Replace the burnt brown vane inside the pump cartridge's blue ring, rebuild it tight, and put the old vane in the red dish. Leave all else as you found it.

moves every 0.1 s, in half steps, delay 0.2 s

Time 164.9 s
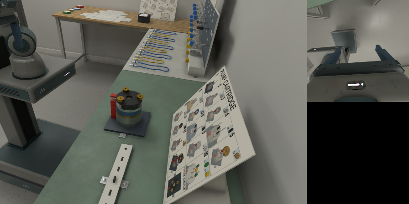C535 R389570401500600499472499404110e328502464

hold
B505500502
B516500507
B532500515
B547501523
B557502528
B560502529
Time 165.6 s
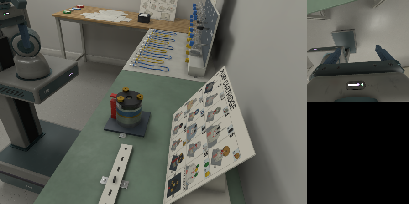C535 R402570399500600499475499403110e340502461

R502500501 B558501526
B550501521
B538501517
B522500511
hold
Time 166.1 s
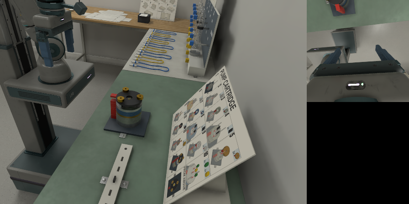C535 R437570399500600499484499401110e369502455

hold
hold
hold
R501500498
hold
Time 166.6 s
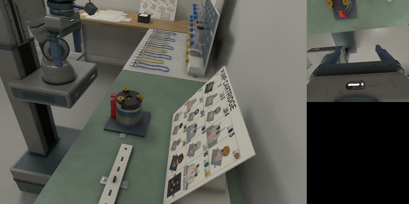C535 R439570399500600499484499401110e371502454

hold
hold
R519510503500532500460
R537520503500564500460
R546524505500580500460
R540520503500582500461e588484544
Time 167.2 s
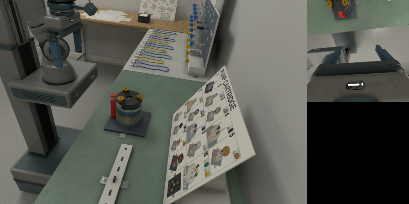C535 R440570399500600500477500403108e373502455

R534520500500588500500e555494513
R538520501500596500500e523502483
R537522503500602500500
R536522502500604500500
R537520503500606500500
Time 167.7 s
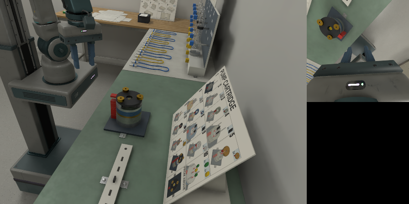C535 R450576400500600499416499446038e390498461

R536520502500606500500
R534520503500606500500
R533520505500606500500
R533520502500606500500
R534520503499606502500e524506481
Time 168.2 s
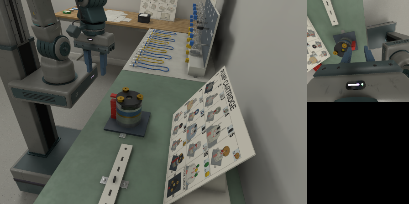C535 R459581401500600500406500535038e393500453

R537522503499606502500e527506484
R539522504499606502500e521510476
R540526503500606500500e519514466
R543530502500606500500
R541532504500588500500
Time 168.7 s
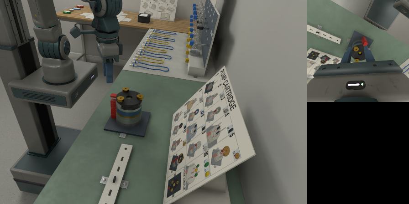C535 R469586402499600500472500596038e398502447

R533530505497560500500e538506499
R524530502498538499500e549498523
R516522503498520499500e542496528
R507514501500508500500e521498513
hold
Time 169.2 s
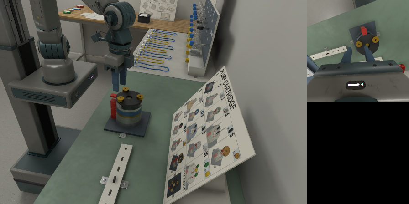C535 R478594402500600500537500593038e407505444

hold
R500500500
hold
hold
R502510501500478500500e492504485
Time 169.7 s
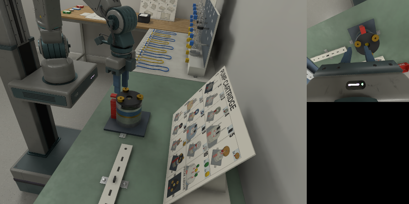C535 R478596402500600500541500591038e410504445

R500522503498448499500e479512463
R497530500498430499500e472516450
R497530500498430499500e478516458
R500522500498450499500
R502514501
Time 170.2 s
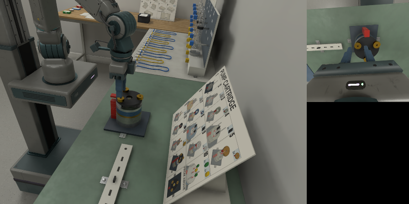C535 R478601402500600499500501600038e406507437

R500506500
hold
hold
hold
R499512502502500501500
R499526502502498501500
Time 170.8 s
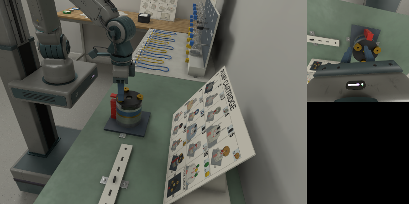C535 R478603402501600499490501600038e405508436

R499528502
R499518502
hold
hold
hold
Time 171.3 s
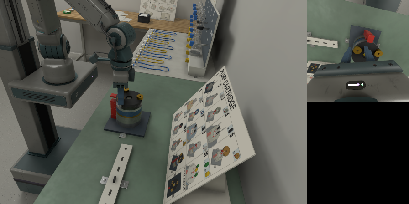C535 R478608403500600499490501599038e406509434

R500500500500500500475
hold
hold
hold
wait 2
R500500503501456498500
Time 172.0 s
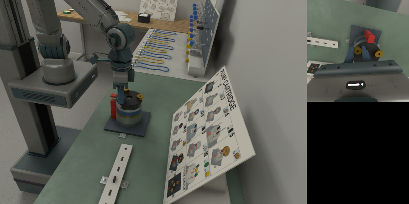C535 R478608402500600499490501599023e406509434

R500500503501410498500
R500500503501386498500
R500500503500384500500e479516466
R500500503500386500500
R500500503503386500500
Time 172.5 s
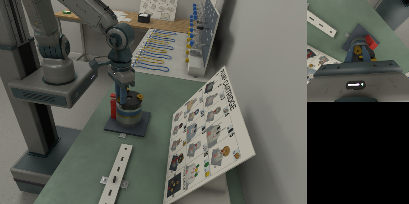C535 R478608402501600499428501570023e402512428

R500500503503384500500
R500500503502384501500
R500500503500386500500
R502500504501386498500
R502500504503384500500
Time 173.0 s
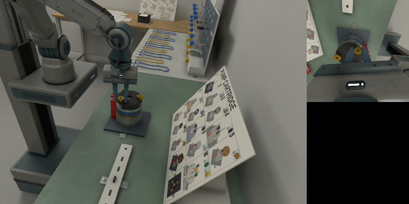C535 R478608402500600499403500477023e396519417

R502500504502384501500
R502500504501386498500
R502502504501386498500
R502502504501386498500
R502502504503386500500
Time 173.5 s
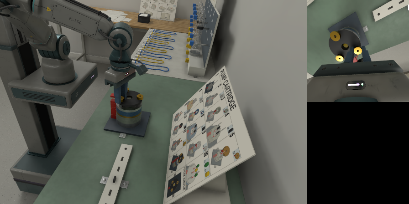C535 R478608402500600499468499405023e392530406

R502502504503384500500
R502502504503384500500e494556461
R503502505503386500500
R502502507503386500500
R502502507503384500500e499554470
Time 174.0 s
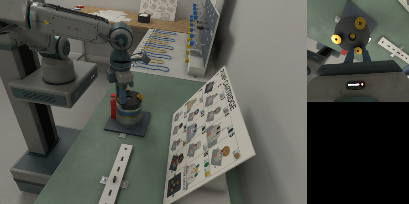C535 R478608402500600499555499416023e390539398

R502502507503384500500
R502502507503386500500
R502502507503386500500
R502502507503384500500e503522490
R502502507503392500500e503506497
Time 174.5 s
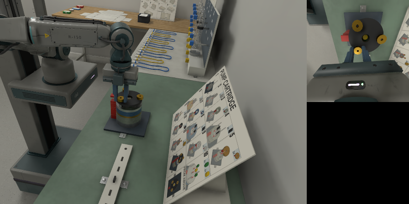C535 R478608402500600499600500501023e390551392

R502502507503430500500
R502502507503470500500
hold
hold
R502502507502500501510
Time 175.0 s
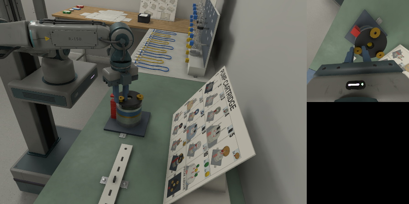C535 R478608402500600499581500559023e390554390

R502502507503500500509
hold
hold
R501500498500508500500
R500500497499546502500
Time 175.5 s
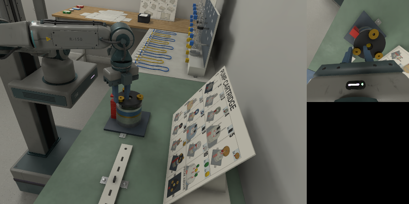C535 R478608403501600500581499559032e391554390

R498500499499588502500
R497498500498610499500
R500498500498614499500
R500500500500614500500e501454527
R503500500500614500500
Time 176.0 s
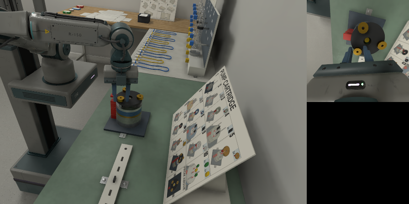C535 R478608403501600499600499503032e390547394

R502500501500614500500
R500498500500614500500
R500498500500612500500e508456533
R498498499500612500500
R500500500500614500500
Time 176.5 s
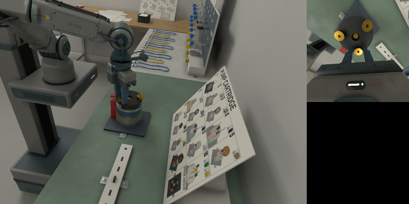C535 R478608403500600499556499417032e391535402

R500500500500614500500
R500500500500614500500
R498500499500614500500
R500498500500614500500
R500498500500614500500
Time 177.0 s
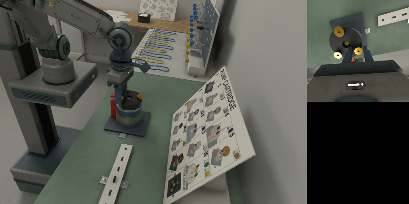C535 R478608403500600499451500413032e395521414

R500500500500614500500
R500500500500612500500
R500500500500612500500
R500498500500614500500
R498500499500614500500
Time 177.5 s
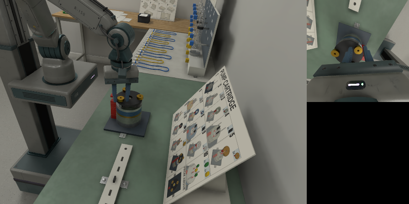C535 R478608403500600499401500485032e400515423

R500500497500614500500
R500500500500614500500e510492513
R500498500500614500500e502498504
R498500499500614500500
R500500500500606500500
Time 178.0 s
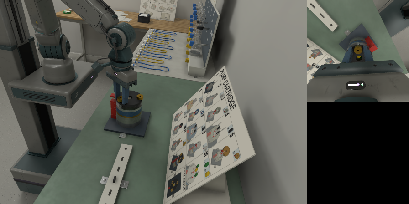C535 R478608403501600500435501576032e404510431

R502500501499568502500
R500500500500528500500
hold
R500500500500500500480
hold
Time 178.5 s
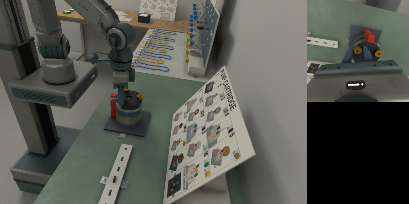C535 R478608402501600500490500600032e406509434

R500500500
hold
R500500500500492500490
R500500500500454500500
R500500500500414500500
R500500500500390500500
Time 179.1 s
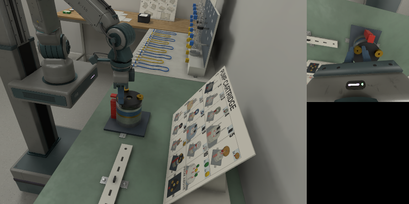C535 R478608402500600500485500599023e406509434

R500500500500386500500
R500500500500386500500e479518466
R501500498500386500500
R501500498500386500500
R501500498501386498500
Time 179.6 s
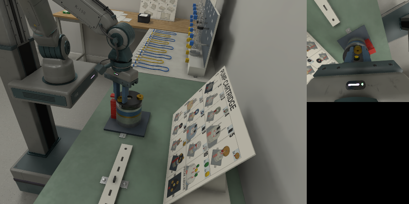C535 R478608403500600499410500545023e401513426

R501500498501388498500
R501500498500388500500
R503500500500386500500
R503500500500386500500
R503500500500386500500
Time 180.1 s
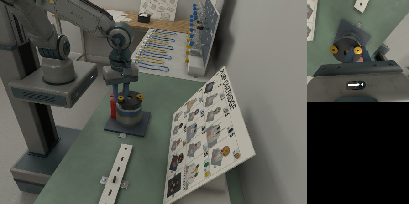C535 R478608403500600499414500449023e395521415

R503500500500386500500
R503500500501386498500
R503500500503386500500
R503500500502386501500e493554459
R503500500500386500500
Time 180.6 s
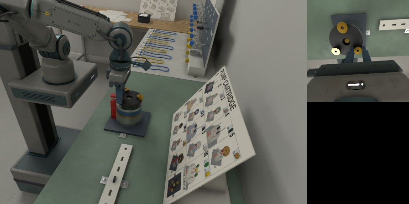C535 R478608402500600499497499400023e391531404

R503500500501386498500
R504500501501386498500
R504500501500386500500e502552470
R503500503500386500500
R503500503502386501500
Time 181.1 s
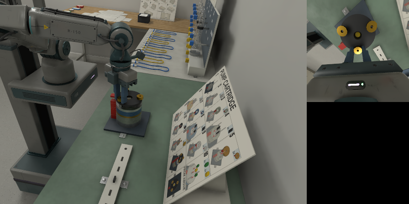C535 R478608402500600499583499444023e390544396

R502500501502384501500
R502500501502384501500e503520490
R502500501502394501500
R502500501500432500500
R502500501500472500500
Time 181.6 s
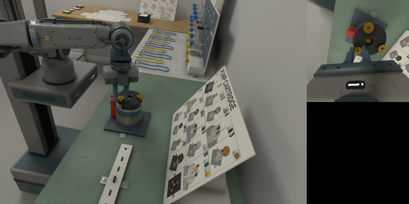C535 R478608402500600499592500540023e390554391

hold
hold
R502500501500500500510
R502500501500500500509
hold
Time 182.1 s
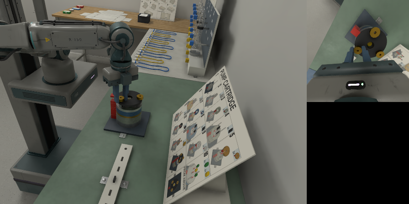C535 R478608402500600499581500559023e390555390

hold
R499500502500508500500
R500500500500544500500
R500500500500586500500
R500500500500610500500
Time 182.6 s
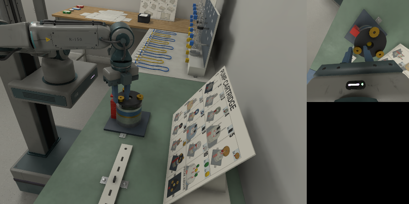C535 R478608402501600499584500555032e391555390

R499500502500614500500e497456521
R500500500500614500500
R500500500500614500500
R500498500500614500500
R500498500500614500500e502456531
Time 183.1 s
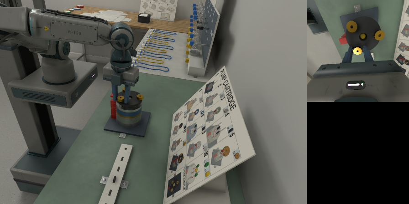C535 R478608402500600499589499454032e390542397

R500500500500614500500
R500500500500612500500
R500498500500612500500
R500498500500614500500
R500500500500614500500
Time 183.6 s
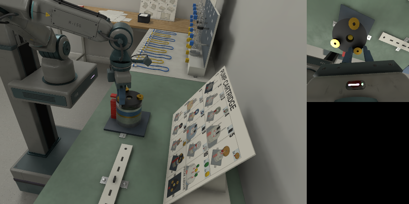C535 R478608402500600499519499402032e391532404

R499500502500614500500
R499500502500614500500
R500500500500614500500
R500500500500614500500
R500498500500612500500
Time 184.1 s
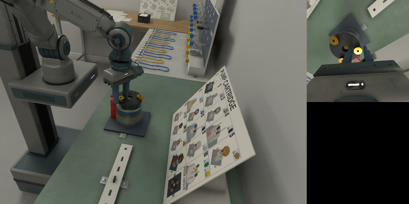C535 R478608402500600500420500439032e397519417

R500498500500612500500
R502500501500614500500
R500500500500614500500
R500500500500614500500
R500500500500614500500e516488524
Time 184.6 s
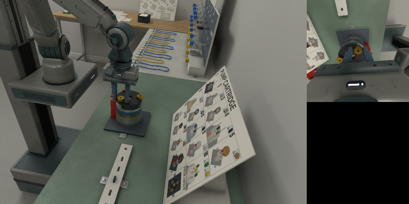C535 R478608402501600500403501525032e401513426

R500500500500614500500e510492516
R500500500500612500500e505496507
R499500502500606500500
R500500500500570500500
hold
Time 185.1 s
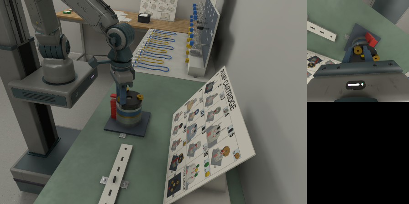C535 R478608402501600500469501595032e405510432

hold
R500500500500500500480
hold
hold
hold
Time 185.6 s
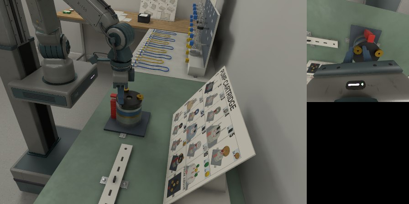C535 R478608402501600500490501599024e406509433

R500500500500492500490
R500500500500454500490
R500500500500414500500
R500500500500390500500
R500500500500386500500
R500500500500386500500
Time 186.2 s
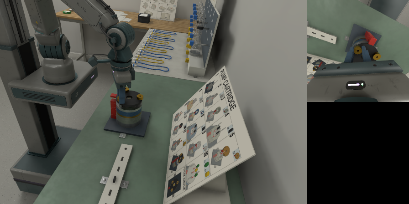C535 R478608403501600500461501592023e404511430

R500500500500386500500
R500500500500386500500
R501500498500386500500
R501500498500386500500
R501500498500388500500
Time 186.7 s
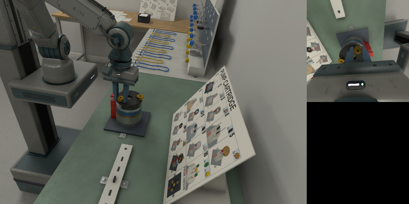C535 R478608403500600499401500516023e398517420

R503500500500388500500
R503500500500386500500
R503500500500386500500
R503500500500386500500
R503500500502386501500e491554455
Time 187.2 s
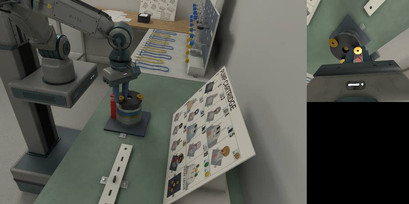C535 R478608402500600499433499425023e393526409

R503500500502386501500
R503500500500386500500
R504500501501386498500
R504500501501386498500e497554466
R503500503501386498500
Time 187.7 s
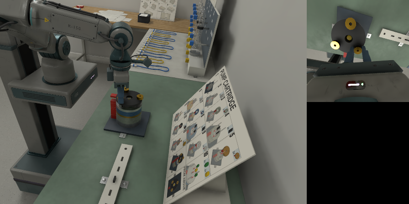C535 R478608402500600499527499404023e390538399

R503500503501386498500
R503500503500386500500e505550475
R503500503502384501500
R503500503502384501500e503522490
R502500501502386501500
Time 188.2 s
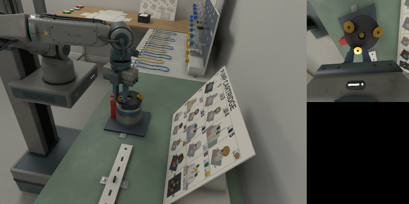C535 R478607402501600499596499471023e390551392

R502500501500394500500e500492503
R502500501500430500500
Re498486506
hold
R500500503500500500500
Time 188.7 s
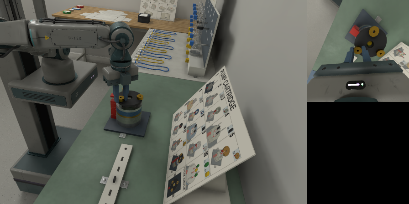C535 R478607402501600499582500557023e390553391

R500500503500500500510
R500500503500500500509
hold
R500500500
R500500500500508500500
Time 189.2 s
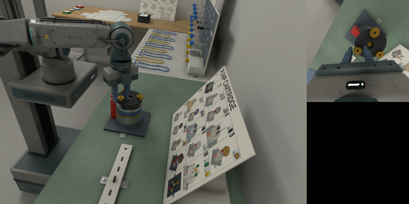C535 R478607402501600499581500559033e390553391

R500500500500544500500
R500500500500586500500
R500500500500608500500
R500498500500614500500e500456524
R500498500500614500500
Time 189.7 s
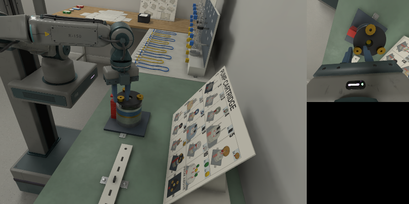C535 R478608402500600499595500532032e390549393

R500500500500614500500
R500500500500614500500
R500500500500614500500
R500498500500614500500
R500498500500614500500
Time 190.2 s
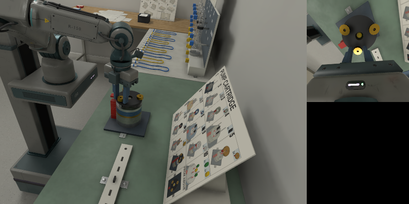C535 R478608402500600499571499430032e391534402

R500500500500614500500e510460538
R500500500500614500500
R500500500500612500500
R502498501500612500500
R500500500500614500500
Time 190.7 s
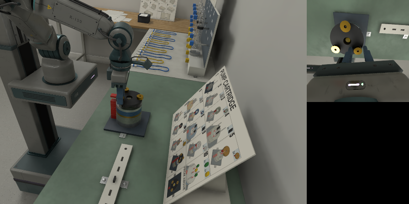C535 R478608402500600500489500401032e394525410

R500500500500614500500
R499500502500614500500
R499500502500614500500
R500500500500614500500
R500498500500612500500
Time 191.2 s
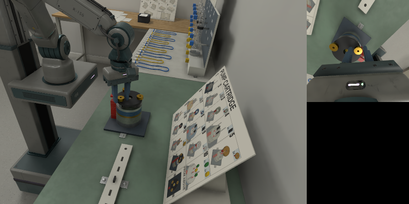C535 R478608402500600500410500456032e399516422

R500498500500612500500
R500500500500614500500e515486523
R500500500499614502500e508494509
R500500500499614502500
R500500500500614500500
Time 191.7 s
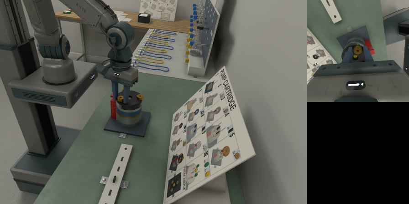C535 R478607403501600500415501553032e404511430

R502500501500606500500
R500500500500568500500
R500500500500528500500
hold
R500500500500500500480
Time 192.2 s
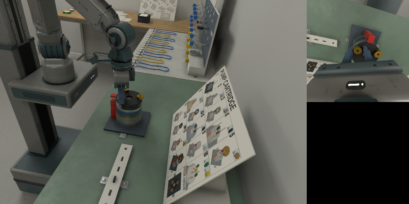C535 R478608403500600500487500599032e407509434

hold
hold
hold
R500500500500492500490
R500500500500454500490
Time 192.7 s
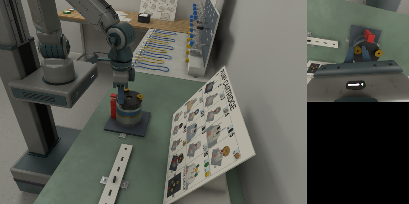C535 R478608402500600500490500599023e407509435

R500500500500414500500
R500500500500392500500
R500500500500386500500
R500500500500386500500
R500500500501386498500
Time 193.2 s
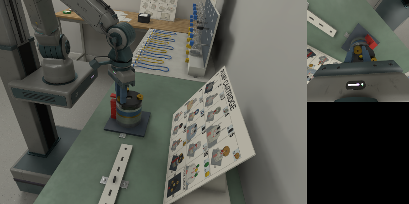C535 R478608403500600499435501576023e404511430

R500500500501386498500
R501500498501386498500
R501500498500386500500
R501500498500386500500
R503500500500386500500
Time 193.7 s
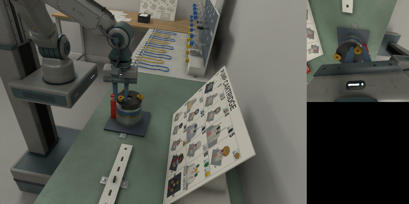C535 R478608403500600499401500486023e398517420

R503500500500386500500
R503500500500386500500
R503500500500386500500
R503500500500388500500
R503500500500386500500
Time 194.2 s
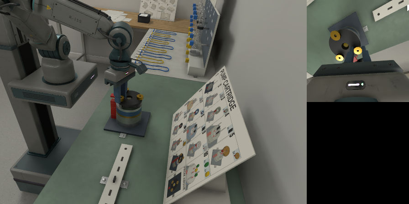C535 R478607402500600499459499409023e393527409

R503500500500386500500
R503500500502386501500
R504500501502386501500e499552465
R503500503500386500500
R503500503501386498500
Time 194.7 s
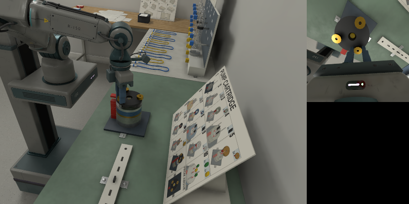C535 R478607402500600499555499416023e390538399

R503500503503386500500e501552472
R503500503502386501500
R503500503500386500500
R502500501500386500500e503520490
R502500501502392501500
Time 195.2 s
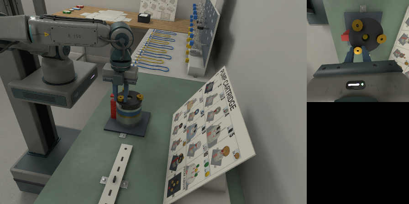C535 R478607402500600499600500501023e390550392

R502500501500430500500
R502500501500472500500
hold
hold
R500500503500500500510
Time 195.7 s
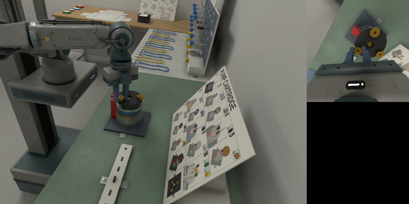C535 R478607402500600499581500559023e390555390

R500500503500500500509
hold
R500500500
R500500500500508500500
R500500500500544500500
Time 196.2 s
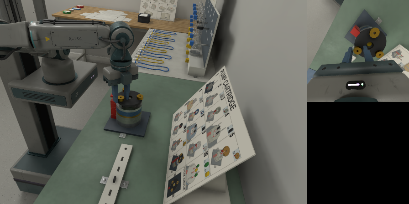C535 R478607402501600499581500559032e390555390

R500500500500586500500
R500500500500610500500
R500498500500614500500
R500498500500614500500e499456526
R500500500500614500500
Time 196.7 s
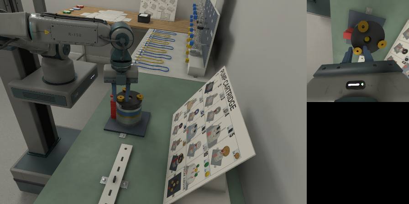C535 R478607402500600499600500493032e390546395

R500500500500614500500
R500498500500614500500
R502498501500614500500
R502500501500612500500
R500500500500612500500e508458536
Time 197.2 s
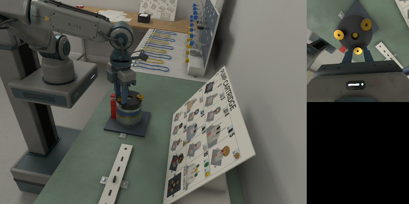C535 R478607402500600499556499417032e391536401

R500500500500614500500
R500500500500614500500
R500498500500614500500
R499500502500614500500
R500500500500614500500
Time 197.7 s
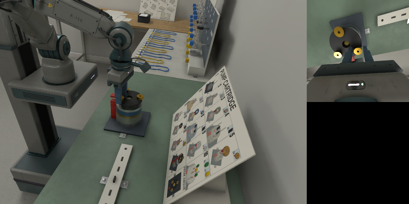C535 R478607402500600500460500408032e394524411

R500500500500614500500
R500498500500614500500
R500500500500612500500
R500500500499612502500
R500500500499614502500
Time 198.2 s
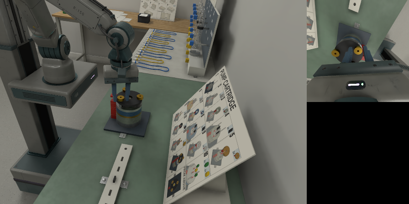C535 R478607402501600500401501485032e399515423

R500498500500614500500
R500500500500614500500e511488520
R500500500500614500500e503494508
R500500500500614500500e502496507
R499500502500606500500
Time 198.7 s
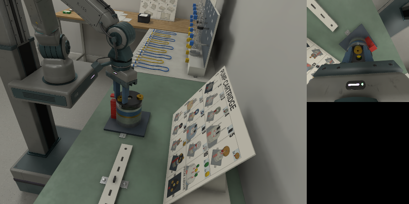C535 R478607402500600500435500576032e404510431

R500500500500568500500
hold
R500500500500504500500
R499500502500500500480
hold
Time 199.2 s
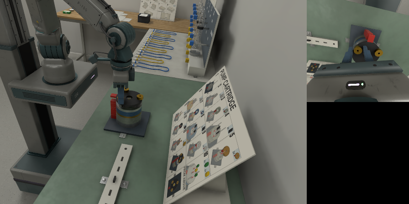C535 R478607402501600500489500599032e406509433

hold
hold
R500500500500492500490
R500500500500456500500
R500500500500414500500
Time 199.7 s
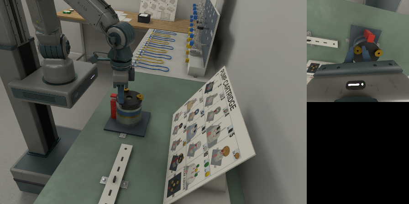C535 R478607402501600500489500599023e406509433

R500500500500392500500
R500500500500386500500
R500500500500386500500
R500500500500386500500e479522463
R500500500500386500500
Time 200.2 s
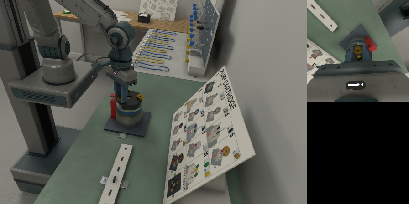C535 R478607403500600500421500562023e402513427

R501500498501386498500
R501500498501386498500
R501500498500386500500
R503500500500386500500
R503500500501388498500
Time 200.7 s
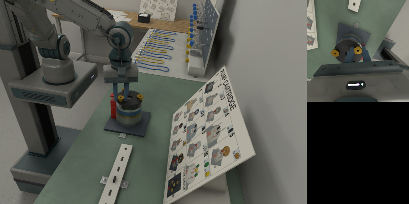C535 R478607403500600499406500466023e396520416

R503500500501388498500
R503500500501386498500
R503500500501386498500
R503500500501386498500
R503500500501386498500e493554459
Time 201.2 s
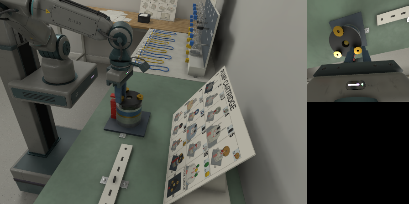C535 R478607402500600499478499403023e392530406

R504500501501386498500
R504500501500386500500
R503500503500386500500e500552469
R503500503503386500500
R503500503503386500500
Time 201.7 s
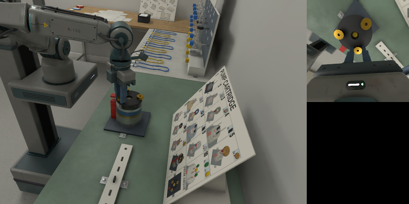C535 R478607402500600499570499429023e390542397

R503500503500386500500e504548477
R503500503500384500500e505530485
R502502501500384500500e502514494
R500500503500394500500e500502500
R500494503500432500500e499490504
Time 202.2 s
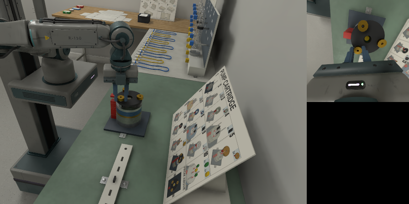C535 R478607402500600499598500522023e390554391

R502490501502472501500e499478510
R502490501
hold
hold
hold
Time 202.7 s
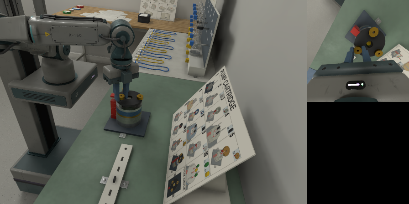C535 R478606402500600500581500559023e390551392

hold
R498496499
R497492497500502500500
R494488482500516500500
R490486462500536500500
R484490442500564500500
R479496432498586499500
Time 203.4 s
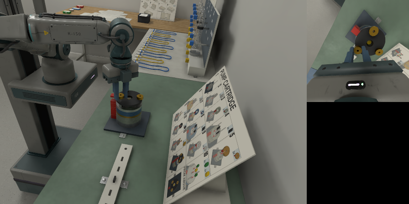C535 R477604400500600500585500552023e389550393

R479506432498598499500e480482511
R483512437500600500500
R484524444500600500500
R486532451499600502500
R489542461499602502500
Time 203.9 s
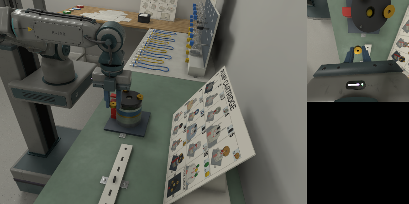C535 R473605384501600500597499477023e385545396

R494550471500602500500
R494556482498600499500
R497564492500600500500e511498499
R498572496500600500500e515504495
R500580500500594500500
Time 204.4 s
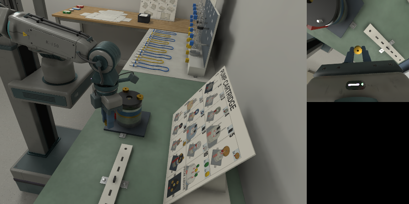C535 R471616376500600499551499414023e386542397

R499576502500568500500
R500566500500538500500
R500548500500514500500
R502530501
R500514500
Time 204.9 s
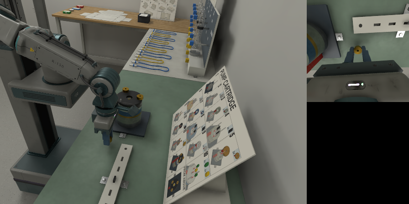C535 R471634375500600500486500401023e390545395

R500506500
hold
hold
R500502500500500500514
hold
hold
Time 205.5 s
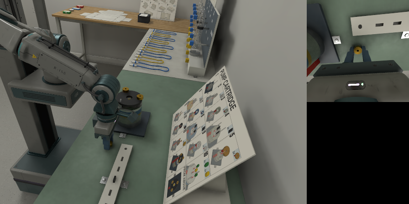C535 R471638375500600499484499401023e391547394

hold
R500488500
R500464500
R500436500500516500500
R500412500500544500500
R499404502500572500500
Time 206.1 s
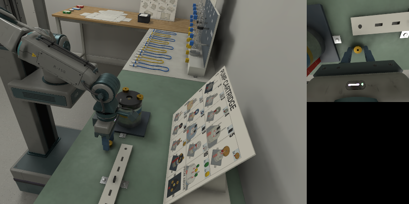C535 R471636375500600500484500401037e391546395

R500406503500590500500
R502418510500600500500
R506428518500602500500
R508438531500602500500
R510450543502602501500
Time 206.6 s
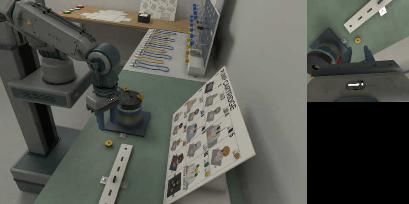C535 R471614376501600499429500429037e391530405

R513464553502604501500
R516478558500604500500
R515488563500602500500
R515494566500602500500
R516498567500602500500
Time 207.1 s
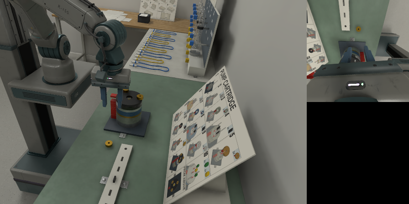C535 R474602387500600499401501513037e396516421

R518500571500602500500
R519500577500600500500
R519500582500598500500e517478554
R517502578500582500500
R515504563500556500500
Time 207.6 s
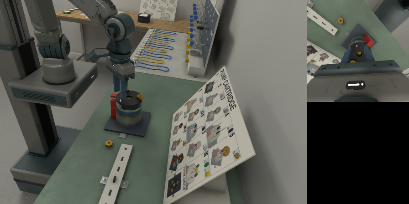C535 R478602405500600499448501585037e403507436

R510506540500530500500
R504508520
R502506504
R500504500
hold
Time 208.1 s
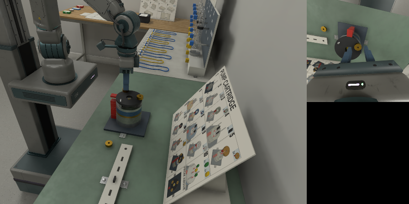C535 R481603419500600499489501599037e406505444

hold
hold
R498512499
R498524499
R498526499
R500518500
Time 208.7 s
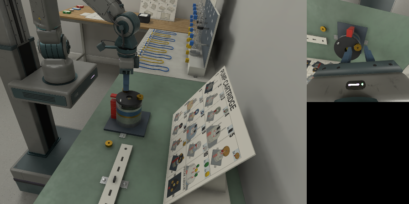C535 R481604419500600499489501599037e406505443

R500508500500502500500
R500504500
hold
R500500500500500500475
hold
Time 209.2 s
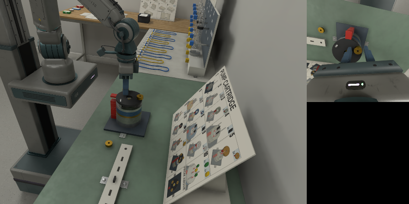C535 R481608419500600499490501600037e407506441

hold
hold
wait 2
R500500500501454498500
R500500500501410498500
R500500500501388498500e485512469
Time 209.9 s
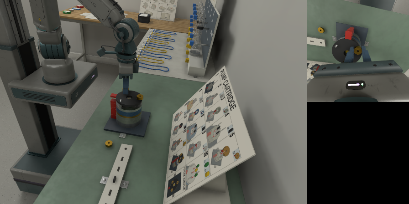C535 R481608419500600499490501600023e407506441

R500500500500386500500
R500500500500386500500
R500500500500386500500
R500500500500386500500
R500500500503386500500
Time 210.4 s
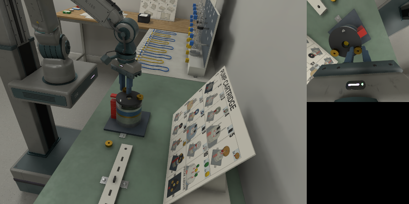C535 R481608419500600499416501554023e403509433

R500500500503386500500
R500500500500386500500
R500500500500386500500
R500500500500386500500
R500500500500386500500
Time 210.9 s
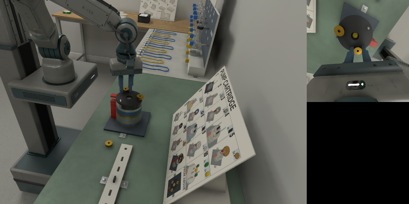C535 R481608419500600499414500448023e398520417

R500500500500386500500e489554446
R500500500500388500500
R500500500503388500500
R500500500502386501500
R500500500500386500500e500556457
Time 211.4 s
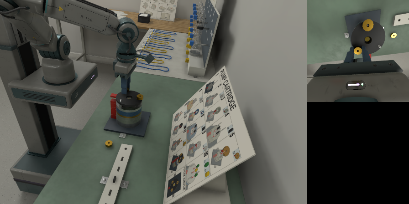C535 R481608419500600499497499400023e395532404

R500500500501386498500
R500500500501386498500
R500500500500386500500e506554468
R500500500500386500500
R500500500500386500500e508554472
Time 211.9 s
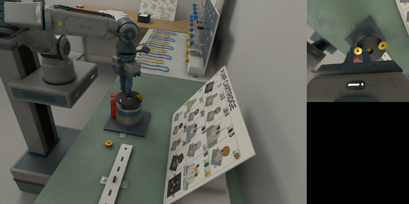C535 R480608419500600499577499436023e395543396

R500500500500386500500e505532485
R500500500500386500500e504518493
R500500500500394500500e501510496
R500500500500430500500e501502498
hold
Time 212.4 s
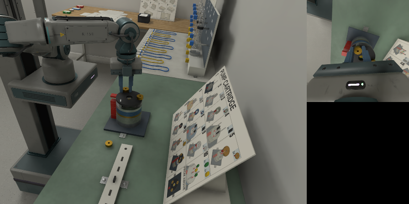C535 R480608419501600499595500531023e397554391

hold
hold
R500500500500500500510
R500500500500500500509
hold
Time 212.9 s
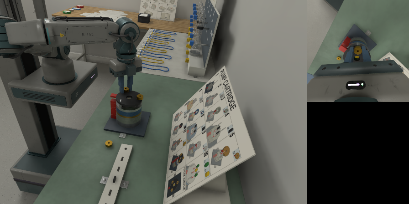C535 R480608419501600499581500558023e397554391

hold
R500500500500524500500
R500500500500566500500
R500500500500600500500
R500498500500612500500e493450526
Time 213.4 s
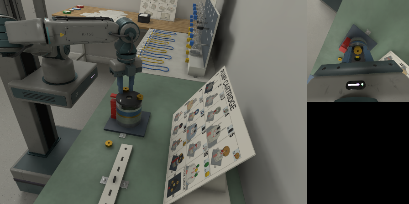C535 R480608419501600499587500549032e396553391

R500498500500614500500
R500500500500614500500
R500500500500614500500e498450536
R500500500500614500500
R500500500500614500500
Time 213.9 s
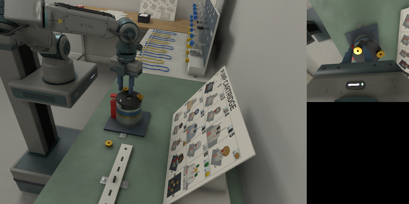C535 R480608419500600499584499446032e395537400

R500498500500614500500
R500498500500614500500e506450542
R500500500500614500500
R500500500500612500500
R502500501500612500500
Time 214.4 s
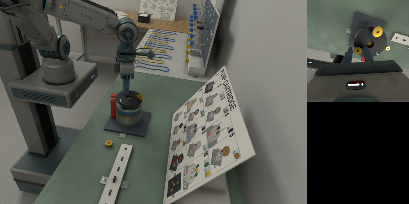C535 R481608419500600499509499400032e396527409

R502498501500614500500
R500500500500614500500
R500500500500614500500
R500500500500614500500
R500498500500614500500
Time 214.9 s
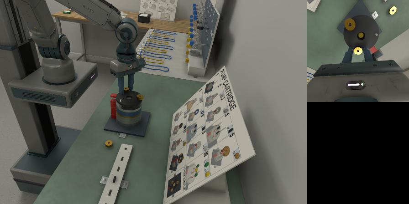C535 R481608419500600500415500448032e401513425

R500498500500612500500
R500500500500612500500
R500500500500614500500
R500500500500614500500
R500500500500614500500e510492525
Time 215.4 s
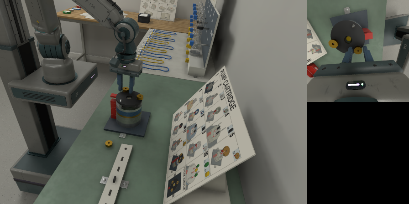C535 R481608419501600500406501534032e404508435

R500500500500614500500
R500500500499614502500
R500500500499588502500
R500500500500546500500
hold
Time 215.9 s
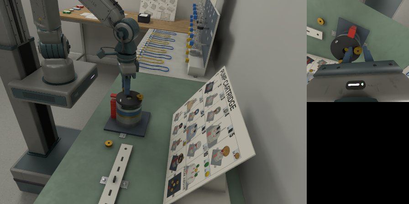C535 R481608419500600499478501598032e408506442

hold
R500500500500500500480
hold
hold
hold
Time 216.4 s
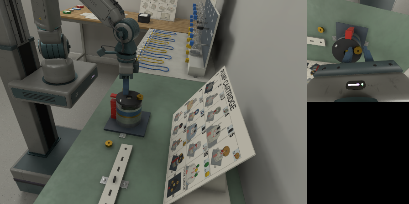C535 R481608419501600500490500599024e408505443

R500500500500476500490
R500500500500432500490
R500500500500400500500
R500500500500388500500
R500500500500386500500
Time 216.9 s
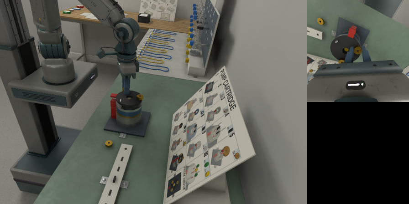C535 R481608419501600500461500592023e408506441

R500500500500386500500e483516464
R501500498500386500500
R501500498500386500500
R501500498501386498500
R501500498501386498500
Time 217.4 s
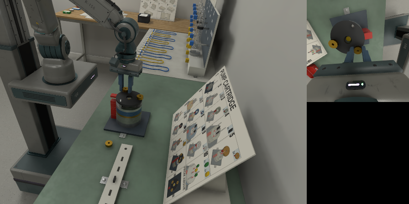C535 R481608419500600499401500516023e403510432

R501500498500386500500
R503500500500386500500
R503500500500386500500
R503500500500386500500
R503500500500386500500
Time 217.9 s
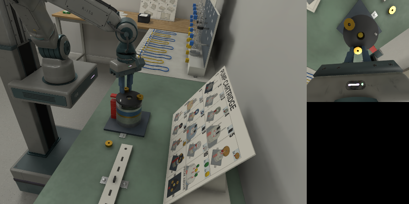C535 R480608419500600499434500425023e398518419

R503500500502386501500
R503500500502386501500
R503500500501386498500e495558451
R503500500501386498500
R503500500501386498500
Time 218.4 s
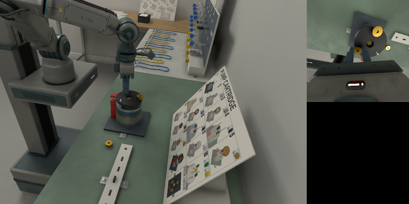C535 R480608419500600499528499404023e396530406

R503500500500386500500e503558460
R502500501500386500500
R502500501500386500500
R502500501502386501500e509554471
R502500501502386501500
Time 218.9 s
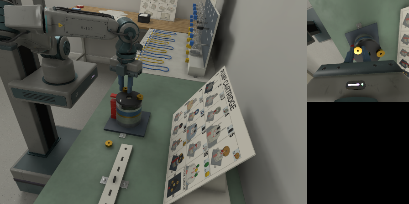C535 R480608419501600499596499472023e395544396

R502500501502386501500e507530485
R502500501500410500500e503506497
R502500501500452500500
hold
hold
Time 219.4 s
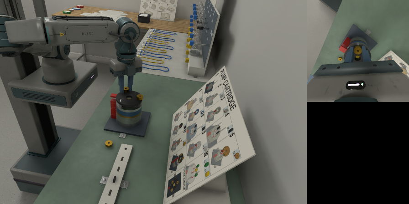C535 R480608419501600499582500557023e397553391

hold
R502500501500500500510
R502500501500500500509
hold
hold
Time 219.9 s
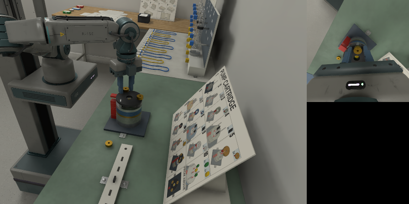C535 R481608419501600499581500559033e397553391

R500500500500526500500
R500500500500568500500
R500500500500600500500
R500500500500612500500e493452526
R500500500500614500500
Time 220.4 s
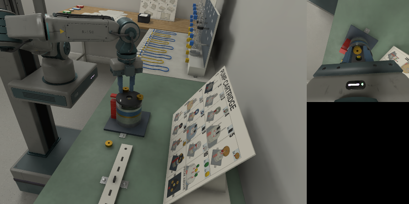C535 R481608419501600499595500532032e396550393

R500500500500614500500
R499498502500614500500
R500498500500614500500e500450537
R500498500500614500500
R500500500500614500500
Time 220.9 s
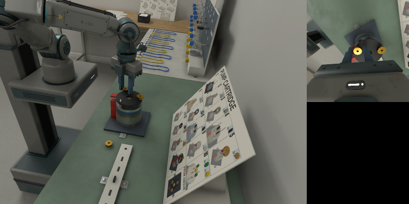C535 R481608419500600499578499437032e395536401

R500500500500614500500
R500500500500612500500
R500498500500612500500
R499498502500614500500
R500500500500614500500
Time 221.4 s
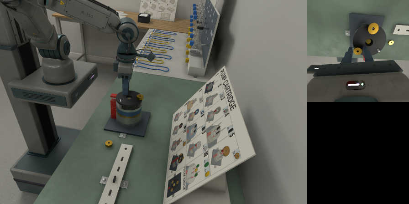C535 R481608419500600500479500402032e398520416

R500500500500614500500
R500500500500614500500
R500498500500614500500
R500500500500612500500
R500500500500612500500
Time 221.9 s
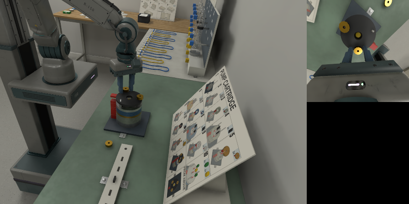C535 R481608419500600500410500457032e401512427

R500500500500614500500
R500498500500614500500
R500500500500614500500
R500500500499614502500e510492519
R500500500499614502500
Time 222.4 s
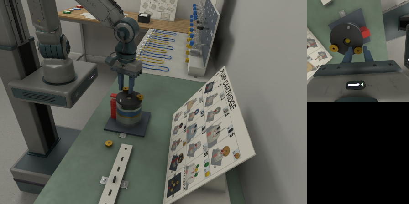C535 R481608419501600500415501553032e406507438

R500500500500612500500
R500500500500588500500
R500500500500546500500
R500500500500514500500
hold
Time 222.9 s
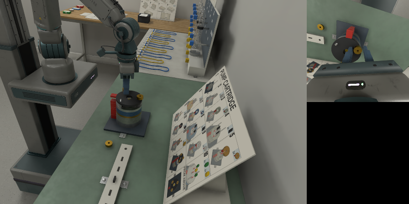C535 R481608419500600500487500599032e408505443

R499500502500500500480
hold
hold
R500500500
R500500500500476500490
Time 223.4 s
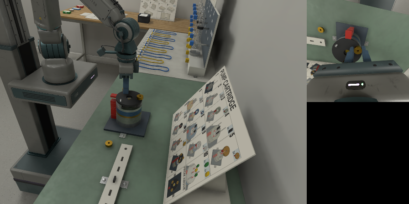C535 R481608419501600500490500599024e408505443

R500500500500432500490
R500500500500400500500
R500500500500388500500e485510474
R500500500500386500500
R500500500500386500500
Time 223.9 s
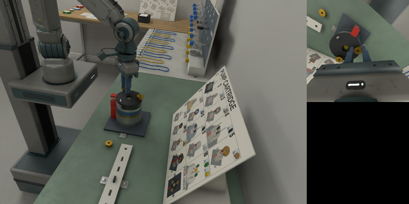C535 R481608419500600500436501577023e406507439

R500500500500386500500
R501500498500386500500
R501500498501386498500
R501500498501386498500
R501500498500386500500
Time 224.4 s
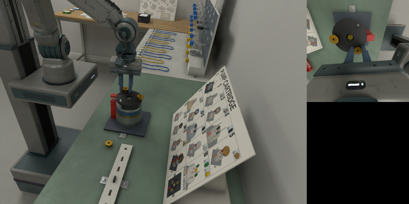C535 R481608419500600499400500496023e402510431

R501500498500386500500
R503500500500386500500
R503500500500386500500
R503500500500386500500
R503500500502386501500
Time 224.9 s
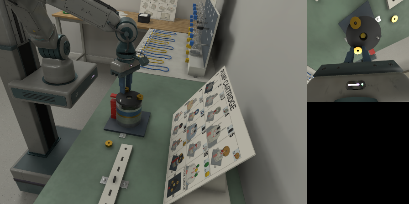C535 R480608419500600499450499413023e397519417

R503500500502386501500
R503500500501386498500
R503500500501386498500
R503500503501386498500e499558455
R503500503500386500500
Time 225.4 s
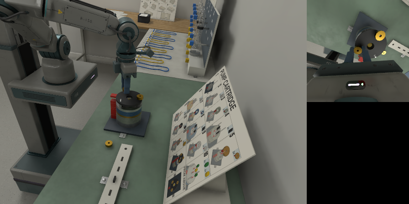C535 R480608419500600499546499411023e395532405

R503500503500386500500
R503500503502386501500e507558467
R503500503502386501500
R502500501502386501500
R502500501500386500500
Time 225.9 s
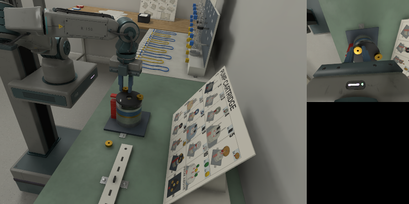C535 R480608419500600499600500501023e396548393

R502500501500410500500e502512494
R502500501502452501500
hold
hold
hold
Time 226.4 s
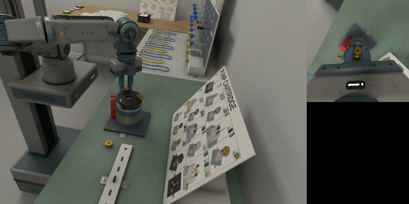C535 R480607419500600499581500559023e396552391

R502500501500500500510
R502500501500500500509
hold
hold
R499500502500526500500
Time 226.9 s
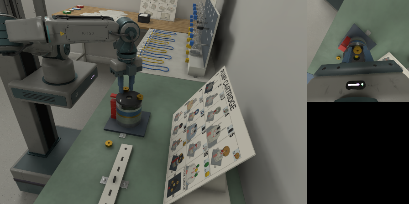C535 R481607419501600499581500559032e397552391

R499500502500568500500
R499500502500600500500
R500500500500612500500
R500500500500614500500e495448530
R500498500500614500500
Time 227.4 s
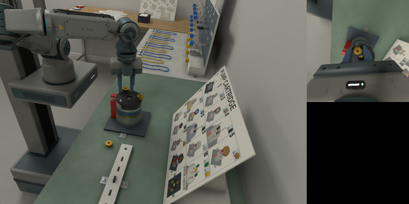C535 R481608419500600499600500503032e395543396

R500500500500614500500
R500498500500614500500
R500498500500614500500e502450541
R500498500500614500500
R500500500500614500500
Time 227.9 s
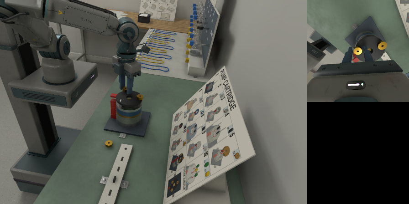C535 R481608419500600499564499423032e395532404

R500500500500614500500
R500500500500612500500
R500500500500612500500
R500498500500614500500
R500498500500614500500
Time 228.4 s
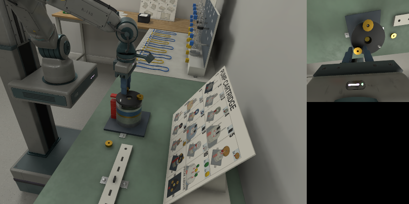C535 R481608419500600500469500405032e398520417

R500500500500614500500
R500500500500614500500
R500500500500614500500
R500500500500612500500
R500500500500612500500
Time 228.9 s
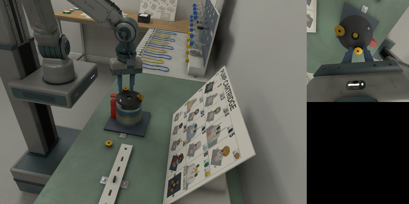C535 R481608419500600500403500476032e402510430

R500500500500614500500
R499498502500614500500e510490525
R499500502500614500500
R500500500500614500500
R502500501500612500500
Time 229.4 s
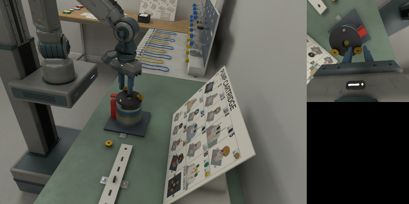C535 R481607419501600500427501569032e406506439

R500498500500588500500
R500500500500546500500
R500500500500514500500
hold
R500500500500500500480
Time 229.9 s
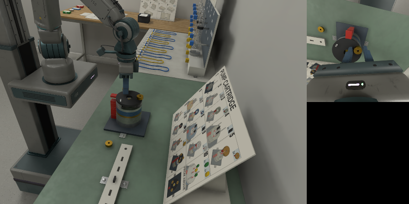C535 R481608419501600500489500599032e409505444

hold
R500500500
hold
R500500500500476500490
R500500500500432500500e488510474
R500500500500400500500
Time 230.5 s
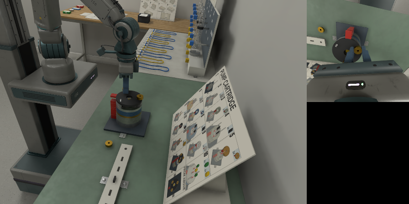C535 R481607419501600500490500599023e409505444

R500500500500388500500
R500500500500386500500
R500500500500386500500
R500500500500386500500
R501500498500386500500
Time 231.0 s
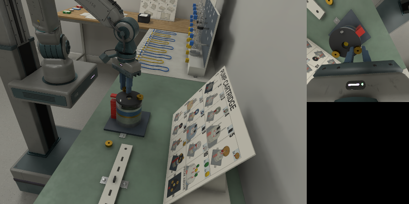C535 R481607419500600500416501554023e403509434

R501500498500386500500
R501500498500386500500
R501500498501386498500e485534450
R503500500500386500500
R503500500500386500500
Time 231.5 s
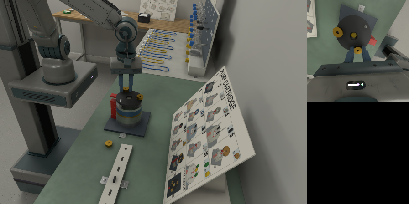C535 R481607419500600499406500466023e399515423

R503500500501386498500
R503500500500386500500
R503500500500386500500
R503500500500386500500
R503500500500386500500e498558451
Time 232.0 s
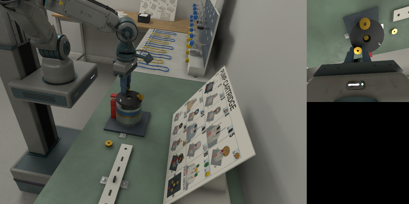C535 R480607419500600499478499402023e396525411

R503500500500386500500
R502500501500386500500
R502500501500386500500e503556463
R502500501502386501500
R502500501502386501500
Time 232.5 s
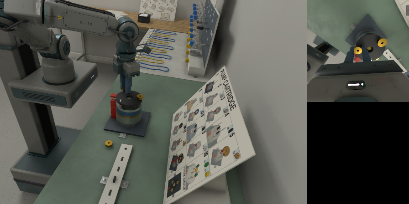C535 R480607419500600499577499437023e395541397

R502500501500386500500e509554471
R502500501500386500500
R502500501502386501500
R502500501502410501500e506524490
R502500501500454500500
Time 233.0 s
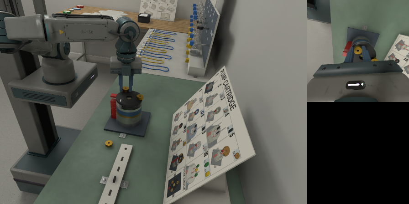C535 R480607419501600499598500522023e396552391

R502502501500486500500
hold
hold
R502502501500502500510
R502502501500502500509
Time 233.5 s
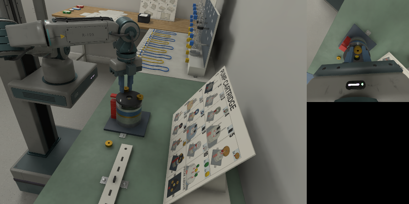C535 R480607419501600499581500559023e397555390

hold
hold
R499500502500524500500
R499500502500566500500
R500498500500600500500e493456520
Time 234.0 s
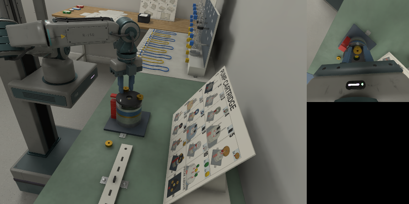C535 R481607419501600499581500558032e397555390

R500498500500612500500
R500500500500614500500
R498500499500614500500e495448530
R500500500500614500500
R500498500500614500500
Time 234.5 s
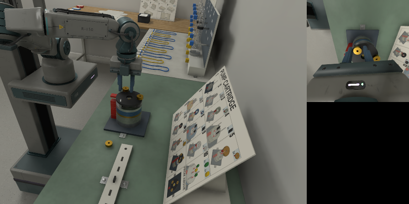C535 R481607419500600499599499483032e396544396

R500498500500614500500e500448540
R500498500500614500500
R500500500500614500500
R500500500500614500500
R499500502500614500500e508454546
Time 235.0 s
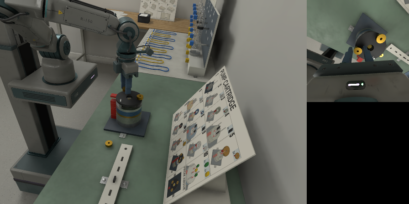C535 R481607419500600499538499407032e395531405

R500500500500612500500
R500500500500612500500
R500498500500614500500
R500498500500614500500
R500500500500614500500
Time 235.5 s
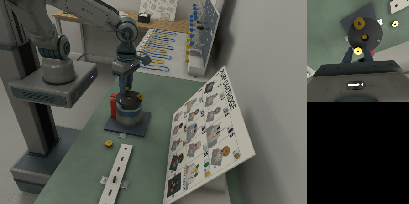C535 R481608419500600499443500418032e398518418

R500500500500614500500
R500500500500614500500
R500500500500612500500
R500500500500612500500
R500498500500614500500
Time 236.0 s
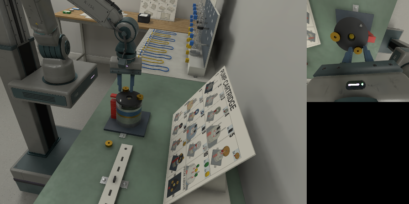C535 R481607419500600500400500506032e403510432

R500498500499614502500
R500500500499614502500
R500500500500614500500
R500500500500590500500
R500500500500546500500
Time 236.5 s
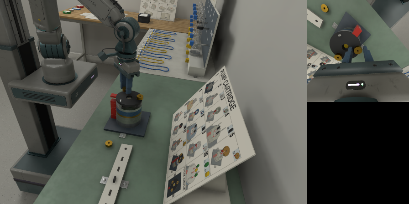C535 R481607419500600500451500587032e407506441

hold
hold
R500500500500500500480
R500500500
hold
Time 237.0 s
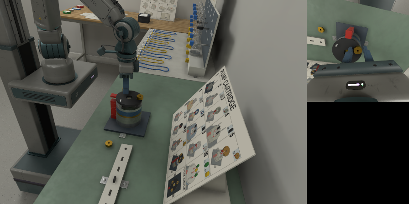C535 R481607419501600500490500599032e408505443

hold
R500500500500476500490e500500503
R500500500500432500500
R500500500500398500500e480512462
R500500500500388500500
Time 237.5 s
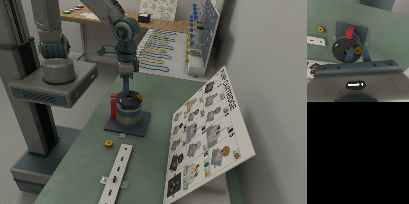C535 R481607419500600500479500598023e408505443

R500500500500386500500
R500500500500386500500
R500500500501386498500
R501500498501386498500
R501500498501386498500
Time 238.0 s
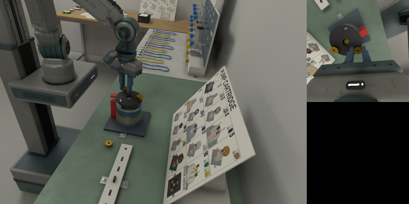C535 R481607419500600499411500545023e404509433

R501500498501388498500
R501500498500388500500e485530456
R501500498500386500500
R503500500501386498500
R503500500501386498500
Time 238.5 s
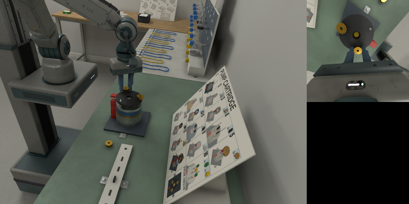C535 R480607419500600499420500440023e398518418

R503500500501386498500
R503500500501386498500
R503500500500386500500
R503500500500386500500
R503500500501386498500e498560453
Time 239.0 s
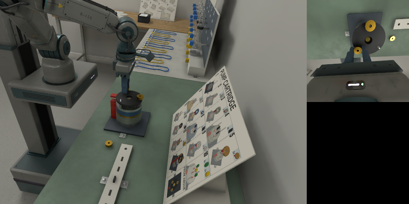C535 R480607419500600499498499400023e395527408

R504500501501386498500
R503500503500386500500
R503500503500386500500e507556464
R503500503502386501500
R503500503502386501500
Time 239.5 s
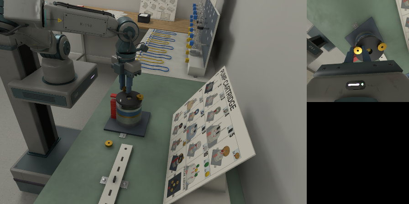C535 R480607419500600499583499444023e395541398

R500502503500386500500e509556474
R502502501501386498500e506542481
R502498501501410498500
R500492503500452500500
R500490503
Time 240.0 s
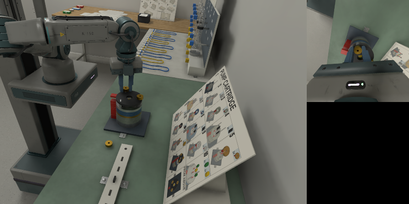C535 R481607419501600499592500540023e397554391

hold
hold
hold
R500496500
R500492497500502500500
R496486483500510500500
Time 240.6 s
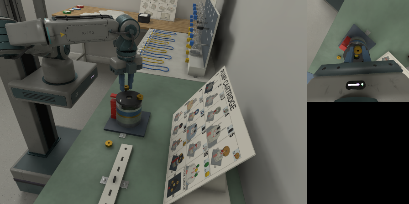C535 R481606419501600499581500559023e397554390

R490486462500522500500
R485490434500542500500
R481496412500564500500e462492504
R478500402500582500500e464490506
R478500402500592500500e468484509
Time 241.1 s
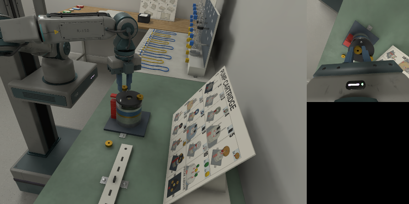C535 R479603412501600499589500545023e393552391

R479500408499596502500e475480510
R481504412499598502500
R481512415499596502500
R481520418500596500500
R483532422498596499500
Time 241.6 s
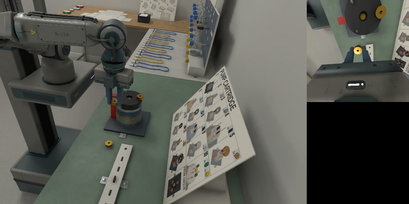C535 R473604385500600500591500459023e385548394

R483544428497598500500e500506497
R485562437499596502500
R489578446500594500500
R493590462500584500500
R494594476498572499500
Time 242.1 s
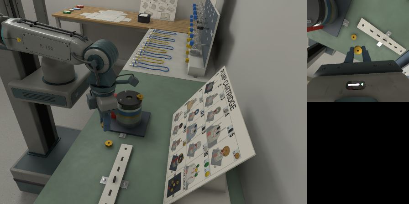C535 R469615367500600500529500404023e386550393

R496584489498546499500
R500566497500524500500
R502546501
R500530500
R498514499
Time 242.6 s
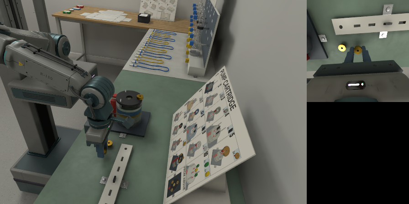C535 R468634362501600500485500401023e387555390

R500506500
hold
hold
R500504500500500500514
hold
hold
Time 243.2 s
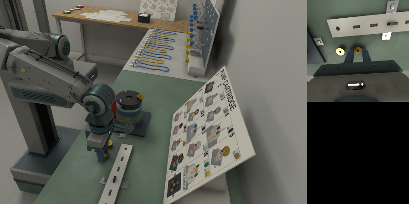C535 R468638362500600499484499401023e388557389

hold
R499488502
R499464502
R502434501500516500500
R505410504500546500500
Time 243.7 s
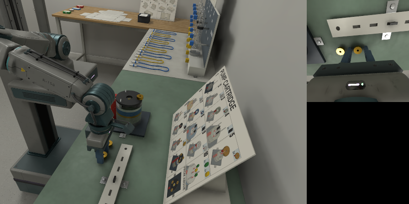C535 R468637362500600500484500401037e387557389

R508402512500572500500
R511408520500590500500
R516420530500600500500
R523432535500604500500e523442538
R526444543500604500500
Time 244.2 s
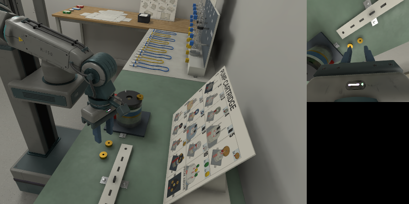C535 R471613366501600499429500430037e390540398

R529456549500602500500
R532466554500602500500
R534476556500604500500
R534484558500604500500
R536490560500604500500
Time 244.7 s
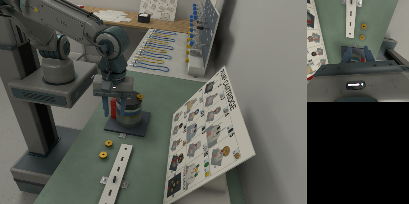C535 R477603377501600499400501504037e395528407

R537494564500602500500
R540498566501602498500
R544498572501600498500
R544500578500596500500
R542502571500580500500
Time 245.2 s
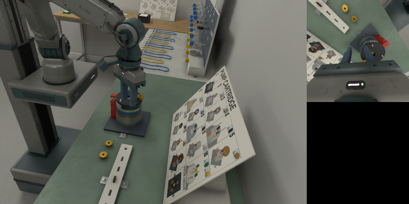C535 R487601394501600499442501581037e406518419

R534506558500554500500
R521508537500530500500
R510508516500512500500
hold
hold
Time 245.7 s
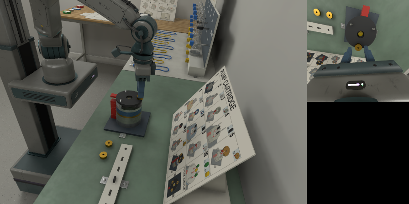C535 R495603408500600499490501599037e415514428

R500500500
hold
hold
R500514500
R500526500
R500528500
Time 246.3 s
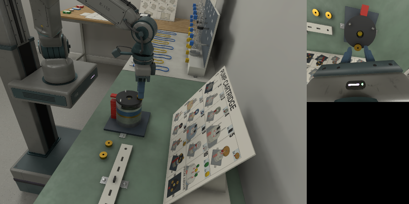C535 R495603408501600500490500599037e415514428

R499518502
R499508502
hold
hold
R500500500500500500475
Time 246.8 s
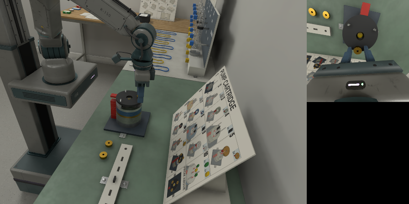C535 R495608408501600500490500599037e416516426

hold
hold
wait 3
R500500500500456500500
R500500500500410500500
R500500500500386500500e486518467
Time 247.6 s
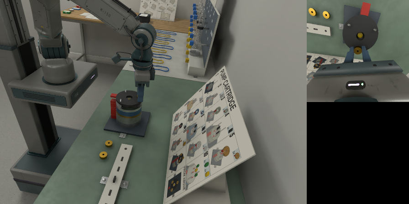C535 R495608408501600500490500599023e416516426

R500500500500386500500
R500500500500386500500
R500500500500386500500
R500500500500386500500
R502500501500386500500
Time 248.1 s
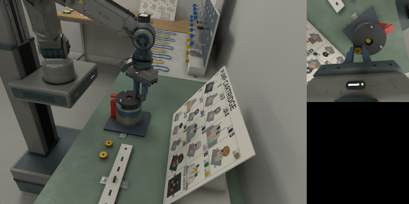C535 R495608408501600499411501545023e412522416

R502500501502386501500
R502500501502386501500
R500500500502386501500
R500500500500386500500
R500500500500386500500
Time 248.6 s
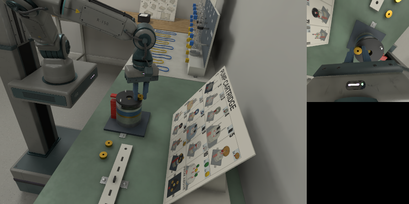C535 R495608408501600499409500458023e409529408

R502500501502386501500
R502500501502386501500e497548466
R502500501500386500500
R502500501501386498500
R502500501501386498500
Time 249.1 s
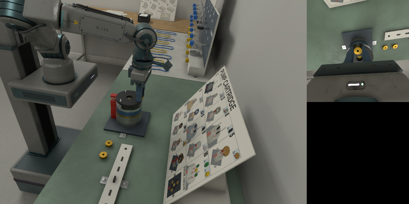C535 R495608408500600499487499401023e408540400

R502500501500386500500e500544476
R502500501500386500500
R502500501502386501500
R502500501502386501500
R502500501502386501500e499518492
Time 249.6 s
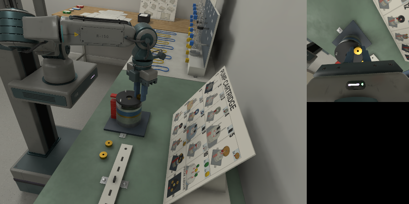C535 R495608408501600499583499444023e408552393

R500500500500386500500
R500500500502386501500e500504497
R500500500502394501500e500498500
R502500501500432500500
R502500501500472500500
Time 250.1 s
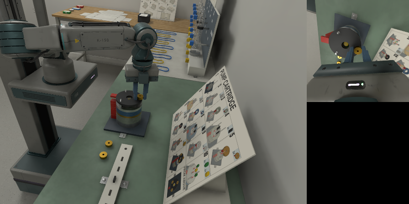C535 R495608408501600499595500531023e408555391

hold
hold
R500500500500500500510
R500500500500500500509
hold
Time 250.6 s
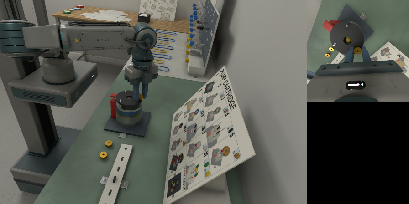C535 R495608408501600499581500558023e408555391

hold
R500500500500508500500
R500500500500544500500
R500500500500586500500
R499500502500608500500
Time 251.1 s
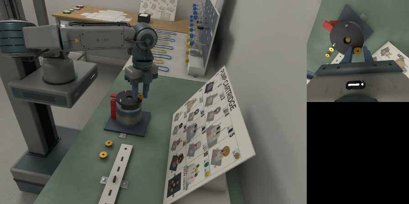C535 R495608408501600499584500555032e408554392

R500500500500614500500
R500500500500614500500e497462521
R500498500500614500500
R500498500500614500500
R500498500500614500500
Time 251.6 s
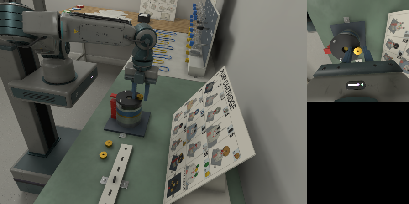C535 R495608408501600499596499473032e408545396

R500500500500614500500
R500500500500614500500e505464528
R502500501500614500500
R500500500500614500500
R500498500500614500500
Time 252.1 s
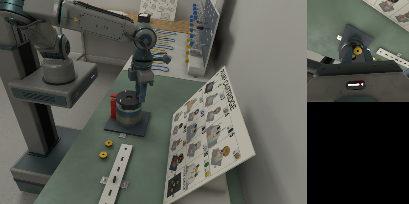C535 R495608408500600499528499404032e408535404

R500500500500614500500
R500500500500614500500
R500500500500612500500
R500498500500612500500
R500500500500614500500
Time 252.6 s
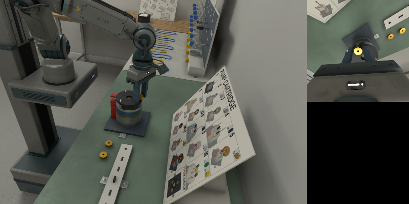C535 R495608408500600500434500425032e410525413

R500500500500614500500
R500500500500614500500
R500498500500614500500
R500498500500614500500e510486525
R500500500500614500500e505494510
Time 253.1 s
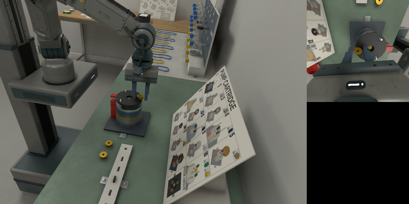C535 R495608408501600500403501525032e415517424

R500500500500614500500e503496505
R498500499500614500500
R500500500499606502500
R502500501500568500500
R500500500500528500500
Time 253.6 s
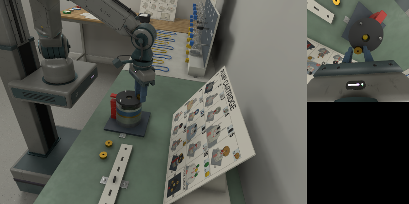C535 R495608408501600500460500592032e416516427

hold
R500500500500500500480
hold
hold
hold
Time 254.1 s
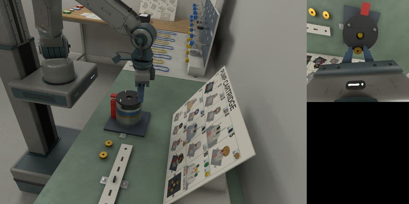C535 R495608408501600500490500600024e417514429

R500500500500492500490
R500500500500454500500
R500500500500414500500
R500500500500390500500
R500500500500386500500e485518469
R500500500500386500500
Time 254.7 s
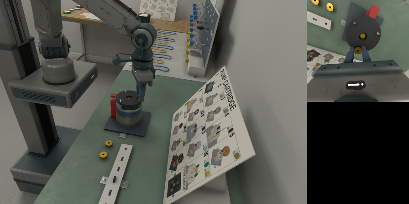C535 R495608408500600500452500588023e415517424

R500500500500386500500
R500500500501386498500
R500500500501386498500
R500500500500388500500
R500500500500388500500
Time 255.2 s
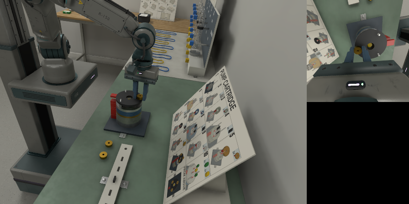C535 R495608408500600499401501516023e412522417

R502500501500386500500
R502500501500386500500
R502500501502386501500
R502500501502386501500
R502500501500386500500
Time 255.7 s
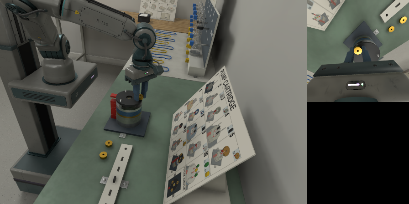C535 R495608408501600499433500426023e409530407

R502500501501386498500
R502500501501386498500
R502500501500386500500e500548469
R502500501502386501500
R502500501502386501500
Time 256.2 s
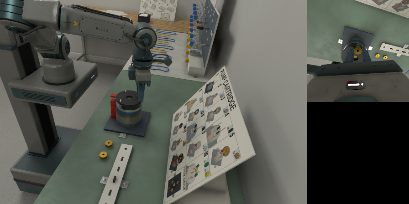C535 R495608408500600499527499404023e407540399

R502500501502386501500
R502500501503386500500
R502500501503386500500e504542480
R502500501500386500500
R502500501500386500500e504512495
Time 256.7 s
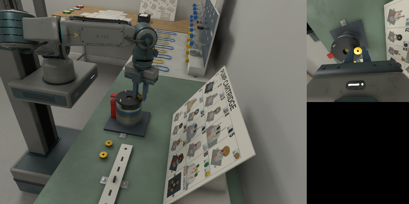C535 R495608408500600499596499471023e408551393

R502500501500392500500
R502500501500430500500
R502500501500472500500
hold
hold
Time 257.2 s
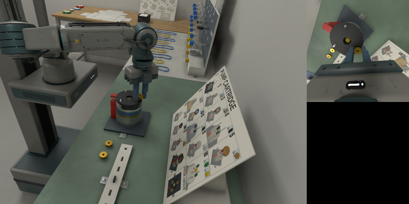C535 R495608408501600499581500558023e408556391

R502500501500500500510
R502500501500500500509
R500500500500508500500
R500500500500544500500
R499500502500586500500
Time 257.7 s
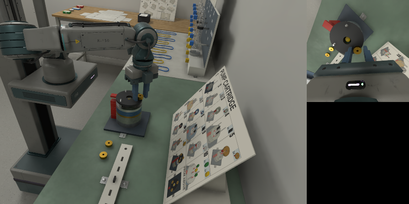C535 R495608408501600499581500559033e409556391

R499500502500610500500
R500500500500614500500e496464517
R500500500500614500500
R500500500500614500500
R500498500500614500500
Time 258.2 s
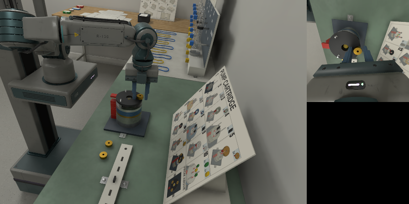C535 R495608408501600499600499493032e408549394

R500498500500614500500
R500498500500614500500e502462525
R500500500500614500500
R500500500500614500500
R500500500500614500500
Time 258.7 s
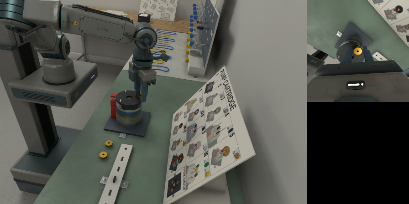C535 R495608408500600499547499412032e408538401

R500498500500614500500
R498500499500614500500
R500500500500614500500
R499500502500614500500
R500498500500612500500
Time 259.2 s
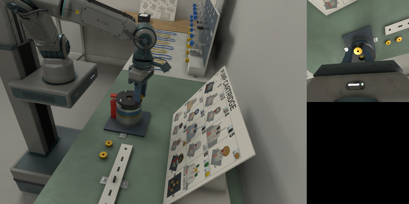C535 R495608408500600499450500413032e410528410

R500498500500612500500
R500500500500614500500
R500500500500614500500
R500500500500614500500
R500498500500614500500
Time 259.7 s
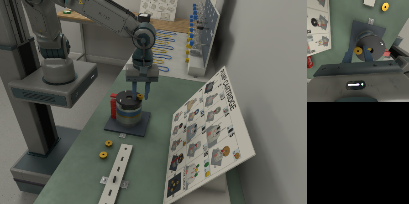C535 R495608408500600500400500495032e413520419

R500500500500614500500e507488522
R500500500500614500500
R498500499499614502500
R502498501499606502500
R500500500500568500500
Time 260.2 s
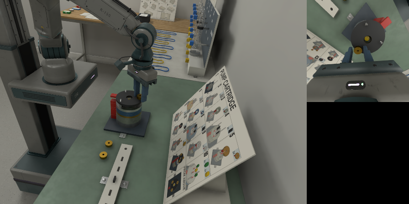C535 R495608408501600500443500582032e416516427

R498500499500528500500
hold
R502500501498498499480
hold
R500500500500500500500
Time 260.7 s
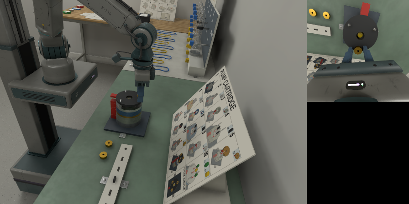C535 R495608408500600500491500600032e418514431

hold
R500500500500492500490
R500500500500454500500
R500500500500414500500
R500500500500392500500
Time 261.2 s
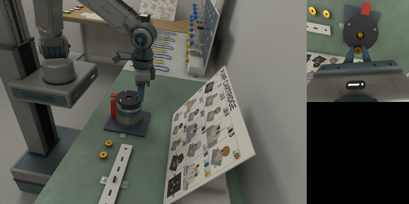C535 R495608408501600500478501598023e417514430

R500500500500386500500
R500500500500386500500e486518467
R500500500500386500500
R500500500500386500500
R501500498500386500500
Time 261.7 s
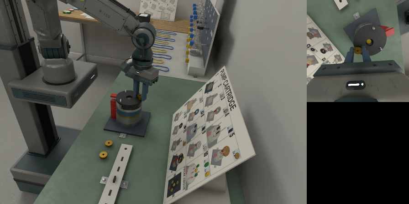C535 R495608408501600499411501545023e414518423

R501500498500386500500
R501500498500386500500
R501500498502386501500
R501500498502386501500
R503500500500386500500
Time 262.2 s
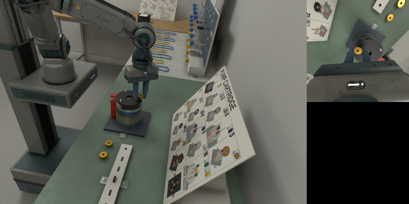C535 R495608408501600499414500449023e410525413

R503500500500386500500
R503500500501386498500
R503500500501386498500
R503500500500386500500
R503500500500386500500
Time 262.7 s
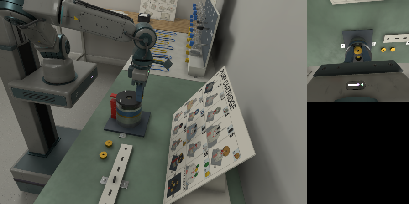C535 R495607408500600499498499400023e408535403

R503500500500386500500
R502500501500386500500e502548473
R502500501502386501500
R502500501502386501500
R503500503502386501500
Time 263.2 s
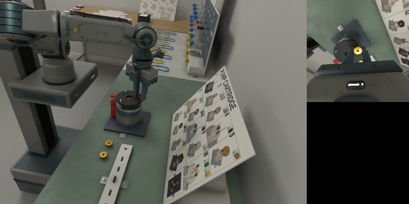C535 R495607408500600499583499444023e407546396

R502500501502386501500
R502500501502386501500e502524489
R502500501500394500500e504510495
R502500501500430500500
hold
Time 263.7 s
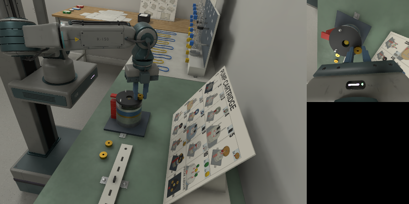C535 R495607408501600499592500540023e408554392

hold
hold
R502500501502500501510
R502500501502500501509
R499500502500500500500
R499500502
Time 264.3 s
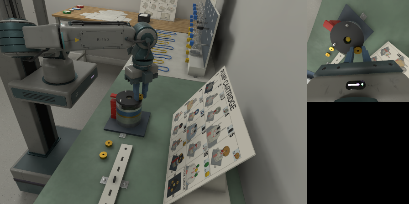C535 R495607408501600499581500558032e408555392

R500500500500524500500
R500500500500566500500
R500500500500600500500
R500498500500612500500
R500500500500614500500e497462519
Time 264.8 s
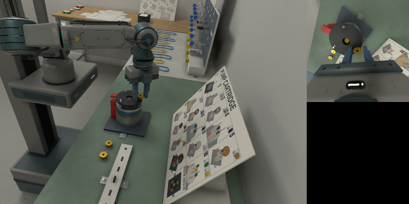C535 R495608408500600500591500541032e408553393

R500500500500614500500
R500500500500614500500
R500498500500614500500
R499498502500614500500
R500498500500614500500
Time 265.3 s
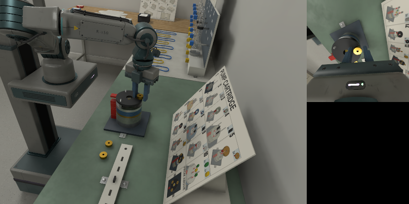C535 R495608408501600500584499446032e408542398

R500500500500614500500e505464531
R500500500500614500500
R498500499500614500500
R500498500500614500500
R500498500500614500500
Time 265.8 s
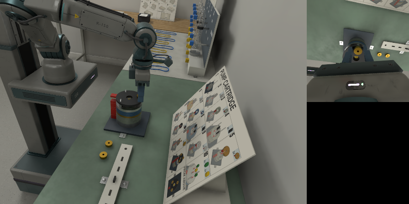C535 R495608408501600500499500400032e409532406

R500500500500614500500
R500500500500614500500
R500500500500614500500
R500498500500614500500
R500498500500612500500
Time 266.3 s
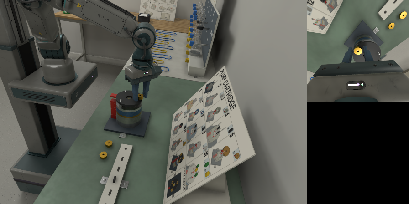C535 R495608408501600500415500448032e411523416

R500500500500612500500
R500500500500614500500
R500500500500614500500e508488518
R499500502500614500500e502496504
R498500499500614500500
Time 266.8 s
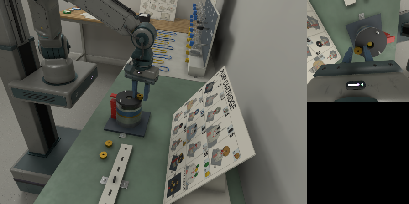C535 R495607408501600500410501544032e415517425

R500500500500614500500
R502498501500590500500
R500500500500546500500
hold
hold
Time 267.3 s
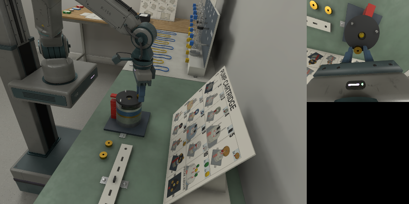C535 R495607408501600500484500599032e417514429

R500500500500500500480
R500500500
hold
hold
R500500500500476500490
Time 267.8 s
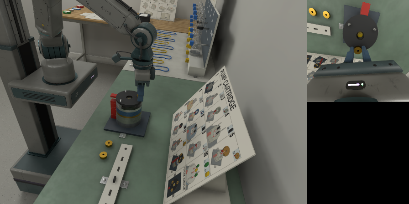C535 R495607408501600500490500599024e417514430

R500500500500432500490
R500500500500400500500
R500500500500388500500
R500500500500386500500
R500500500500386500500
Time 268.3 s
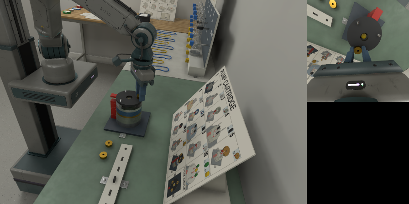C535 R495607408501600500452500588023e415516426

R500500500500386500500
R500500500500386500500
R501500498501386498500
R501500498501386498500
R503500500500386500500
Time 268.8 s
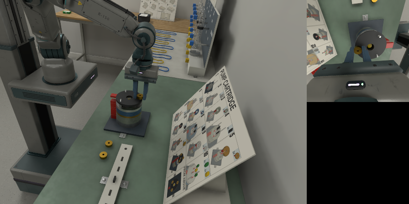C535 R495607408500600499400500506023e411522416

R503500500500386500500
R503500500500386500500
R503500500501386498500
R503500500501386498500
R503500500500386500500
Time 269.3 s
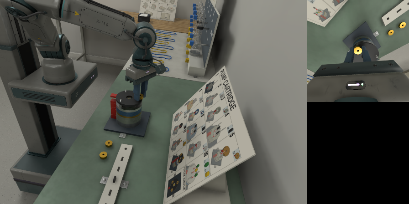C535 R495607408500600499441500419023e409532406

R503500500500386500500
R502500501500386500500
R502500501500386500500
R502500501500386500500e504546474
R502500501502386501500
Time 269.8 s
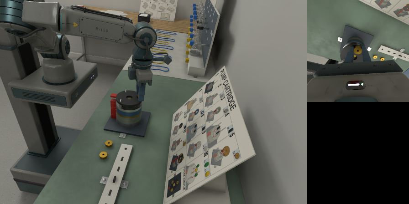C535 R495607408501600499546499411023e407544397

R502500501502386501500
R502500501500386500500
R502500501500386500500e507540482
R502500501502386501500e505520491
R502500501502386501500
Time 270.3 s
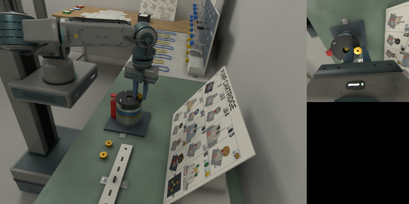C535 R495607408501600499600499491023e408554392

R502500501500410500500
R502500501500452500500
hold
hold
hold
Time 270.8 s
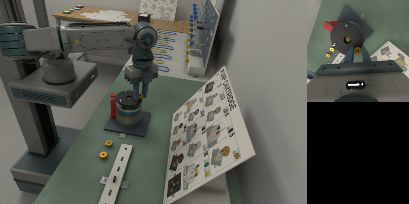C535 R495607408501600499581500559023e409557391

R502500501500500500510
R502500501500500500509
hold
hold
R500500500500524500500
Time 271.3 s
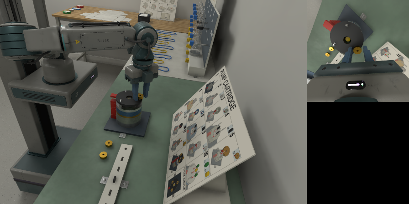C535 R495607408501600499581500559032e409557391

R500500500500568500500
R500500500500602500500
R499498502500612500500
R500498500500614500500
R498500499500614500500
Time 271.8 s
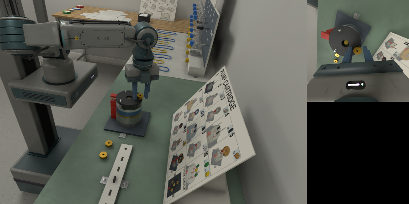C535 R495607408501600499597500522032e408552393

R498500499500614500500e497462521
R499500502500614500500
R500500500500614500500
R500500500500614500500
R500498500500614500500
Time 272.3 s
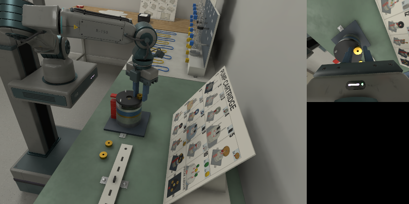C535 R495607408501600500571499430032e407542399

R500498500500614500500
R500498500500614500500
R500500500500614500500
R500500500500612500500
R500500500500612500500
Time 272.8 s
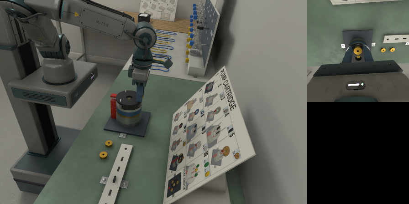C535 R495607408501600499468500405032e409528409

R500500500500614500500
R500500500500614500500
R500500500500614500500
R500498500500614500500
R500498500500614500500
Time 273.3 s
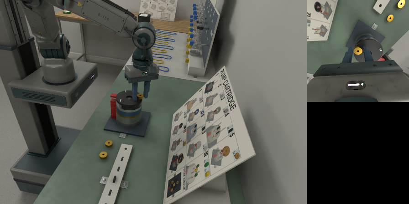C535 R495607408500600499406500466032e412522417

R500500500500614500500
R500500500500612500500e509488521
R500500500500612500500
R500500500500614500500
R499500502499614502500
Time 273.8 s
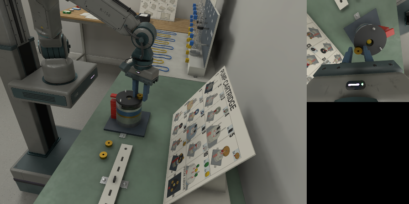C535 R495607408501600500421501561032e415516425

R499500502500590500500
R500498500500546500500
R500500500500514500500
hold
R500500500500500500480
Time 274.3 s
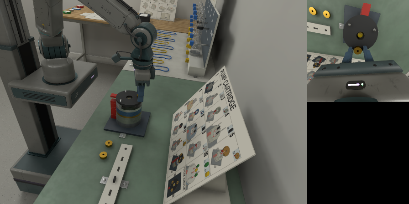C535 R495607408501600500489500599032e418514431

hold
hold
hold
R500500500500474500490
R500500500500432500490
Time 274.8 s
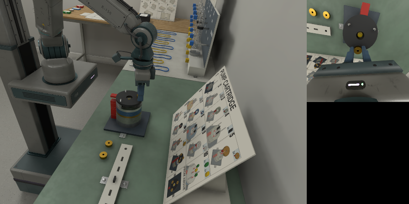C535 R495607408501600500490500600024e418514431

R500500500500400500500
R500500500500388500500
R500500500500386500500
R500500500500386500500
R500500500501386498500
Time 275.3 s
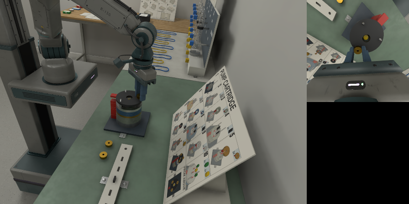C535 R495607408500600500436500577023e415516425

R501500498501386498500e485524466
R501500498500386500500
R501500498500386500500
R501500498501386498500
R501500498501388498500
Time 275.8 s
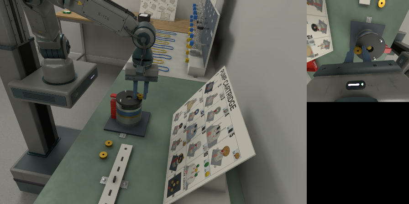C535 R495607408500600499401500486023e411522416

R503500500500388500500
R503500500500386500500
R503500500501386498500
R503500500501386498500
R503500500500386500500
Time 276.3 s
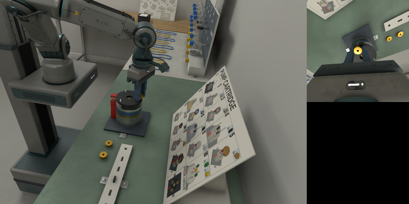C535 R495607408500600499458499409023e409532406

R503500500500386500500e499546467
R503500500500386500500
R502500501500386500500
R502500501502386501500
R502500501502386501500e505546475
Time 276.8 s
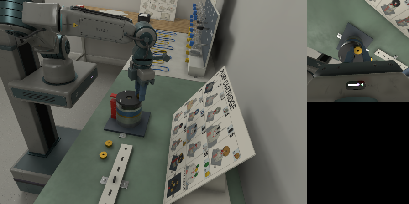C535 R495607408500600499554499416023e407542398

R502500501502386501500
R502500501500386500500
R502500501500386500500
R502500501500386500500e502514494
R502498501502410501500
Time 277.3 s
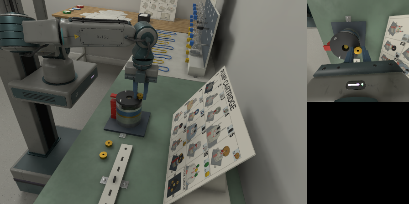C535 R495607408500600499600500501023e408553393

R500492503500452500500
R500490500
hold
hold
hold
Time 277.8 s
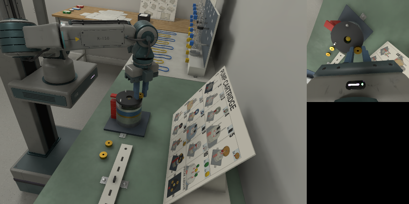C535 R495605408501600499581500558023e408555392

R500496503
R498492499
R492488485500508500500
R482486463500520500500
R470490437500542500500
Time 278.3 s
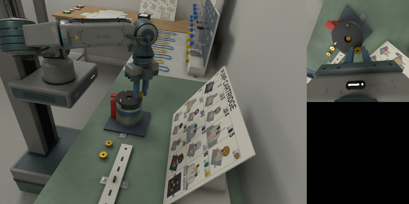C535 R495604408501600499582500558023e408554392

R458496417500564500500
R453500407500582500500
R452500406500592500500
R455504408500596500500
R457508413499598502500
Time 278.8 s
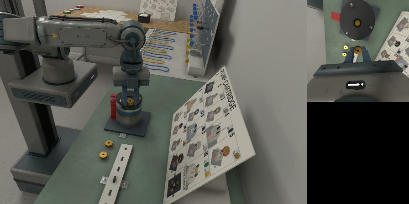C535 R486603389501600500599500511023e399551392

R457516415499598502500e475496502
R458522417499598502500
R458532419500600500500
R462540422500600500500
R465558430497596500500
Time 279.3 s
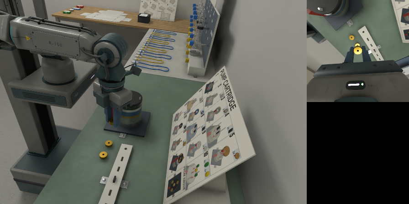C535 R475607367500600500572500431023e391549393

R470574437497592500500
R475588452499584502500
R482592466500570500500
R492584482500544500500
R497566492498522499500
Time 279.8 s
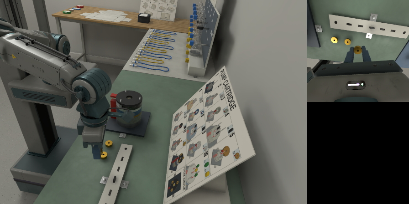C535 R467624351500600500500500400023e389553391

R500546497498508499500
R498530499
R500516500
R499506502
hold
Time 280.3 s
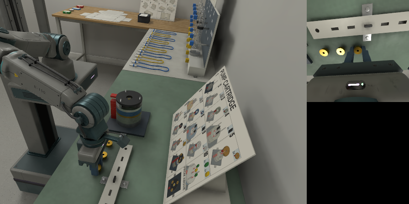C535 R466638349501600499484499401024e390559388

hold
R500504500502500501514
hold
hold
hold
R502488501
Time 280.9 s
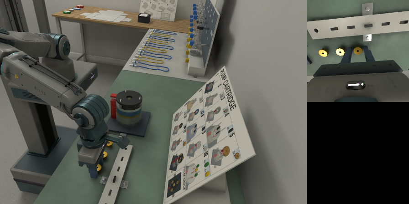C535 R466639349500600499484500401037e390560388

R500468503
R500438506
R504414511
R507404522500500500540
R513402537500500500540
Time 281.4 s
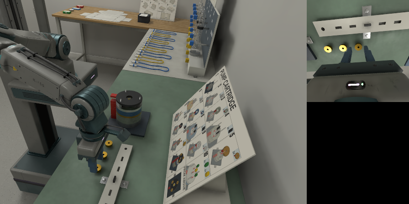C535 R466630350500600500484500401037e390557389

R517412554500500500540
R522424569500500500532e499454526
R527440582
R530456591
R532472598
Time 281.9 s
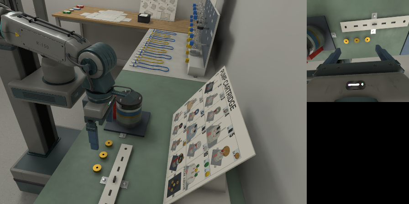C535 R470608363500600499484499401109e389543396

R532486601
R533494602
R533498602
R532498601
R528500596
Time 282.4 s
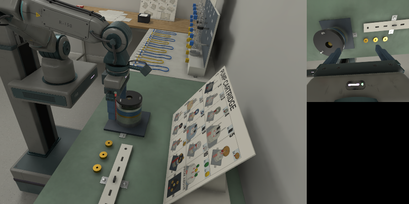C535 R478603388500600499484499401109e392534402

R525502582
R520506562e520494507
R511506539
R507508516
R502506504
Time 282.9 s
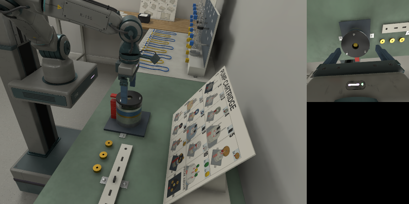C535 R485604409500600499484499401109e398529407

hold
hold
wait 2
R500516500
R500530500
R500532500
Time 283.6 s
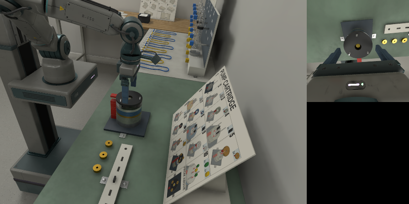C535 R485605410500600499484499401109e399529407

R498520499
hold
hold
R500500500
R500500500500500500477
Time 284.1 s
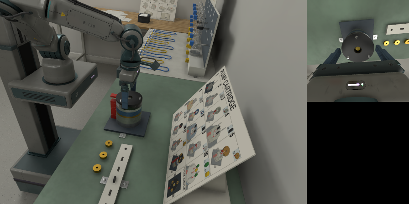C535 R485610410500600499484500401109e399531405

hold
hold
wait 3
R500492500
R500482500
R500474500
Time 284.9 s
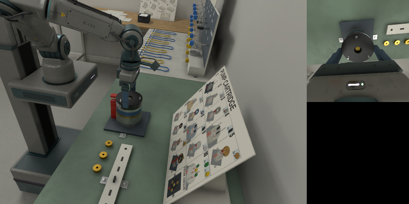C535 R485610410500600500484500401098e399531406

R500472503
R500474521
R503482545
R506490576
R507496596e517478523
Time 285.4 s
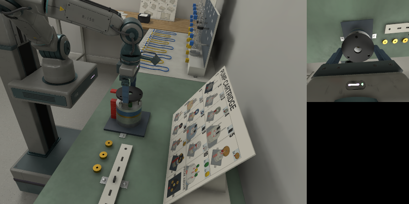C535 R485605411500600500484500401098e398528408

R507498609
R507500612
R507502612
R507504612
R507510609e542484531
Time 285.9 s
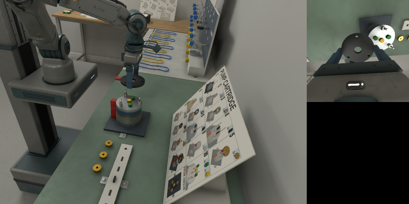C535 R486604435500600499484499401098e404522414

R507518609e549490529
R507530606
R506542600
R506558592
R504572578
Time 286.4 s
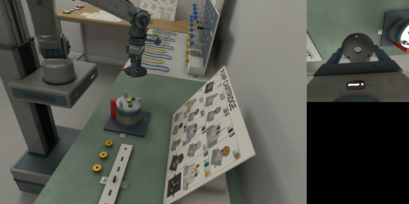C535 R488609466500600499484499401098e419518426

R503586561
R502592544
R500584524
R501568511
R500546503
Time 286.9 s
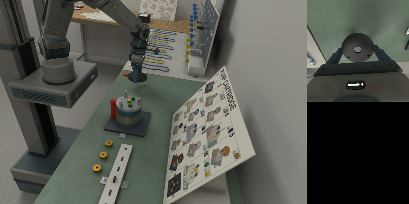C535 R489627481500600500484500401098e435521431

R499530502
R500514500
R498508499500500500512
hold
R500500500
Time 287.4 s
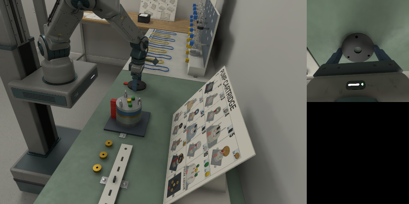C535 R489639483501600500484500401098e442526432

hold
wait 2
R500476497
R500450494
R499420486
R497406476500500500460
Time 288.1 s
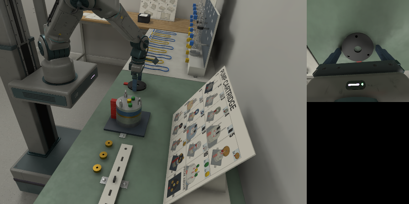C535 R489636483501600500484500401110e441526431

R494402458500500500460e421470482
R490408441500500500460e419478475
R490422423500500500460
R488436410500500500468
R485452400
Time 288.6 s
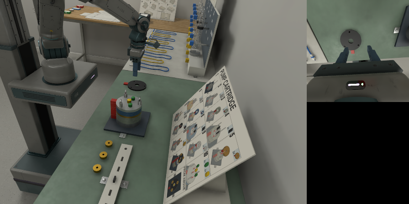C535 R488613473501600500484500401044e424518428

R483466393
R483480391e442518460
R483488388e449524458
R483494388
R483498388
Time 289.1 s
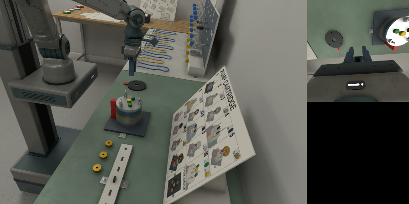C535 R484603447501600500484500401026e405518420

R485500389
R485502389
R486502393e474530469
R485502400
R488504421
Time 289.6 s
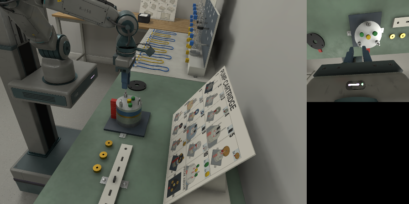C535 R480603418501600500484500401026e395524411

R490506444
R496508470
R499508489
hold
hold
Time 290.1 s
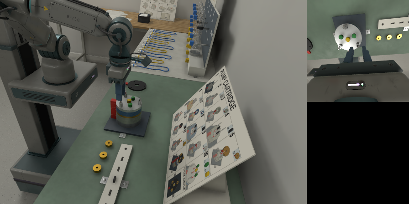C535 R478604402501600500484500401026e391530406

hold
R500528500
R500552500
R500552500
R502530501
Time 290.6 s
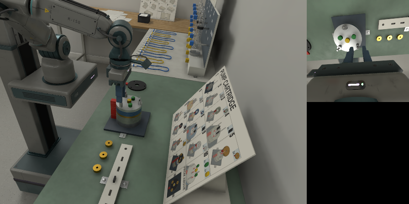C535 R478608402501600499484499401026e391530406

R499514502
hold
R500500500
R500498500500500500474
hold
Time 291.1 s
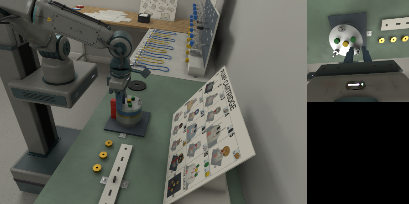C535 R478614402501600499484500401026e392533404

hold
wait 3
R500488500
R500472500
R500456500
R503450497
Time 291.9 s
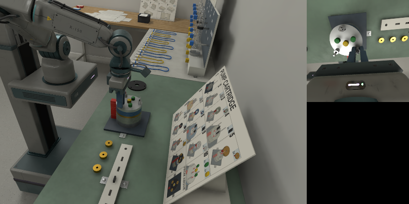C535 R478612402501600499484500401012e392532404

R521460473
R538478446e537522482
R557494422e554540470
R563502412
R565516409
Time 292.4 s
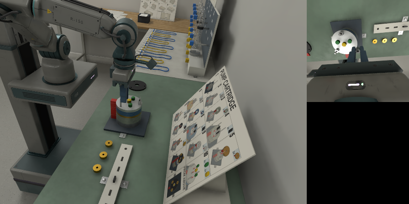C535 R485603393501600500484500401012e397534403

R562534413
R553562427
R540586445
R523604467
R512608484
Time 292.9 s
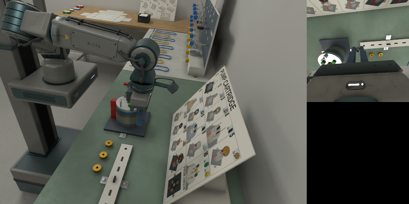C535 R498612374501600500484500401012e412545397

R502594494
R500576500
R499552502
R500532503
R502516501
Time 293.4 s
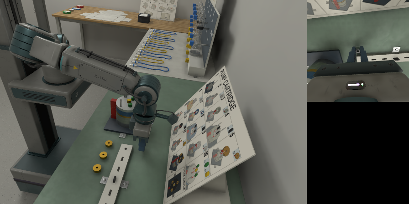C535 R500636371501600500484500401012e416559392

R500506500499500502513
R500502500
hold
hold
hold
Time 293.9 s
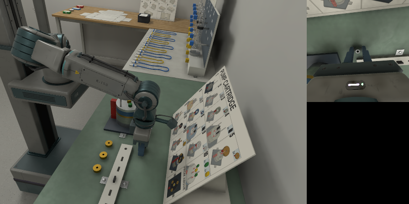C535 R501638371500600499484499401025e417560392

hold
R500476500
R500448500
R500418500
R497402503
R494392513
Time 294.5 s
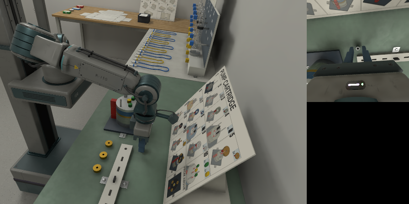C535 R501632371500600499484499401025e417558392

R488394529
R478412553
R470432575
R463458592
R459478600
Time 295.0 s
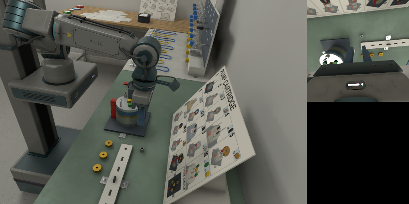C535 R497607379500600499484499401025e412544398

R458492604
R458498604503500500500
R458500601e461466524
R462502594e468470522
R470504575e477478520
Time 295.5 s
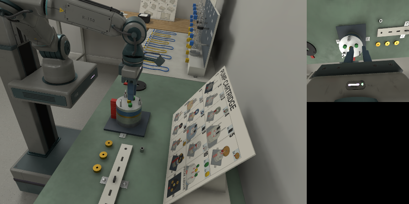C535 R487603405500600499484499401025e400531406

R479508556e485484514
R488508529e493494505
R497506510
R500506500
hold
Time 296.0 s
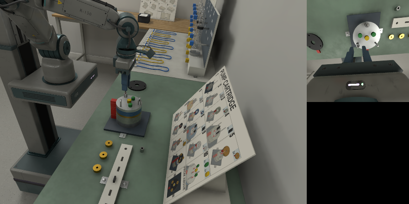C535 R481604419500600499484499401025e395525410

hold
hold
R500526500
R500550500
R500550500
R500530500
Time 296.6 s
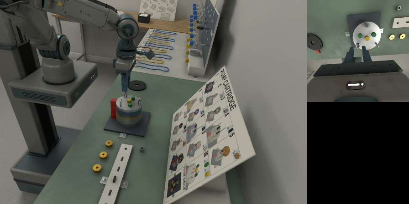C535 R481606419500600499484500401025e396526409

R500514500
hold
hold
R500498500498500499474
hold
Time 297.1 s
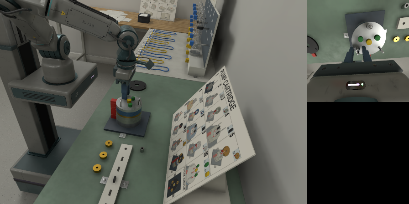C535 R481614419500600500484500401025e397528407

R500500500500500500500
hold
hold
hold
R500488500
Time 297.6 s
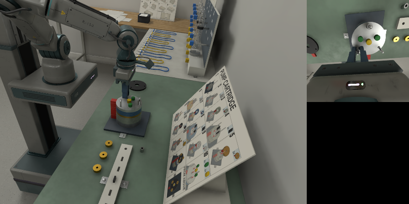C535 R481614419501600499484499401012e397528407

R500472500
R500456500
R501450496
R509460471
R517478441e506518484
R526492414e515532471
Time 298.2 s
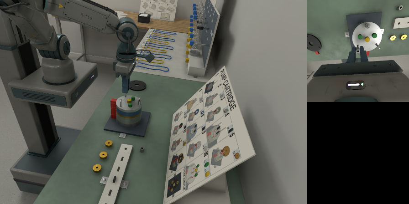C535 R481606419501600499484499401012e396526410

R531498403e523538470
R533500397
R533504394
R532506395
R532514395
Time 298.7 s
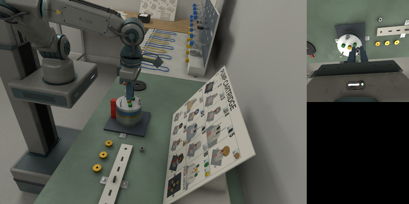C535 R487603398500600500484500401012e400533404

R531528400
R528544406
R524564420
R522580435
R516594453
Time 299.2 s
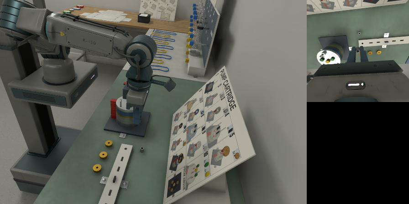C535 R495608372500600500484500401012e411546397

R510598469
R505586485
R502570494
R502548501
R500530500
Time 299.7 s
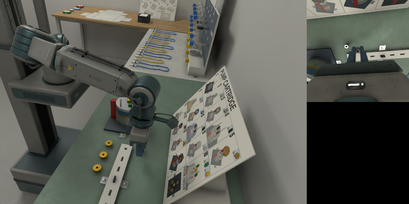C535 R499631360501600500484500401012e417560392

R500514500
R499506502500500500513
hold
R500502500
hold
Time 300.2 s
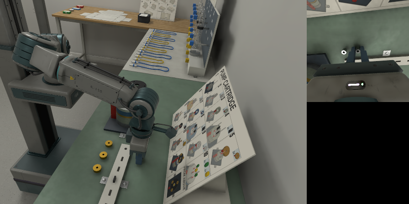C535 R499638360501600499484499401026e417564391

hold
hold
R500478500
R499454502
R500426506
R499412510
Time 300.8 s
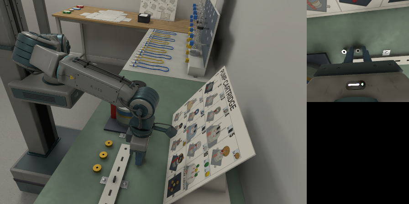C535 R499636360501600499484500401025e417563391

R499406523
R497406537
R497416556
R495428570
R494448584
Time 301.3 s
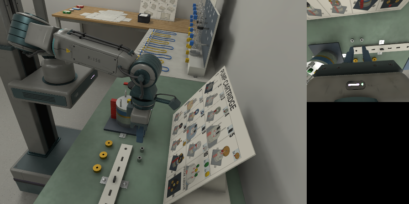C535 R498613366501600499484499401025e415552395

R493462594
R493478600
R492488601
R493496597
R494500587
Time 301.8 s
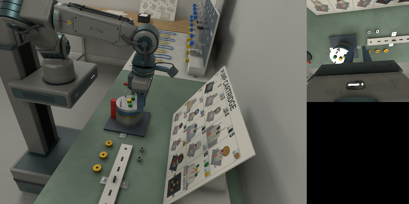C535 R497603389501600499484499401025e410539401

R495504570
R495508551
R499508528
R499506510
R500504500
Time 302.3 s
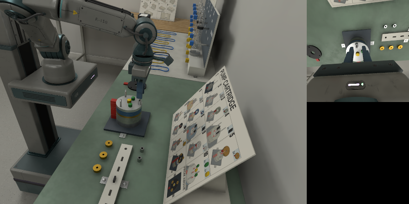C535 R495604408500600499484499401025e408532406

hold
hold
hold
R500526500
R500550500
R500552500
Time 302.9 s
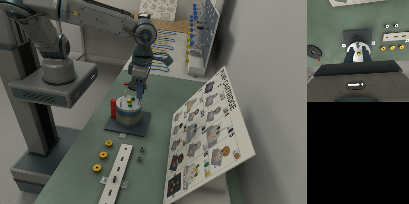C535 R495605408501600499484499401025e408533405

R500532500e502516486
R499514502
hold
hold
R500498500500500500474
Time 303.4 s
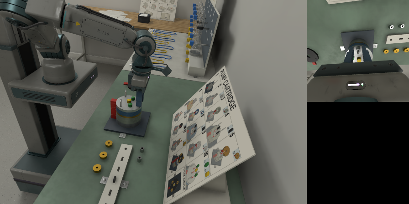C535 R495614408500600499484499401025e409536403

hold
hold
hold
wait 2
R500488500
R500472500
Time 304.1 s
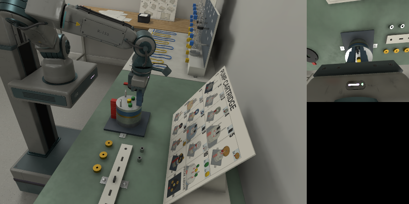C535 R495614408500600499484499401012e409536403

R500456500
R500450494
R501460472
R503476442
R502494415
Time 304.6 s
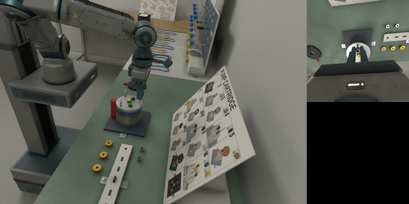C535 R495605408501600499484499401012e408533405

R504500403
R502504399
R504508398
R502514396
R502522399
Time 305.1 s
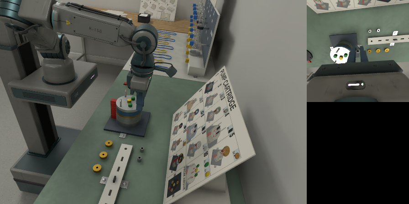C535 R496603385500600500484500401012e409539401

R503536405
R503548410
R501562422
R502574433
R502586452
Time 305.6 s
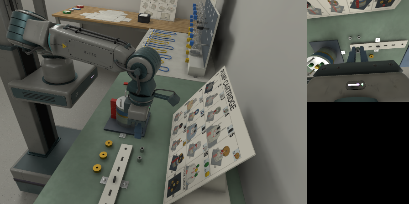C535 R497612360500600500484500401012e415550395

R502590467
R500580482
R499564492
R500544497
R500528500
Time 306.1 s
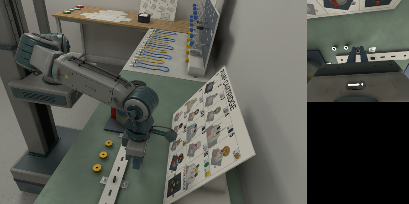C535 R497632350501600500484500401012e419564391

R500514500
R500508503500500500513
hold
R500500500
hold
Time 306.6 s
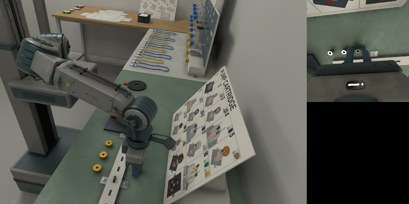C535 R497638350501600499484499401025e419567390

hold
hold
R500476503
R499448504500498500500
R497416513500482500500
R495402525500464500500
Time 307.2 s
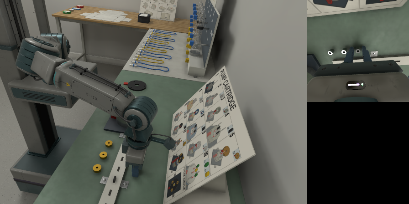C535 R497637350501600499484500401025e419567390

R491398545500446500500
R488406563500434500500
R485422582500424500500
R483438593502418501500
R481456602502414501500
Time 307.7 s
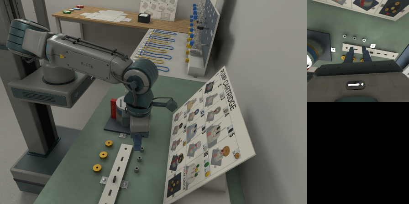C535 R495612361501600499525499403025e411551394

R478470608502412501500
R477484612500414500500
R477492612501420498500e466494500
R479498611503430500500e473500498
R481500602502442501500e483500498
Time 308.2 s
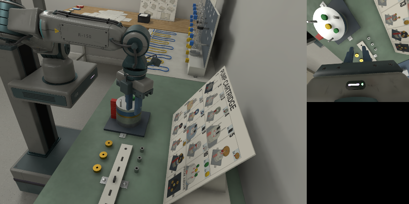C535 R490603385501600498581499442025e402545396

R484504583502460501500
R489508562502478501500
R494510532503490500500
R500508513
hold
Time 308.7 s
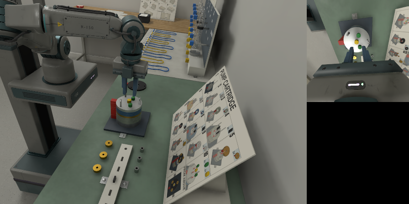C535 R485604408500600499598499483025e398544396

hold
hold
hold
R500528500
R500552500
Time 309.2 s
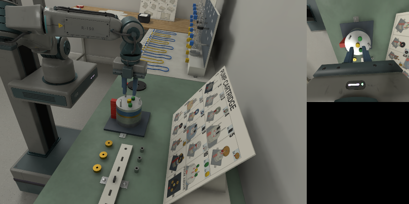C535 R485605410501600500599499484025e397544396

R500552500
R500532500
R500514500
hold
hold
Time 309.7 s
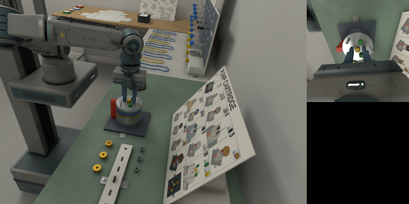C535 R485614410501600500599499484025e398548394

R500498500499500502474
hold
R500500500
hold
hold
hold
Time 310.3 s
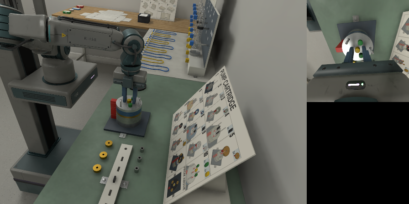C535 R485614410500600499599500484015e399547394

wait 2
R500492500
R500484500
R500474500
R500462500
R500464500
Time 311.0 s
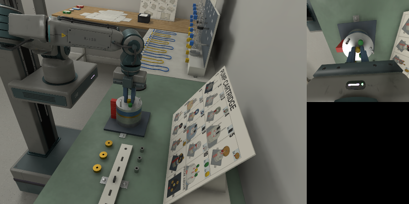C535 R485612410500600499599500484015e398546394

R498464496e493492505
R485470484
R466482466
R448492444
R434498433
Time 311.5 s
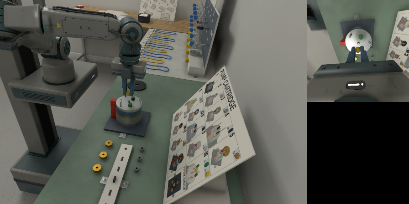C535 R482604406500600499599500484015e394544396

R429504426
R429510426e429524494
R434526430
R438546437
R454570452
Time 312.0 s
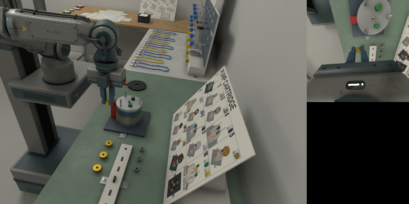C535 R465606388500600499599500484015e377549394

R469588468
R485596484
R494594495e499520492
R500582500e508510494
R500566503e507514492
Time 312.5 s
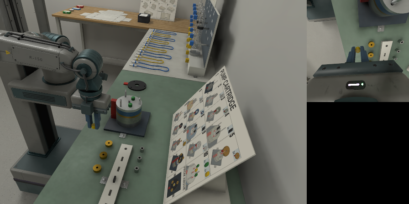C535 R457625380500600499599500484015e370557392

R500546500e504510495
R500528500e506498500
R500514500e507486504
R500506500500500500511e506482505
R500502500e502488504
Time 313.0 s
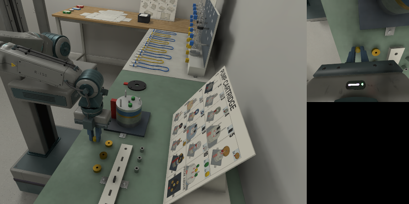C535 R458638380500600499599500484015e373558391

Re502496501
hold
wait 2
R500480500
R500456500500504500500
R500428500500514500500
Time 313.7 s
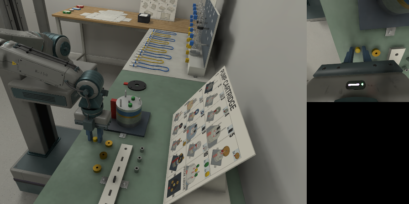C535 R458639380500600499599500484026e373556392

R500410500500528500540
R500400500500548500540
R503398503500566500540
R514404515500580500540
R529414530500586500536
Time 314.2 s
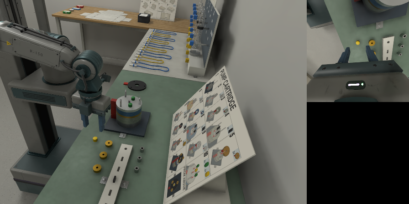C535 R458621380500600499594500465064e372546397

R548444552500590500500
R565472566500592500500
R571492574500590500500
R571498574500584500500
R566500570500572500500
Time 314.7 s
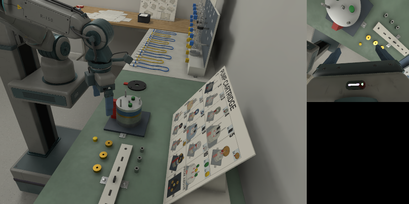C535 R468603392500600499537499407110e386525410

R563500565500558500500
R551504551501538498500
R534508537501522498500
R518508518
R505506507
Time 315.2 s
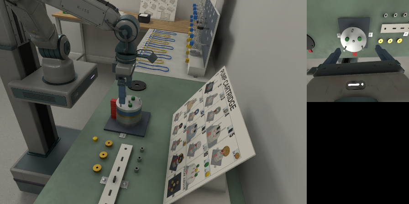C535 R483603407500600499488499401110e399520416

R500504500500500500500
hold
hold
hold
R500520500
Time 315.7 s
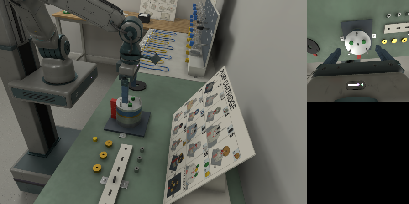C535 R485604410500600499484500401110e401520416

R500540500
R500552500
R500548500
R500538503
R500524500
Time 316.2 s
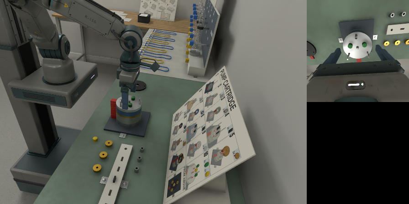C535 R485612410500600500484500401110e402522414

hold
R500502500
hold
R500500500500500500478
hold
hold
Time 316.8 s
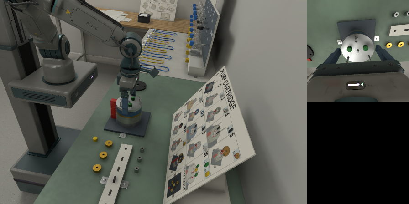C535 R485617410500600499484500401110e404524412

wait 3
R500494500
R500484500
R500468500
R499458502
R500450500
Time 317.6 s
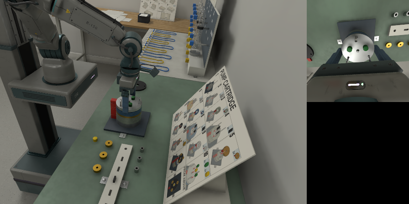C535 R485616410500600500484500401098e403524413

R499448504
R496462529
R491478556
R489490583
R486496599
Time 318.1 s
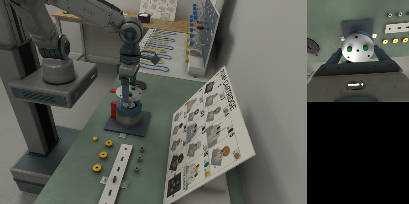C535 R485605412501600500484500401098e401519417

R484498608
R484502608
R486516602
R487536592
R489566565
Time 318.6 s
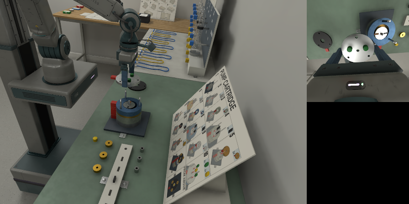C535 R481604436500600499484499401098e400511428

R494588534
R500602513
R500600503
R499586502
R498566499
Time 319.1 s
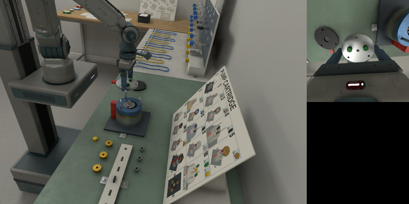C535 R479622450500600500484500401098e410512429

R500544500
R500528500
R500514500
R500508500500500500511
hold
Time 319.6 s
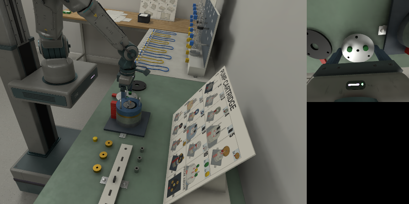C535 R479638450501600500484500401098e421519425

hold
hold
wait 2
R500478500
R500454500
R500426500
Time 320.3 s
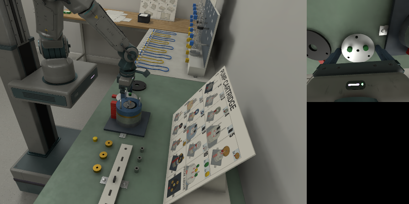C535 R479639450500600500484500401109e421519424

R500410500
R501400498
R500398494
R502406476
R506418453
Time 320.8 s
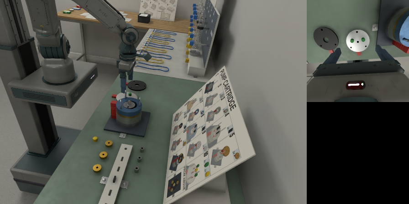C535 R479618450501600499484500401109e409512430

R511446425
R514472407
R515492397
R516500395
R514502401
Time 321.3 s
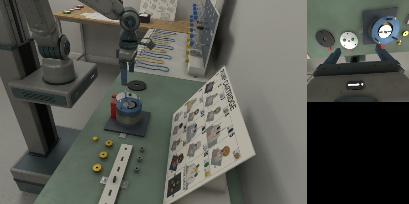C535 R481603434500600500484500401109e400511429

R512502410
R510504427
R507508448
R507508474
R502506491
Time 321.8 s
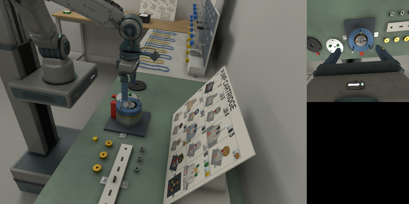C535 R485603412500600500484500401109e400518418

R500504500
hold
hold
hold
R500526500
R500554500
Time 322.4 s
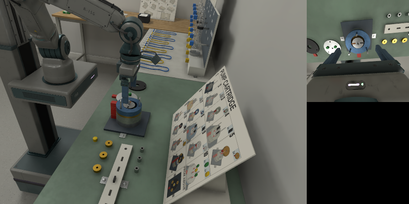C535 R485605410500600500484500401109e401520417

R500570500
R500566500
R499550502
R499532502
R500514500498500499500
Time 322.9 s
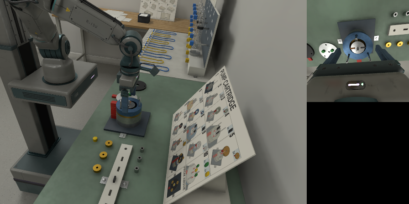C535 R485617410500600500484500401109e404524413

hold
hold
R500500500500500500478
hold
hold
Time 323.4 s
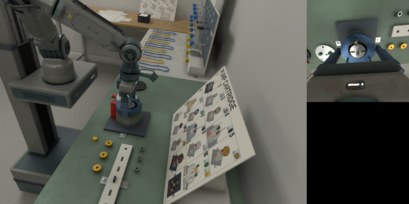C535 R485621410501600499484499401109e405525411

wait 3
R500494500
R500484500
R502470501
R502456501
R500442500
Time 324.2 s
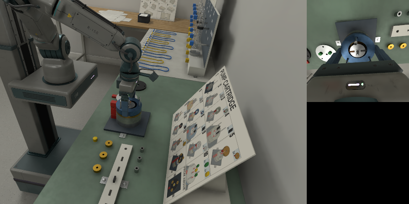C535 R485620410501600499484499401098e405525412

R500438500
R499440502
R503446505
R517460523
R536474547
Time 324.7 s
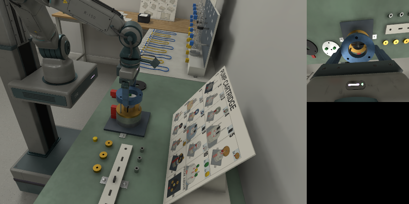C535 R485607410501600499484499401098e402521416

R556488570
R564494582
R568496587
R569498588
R566510586
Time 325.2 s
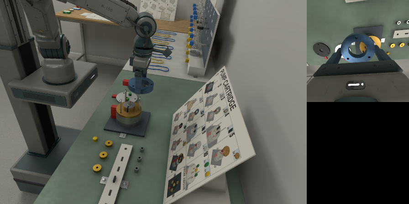C535 R499603427501600499484499401098e414520420

R561528579
R546560560
R530584539
R511598518
R503598505
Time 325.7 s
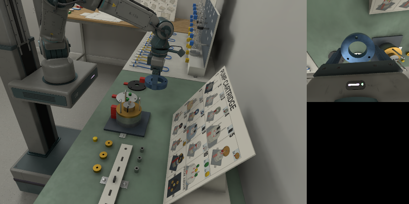C535 R512612444501600499484499401098e429524423

R497586500
R498568499
R497544500
R498524499
R498508499
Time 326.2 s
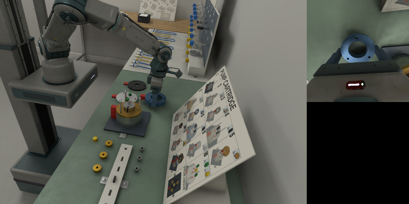C535 R513635445501600499484500401098e439534419

R498506499500500500511
hold
hold
hold
hold
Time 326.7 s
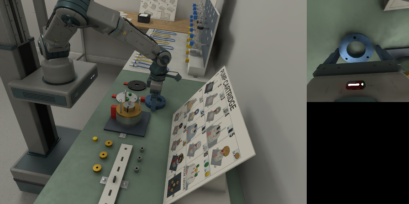C535 R513638445501600500484500401109e441536418

hold
R500476500
R500450500500496500500
R500418500500480500500
R498402499500458500460
R494392495500432500460
R486394485500414500460
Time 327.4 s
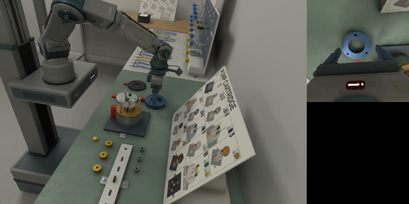C535 R513629445501600499489499401109e437533419

R468412467502402501460
R449434449500398503460
R434462433499398502474
R428484425500400500500
R426498423502410501500
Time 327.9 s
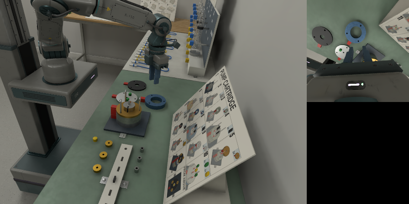C535 R505604437501600499566499425013e419531411

R429500426500424500500
R443504443500448500500
R459512459500470500500
R479530479499486502500
R492544493
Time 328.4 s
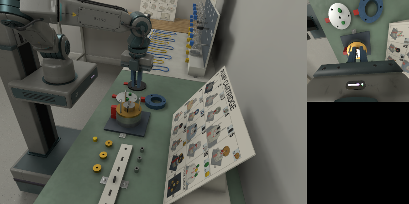C535 R489603421501600500598499478010e403537401

R500544500
R502534501
R500520500
R500510500
R500504500
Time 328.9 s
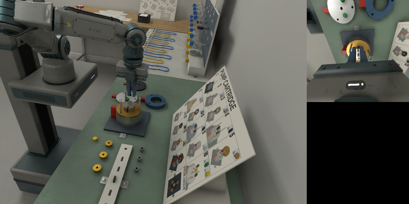C535 R487612418501600499599499484010e401540398

hold
hold
hold
R500518500
R500534500
R500536500
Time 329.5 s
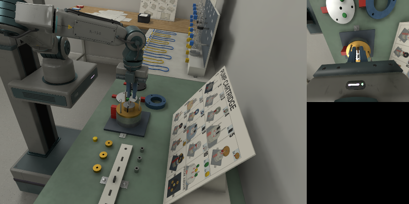C535 R487614418501600499599499484010e401541398

R500524500
R498512499
R498506499
hold
R500500500
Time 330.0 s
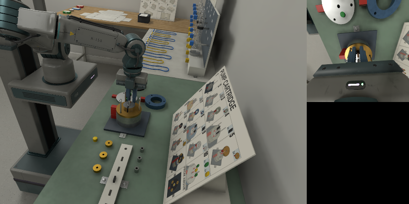C535 R486620418501600499599499484010e403543397

R501500498500500500489
hold
R500500500
hold
hold
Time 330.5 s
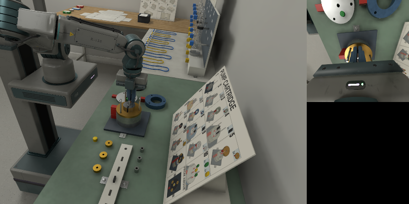C535 R486620418501600499599499484003e403544397

hold
R500492500
R500480500
R502458501
R500440503
R500428503
R506430502e495478515
R534448513501504498500e525488511
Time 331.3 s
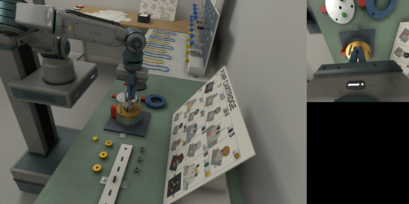C535 R487613418501600499599499484003e401540399

R566470525501508496500e558494513
R592488534498510493500e578498517
R604496539496512489500e585504521
R607500542499516486500
R609502541500518484500
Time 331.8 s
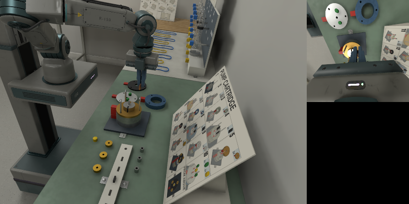C535 R498601422503600499598497480003e410537402

R608504540500518484500
R609506541499520483500
R608508540500520482500
R608508540500520482500
R608510540500520482500
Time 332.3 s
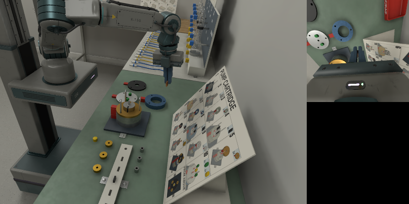C535 R525602433515599498592485465003e432539410

R608514540502520483500
R608518540503520481500
R606522539503518481500
R605526537503516484500
R602534538503514484500
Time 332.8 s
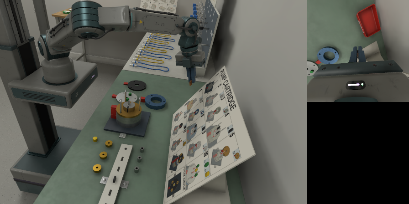C535 R553605444529596495582473449003e452546420

R595548534503514487500
R580558529502510489500
R555562519501506493500
R530556508
R511538502500502497500
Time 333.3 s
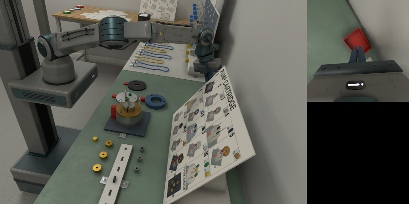C535 R577614453539592494571466439003e469558434

R503520500
hold
hold
hold
R500500500
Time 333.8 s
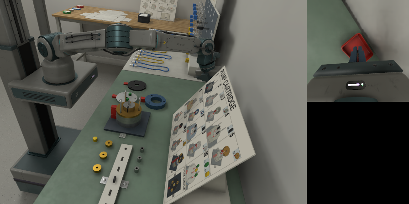C535 R581623455541591493569464438003e472563436

R500504500
R500518500
R499534502
R497544500
R497542500
R498534499
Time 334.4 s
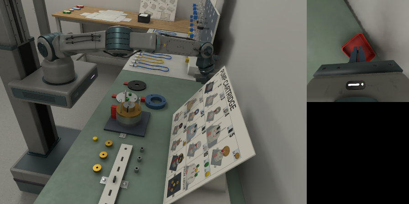C535 R581627455541591493570464438003e473565435

R498524499
R500514500
R500506500500500500510
R500502500500500500509
hold
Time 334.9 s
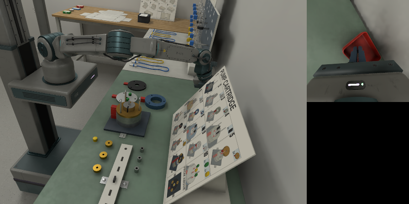C535 R581634455541591493569464438003e473568434

R500500500
hold
hold
R500486500
R500470500
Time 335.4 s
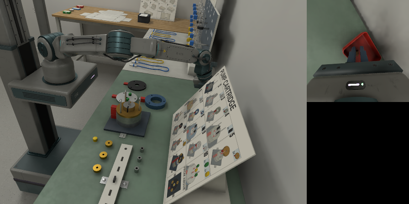C535 R581634455541591493569464438012e473568435

R500452500
R496442499
R481434492
R462426483
R444422476500498503500
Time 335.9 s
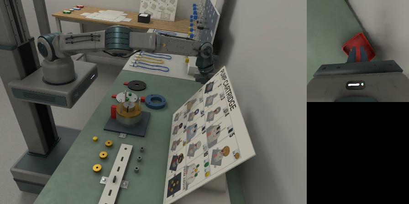C535 R581624455541591493570464438012e472565435

R436420474
R425428470499496504500
R415440464499494507500
R408458460498492509500
R403472459498490509500
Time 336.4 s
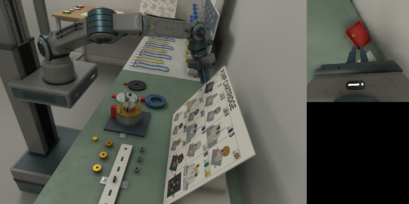C535 R565605448540592493572465440012e460550426

R399484458499490510500
R397494454499490510500
R401500449498488511500
R405502442498488511500
R410502436498488511500
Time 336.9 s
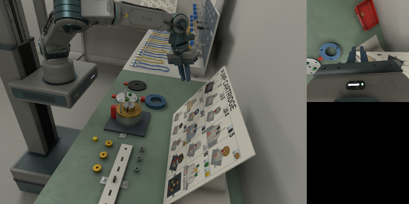C535 R540600437533594495579469447012e439539414

R414502429500488513500
R422500422500486513500
R430500416500486513500
R435500410498486511500
R440500407498486511500
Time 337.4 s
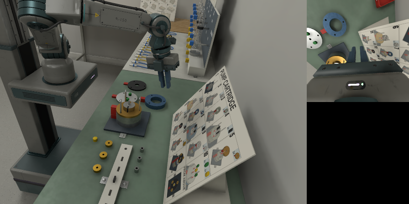C535 R518601419524597496587477457012e419537405

R447500402500488513500e464526474
R451502400500488513500
R455502398499488510500
R457500400499486510500
R455500398499488510500
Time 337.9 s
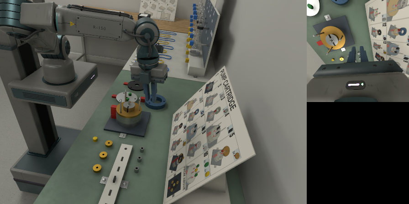C535 R504601394514599498594486468012e408542398

R457502400499488510500
R455502398499490510500
R455504398499490510500
R457516400501490508500
R460530405500492506500
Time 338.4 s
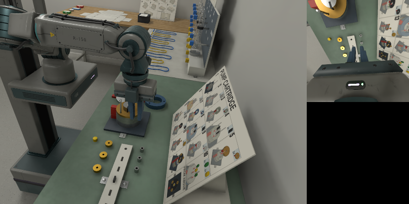C535 R493601368506600499597494477012e405548395

R464554416500494506500
R471572430499494504500
R479586451
R486588467
R492576485
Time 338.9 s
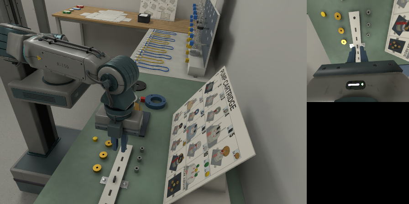C535 R483615345501600500599499484012e406560389

R497558495
R500534500
R500518500
hold
hold
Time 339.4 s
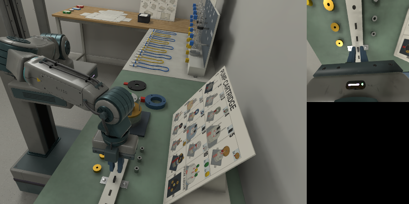C535 R482628343501600499599499484012e405566387

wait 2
R500500500
R500510500
R500526500502500501500e507500501
R498534499e507500501
R500526500
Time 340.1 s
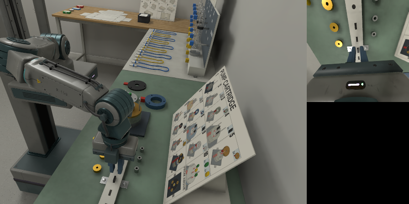C535 R482631343501600500599499484012e406567387

R499516502
hold
hold
R500500500500500500487
hold
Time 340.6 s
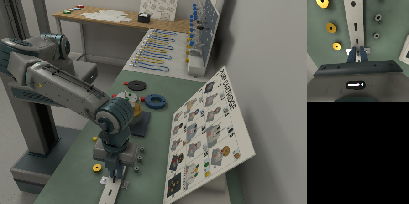C535 R482635343500600500599500484012e406568387

hold
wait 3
R500490500
R500480500
R500474500
R500476500
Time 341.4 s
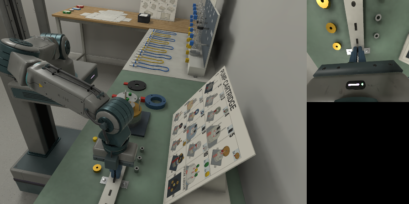C535 R482635343500600500599500484003e406567387

R500484500
R500490500
hold
hold
hold
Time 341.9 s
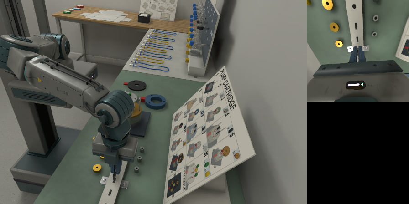C535 R482630343500600500599500484003e406565388

R500476503
R501450508497502500500
R502422523
R503412539500500500500
R504412559
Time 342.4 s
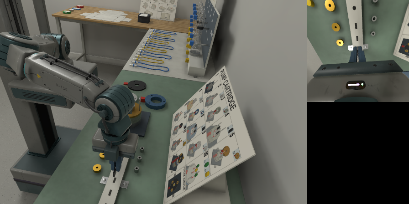C535 R482625343500600499599500484003e406562388

R504424578
R506442595
R508456604
R507470609
R507480612
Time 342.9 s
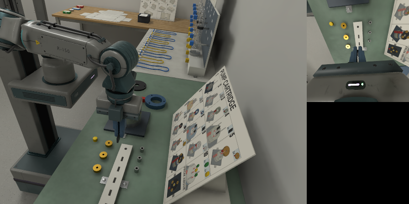C535 R483604363500600499599499484003e400546395

R507488612
R507494612
R509496613
R507498612
R507500609
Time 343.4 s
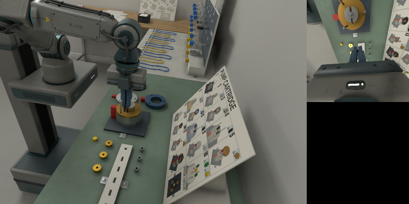C535 R485600391500600499599500484003e397536401

R506502600
R506504582
R504512559
R502534531
R501554508
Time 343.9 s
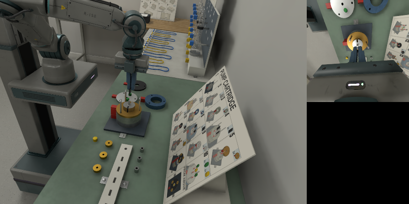C535 R486601414500600499599500484003e399531406

R501554498
R500542500
R500526500
R498514499
R500506500
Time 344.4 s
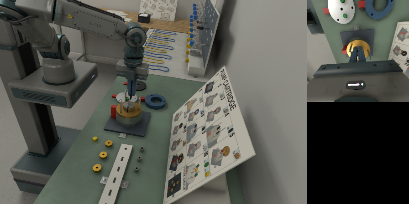C535 R487611418500600499599500484003e402533404

R500502500
hold
hold
hold
R500502500
R499506502
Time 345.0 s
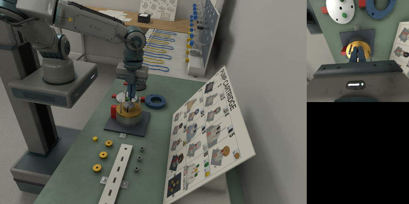C535 R487614418500600499599500484003e402534403

R499508502500502500500
R500508500
R500508500
R500508500
hold
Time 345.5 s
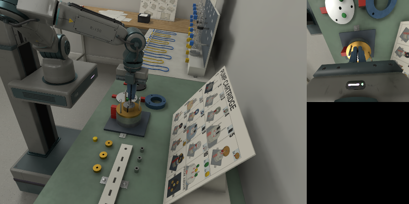C535 R486615418500600499598500483003e402534403

hold
hold
R500510500
R500520500
R498520499
R500512497
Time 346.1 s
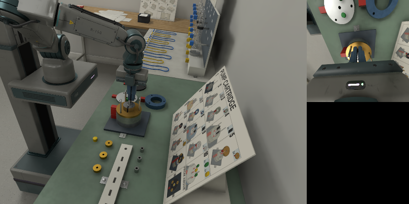C535 R486617418500600499599500483003e403535403

R500506497
hold
hold
R498500499500500500510
R498500499500500500507
hold
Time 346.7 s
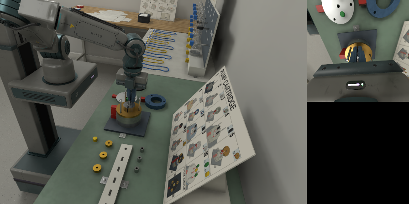C535 R486620418500600499599500483003e403536402

hold
R502498501
R502486501
R500472503
R500458503
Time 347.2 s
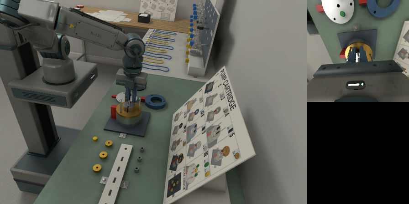C535 R486619418500600499599500483010e403536402

R502452501
R502448501
R502452504500502500500
R518460518500516500500
R540472540500534500540
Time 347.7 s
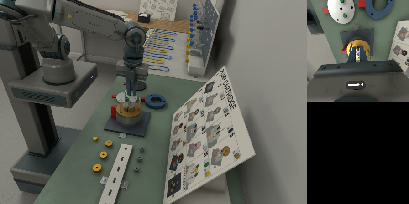C535 R487609418500600499599500483010e401532405

R561486561500562500540
R569496573500586500540
R572502575500600500540
R568510571500604500540
R560530562500606500525
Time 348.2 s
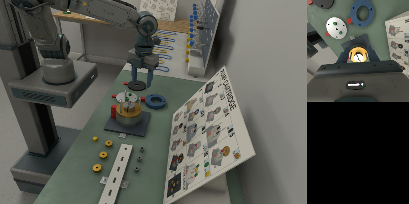C535 R499603431500600500579499438070e417524417

R552554553498604499500
R537580537498596499500
R520592520501582498500
R505586507501554498500
R499566502500526500500
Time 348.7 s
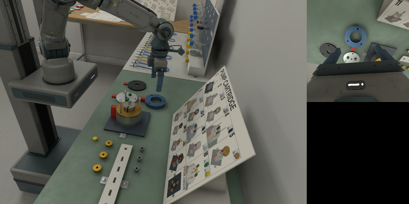C535 R512613445500600499509499400110e432523426

R499540502
R500520500
hold
hold
hold
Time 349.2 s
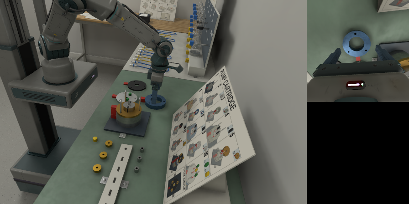C535 R513628445500600500484500401110e438528425

hold
R503516503
R505532507e515520489
R503542505e515530479
R500538503501500498500e511528481
R500528500e509518489
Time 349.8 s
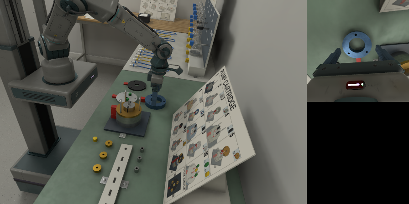C535 R513631446501600499484500401110e439530424

R500518500
hold
hold
R500500500
R500500500500500500478
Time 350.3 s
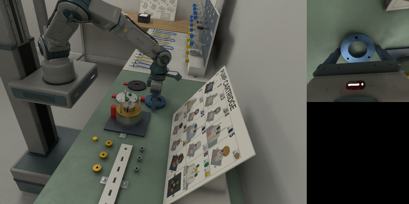C535 R513638446501600500484500401110e441534422

hold
hold
hold
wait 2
R500478500
R502452501
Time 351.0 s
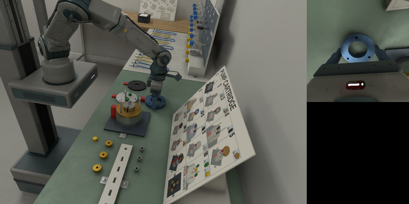C535 R513638446501600500484500401099e441534422

R502418501
R500394500
R497386495
R489388488
R476402469
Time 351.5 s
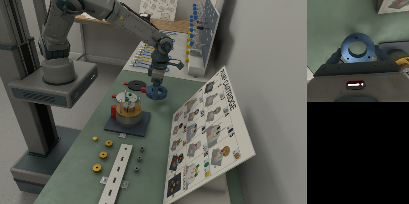C535 R513622446501600500484500401099e436528423

R461418448
R447446430
R437470420e431476494
R433488416
R434494414
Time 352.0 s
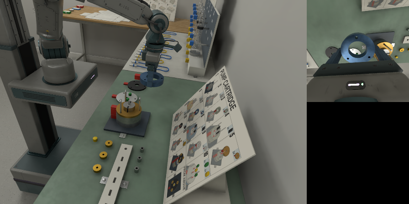C535 R504602435501600500484500401099e421519425

R437496420
R442496426
R453498441
R466502457
R483504477499500502500
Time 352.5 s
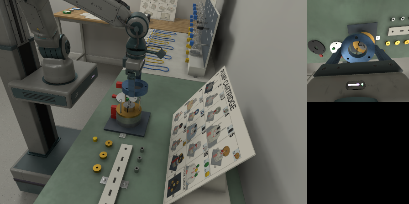C535 R488602414501600500484500401099e405517421

R494502492
hold
R500496503
R499496502
hold
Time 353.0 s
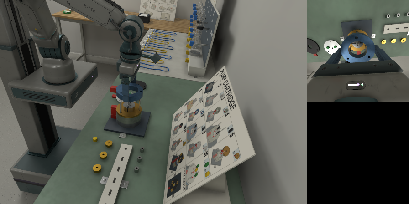C535 R485604410501600499484499401099e402517420

hold
hold
R499494502
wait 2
R499500502
R499504502
R499510502
R500512500
R498514499
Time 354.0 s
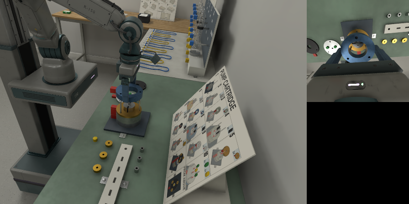C535 R485605410501600499484499401099e402517420

R498514499
hold
hold
hold
R499510502
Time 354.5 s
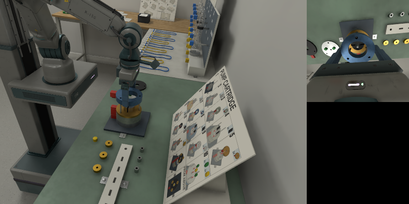C535 R485609410501600499484499401099e403519418

R500524500
R500530500
R500522500
R499518502
R499514502
R497506500
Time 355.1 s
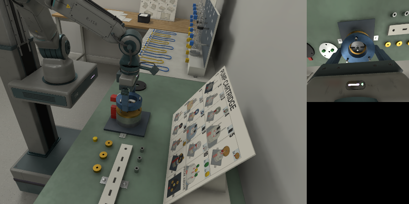C535 R485615410501600499484500401099e404521416

R500498500
hold
hold
R499504502
R499514502
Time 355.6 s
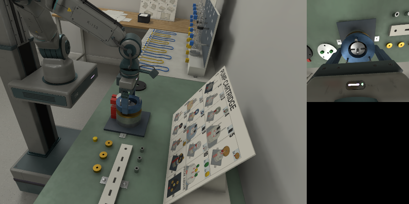C535 R485618410501600499484499401099e405522415

R500516500
R500508500
hold
hold
hold
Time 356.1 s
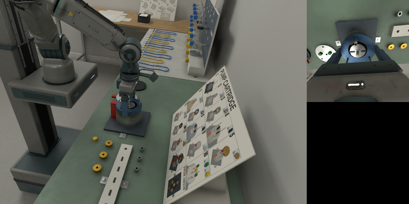C535 R485621410501600499484500401099e406523414

R498500499500500500511
hold
R500496500
R500470500e494484516
R499442502
R499426502
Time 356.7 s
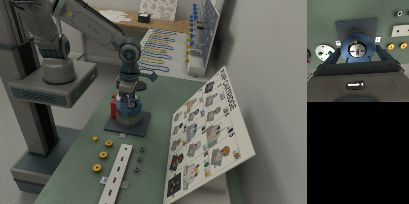C535 R485620410501600500484500401110e405522415

R499428504
R496444529
R492464559
R488484585
R486496593
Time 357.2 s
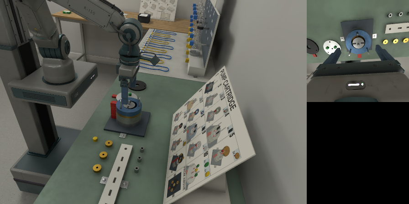C535 R485605412501600499484500401110e402516421

R486500599
R485502600
R486512599
R487526589
R491554569
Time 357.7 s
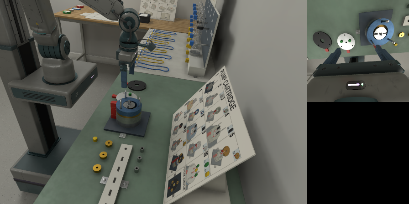C535 R481603435501600499484499401110e400509433

R493578542
R497592519
R500588506
R499572502
R500554500
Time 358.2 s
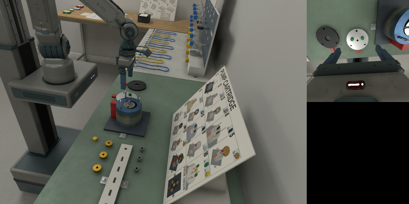C535 R479618450501600499484499401110e408509435

R500534500
R501518498
hold
hold
hold
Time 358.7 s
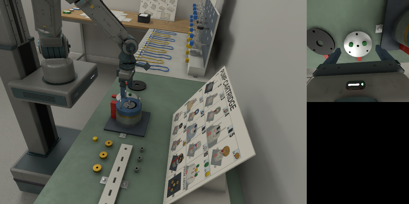C535 R479631450501600500484500401110e417514430

R500500500
R500504500
R500522500
R500538500
R500538503
R500526503
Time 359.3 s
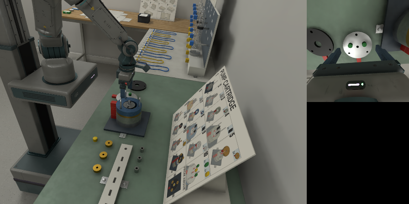C535 R479634450501600500484500401110e418514429

R500514500
hold
R500500500
R500498500500500500478
hold
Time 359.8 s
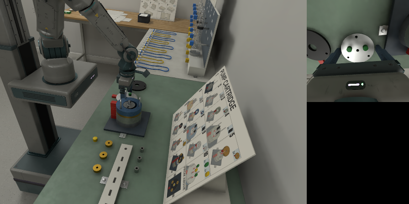C535 R479639450501600500484500401110e422517427

R500500500
hold
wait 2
R500478500e487488515
R500454500
R500426500
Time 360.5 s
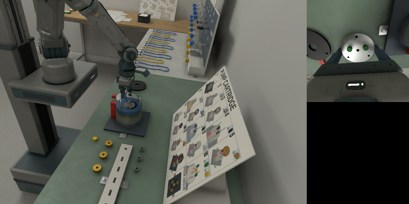C535 R479639450501600500484500401098e422517428

R500408500
R501396498
R501394496
R504404477
R506418453
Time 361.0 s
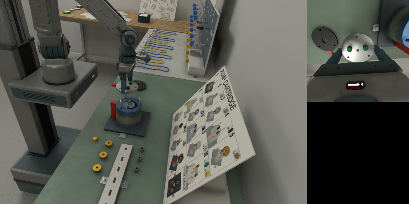C535 R479620450501600499484500401098e410509435

R511446425
R513472408
R515492397
R513498395
R514500401
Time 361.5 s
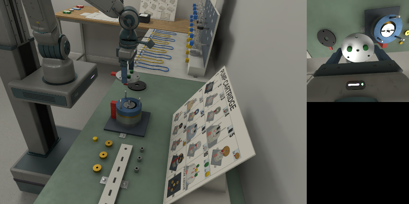C535 R481603437500600500484500401098e400508434

R513500411
R510504430
R506508450
R505508473
R503506490
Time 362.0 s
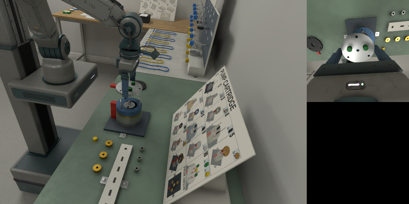C535 R484603413500600500484500401098e401516422

R500502500
hold
hold
hold
R500504500
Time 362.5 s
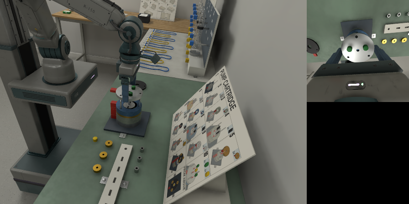C535 R485604410501600499484500401098e402517420

R499510502
R499514502
R500516500
R500518500
R500518500
R500510500
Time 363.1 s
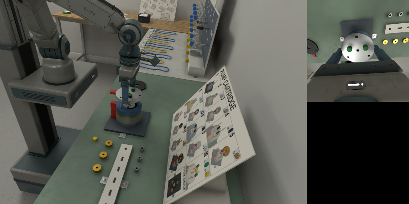C535 R485607410501600499484500401098e402518419

hold
hold
R499518502
R499536502
R500538500
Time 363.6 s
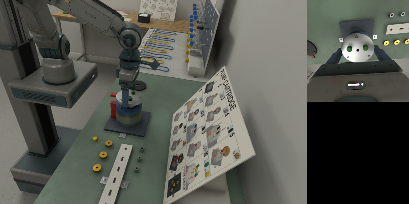C535 R485610410501600500484500401098e403519418

R500524500
R498510499
R500502500
hold
hold
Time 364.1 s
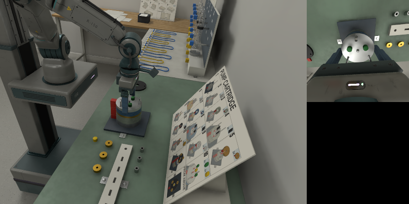C535 R485617410501600500484500401098e405521416

R500500500500500500511
hold
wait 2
R500488500
R500468500
R499450502e489478522
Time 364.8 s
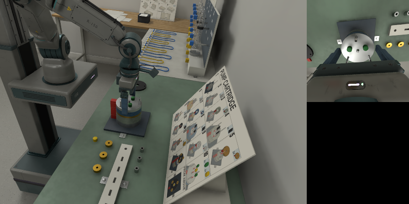C535 R485617410501600499484500401109e405521416

R499444502e488478526
R491452489500490500500
R471464467500476500500
R448478444500452500460
R432490429500424500460
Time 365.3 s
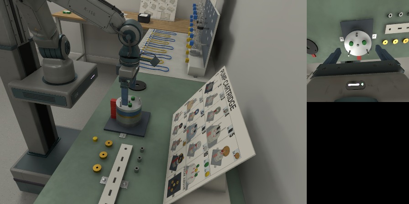C535 R484606409501600499486499401109e402517420

R425502422500404500460
R426510420500396500460
R432528429500394500460
R441552436499394502460
R452576451499398502500
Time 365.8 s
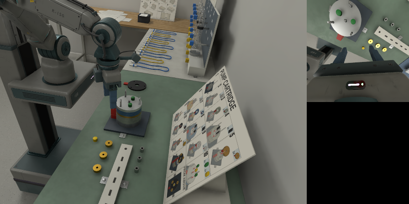C535 R466604390501600499558499419069e380528408

R471592470499410502486
R486592485500432500500
R497580495500462500500
R498554499500486500500
R500530500
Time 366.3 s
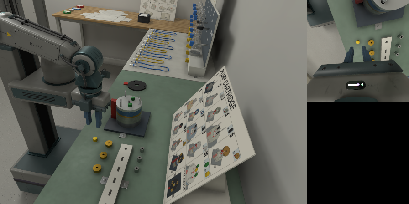C535 R458622381500600500597500477025e374543398

R500512500
hold
hold
hold
R502524501500498500500
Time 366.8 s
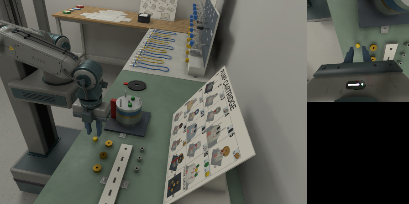C535 R457630380500600500599500484025e374547396

R502546501
R500544500
R500524500
hold
hold
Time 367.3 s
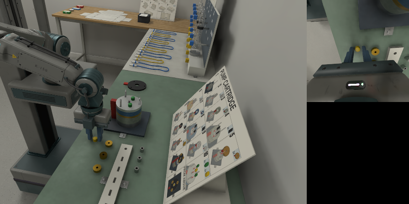C535 R458637380500600500599500484025e375551394

hold
R500500500500500500474
hold
hold
hold
hold
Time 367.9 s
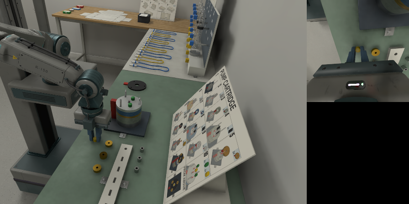C535 R458638380500600500599500484015e375551394

hold
R500474500
R500446500
R500414500
R500398503
R511388512
R525394527
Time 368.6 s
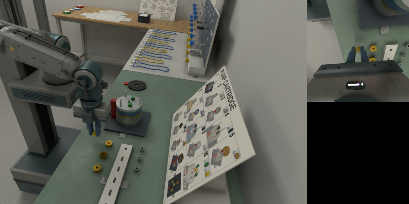C535 R458628380500600500599500484015e374546396

R546414548
R562440566500500500500
R575468578
R579488583
R577500582
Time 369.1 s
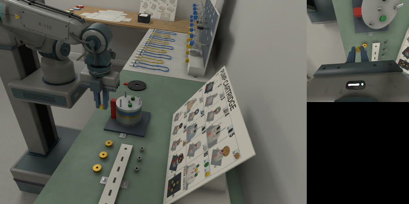C535 R466605389500600499599500484015e379535403

R571508574
R551524551
R526536528
R508532509
R503516503
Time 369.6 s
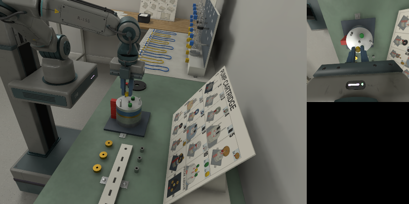C535 R484606409500600499599500484015e398533404

hold
R500502500
hold
hold
R498504499
R498508499
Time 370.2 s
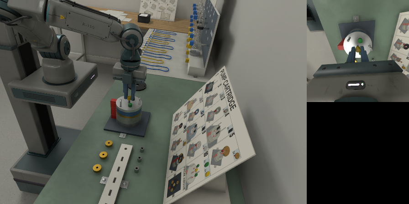C535 R485610410501600500599499484015e398533403

R500514500500502500500
R500518500
R499520502
R500522500
R500524500
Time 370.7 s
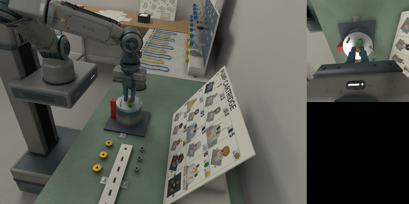C535 R485613410501600500599499484015e399535402

R500530500
hold
R498530499
R498528499
hold
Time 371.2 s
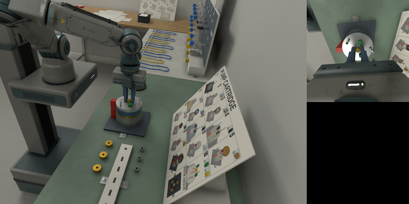C535 R485614410501600499599499484015e399535402

R498522499
R498510499
R498498499
R498496499
hold
hold
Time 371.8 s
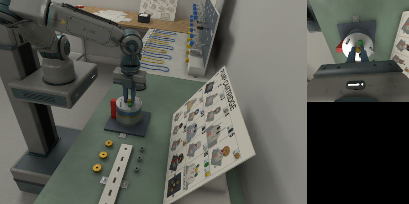C535 R485614410501600500599499484015e399535402

R500496500500500500511
hold
hold
hold
R500484500
R499454502
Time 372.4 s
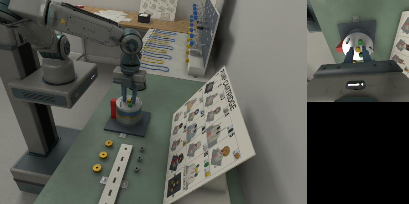C535 R485613410501600500599499484026e399535402

R506440484500510500500
R518454452500530500500
R531478421500556500500
R540492405499580502500
R539502402499594502500
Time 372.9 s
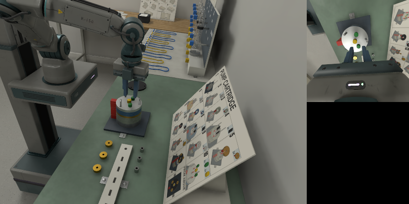C535 R487604403501600500595499470026e399532405

R539510402500602500500
R534528408500604500500
R532550417498604499500
R526574436497598500500
R518590455497586500500
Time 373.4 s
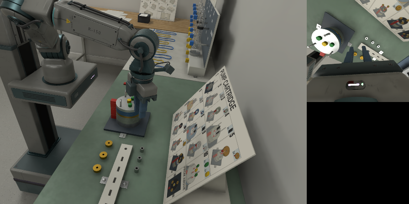C535 R497606379500600500540500408026e411536404

R510590477500564500500
R503578490500536500500
R500554497
R500530500498502499500
R499512502
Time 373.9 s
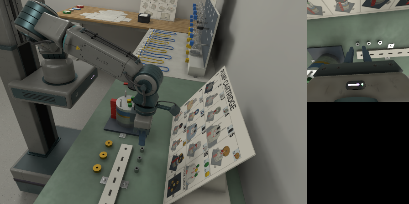C535 R500627371500600500484500401026e420545400

hold
hold
hold
R502528501
R503554503
R502552501
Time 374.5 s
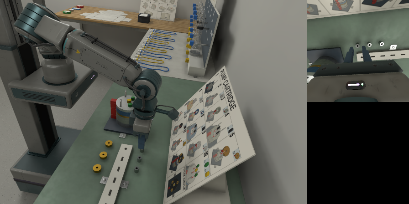C535 R500629371501600499484500401026e420547399

R500526500
R500508500
hold
hold
R500498500500500500474
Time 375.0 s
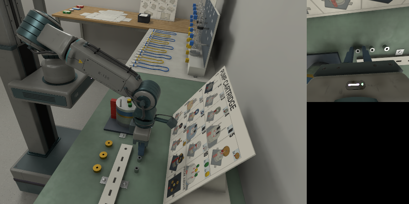C535 R501638371501600499484500401026e421551397

hold
hold
hold
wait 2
R500476500
R500450500
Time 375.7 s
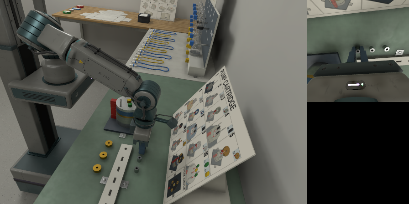C535 R501638371501600499484500401012e421551397

R499420502
R497404503
R492394509
R483396523
R469410542e466432537
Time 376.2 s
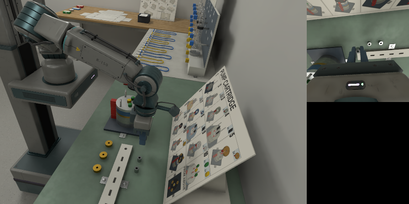C535 R501624371501600499484499401012e419545400

R457426563
R443452578
R438476584
R438492584
R444498581
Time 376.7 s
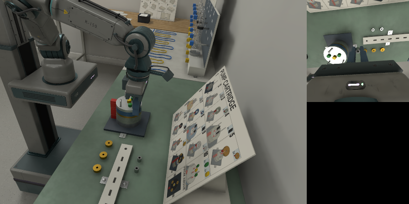C535 R492603383501600499484499401012e409528410

R454504566
R467508548
R483510525
R493508508
hold
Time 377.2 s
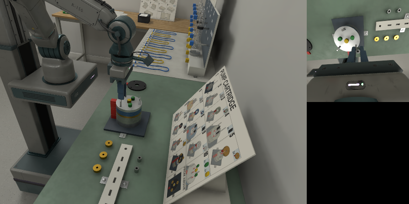C535 R479603401501600499484499401012e397517420

hold
hold
R500504500
R503510500
R502516501
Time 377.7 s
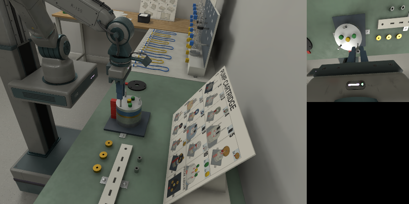C535 R478604402501600499484499401012e396516420

R500518500
R500520500
R500520500
hold
hold
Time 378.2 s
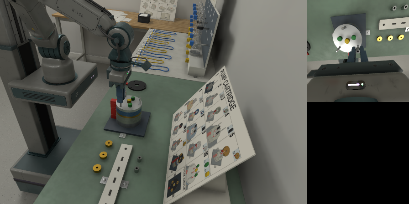C535 R478609402501600499484499401012e397518418

R500500500
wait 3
R500514500
R500528500
R500526500
R500514500500500500513
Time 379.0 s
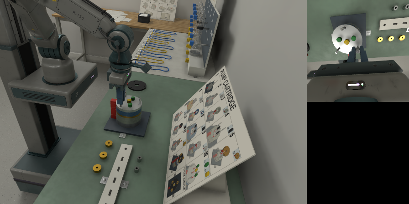C535 R478610402501600499484499401012e398518418

hold
hold
hold
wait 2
R500468500
R503438497
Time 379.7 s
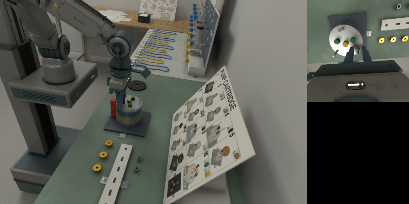C535 R478614402500600499484499401025e399520416

R516438469
R531464437
R546488410
R549500403
R549510400e555558455
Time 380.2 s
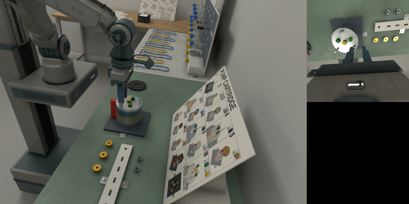C535 R482603394500600500484500401025e401522414

R548524399
R547542406
R542560417
R532578435
R522588456
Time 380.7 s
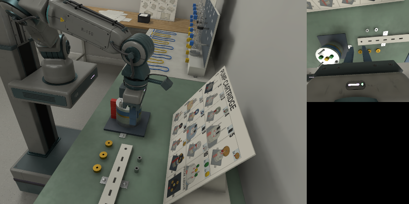C535 R493607371500600500484500401025e413536404

R514582475
R508566488
R503540497
R500520500
hold
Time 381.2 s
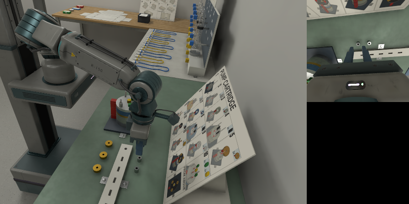C535 R499626361500600500484500401025e420551397

hold
R500500500
hold
R500504500
R500528500
R500552500
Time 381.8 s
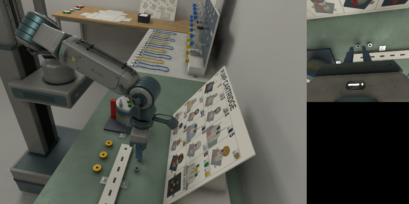C535 R499629361501600499484500401025e420552397

R500548500
R500526500
hold
hold
R498500499
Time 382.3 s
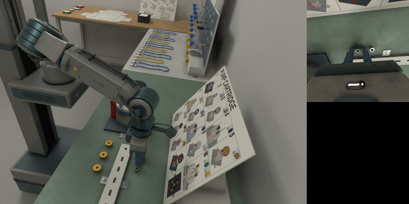C535 R499638360501600500484500401025e421556395

R498500499500500500474
R500500500
hold
hold
hold
hold
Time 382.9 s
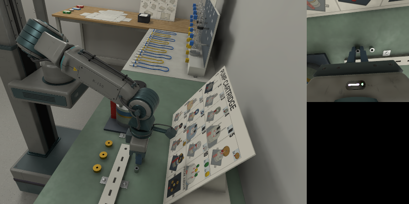C535 R499638360501600500484500401012e421556395

R500478500
R500452500e500472513
R499424504
R497408510
R490402523
R487402539
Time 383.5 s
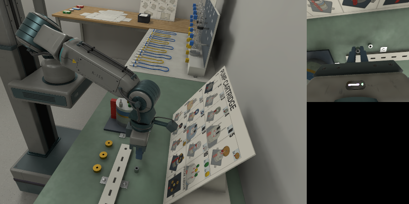C535 R499629361501600499484500401012e421551397

R483414557
R478428571
R474448586
R470464596
R469482600e462438547
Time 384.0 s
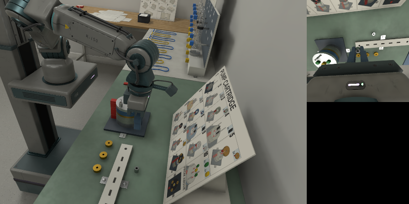C535 R495607372501600499484499401012e413536404

R468492602
R469496603
R469498603
R469500597
R473500590
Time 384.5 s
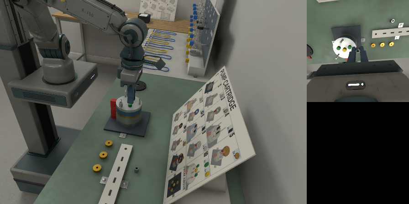C535 R487602397501600499484499401012e404521416

R478504571
R485508551
R491508526
R497506510
hold
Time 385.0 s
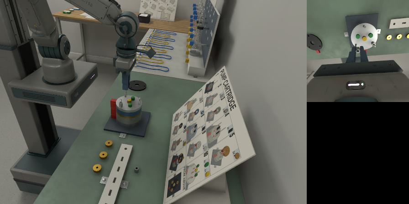C535 R481603418500600499484499401012e399512426

hold
hold
R500506500
R500512500
R500516500
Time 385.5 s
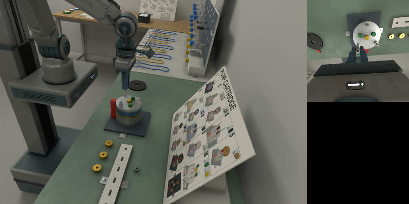C535 R480604419500600499484499401012e399512427

R500518500
R501520498
R501518498
R500512500
hold
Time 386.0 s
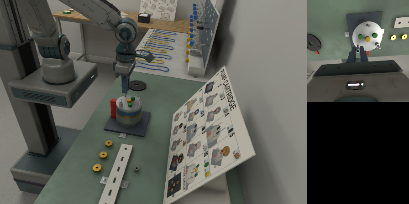C535 R481609419500600499484500401012e400514424

hold
hold
R500514500
R500528500
R500528500
R500514500498500499513
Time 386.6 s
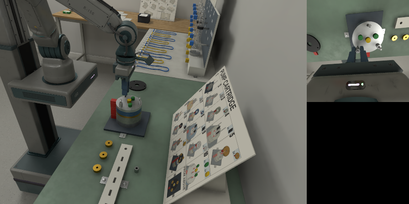C535 R480611419500600499484500401012e401514424

hold
R500500500500500500500
hold
hold
hold
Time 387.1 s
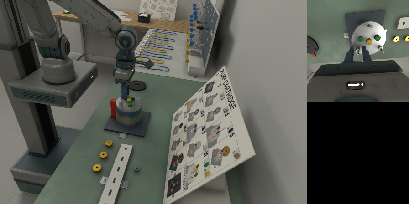C535 R481614419501600499484499401025e402515423

R500468500
R502438494
R507438467e488492511
R516464432e500512484
R522486403
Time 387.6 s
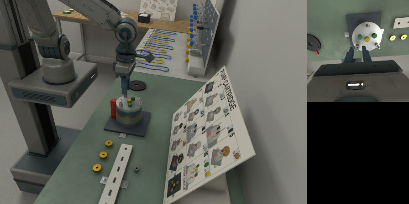C535 R481606418501600499484499401025e400514425

R525496395
R526500390
R526502387
R526504387
R526508390
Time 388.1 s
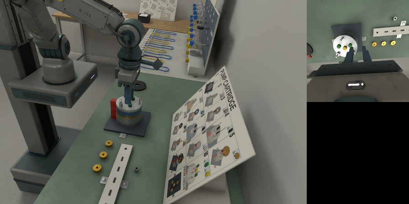C535 R487603393501600500484500401025e403521415

R527518392
R526528393
R525542400
R521556408
R519572426
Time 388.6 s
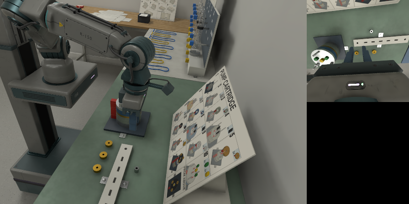C535 R493607365501600500484500401025e412537403

R514582446
R509578468e523544485
R505562485
R501538496
R500520500
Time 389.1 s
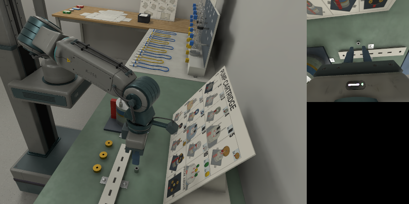C535 R497626350501600500484500401025e422555396

hold
hold
hold
R500528500
R500552500
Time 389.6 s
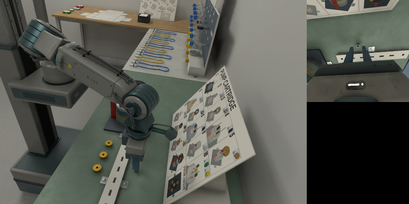C535 R497629350501600499484500401025e422556395

R500552500
R500526500
hold
hold
hold
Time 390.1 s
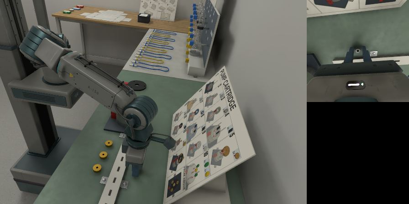C535 R497638350501600499484500401025e422560394

R500500500500500500474
hold
hold
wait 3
R500476503
R499450504
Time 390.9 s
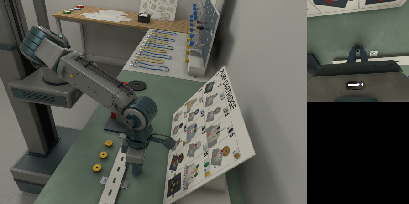C535 R497638350501600499484500401012e422560394

R500418513
R499404523
R499400541
R497406558
R499420578
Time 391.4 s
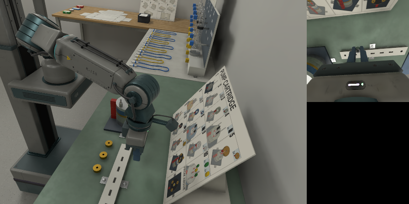C535 R497621353501600499484499401012e421553396

R498434591
R498452601e478432541
R495466607
R497480611
R497490611
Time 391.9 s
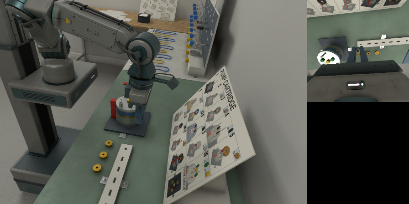C535 R496603378501600499484499401012e413532407

R497496608
R496498602
R498502582
R497508558
R500508531
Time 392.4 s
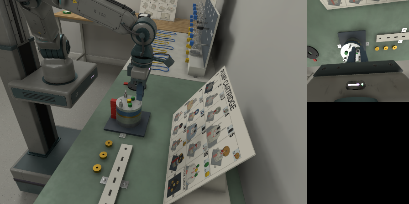C535 R495602404501600499484499401012e410522416

R499508510
hold
hold
hold
R500504500
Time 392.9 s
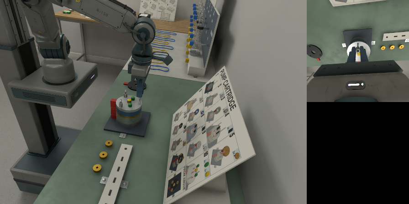C535 R495604408501600499484500401012e410521417

R500510500
R500516500
R500518500
R500520500
R500518500
R500512500
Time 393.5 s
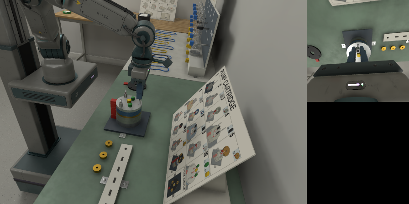C535 R495607408501600499484500401012e411522416

hold
hold
R500506500
R500502500
hold
R503502500
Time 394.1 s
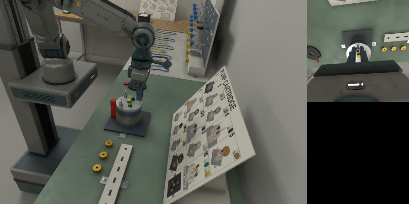C535 R495608408501600499484499401012e411523416

R503504500e506496505
Re505498504
R500504500
R500506500
hold
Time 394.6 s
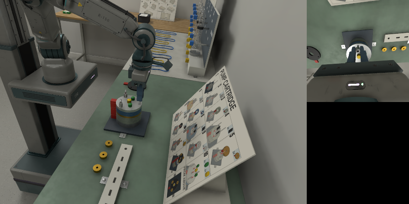C535 R495608408501600499484499401012e412522416

hold
hold
R500516500
R500528500
R500526500
R500514500500500500513
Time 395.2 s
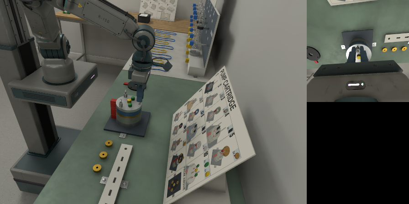C535 R495610408501600499484499401012e412523416

hold
hold
hold
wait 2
R500468500
R500440506
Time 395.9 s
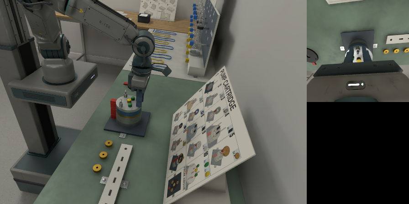C535 R495614408501600499484499401025e413524414

R497440534
R495464564500500500540
R494484590500500500540
R492494601500500500540
R491498606500500500540e502466549
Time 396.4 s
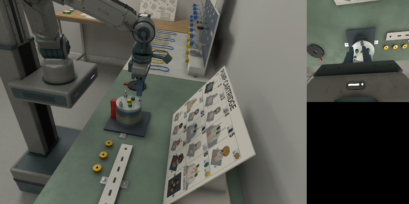C535 R495604414501600499484499401031e410519420

R491500606500500500539
R491502606
R492504607
R492508607
R491516606
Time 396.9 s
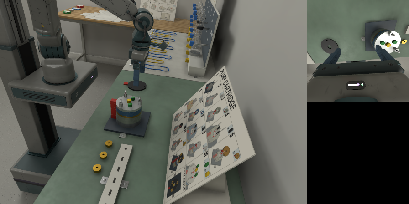C535 R492604444501600499484499401110e412510434

R492526601
R492534598
R493548591
R493562581
R496576563
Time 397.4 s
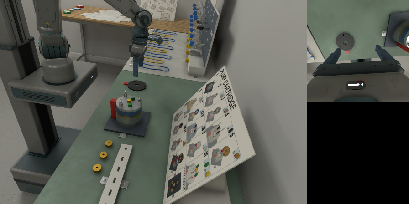C535 R490609468501600499484499401110e417509440

R496580544
R498572524
R498558511e540520503
R500536503e524512502
R500518500e511506502
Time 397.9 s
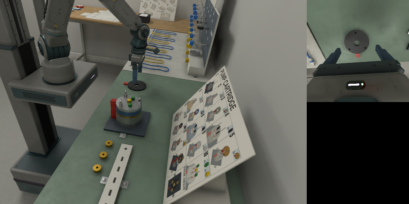C535 R489627482501600499484499401110e432514443

Re503502500
hold
hold
hold
hold
hold
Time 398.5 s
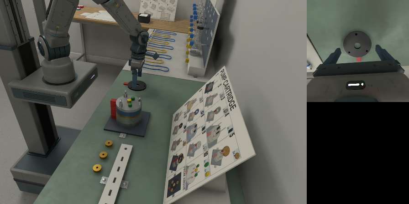C535 R489632483501600499484500401110e436515443

hold
R502520501e516516487
R502538501e531530476
R502540501e532532475
R502526501e521522484
hold
R500504500
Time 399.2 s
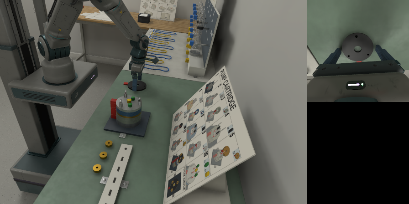C535 R489638483501600500484500401110e440520439

hold
R500500500500500500477
hold
hold
hold
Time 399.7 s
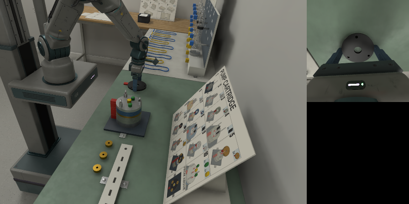C535 R489639483501600500484500401098e441521439

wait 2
R500476497
R500448494
R497416485
R498400472
R496398452
R495408435
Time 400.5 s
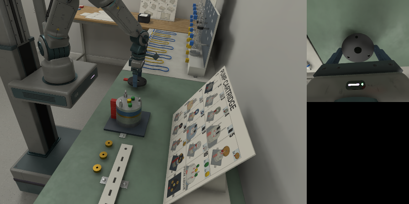C535 R489627481501600499484500401098e430515438

R495424417
R494438403
R493456394
R493468388
R493482386
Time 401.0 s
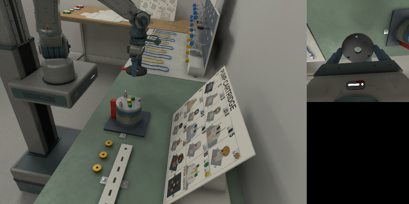C535 R488608464501600499484500401098e414511434

R491490384
R493496383
R493498386
R493500388
R494500397
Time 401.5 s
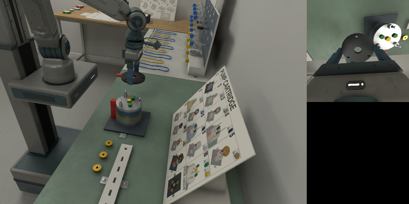C535 R486603435501600500484500401098e404514425

R495504417
R497506439
R499508467
R499506489
hold
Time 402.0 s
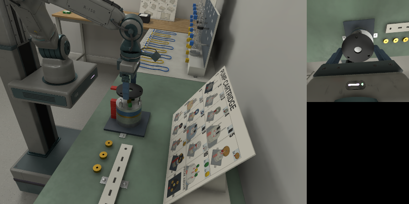C535 R485603411501600499484500401098e400520416

hold
R502500501
hold
hold
R500504500
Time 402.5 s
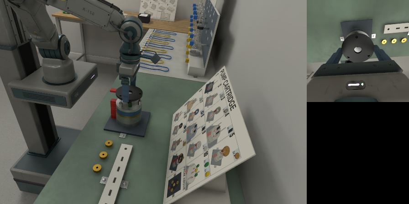C535 R485604410501600499484499401098e400521416

R500510500
R500516500
R500518500
R500520500
R500522500
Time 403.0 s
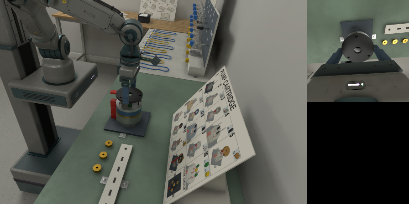C535 R485607410501600499484499401098e401522415

R500516500
hold
hold
R500500500500500500512
hold
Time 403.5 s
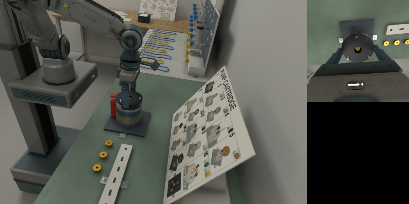C535 R485610410501600499484499401098e402523414

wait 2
R500498500
R500482500
R500466497
R491462479
R481470455500500500460
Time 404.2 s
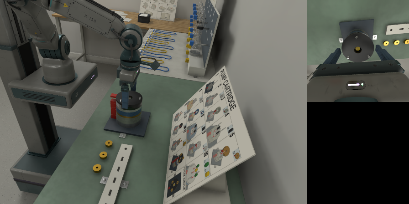C535 R485609410501600499484499401110e402522414

R469484426500500500460
R460496408500500500460
R457506400500500500468
R458516401
R462542412
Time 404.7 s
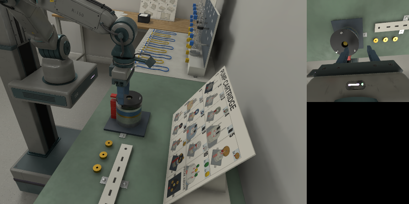C535 R480603396501600499484499401055e395523412

R469568429
R482588456
R491592479
R498582496
R500562500500500500500
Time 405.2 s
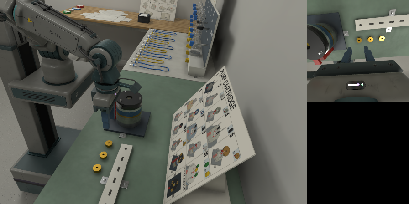C535 R471615376501600499484499401038e391533403

R500538500
R500520500
hold
hold
hold
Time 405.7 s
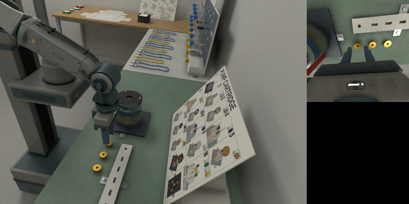C535 R471630375501600499484499401038e392539399

R499526502
R499550502
R500548500
R500526500
hold
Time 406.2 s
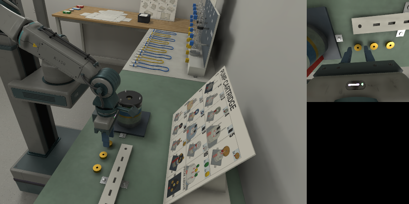C535 R471635375501600499484499401038e393541398

hold
hold
R500500500499500502475
hold
hold
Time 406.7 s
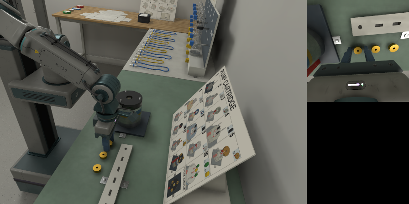C535 R471638375501600499484499401038e394543397

hold
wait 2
R500476500
R500450500500494500500
R500424500500464500500
R499416502503430500500
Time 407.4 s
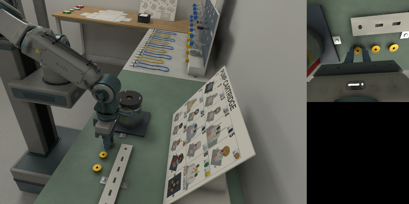C535 R471635375500600499484499401023e393540398

R499420502503406500500
R500430503500398500500
R503440505500394500500
R504446511500394500500
R506452518500394500500
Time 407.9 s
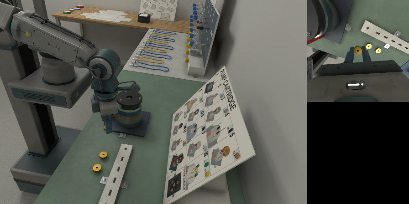C535 R471617376500600499543499410023e388539399

R506456526500394500500
R510464535500394500500
R512472542500394500500
R514480549500394500500
R514486554500394500500
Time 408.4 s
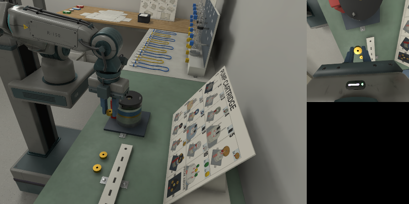C535 R472605381500600499598499481023e385542397

R516492561500394500500
R519498564500398500500e518530482
R519504561502420501500
R514508551502446501500
R507508532500472500500
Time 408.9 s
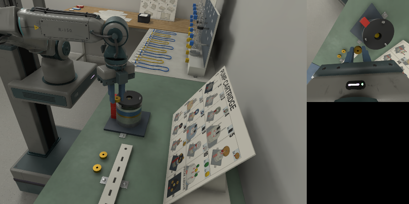C535 R477602397501600499568500573023e389549393

R502506513
hold
hold
R500500500
hold
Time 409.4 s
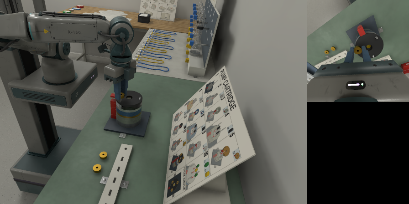C535 R478604402501600499554501584023e390550392

R500502500
R500506500
R500510500
R500512500
R500512500
R500510500
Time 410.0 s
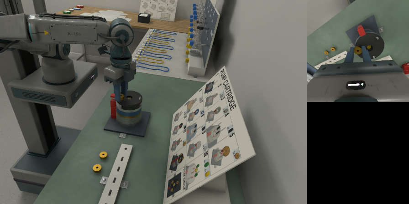C535 R478605402500600499554501584023e390550392

R500506500500508500500
R500504500500544500500
R500504500500586500500e497472516
R500504500500610500500
R500504500500614500500
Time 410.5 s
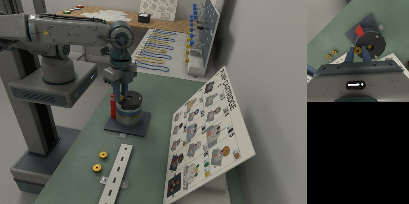C535 R478607402500600499576500565023e390548393

R500504500500616500500
R500504500500616500500
R500504500500616500500
R500504500500614500500e507456532
R500504500500614500500
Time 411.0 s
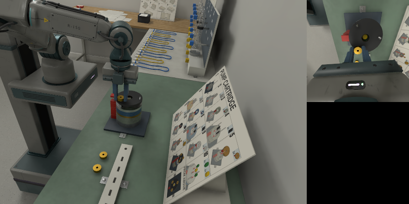C535 R478607402500600499598499480023e390538400

R502504501500616500500
R502504501500616500500
R502504501500616500500
R500504500500614500500
R500504500500614500500
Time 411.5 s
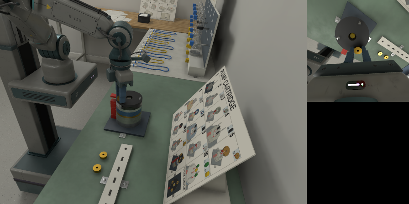C535 R478607402501600499526499403023e394524411

R501504498500616500500
R501504498500616500500
R501504498500616500500
R501504498500614500500
R501504498500614500500
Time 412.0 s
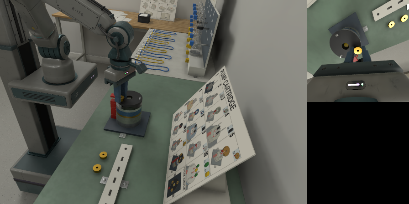C535 R478607402501600499440500420023e398517420

R501504498500616500500
R501502498500616500500
R501502498500616500500e516488521
R501502498500614500500e506496508
R501502498500614500500e501500498
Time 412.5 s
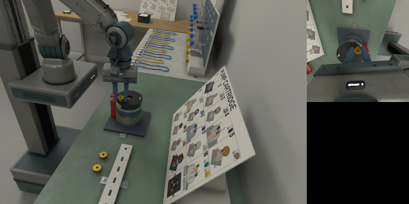C535 R478607402501600499400501507023e403511430

R501502498500616500500e501502498
R501502498500608500500e501502498
R501502498500570500500
R501502498500530500500
hold
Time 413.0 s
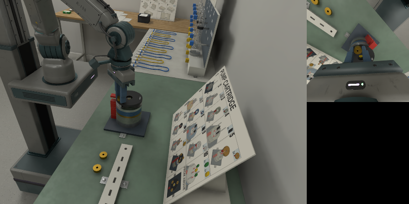C535 R478607402501600499449501586023e404510431

hold
R501502498500500500510
R501502498500500500509
R500502500500492500500
R499500502500456500500
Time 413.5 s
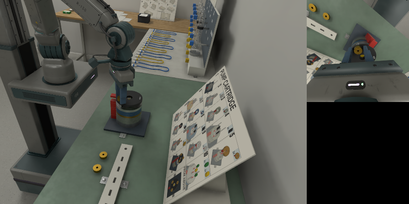C535 R478607402501600499454501589033e404510431

R500500500500414500500
R500500500500392500500
R500500500500386500500
R500500500500386500500
R500500500500386500500
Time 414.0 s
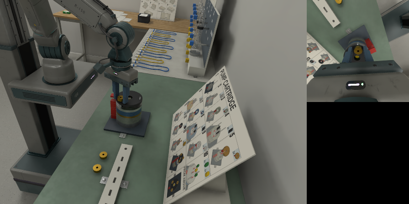C535 R478607402501600499412501548032e401513427

R500500500500386500500
R500500500500386500500
R500502500500386500500
R500500500500388500500
R500500500499388502500
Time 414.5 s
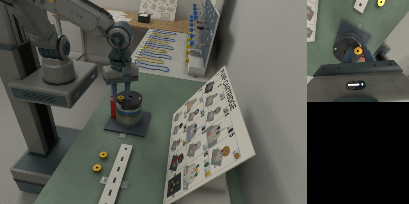C535 R478607402501600499418500442032e394523413

R500500500499386502500
R500502500500386500500
R500500500500386500500
R500500500500386500500e493552459
R500500500500386500500
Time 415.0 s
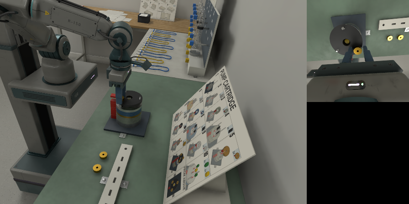C535 R478607402501600499494499400032e391531405

R500502500500386500500
R499500502499386502500e499548470
R500500503499386502500
R500500500500388500500
R500500500500388500500e502548476
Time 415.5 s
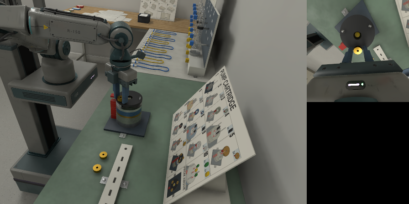C535 R478607402501600499582499442032e390544396

R500500500500386500500
R502502501500386500500e504516493
R500500500500386500500e500502500
R499498502500386500500e500494503
R500500500500394500500
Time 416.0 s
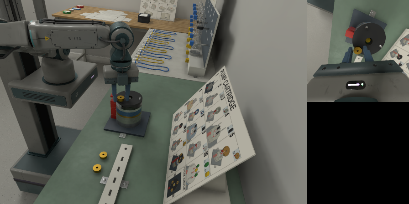C535 R478607402501600499593500537032e390554390

R500500500500430500500
hold
hold
R500500500500500500480
hold
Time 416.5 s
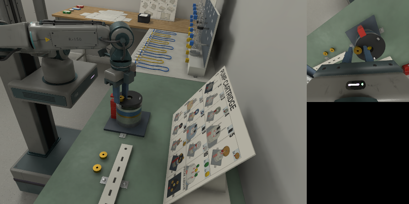C535 R478607402500600500554500584032e390555390

hold
hold
R500500500500508500490
R500500500500546500490
R500500500500586500500
R500500500500608500500
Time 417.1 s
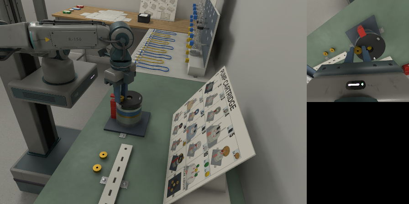C535 R478607402500600500556500583023e390555390

R500500500500614500500e499456523
R500500500500614500500
R500500500500614500500
R500500500500614500500
R500500500500614500500
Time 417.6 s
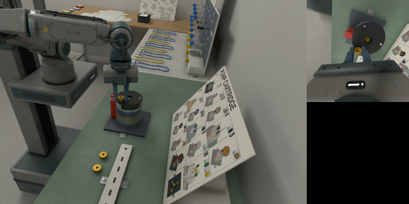C535 R478607402501600500600499510023e390545395

R500500500500614500500e507456532
R500500500500614500500
R500500500500614500500
R500500500500614500500
R500500500500614500500
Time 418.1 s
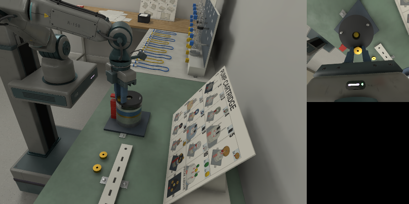C535 R478607402501600500561499421023e391532404

R500500500500614500500
R500500500500614500500
R500500500500614500500
R500500500500614500500
R500500500500614500500
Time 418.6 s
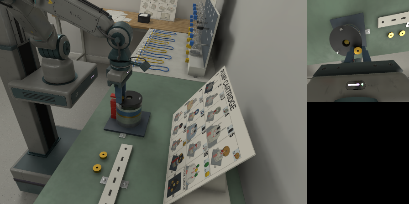C535 R478607402501600499466500406023e395521415

R500500500500614500500
R500500500500612500500
R500500500500612500500
R500500500500614500500
R500500500500614500500
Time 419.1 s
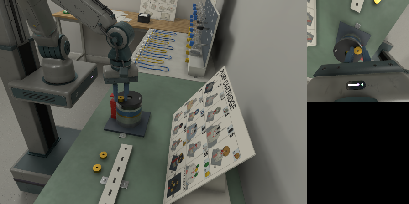C535 R478607402501600499402501478023e401513426

R500500500500614500500e511494515
R500500500500614500500e503500503
R500500500500606500500e497502495
R500500500500568500500
R500500500500528500500
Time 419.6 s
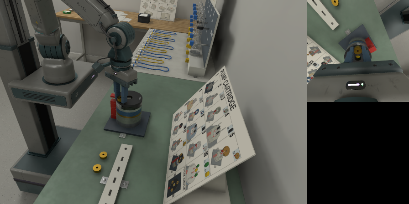C535 R478607402500600499437501577023e404510431

hold
hold
R500500500500500500510
R500500500500500500509
hold
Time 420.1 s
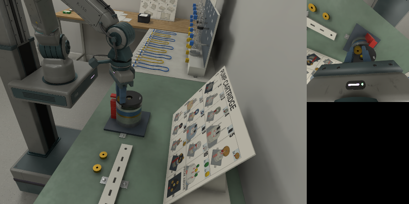C535 R478607402500600499454501589023e404510431

hold
R500500500500492500500
R500500500500456500500
R500500500500414500500
R500500500500392500500
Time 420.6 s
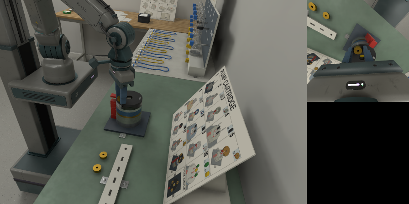C535 R478607403500600499444501583032e404511430

R500500500500386500500
R500500500500386500500
R500500500500386500500
R500500500500386500500
R500500500502386501500
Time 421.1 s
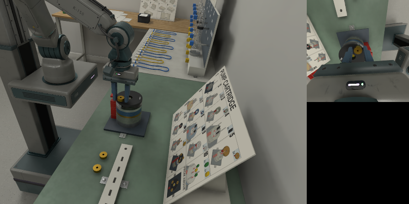C535 R478607402501600499400501509032e399515422

R500500500502386501500
R500500500500388500500
R500500500500386500500
R500502500500386500500
R500502500500386500500e487550457
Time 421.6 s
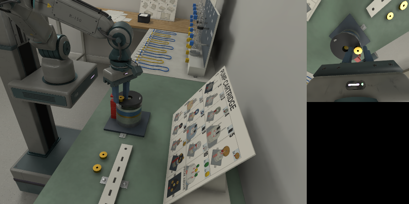C535 R478607402501600499439500421032e393525410

R500500500500388500500
R500500500500386500500
R500500500500386500500e493550465
R500500500500386500500
R500500500500386500500
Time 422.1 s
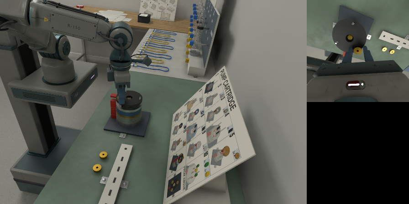C535 R478607402501600500534499406032e390537400

R502502501500386500500e501548472
R502502501500386500500
R502500501500386500500e502548476
R500500500500386500500
R500500500500388500500e498516493
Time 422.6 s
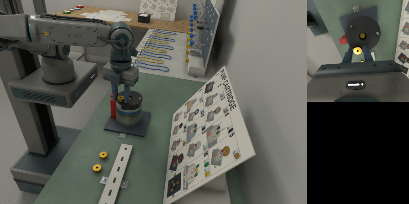C535 R478607402500600500599500489032e390552391

R500500500500388500500e498502499
R499498502498386499500e497494503
R500500500500392500500
R500500500500430500500
hold
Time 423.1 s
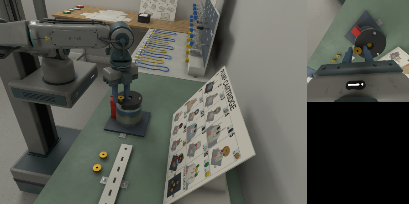C535 R478607402500600499564500577032e390555390

hold
R498500499500500500480
hold
R500500500
hold
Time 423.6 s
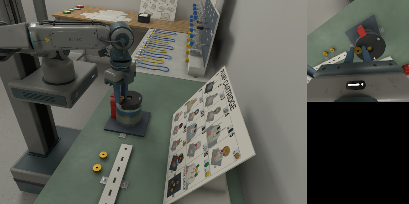C535 R478607402500600499554500584024e390556390

R500500500500508500490
R500500500500546500500
R500500500500586500500
R500500500500608500500
R500500500500614500500e497456521
R500500500500614500500
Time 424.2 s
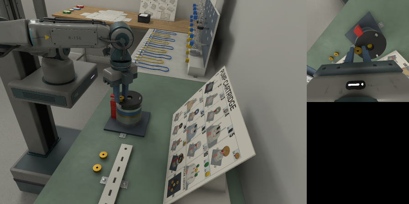C535 R478607402500600499583500556023e390549393

R500500500500614500500
R500500500500614500500
R500500500500614500500e502454531
R500500500500614500500
R500500500500614500500
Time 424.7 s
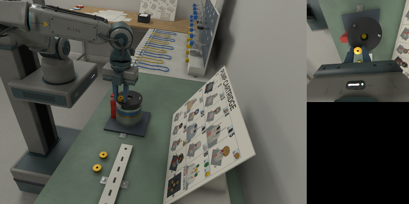C535 R478607402500600499595499470023e390540398

R500500500500614500500
R500500500500614500500
R500500500499614502500
R500500500499614502500
R500500500500614500500
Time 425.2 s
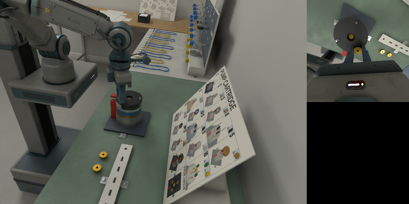C535 R478607402501600500525499403023e392528408

R500500500500614500500
R500500500500612500500
R501500498500612500500
R501500498500614500500
R501500498500614500500
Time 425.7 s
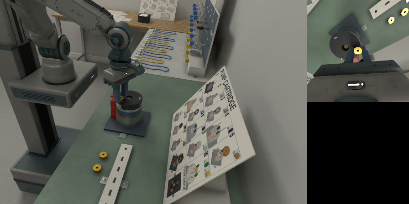C535 R478608402501600499432500427023e397517419

R500500500500614500500
R500500500500614500500
R500500500500614500500e518488526
R500500500500614500500e510494513
R500500500500614500500e505498504
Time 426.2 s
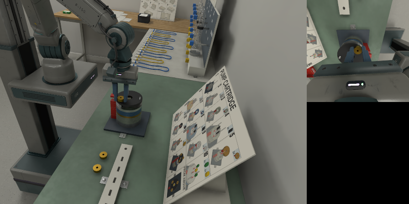C535 R478608403501600499402501518023e403511429

R500500500500606500500e500502497
R500500500500568500500
R500500500500528500500
hold
hold
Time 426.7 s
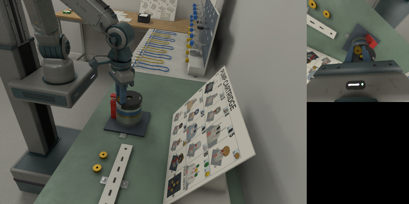C535 R478608402501600499454501589023e404510431

R500500500500500500510
R500500500500500500509
hold
hold
R500500500500492500500
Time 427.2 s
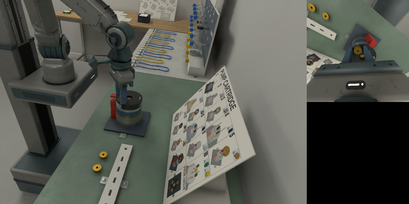C535 R478608402501600499454501589032e404510431

R500500500500454500500
R500500500500414500500
R500500500500392500500
R500500500500388500500
R500500500500386500500
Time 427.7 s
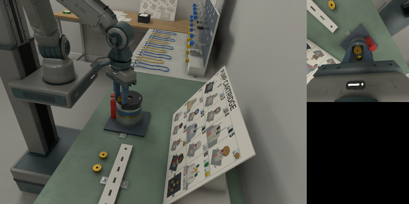C535 R478608402501600499423501564032e402512428

R500500500500386500500
R500500500500386500500
R500500500499386502500
R500500500499386502500
R500500500500386500500
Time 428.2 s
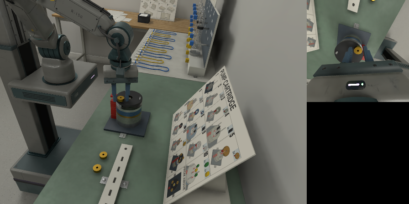C535 R478608402501600499408500460032e395521415

R500500500502386501500
R500502500500388500500e485550453
R500502500500388500500
R500500500500386500500
R500500500500386500500
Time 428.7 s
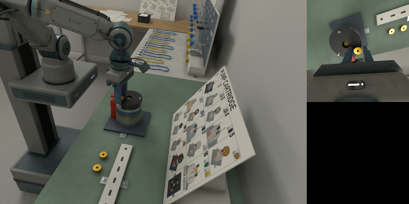C535 R478608402501600499474500403032e392530406

R502500501500386500500e496552465
R500500500500386500500
R500500500500386500500
R499500502500386500500e501548474
R502502501500386500500
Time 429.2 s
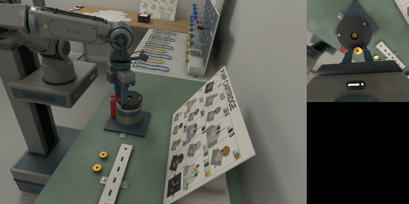C535 R478608402501600500568499427032e390543396

R502502501500386500500
R502500501500386500500e503526487
R500500500500386500500e501514493
R500500500500386500500e501502498
R500500500498386499500e498502499
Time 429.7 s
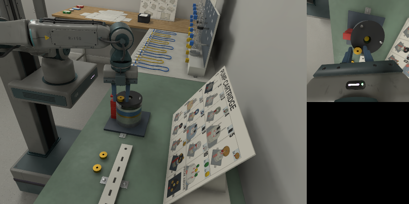C535 R478608402501600500598499519032e390553391

R500500500498394499500e498502499
R498500499500432500500
R498500499500472500500
hold
R500500500500500500480
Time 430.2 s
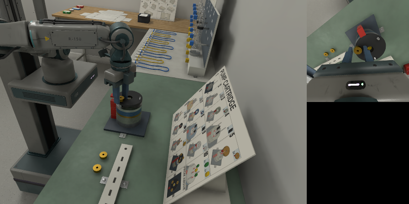C535 R478608402501600499554500584032e390555390

hold
hold
R500500500
R500500500500508500490
R500500500500546500500
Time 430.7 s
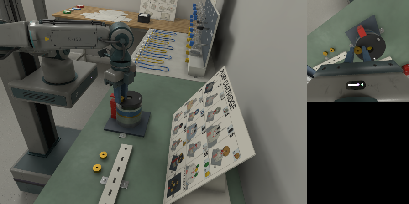C535 R478608402501600499554500584023e390555390

R500500500500586500500
R500500500500608500500
R500500500500614500500
R500500500500614500500
R500500500500614500500e502456528
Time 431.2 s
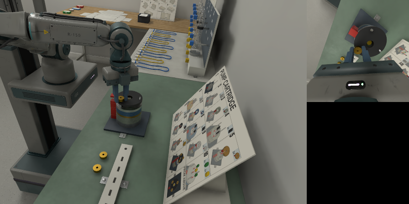C535 R478608402501600499596499529023e390545395

R500500500500614500500
R500500500500614500500
R500500500500614500500
R500500500500614500500
R500500500500614500500
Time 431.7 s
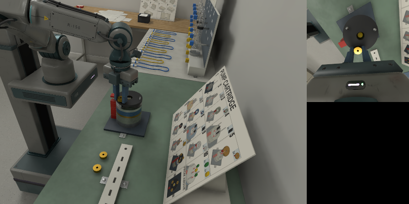C535 R478608402501600499582499443023e390536401

R500500500500614500500
R500500500500614500500
R500500500500614500500
R500500500500614500500
R500500500500614500500
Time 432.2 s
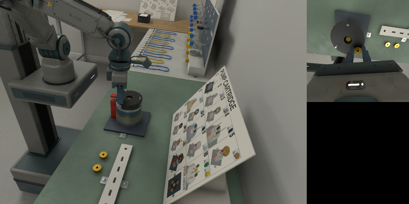C535 R478608402501600499495499400023e394523412

R500500500500614500500
R500500500500614500500
R500500500500612500500
R500500500500612500500
R500500500500614500500
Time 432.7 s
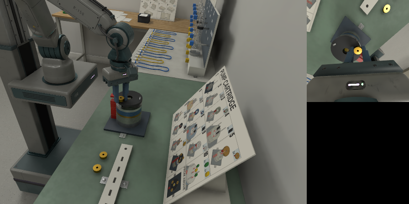C535 R478608402501600499413500451023e399515423

R500500500500614500500
R500500500500614500500e513490519
R500500500500614500500e505498504
R500500500500614500500e500500497
R500500500500606500500
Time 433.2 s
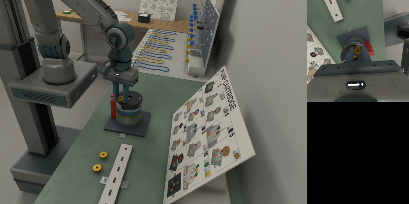C535 R478608403501600499412501547023e404510431

R500500500500570500500e502498504
hold
hold
hold
R500500500500500500510
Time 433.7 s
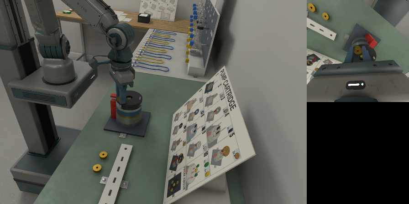C535 R478608402500600499454501589023e405510431

R500500500500500500509
hold
hold
R500498500500476500500
R500500500500432500500
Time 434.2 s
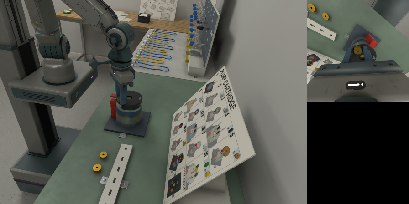C535 R478608402500600499454501589032e405510431

R498500499500400500500
R500500500500388500500
R500500500500386500500
R500500500500386500500e479524460
R500500500500386500500
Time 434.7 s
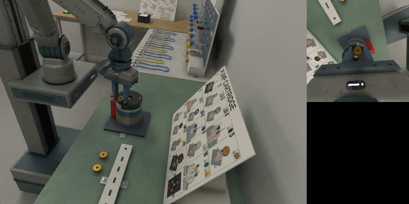C535 R478608403501600499408501539032e401513426

R502500501500386500500
R500502500502386501500
R498500499502388501500
R500500500500388500500
R502500501500386500500
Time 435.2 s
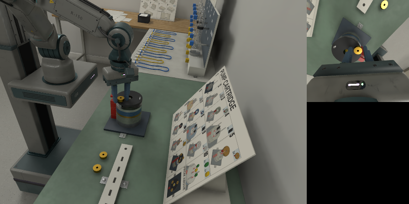C535 R478608402500600500424500435032e394523412

R500502500500386500500
R500500500500386500500
R500500500500386500500
R500500500500386500500e493552462
R500502500500386500500
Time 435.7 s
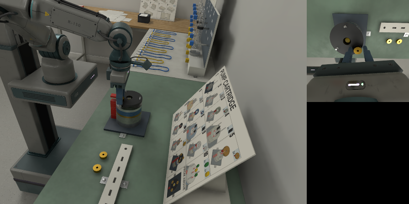C535 R478608402501600499515499401032e391534402

R500500500500386500500
R502500501500386500500e499548470
R500500500500388500500
R500500500500388500500e499550473
R500500500500386500500
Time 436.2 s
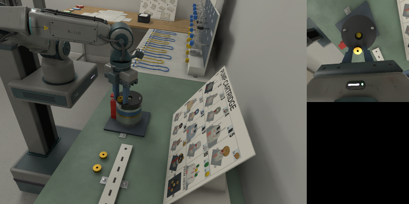C535 R478608402501600500587499451032e390544395

R500502500500386500500
R500500500500386500500e501514493
R500500503500386500500
R500500500498386499500e499496502
R500502500500410500500
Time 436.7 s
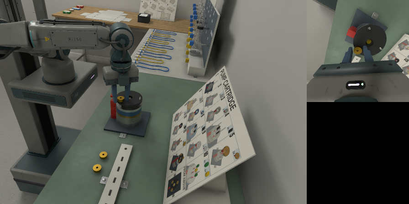C535 R478608402500600500588500547032e390554390

R498498499500454500500
R500500500500486500500
hold
R499500502500500500480
hold
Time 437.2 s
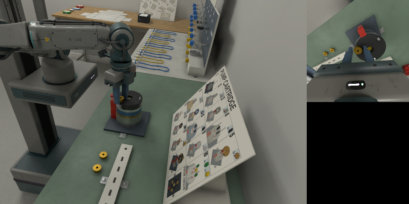C535 R478608402500600499554500584032e390555390

hold
hold
R500500500500526500490
R500500500500568500500
R500500500500600500500
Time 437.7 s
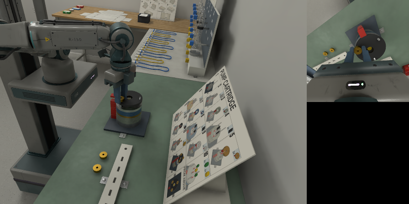C535 R478608402500600499555500584023e390555390

R500500500500612500500
R500500500500614500500
R500500500500614500500e501456527
R500500500500614500500
R500500500500614500500
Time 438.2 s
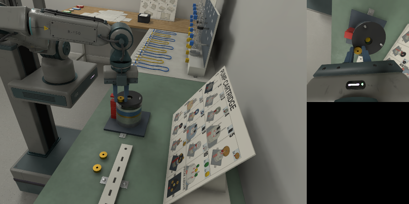C535 R478608402500600500600500510023e390544395

R500500500500614500500
R500500500500614500500
R500500500500614500500
R500500500499614502500
R500500500499614502500
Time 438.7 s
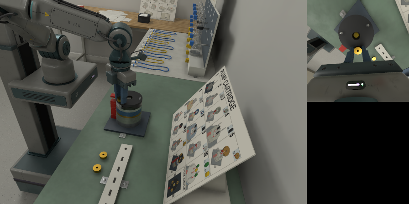C535 R478608402501600500561499421023e391532404

R500500500500614500500
R500500500500614500500
R500500500500612500500
R500500500500612500500
R500500500500614500500
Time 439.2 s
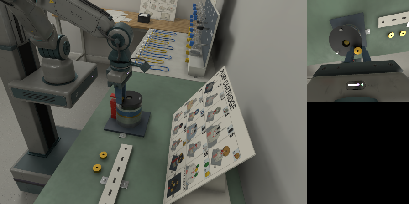C535 R478608402501600499466500406023e395521415

R500500500500614500500
R500500500500614500500
R500500500500614500500
R500500500500614500500
R500500500500614500500e516488521
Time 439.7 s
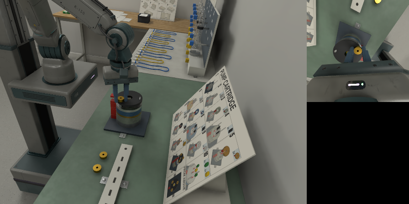C535 R478608402501600499402501478023e401513426

R500500500500614500500e508494509
R500500500500614500500e505498504
R500500500500616500500e502500501
R500500500500592500500
R500498500500550500500
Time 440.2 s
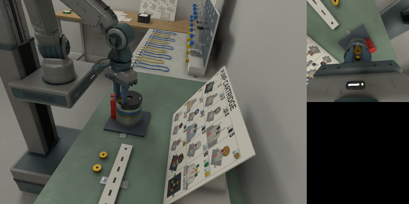C535 R478608402501600499428501570024e404510431

R500498500500518500500
hold
hold
R500498500500500500514
hold
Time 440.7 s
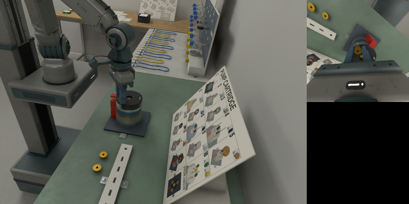C535 R478608402501600499454501589024e405510431

hold
hold
R500494500
R500480500
R498472487500488500500
R492476464500468500500
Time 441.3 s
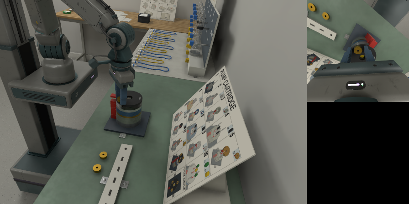C535 R478607402500600499454501589038e404510432

R486488440500440500500
R482498429500414500500
R483502428500398500500
R485506432500394500500
R487510436500394500500
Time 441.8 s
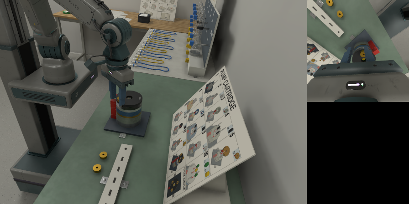C535 R476603392501600499424501565038e400513425

R486514440500394500500
R486520443500392500500
R486526446500392500500
R489534448500392500500
R489544451499394502500
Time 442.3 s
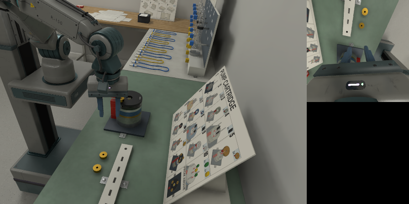C535 R472606376501600500403501477038e393526409

R491558458499394502500
R492570467500396500500
R494574476500416500500
R496568486500448500500
R500552494498476499500
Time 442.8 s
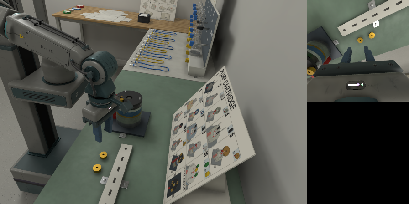C535 R469618364500600500461500408038e389543396

R501530498
R500512500
hold
hold
hold
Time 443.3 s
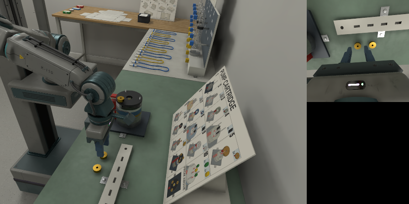C535 R469630362501600499485499401038e388550392

R497528500
R497552500502500501500
R497548500
R500524500
hold
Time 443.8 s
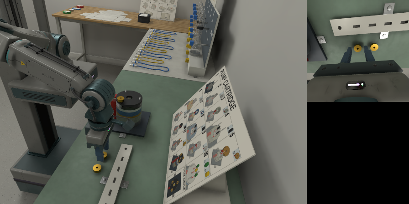C535 R468636362500600500485500401038e389553391

hold
R502500501
R500500500500500500475
hold
R500500500
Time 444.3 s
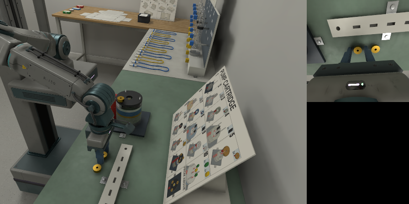C535 R469638362500600500485500401038e389554390

hold
hold
hold
R500476500
R500450500500496500500
R500418506498472499500
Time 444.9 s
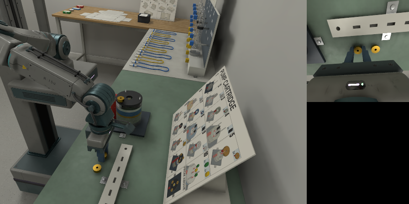C535 R469638362500600500485500401023e389554390

R502404513500444500500
R505400522500418500500
R508412533500404500500
R511428546500398500500
R513440556502398501500
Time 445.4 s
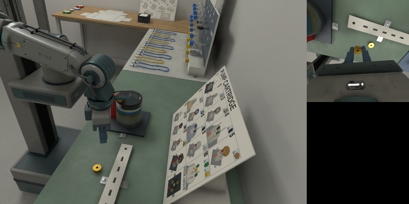C535 R469616365501600499528499404023e387547394

R513454561502398501500
R515466566500396500500
R515478568501396498500
R515486571500396500500
R517492572500398500500e509524487
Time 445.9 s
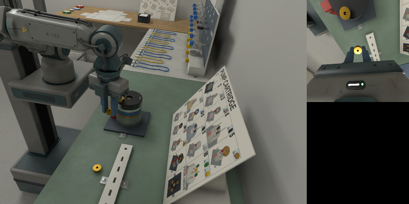C535 R472604380500600499593499464023e385545395

R517496575500398500500e514530483
R517500578503398500500
R518500584502398501500
R520500591500402500500
R521500589500412500500e534492503
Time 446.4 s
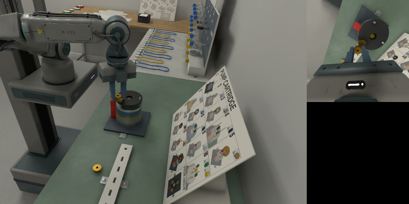C535 R476602400501600499586500551023e388551392

R517504575500436500500e529482509
R511506557502462501500
R505508531503482500500
R502506510
R500504500
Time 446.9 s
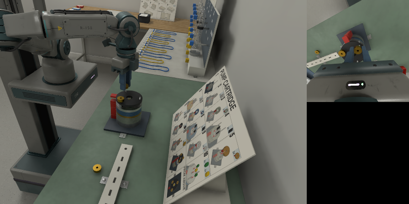C535 R480603419500600499543501590023e396550393

hold
hold
hold
R498506499
R498512499
R500514500
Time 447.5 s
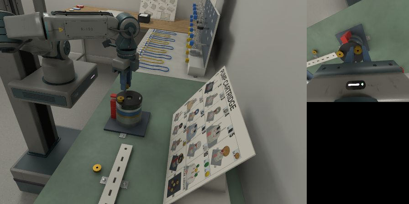C535 R480604419501600500542500591023e396551392

R500512500
R500510500
R500506500500508500500
R500504500500546500500
R500504500500586500500e494464519
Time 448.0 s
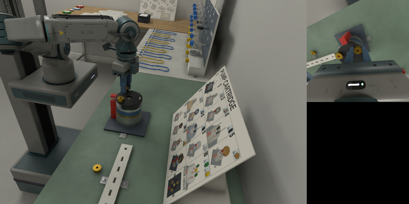C535 R480607419501600500543500590023e396552392

R500504500500610500500
R500504500500614500500
R500504500500616500500e497448531
R500504500500616500500
R500504500500616500500
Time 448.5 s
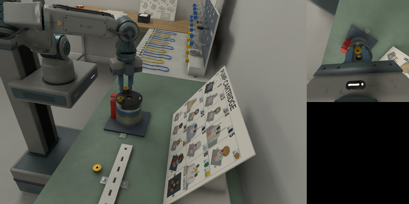C535 R480607419501600500597499524023e395540398

R500504500500616500500
R500504500500616500500e505450544
R500504500500614500500
R500504500500614500500
R500504500500616500500
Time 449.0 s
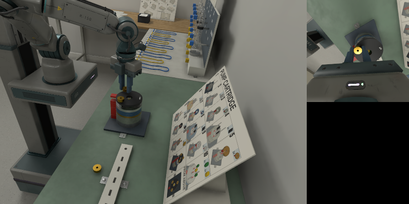C535 R480607419501600499578499438023e395529407

R500504500500616500500
R500504500500616500500
R502504501500616500500
R502504501500616500500
R501504498500614500500
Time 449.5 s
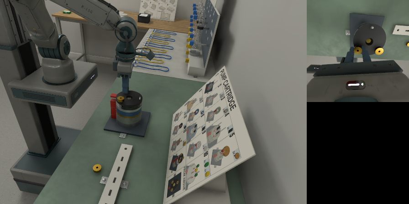C535 R480607419501600499480499402023e399515423

R501504498500614500500
R501504498500616500500
R501504498500616500500
R501504498500616500500
R501504498500616500500
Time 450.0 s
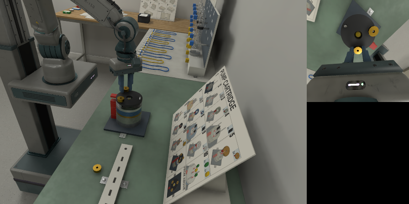C535 R481607419500600499411500455023e403509433

R501504498500616500500
R501504498500616500500e506496511
R501502498498616499500e500500500
R501502498498608499500e498500496
R501502498500570500500
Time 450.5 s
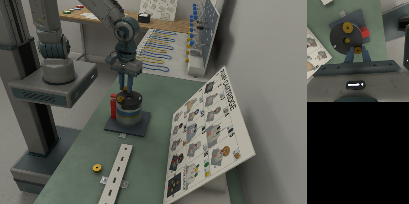C535 R481607419500600499415501552023e407506440

hold
R501502498498506499500
hold
hold
R501502498500500500510
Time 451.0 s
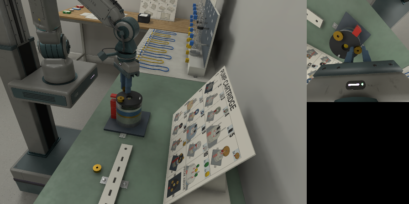C535 R481607419500600499443501582023e407506440

R501502498500500500509
R500502500
hold
R500500500498492499500
R500500500500454500500
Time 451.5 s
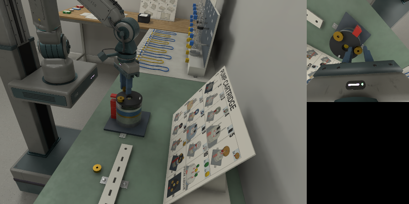C535 R481608419500600499443501582032e407506440

R500500500500414500500
R500500497500390500500
R500500500500386500500
R500500500500386500500
R500500500500386500500e482524456
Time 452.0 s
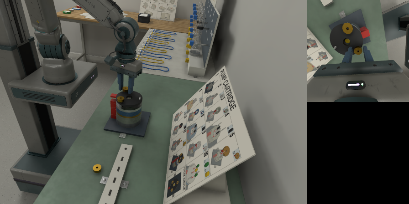C535 R481608419501600499403501526032e403509433

R500500500500386500500
R500500500500388500500
R500500500500388500500
R498500499499386502500
R500500500499386502500
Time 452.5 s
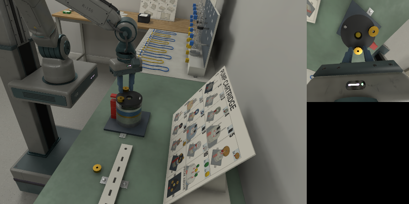C535 R481608419501600499420500440032e399515423

R500500500500386500500
R500500500502386501500
R499500502500386500500e493556447
R502500501500388500500
R500500500500388500500
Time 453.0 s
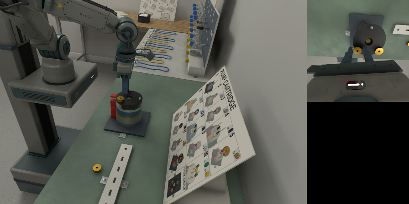C535 R480607419501600500508499400032e395526409

R500500500499386502500e500556460
R500502500500386500500
R500502500500386500500
R500500500500386500500e506552468
R500500503500386500500
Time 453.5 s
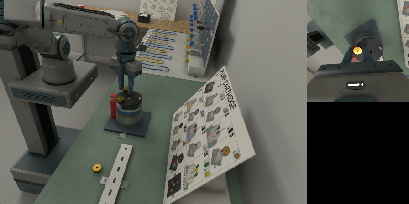C535 R480607419501600500588499453032e395541398

R500500500500386500500e509552474
R500500500500386500500
R500500500500386500500e505518491
R500500500500388500500e500494503
R499498502498394499500e499492504
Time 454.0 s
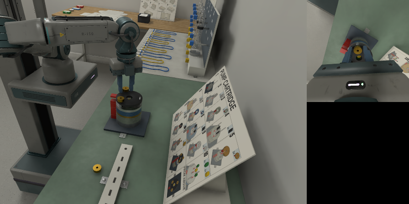C535 R480607419501600500587500550032e396554391

R500500500500430500500
R500500500500472500500
R500500500
R500500500500500500480
hold
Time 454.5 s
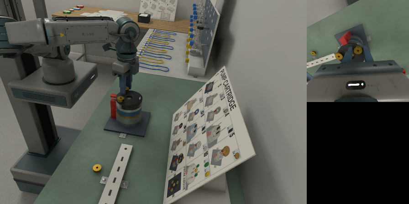C535 R480607419500600500542500591032e397554391

hold
hold
R500500500500508500490
R500500500500546500500
R500500500500586500500
R500500500500608500500
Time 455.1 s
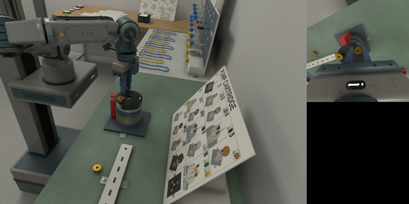C535 R480607419501600500547500588023e397553391

R500500500500614500500e493450526
R500500500500614500500
R500500500500614500500
R500500500500614500500
R500500500500614500500e500450540
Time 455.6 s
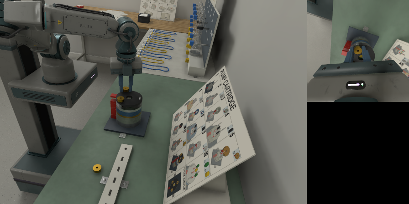C535 R480607419501600500599499513023e395541397

R500500500500614500500
R500500500500614500500
R500500500500614500500
R500500500500614500500
R500500500500614500500
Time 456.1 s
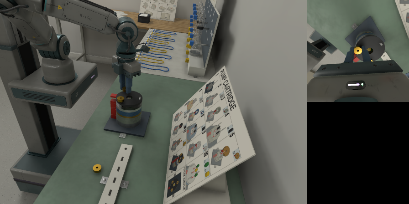C535 R480607419501600500556499417023e396525411

R500500500500614500500
R500500500500614500500
R500500500500614500500
R501500498500612500500
R501500498500612500500
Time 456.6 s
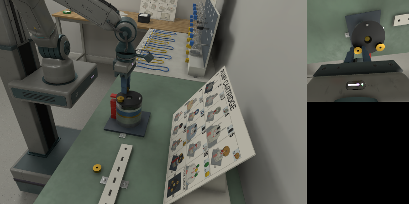C535 R481607419501600499460500409023e400514425

R501500498500614500500
R501500498500614500500
R501500498500614500500
R501500498500614500500
R500500500500614500500
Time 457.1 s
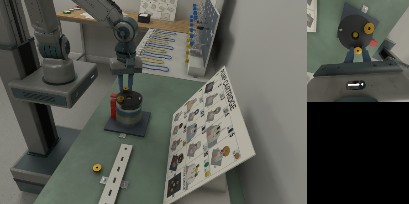C535 R481607419501600499403501475023e404508434

R500500500500612500500e511494518
R500500500500612500500e503498503
R500500500500606500500e501500498
R500500500500570500500
hold
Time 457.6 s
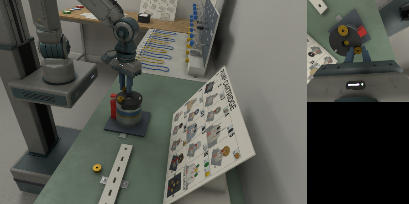C535 R481608419501600499433501574023e407506440

hold
R500500500500500500500
R500500500500500500510
R500500500500500500509
hold
hold
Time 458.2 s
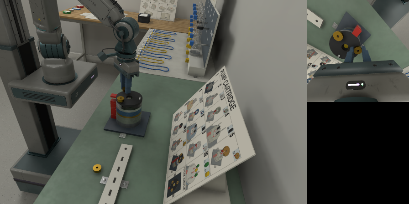C535 R481608419501600499442501582025e407506441

R500500500500494500500
R500500500500456500500
R500500500500414500500
R498500499500390500500
R500500500500386500500
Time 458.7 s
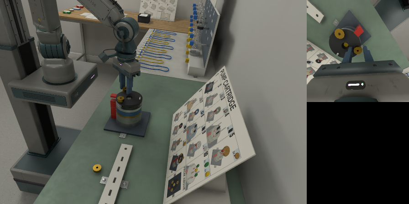C535 R481607419501600499428501569032e406506440

R500500500502386501500
R500500500500386500500
R500500500500388500500
R500500500500388500500
R501502498500386500500
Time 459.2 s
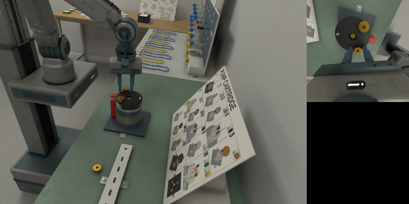C535 R481607419501600499403501476032e401512428

R498502499500386500500
R499500502499386502500
R500500500499386502500
R502500501500386500500
R500500500500388500500
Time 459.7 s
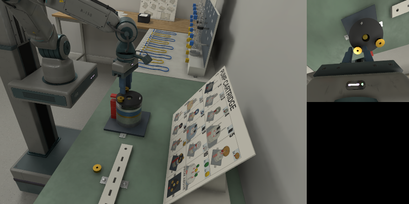C535 R480607419501600499468499405032e396521414

R500500500500388500500
R500500500500386500500e498558453
R500500500500386500500
R500502500500386500500
R502502501499386502500e506554466
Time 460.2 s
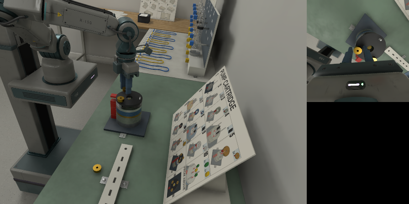C535 R481607419501600500571499429032e394537400

R502500501500386500500
R500500500500386500500
R498500499500386500500e507550474
R500500500500386500500
R500500500500388500500e505520491
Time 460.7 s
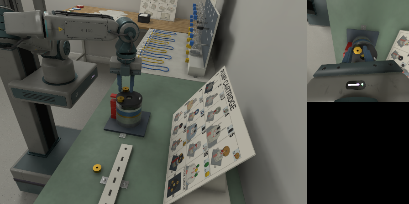C535 R480607419501600500599499512032e395548394

R499500502500388500500e503506497
R499500502500394500500e500494503
R500500500500430500500
hold
R500500500500494500500
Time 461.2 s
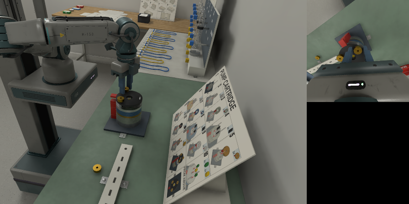C535 R480608419500600500545500589032e396553391

R500500500500500500480
R500500500
hold
hold
R500500500500508500490
R500500500500544500500
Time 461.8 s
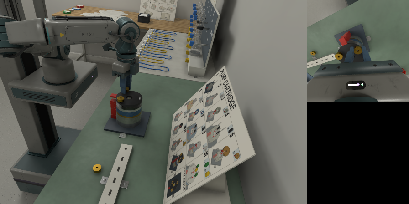C535 R480608419500600500543500590023e397553391

R500500500500586500500
R500500500500608500500
R500500500500614500500e494448529
R500500500500614500500
R500500500500614500500
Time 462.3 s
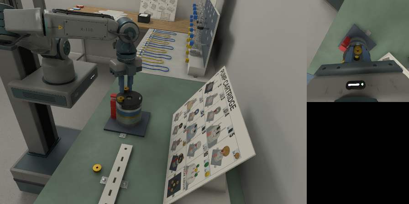C535 R480608419501600500586500551023e395546394

R500500500500614500500e500448537
R500500500500614500500
R500500500500614500500
R500500500500614500500
R500500500499614502500
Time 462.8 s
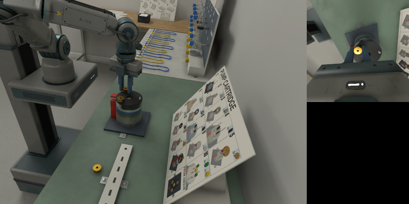C535 R480608419501600500589499454023e395533403

R500500500499614502500
R500500500500614500500
R501500498500614500500
R501500498500614500500
R501500498500612500500
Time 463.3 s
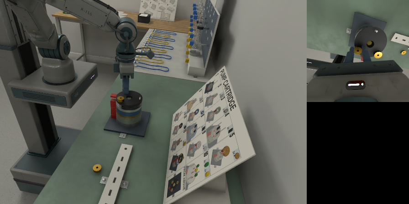C535 R480608419501600499509499400023e397519417

R501500498500612500500
R501500498500614500500
R501500498500614500500
R501500498500614500500
R501500498500614500500
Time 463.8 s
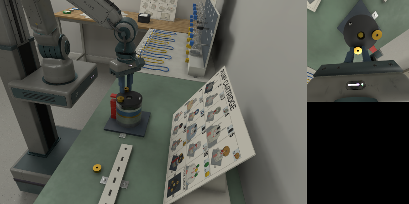C535 R481608419501600499415500447023e403509432

R501500498500614500500
R501500498500614500500
R501500498500612500500e507496514
R501500498500612500500e502500501
R500500500500606500500e498502493
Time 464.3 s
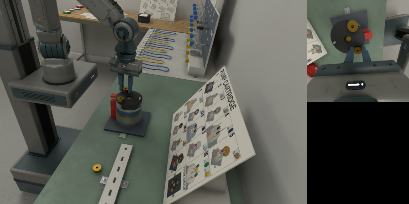C535 R481608419501600499406501535023e406506440

R500500500500570500500
hold
hold
R500498500500500500500
R500498500500500500510
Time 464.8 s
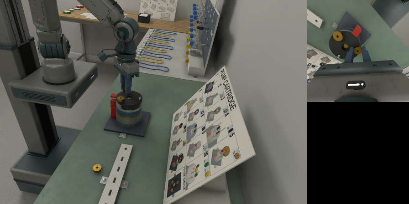C535 R481608419501600499443501582023e406506440

R500498500500500500509
hold
R500500500
R500502500500492500500
R500502500500454500500
R500500500500414500500
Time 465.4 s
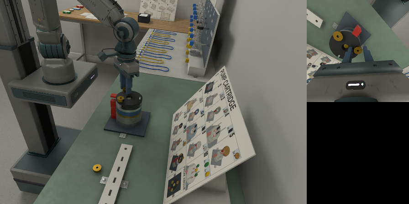C535 R481608419501600499443501582032e406506440

R498500499500392500500
R498500499500388500500
R500500500500386500500
R500500500500386500500
R500500500499386502500
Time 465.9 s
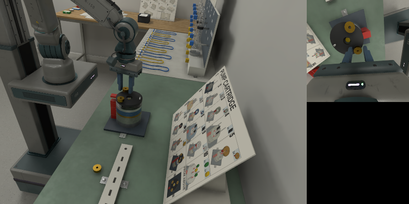C535 R481608419501600499403501526032e403509432

R500500500499386502500
R500500500500386500500
R500500500502388501500
R500500500500388500500
R502500501500386500500
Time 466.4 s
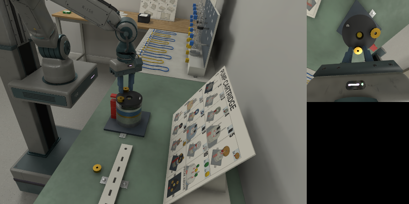C535 R481608419501600499427500432032e398518419

R500500500500386500500
R500502500500386500500e495556448
R500502500500386500500
R500500500500386500500
R500500500499388502500e501556462
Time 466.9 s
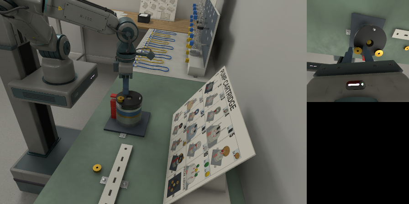C535 R481608419501600499518499402032e395530406

R500500500499388502500
R500500500500386500500
R500500500500386500500e506552468
R500502500500386500500
R500502500500386500500
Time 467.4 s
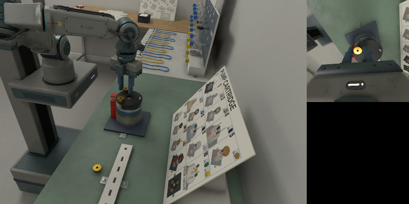C535 R480608419501600499593499462032e395544396

R500500500500386500500e505532485
R500498500500386500500e504518493
R500500500500386500500e500500500
R500500500500394500500
R500500500500432500500
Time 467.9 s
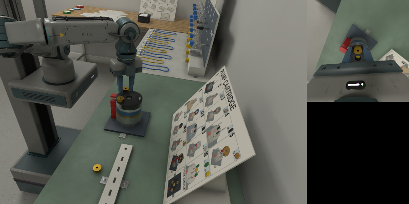C535 R480608419501600500581500558032e397554391

R500500500500472500500
hold
R499500502500500500480
hold
hold
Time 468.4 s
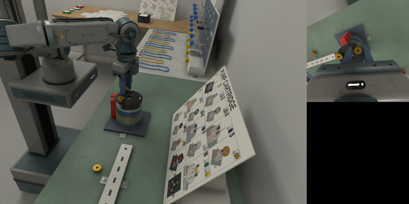C535 R480608419501600499542500591032e397555390

hold
R500500500500508500490
R500500500500546500490
R500500500500586500500
R500500500500608500500
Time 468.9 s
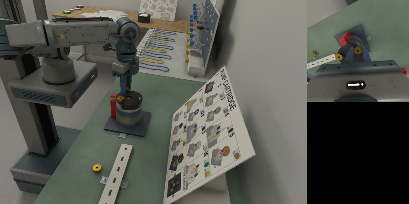C535 R480608419501600500547500588023e397555390

R500500500500612500500
R500500500500614500500
R500500500500614500500e497450531
R500500500500614500500
R500500500500614500500
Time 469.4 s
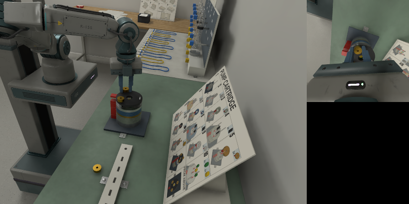C535 R480608419501600500599499513023e395542397

R500500500500614500500
R500500500500614500500e505450544
R500500500500614500500
R500500500500614500500
R500500500500614500500
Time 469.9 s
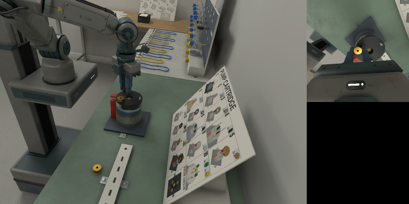C535 R480608419501600500564499423023e395529407

R500500500500614500500
R500500500499614502500
R500500500499614502500
R500500500500614500500
R501500498500612500500
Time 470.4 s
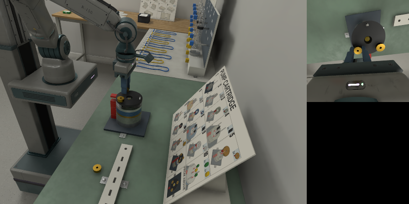C535 R481608419501600499469500405023e398516421

R501500498500612500500
R501500498500614500500
R500500500500614500500
R500500500500614500500
R500500500500614500500
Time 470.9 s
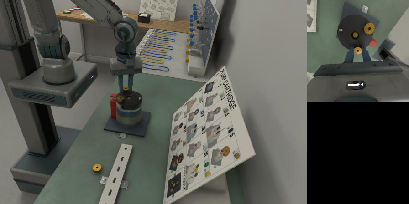C535 R481608419501600499403501475023e403509433

R500500500500614500500
R500500500500614500500e506496508
R500500500500606500500
R500500500500568500500
R500500500500528500500
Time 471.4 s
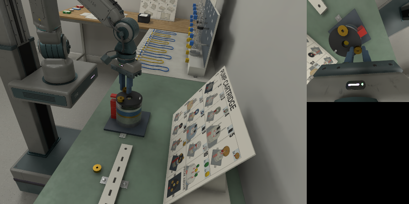C535 R481608419501600499427501568023e407506441

hold
hold
R500500500500500500510
R500500500500500500509
hold
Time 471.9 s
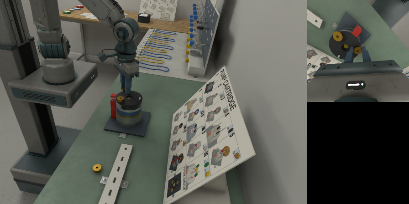C535 R481608419501600499443501582024e407506441

hold
R500500500500492500500
R500500500500454500500
R500500500500414500500
R498500499500392500500
R500500500500386500500
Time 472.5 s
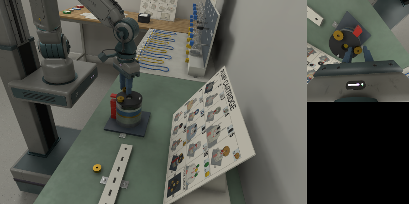C535 R481608419501600499427501569032e406507439

R500500500500386500500
R500500500500386500500
R500500500500386500500
R500500500500386500500
R500502500500388500500
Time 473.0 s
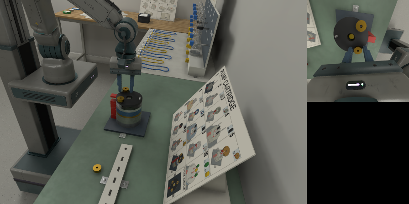C535 R481608419501600499401501486032e402511429

R500502500499388502500
R500500500499386502500
R500500500500386500500
R500500500500386500500
R500500500500386500500
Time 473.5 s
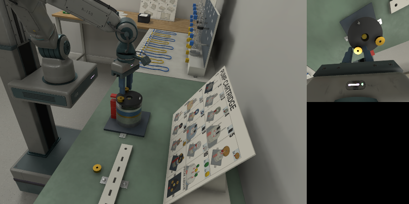C535 R481608419501600499459499409032e397520416

R500500500500386500500e493556449
R500500500500388500500
R500502500500388500500
R502500501499386502500e503556460
R500500500499386502500
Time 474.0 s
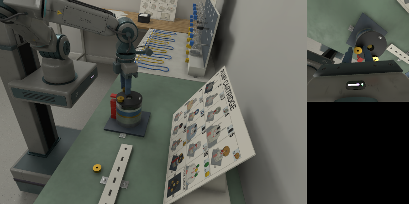C535 R480608419501600500555499416032e395533403

R500500500500386500500
R500500500500386500500e505554470
R500500500500386500500
R502502501500386500500
R500500500500386500500e505524488
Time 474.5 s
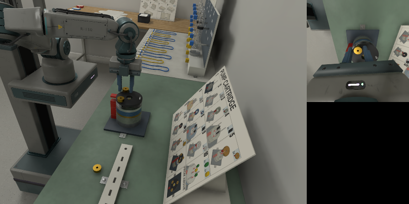C535 R480608419501600499600499502032e395547394

R500500500500386500500
R500500500500394500500e499496502
R500502500500432500500
R500498500500472500500
R500500500
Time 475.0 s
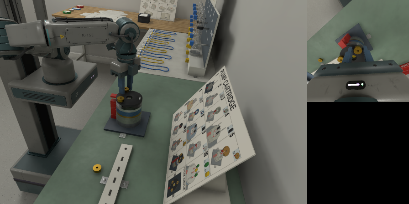C535 R481608419501600500553500585032e397554391

R500500500500500500480
hold
hold
hold
R500500500500508500490
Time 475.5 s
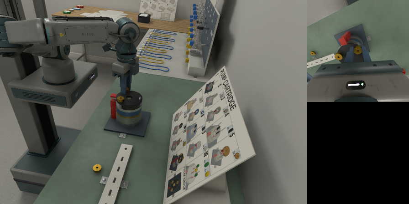C535 R480608419501600500542500591024e396553391

R500500500500546500490
R500500500500586500500
R500500500500608500500
R500500500500614500500
R500500500500614500500
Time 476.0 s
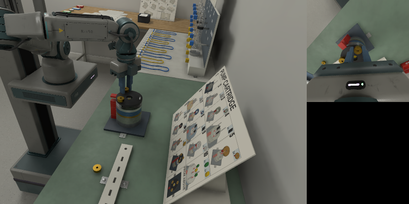C535 R480608419501600500580500559023e395546395

R500500500500614500500e500448534
R500500500500614500500
R500500500500614500500
R500500500500614500500
R500500500500614500500
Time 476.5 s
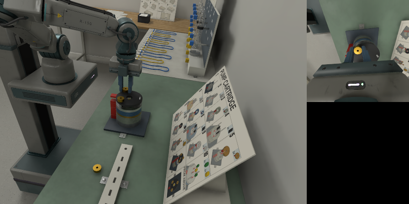C535 R480608419501600499596499473023e395535402

R500500500500614500500
R500500500500614500500
R500500500500614500500
R500500500500612500500
R501500498500612500500
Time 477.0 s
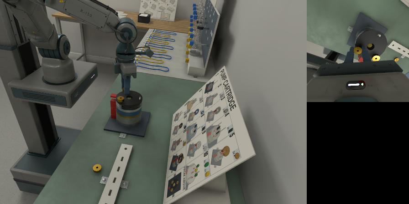C535 R480608419501600499528499404023e397521415

R501500498500614500500
R501500498500614500500
R501500498500614500500
R501500498500614500500
R501500498500614500500
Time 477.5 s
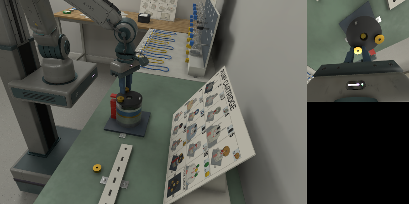C535 R481608419501600499435500424023e401511428

R501500498500614500500
R501500498500614500500
R501500498500614500500e513494522
R501500498500614500500e505498510
R500500500500614500500e502500501
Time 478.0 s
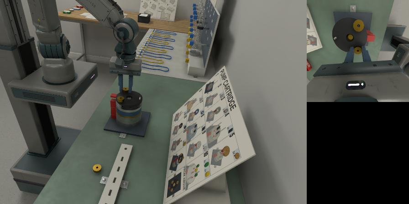C535 R481608419501600499401501514024e406507438

R500500500500608500500e500500500
R500500500500572500500
R500500500500532500500
hold
hold
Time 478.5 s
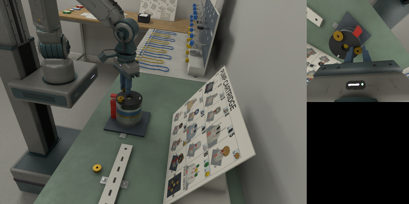C535 R481608419500600499441501581024e407506440

R500500500500502500514
hold
hold
hold
R500498500
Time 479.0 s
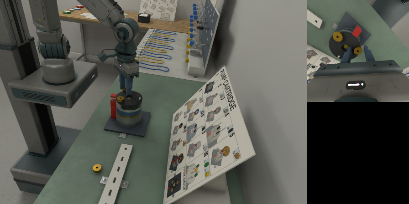C535 R481608419500600499443501582038e407506440

R500486500
R500472497500498500500
R495472478500488500500
R489482454500474500500
R484494423500452500500
R480498406500432500500
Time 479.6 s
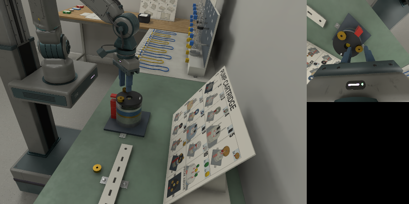C535 R480604416500600499439501579038e405506441

R479500395500416500500
R479500395500406500500
R480502401500400500500
R480504404500398500500e475552428
R480508406500400500500
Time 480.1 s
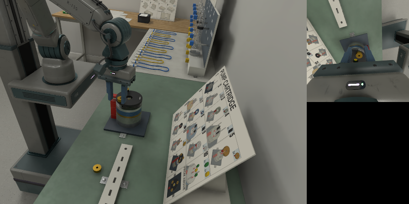C535 R475603392501600499403501523038e399513425

R482512408499400502500
R480520409499398502500
R482528408500398500500
R482544411500402500500
R482558413500408500500
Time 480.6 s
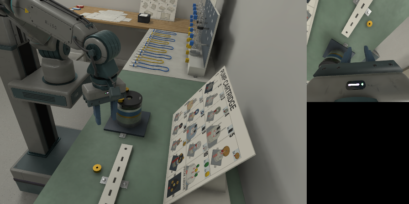C535 R470607365500600500427500432038e392532404

R486574433500418500500
R489580451498434499500
R495574472498458499500
R498560487497480500500
R500538497
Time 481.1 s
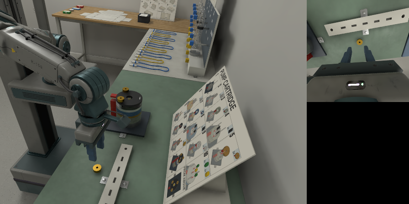C535 R467623350501600500480500402038e391548393

R500518500
hold
hold
hold
R500528500
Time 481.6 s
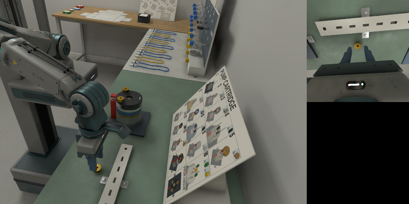C535 R467630349500600499485499401038e391553391

R500552500503500500500
R499550502
R500524500
hold
R500502500
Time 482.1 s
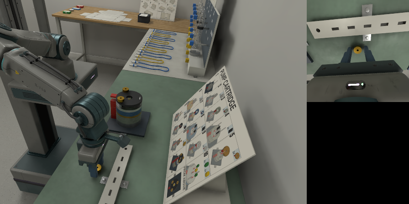C535 R466637349500600500485500401038e391557389

R500500500499500502475
hold
hold
hold
hold
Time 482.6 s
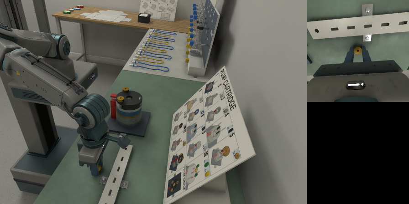C535 R466638349500600499484499401023e392557389

hold
R500476503
R502448507501494498500
R507418514501472498500
R510406522500446500500
R518404534500420500500
R523414546500404500500
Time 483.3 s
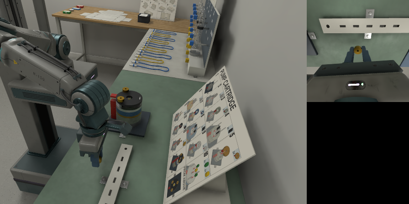C535 R468624351500600500504500400023e390551392

R528430556500398500500
R530444560500396500500
R532458564500396500500
R533468566500396500500
R534476568500396500500
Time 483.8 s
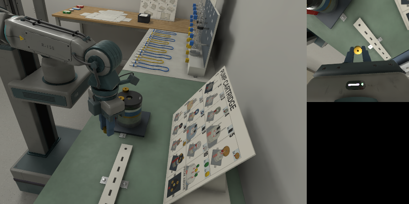C535 R474607364500600499574499433023e390547394

R534482568502396501500
R535488573503396500500
R537492574503398500500
R538496578500398500500
R542498583500398500500
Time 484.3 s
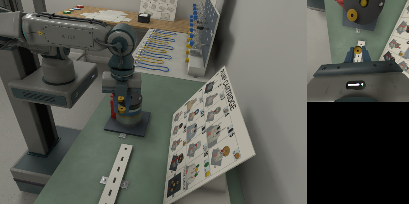C535 R482602382500600500598500518023e394548393

R543500587500404500500e543522492
R542500583501414498500
R534504571501438498500
R525508553500462500500
R513508527500484500500
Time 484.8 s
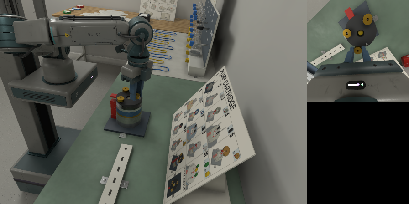C535 R493602404501600499550500587023e406553392

R505508510
R500504500
hold
hold
R500506500
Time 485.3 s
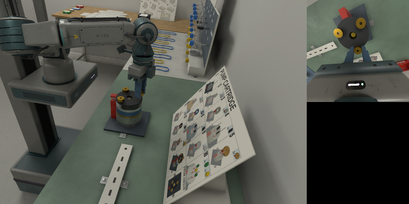C535 R495604408501600499543500590023e408554392

R500510500
R500514500
R500512500
R500510500
R500506500500506500500
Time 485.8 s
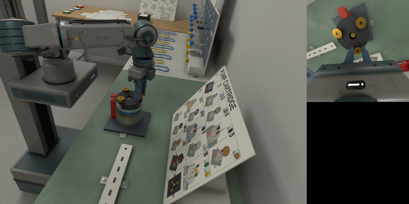C535 R495606408501600499544500590023e408555392

R500504500500544500500
R500504500500586500500e497478510
R500504500500610500500
R500504500500614500500
R500504500500616500500
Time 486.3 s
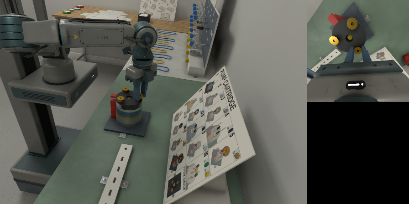C535 R495607408501600499574500567023e408552393

R500504500500616500500
R500504500500616500500
R500504500500616500500e500464524
R500504500500616500500
R502504501500616500500
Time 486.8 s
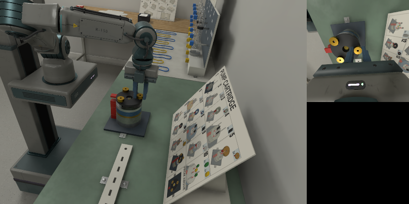C535 R495607408501600499596499473023e407542399

R502504501500616500500
R502504501500616500500
R502504501500614500500
R502504501500614500500
R502504501500616500500
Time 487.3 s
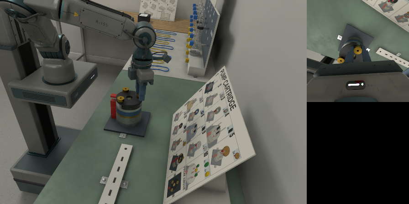C535 R495607408501600499529499404023e408532406

R502504501500616500500
R503504500500616500500
R501504498500616500500
R501504498500616500500
R501504498500616500500
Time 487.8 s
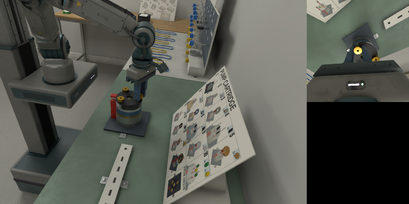C535 R495607408501600500435500424023e411523416

R501504498500616500500
R501504498500616500500
R501502498500614500500e510490516
R501502498500614500500e503498503
R501502498500616500500e498502496
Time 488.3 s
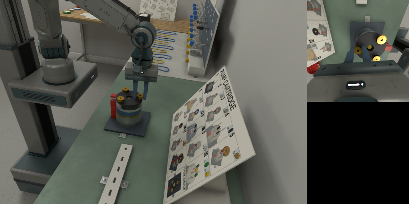C535 R495607408501600499401501515023e415517425

R501502498500610500500
R501502498500572500500
hold
hold
hold
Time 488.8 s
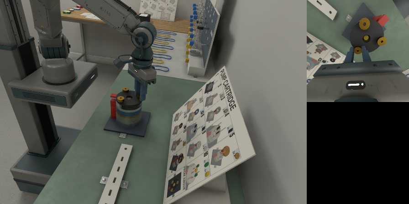C535 R495607408501600499443501582023e416516427

R501502498500500500510
R501502498500500500509
hold
hold
R499500502500476500500
R500500500500434500500
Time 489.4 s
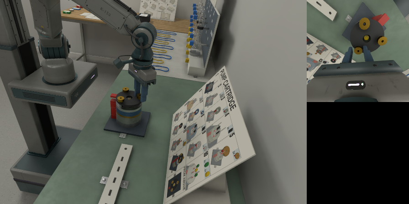C535 R495607408501600499443501582032e416516427

R500500500500400500500
R498500499500388500500
R500500500500386500500
R500500500500386500500
R500500500500386500500
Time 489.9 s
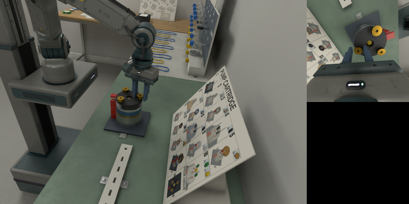C535 R495607408501600499407501536032e413519421

R499500502500386500500
R500500500500386500500
R500500500500386500500
R500500500500388500500
R500500500500388500500
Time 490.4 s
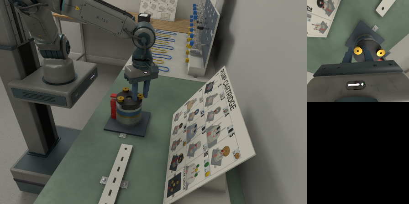C535 R495607408501600499420500440032e409527411

R500500500499386502500
R500500500499386502500
R502500501500386500500
R500500500500386500500
R500500500500386500500e499546470
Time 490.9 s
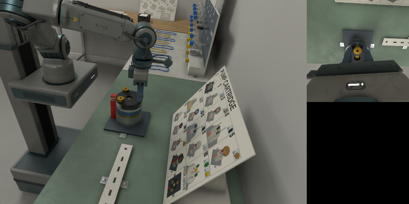C535 R495607408501600499517499401032e407539400

R499500502500386500500
R500502500500386500500
R500500500500386500500
R502500501500386500500e506540481
R500500500500388500500
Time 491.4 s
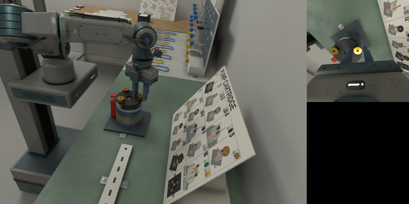C535 R495607408501600500588499453032e407548395

R500500500500388500500e504518493
R499500502500386500500
R499500502500386500500e501504498
R500500500500386500500e500498500
R500498500498410499500
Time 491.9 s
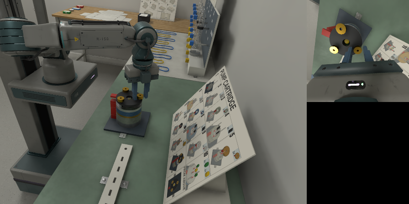C535 R495607408501600500587500549032e408555392

R500500500500452500500
R500502500500486500500
hold
R499498502500500500480
R500498500
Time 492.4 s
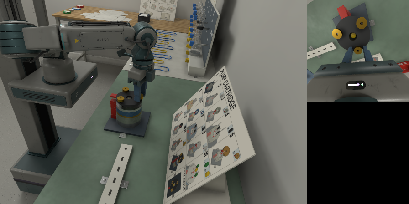C535 R495607408501600500543500590032e408556391

hold
hold
R500500500500526500490
R500500500500568500500
R500500500500600500500
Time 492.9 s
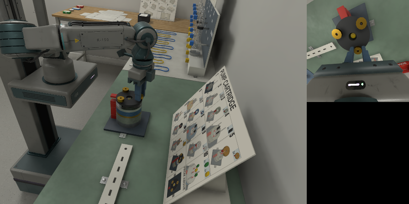C535 R495607408501600500544500590023e408556391

R500500500500612500500
R500500500500614500500e496462520
R500500500500614500500
R500500500500614500500
R500500500500614500500
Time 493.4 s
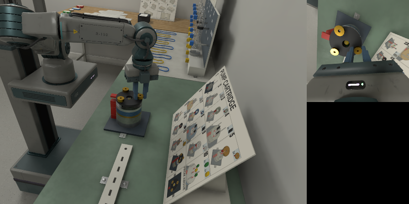C535 R495607408501600500597499522023e407547395

R500500500500614500500
R500500500500614500500
R500500500500614500500
R500500500500614500500
R500500500500614500500
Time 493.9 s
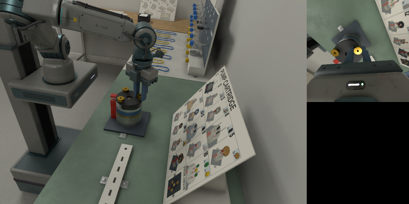C535 R495607408501600500571499430023e408536402

R500500500500614500500
R500500500500614500500
R500500500500614500500
R500500500500614500500
R500500500500614500500
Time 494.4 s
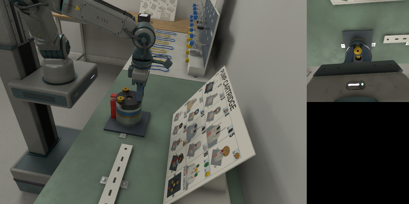C535 R495607408501600499478500402023e410526412

R500500500500614500500
R500500500500614500500
R500500500500614500500
R500500500500612500500
R500500500500612500500e509488521
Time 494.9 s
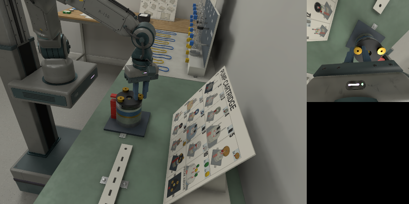C535 R495607408501600499406501466023e413519421

R500500500500614500500e503496505
R500500500500614500500e500500500
R500500500500614500500e502500501
R500498500500590500500
R500498500500548500500
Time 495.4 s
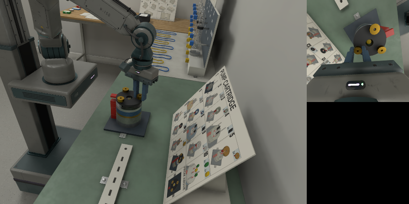C535 R495607408501600499427501569023e415516426

hold
hold
hold
R500498500500500500510
R500498500500500500509
hold
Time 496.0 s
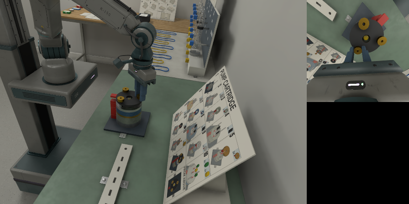C535 R495607408501600499443501582023e416515427

hold
R500502500500476500500
R500502500500432500500
R500500500500400500500
R500500500500388500500
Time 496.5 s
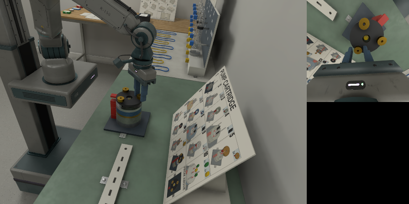C535 R495607408501600499439501579032e415516427

R500500500500386500500
R500500500500386500500
R500500500500386500500
R499500502500386500500
R500500500499386502500
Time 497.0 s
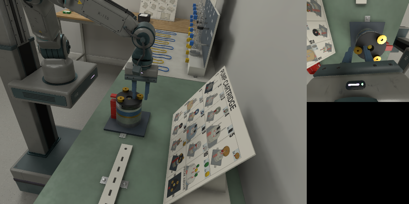C535 R495607408501600499400501497032e411522417

R500500500499386502500
R500500500500386500500
R500500500502388501500
R500500500500388500500
R500502500500386500500
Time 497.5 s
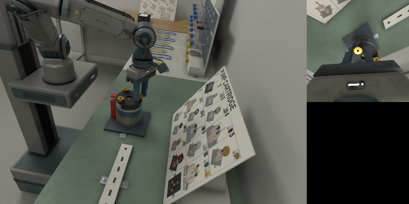C535 R495607408501600499459500409032e408533405

R500500500500386500500
R500500500500386500500
R502500501500386500500
R500502500499386502500
R500500500499386502500e502544476
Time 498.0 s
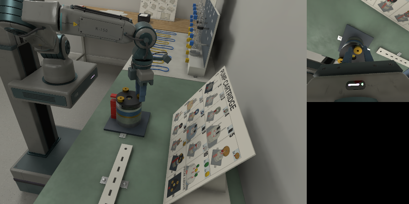C535 R495607408501600500546499411032e407541399

R500500500500386500500
R500500500500386500500
R500500500500386500500
R500500503500386500500
R500500500500386500500e500512494
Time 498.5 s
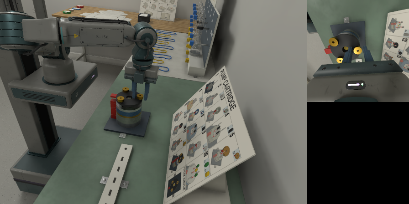C535 R495607408501600499600499491032e408552393

R500502500500386500500e500498500
R500500500500388500500e497492503
R500500500500412500500
R500500500500452500500
hold
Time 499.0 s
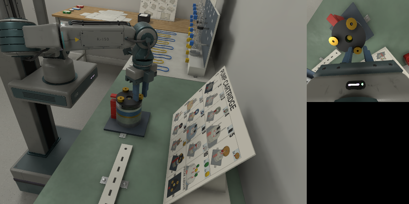C535 R495607408501600499561500579032e408555392

hold
R500500500500502500480
hold
hold
hold
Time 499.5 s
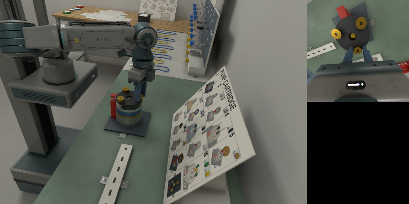C535 R495607408501600499543500590024e408555392

R500500500500524500490
R500500500500566500500
R500500500500600500500
R500500500500612500500
R500500500500614500500e497464519
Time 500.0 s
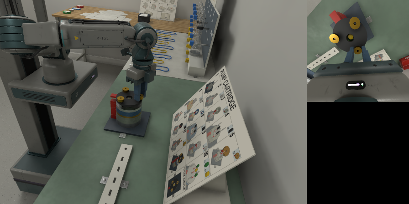C535 R495607408501600499568500574023e408553392

R500500500500614500500
R500500500500614500500
R500500500500614500500
R500500500500614500500
R500500500500614500500
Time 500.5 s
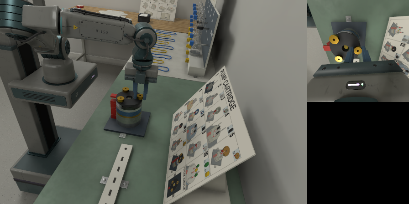C535 R495607408501600500598499482023e407543398

R500500500500614500500
R500498500500614500500
R500498500500614500500
R500498500499614502500
R500498500499614502500
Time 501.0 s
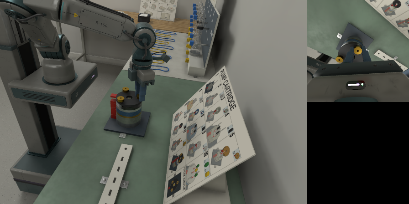C535 R495607408501600500538499407023e408532406

R500498500500614500500
R500500500500614500500
R500500500500614500500
R500500500500614500500
R500498500500614500500
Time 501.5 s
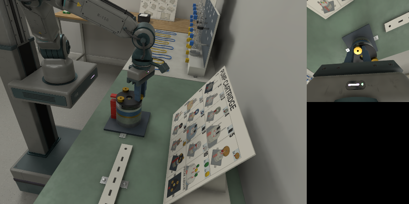C535 R495608408501600500434500425023e412521418

R500498500500614500500
R500498500500614500500
R500498500500612500500e508490518
R500498500500612500500e503498503
R500498500500614500500e503500500
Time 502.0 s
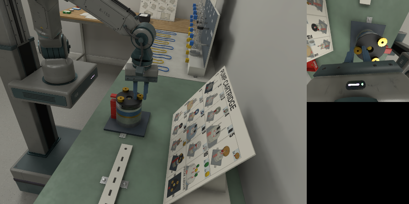C535 R495608408501600500400501506023e415517425

R500498500500614500500e505496507
R500498500500590500500
R500498500500548500500
hold
hold
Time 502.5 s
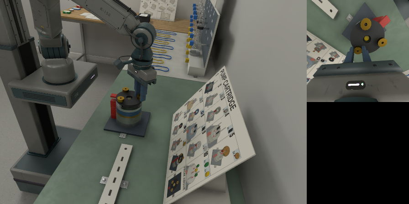C535 R495608408501600499441501581023e416516427

hold
R500498500500500500510
R500498500500500500509
hold
hold
R500502500500476500500
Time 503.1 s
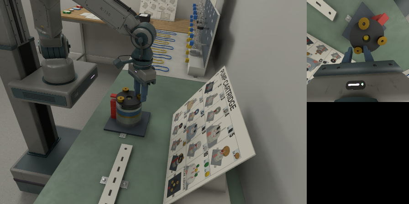C535 R495607408501600499444501583033e416515427

R500502500500432500500
R500500500502400501500
R498500499500388500500
R500500500500386500500
R499500502500386500500
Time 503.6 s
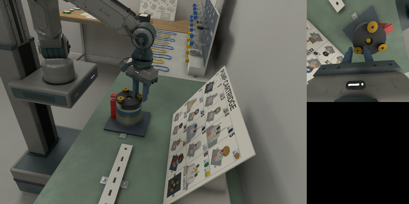C535 R495607408501600499416501554032e414518423

R500500500500386500500
R500500500500386500500
R500500500500386500500
R500500500500386500500
R500500500500386500500
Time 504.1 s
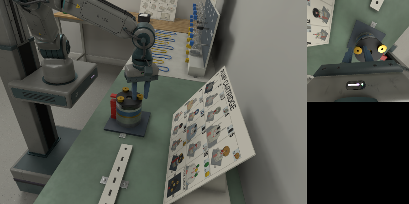C535 R495607408501600499409501458032e410525413

R500500500500386500500
R500500500499388502500
R500500500499388502500
R502500501500386500500
R500502500500386500500
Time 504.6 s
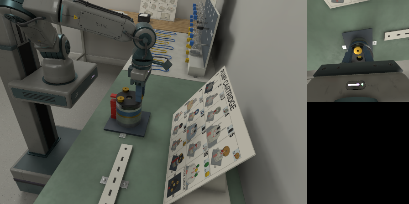C535 R495607408501600499487500401032e408535403

R500500500500386500500
R500500500500386500500
R500500500500386500500e501544474
R500500500500386500500
R500500500500386500500
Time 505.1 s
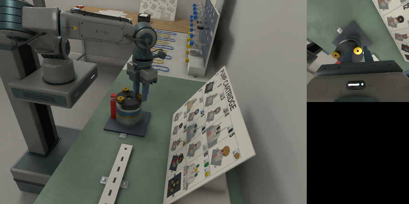C535 R495607408501600499577499436032e407545397

R500500500500386500500e504540483
R500500500500386500500e505528488
R500502500500386500500e501510496
R500500503500386500500e500498500
R499500502500386500500e499496502
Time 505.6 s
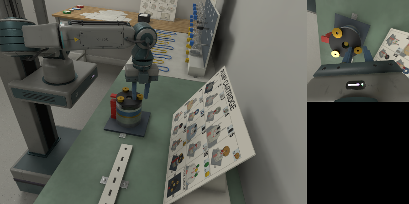C535 R495607408501600500595499531032e408555392

R500500500500410500500
R500500500500454500500
hold
hold
R500500500500500500480
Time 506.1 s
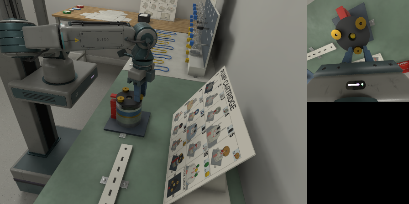C535 R495608408501600500544500590032e408555392

hold
hold
hold
R500500500500524500490
R500500500500568500500
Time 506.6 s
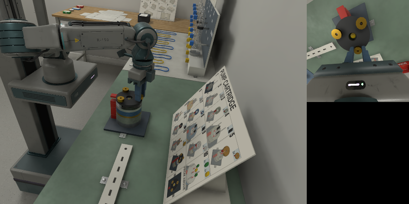C535 R495607408501600500543500590023e408555392

R500500500500600500500
R500500500500612500500
R500500500500614500500e497462519
R500500500500614500500
R500500500500614500500
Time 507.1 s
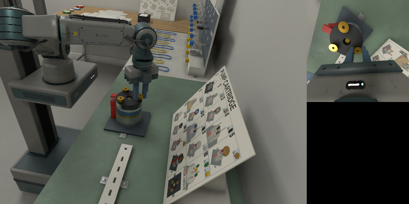C535 R495607408501600500591500541023e408549395

R500500500500614500500
R500500500500614500500
R500500500500614500500
R500500500500614500500
R500500500500614500500
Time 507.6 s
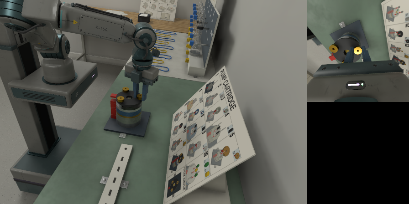C535 R495608408501600500584499445023e407538401

R500500500500614500500
R500500500500614500500
R500500500500614500500
R500500500500614500500
R500500500500614500500
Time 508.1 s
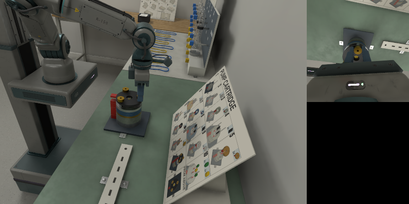C535 R495608408501600499488500401023e410526412

R500500500500614500500
R500500500500614500500
R500500500500614500500
R500500500500614500500
R500500500500614500500
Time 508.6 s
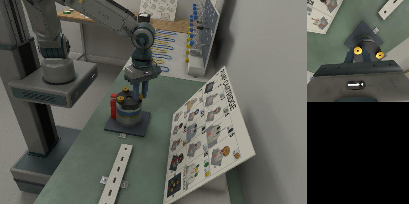C535 R495608408501600499415500448023e413520420

R500500500500612500500e508492518
R500500500500612500500e502500504
R500500500500614500500e498504496
R500500500500614500500e500502497
R500500500500590500500e498502493
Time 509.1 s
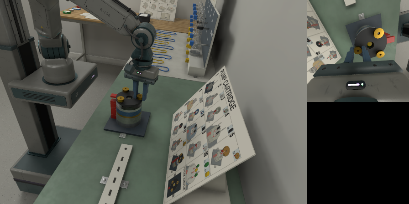C535 R495608408501600499415501553023e415516425

R500500500500548500500
hold
hold
hold
R500500500500500500510
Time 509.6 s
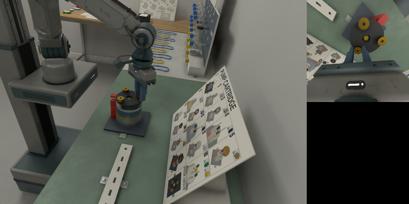C535 R495608408501600499443501582023e415517425

R500500500500500500509
hold
hold
R500500500500476500500
R500500500500432500500
R500500500500400500500
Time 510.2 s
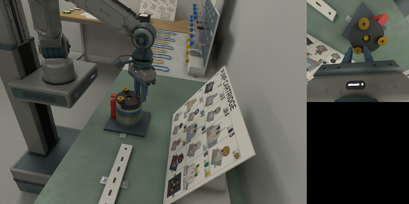C535 R495608408501600499443501582032e415517425

R500500500500388500500
R500500500500386500500
R500500500502386501500
R500500500502386501500
R500500500500386500500
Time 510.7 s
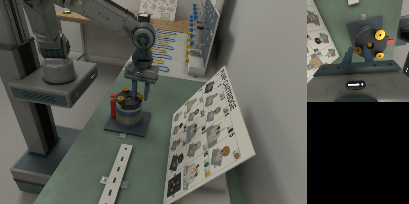C535 R495608408501600499401501517032e411522417

R500500500500386500500
R500500500500386500500
R500500500500386500500
R500500500500388500500
R500500500500388500500
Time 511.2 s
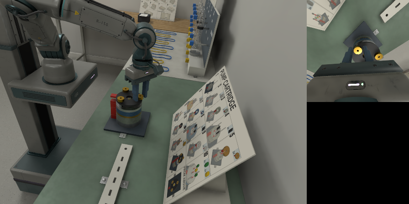C535 R495608408501600499441500419032e408533405

R500502500500386500500
R500500500500386500500
R500500500500386500500e501546472
R500500500500386500500
R500502500500386500500
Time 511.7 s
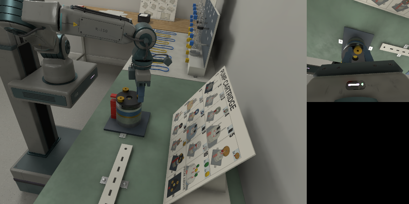C535 R495607408501600500536499407032e407544397

R500500500500386500500e504540480
R502500501500386500500
R500500500500386500500
R499500502498386499500e501516493
R500500500498386499500
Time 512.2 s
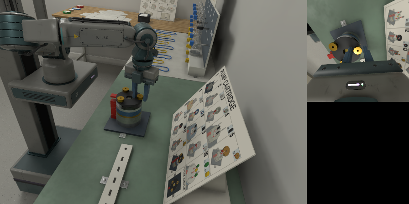C535 R495608408501600500596499471032e408552393

R500500500500386500500e500506497
R500500500500386500500e500500500
R500500500500386500500
R499500502500410500500e501502498
R500500500500454500500
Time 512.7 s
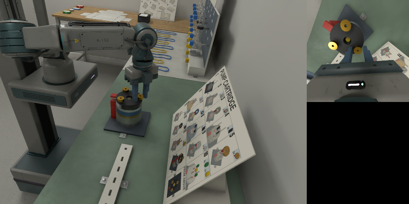C535 R495608408501600499568500573032e408556391

hold
R500500500
R501502498500500500480
R500500500
hold
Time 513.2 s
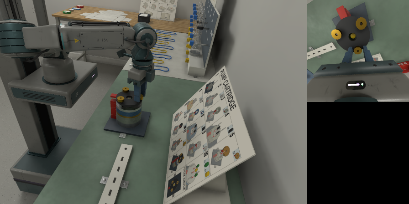C535 R495608408501600500543500590032e408555391

hold
R500500500500524500490
R500500500500568500500
R500500500500600500500
R500500500500612500500
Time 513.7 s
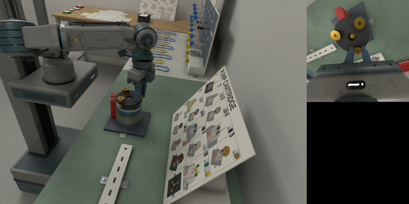C535 R495608408501600500553500585023e408555392

R500500500500614500500
R500500500500614500500e499464520
R500500500500614500500
R500500500500614500500
R500500500500614500500
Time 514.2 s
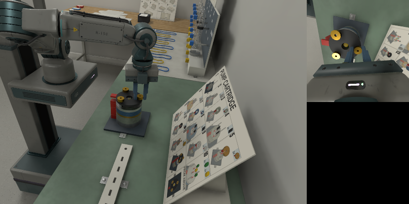C535 R495608408501600499600499502023e407545396

R500500500500614500500
R500500500500614500500
R500500500500614500500
R500500500500614500500
R500500500500614500500
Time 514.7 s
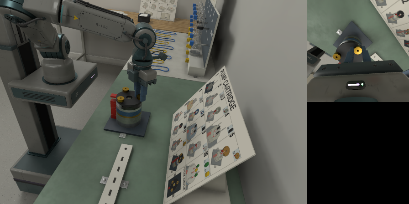C535 R495608408501600499555499417023e408534404

R500500500500614500500
R500500500500614500500
R500500500500614500500
R500500500500614500500
R500500500500614500500
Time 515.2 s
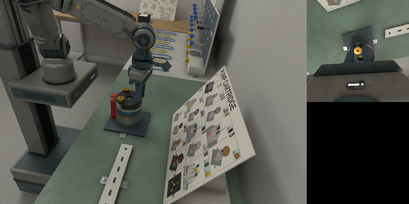C535 R495608408501600499450500413023e411523415

R500500500500614500500
R500500500500614500500
R500500500500614500500
R500500500500612500500e509490521
R500500500500612500500e503498505
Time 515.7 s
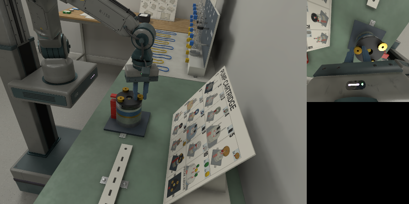C535 R495608408501600499400501496023e415517424

R500500500500614500500e500502497
R500500500500616500500e503498503
R500500500500592500500e502498504
R500500500500550500500
R498500499500518500500
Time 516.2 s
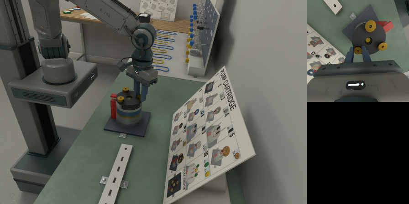C535 R495608408501600499433501574024e415516425

hold
hold
R500500500500502500514
hold
hold
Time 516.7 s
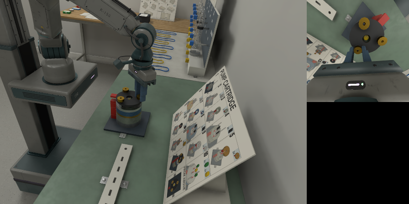C535 R495608408501600500443501582027e415516426

R500498500
R500490500
R500478500
R500464500500496500500
R497454500500490500500
R489442504500478500500
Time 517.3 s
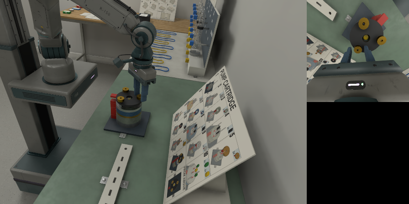C535 R495606408501600500443501582038e415516426

R474430506500466500500
R451430508500454500500
R431442509500448500500
R421456512499450502500
R423466513500456503500
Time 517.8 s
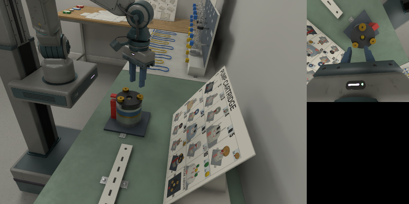C535 R490591409501600499426501567038e407510431

R434474512502466501500
R448480508502478501500
R466486505500488500500
R485494503e495492522
Re501498508
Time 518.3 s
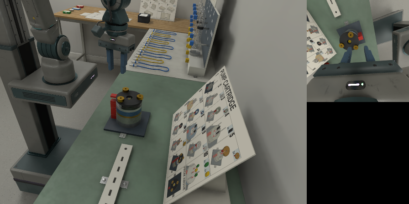C535 R472583412501600499408501538038e393503444

R500500500
hold
hold
hold
hold
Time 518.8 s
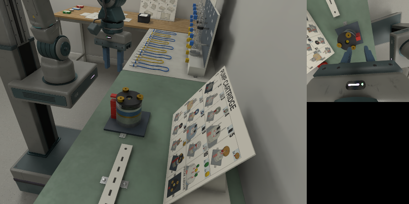C535 R470582412501600499407501536038e392502447

hold
hold
hold
hold
hold
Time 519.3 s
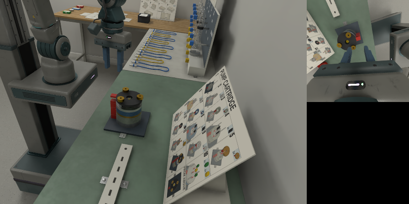C535 R470582412500600499407501536038e392502447

done
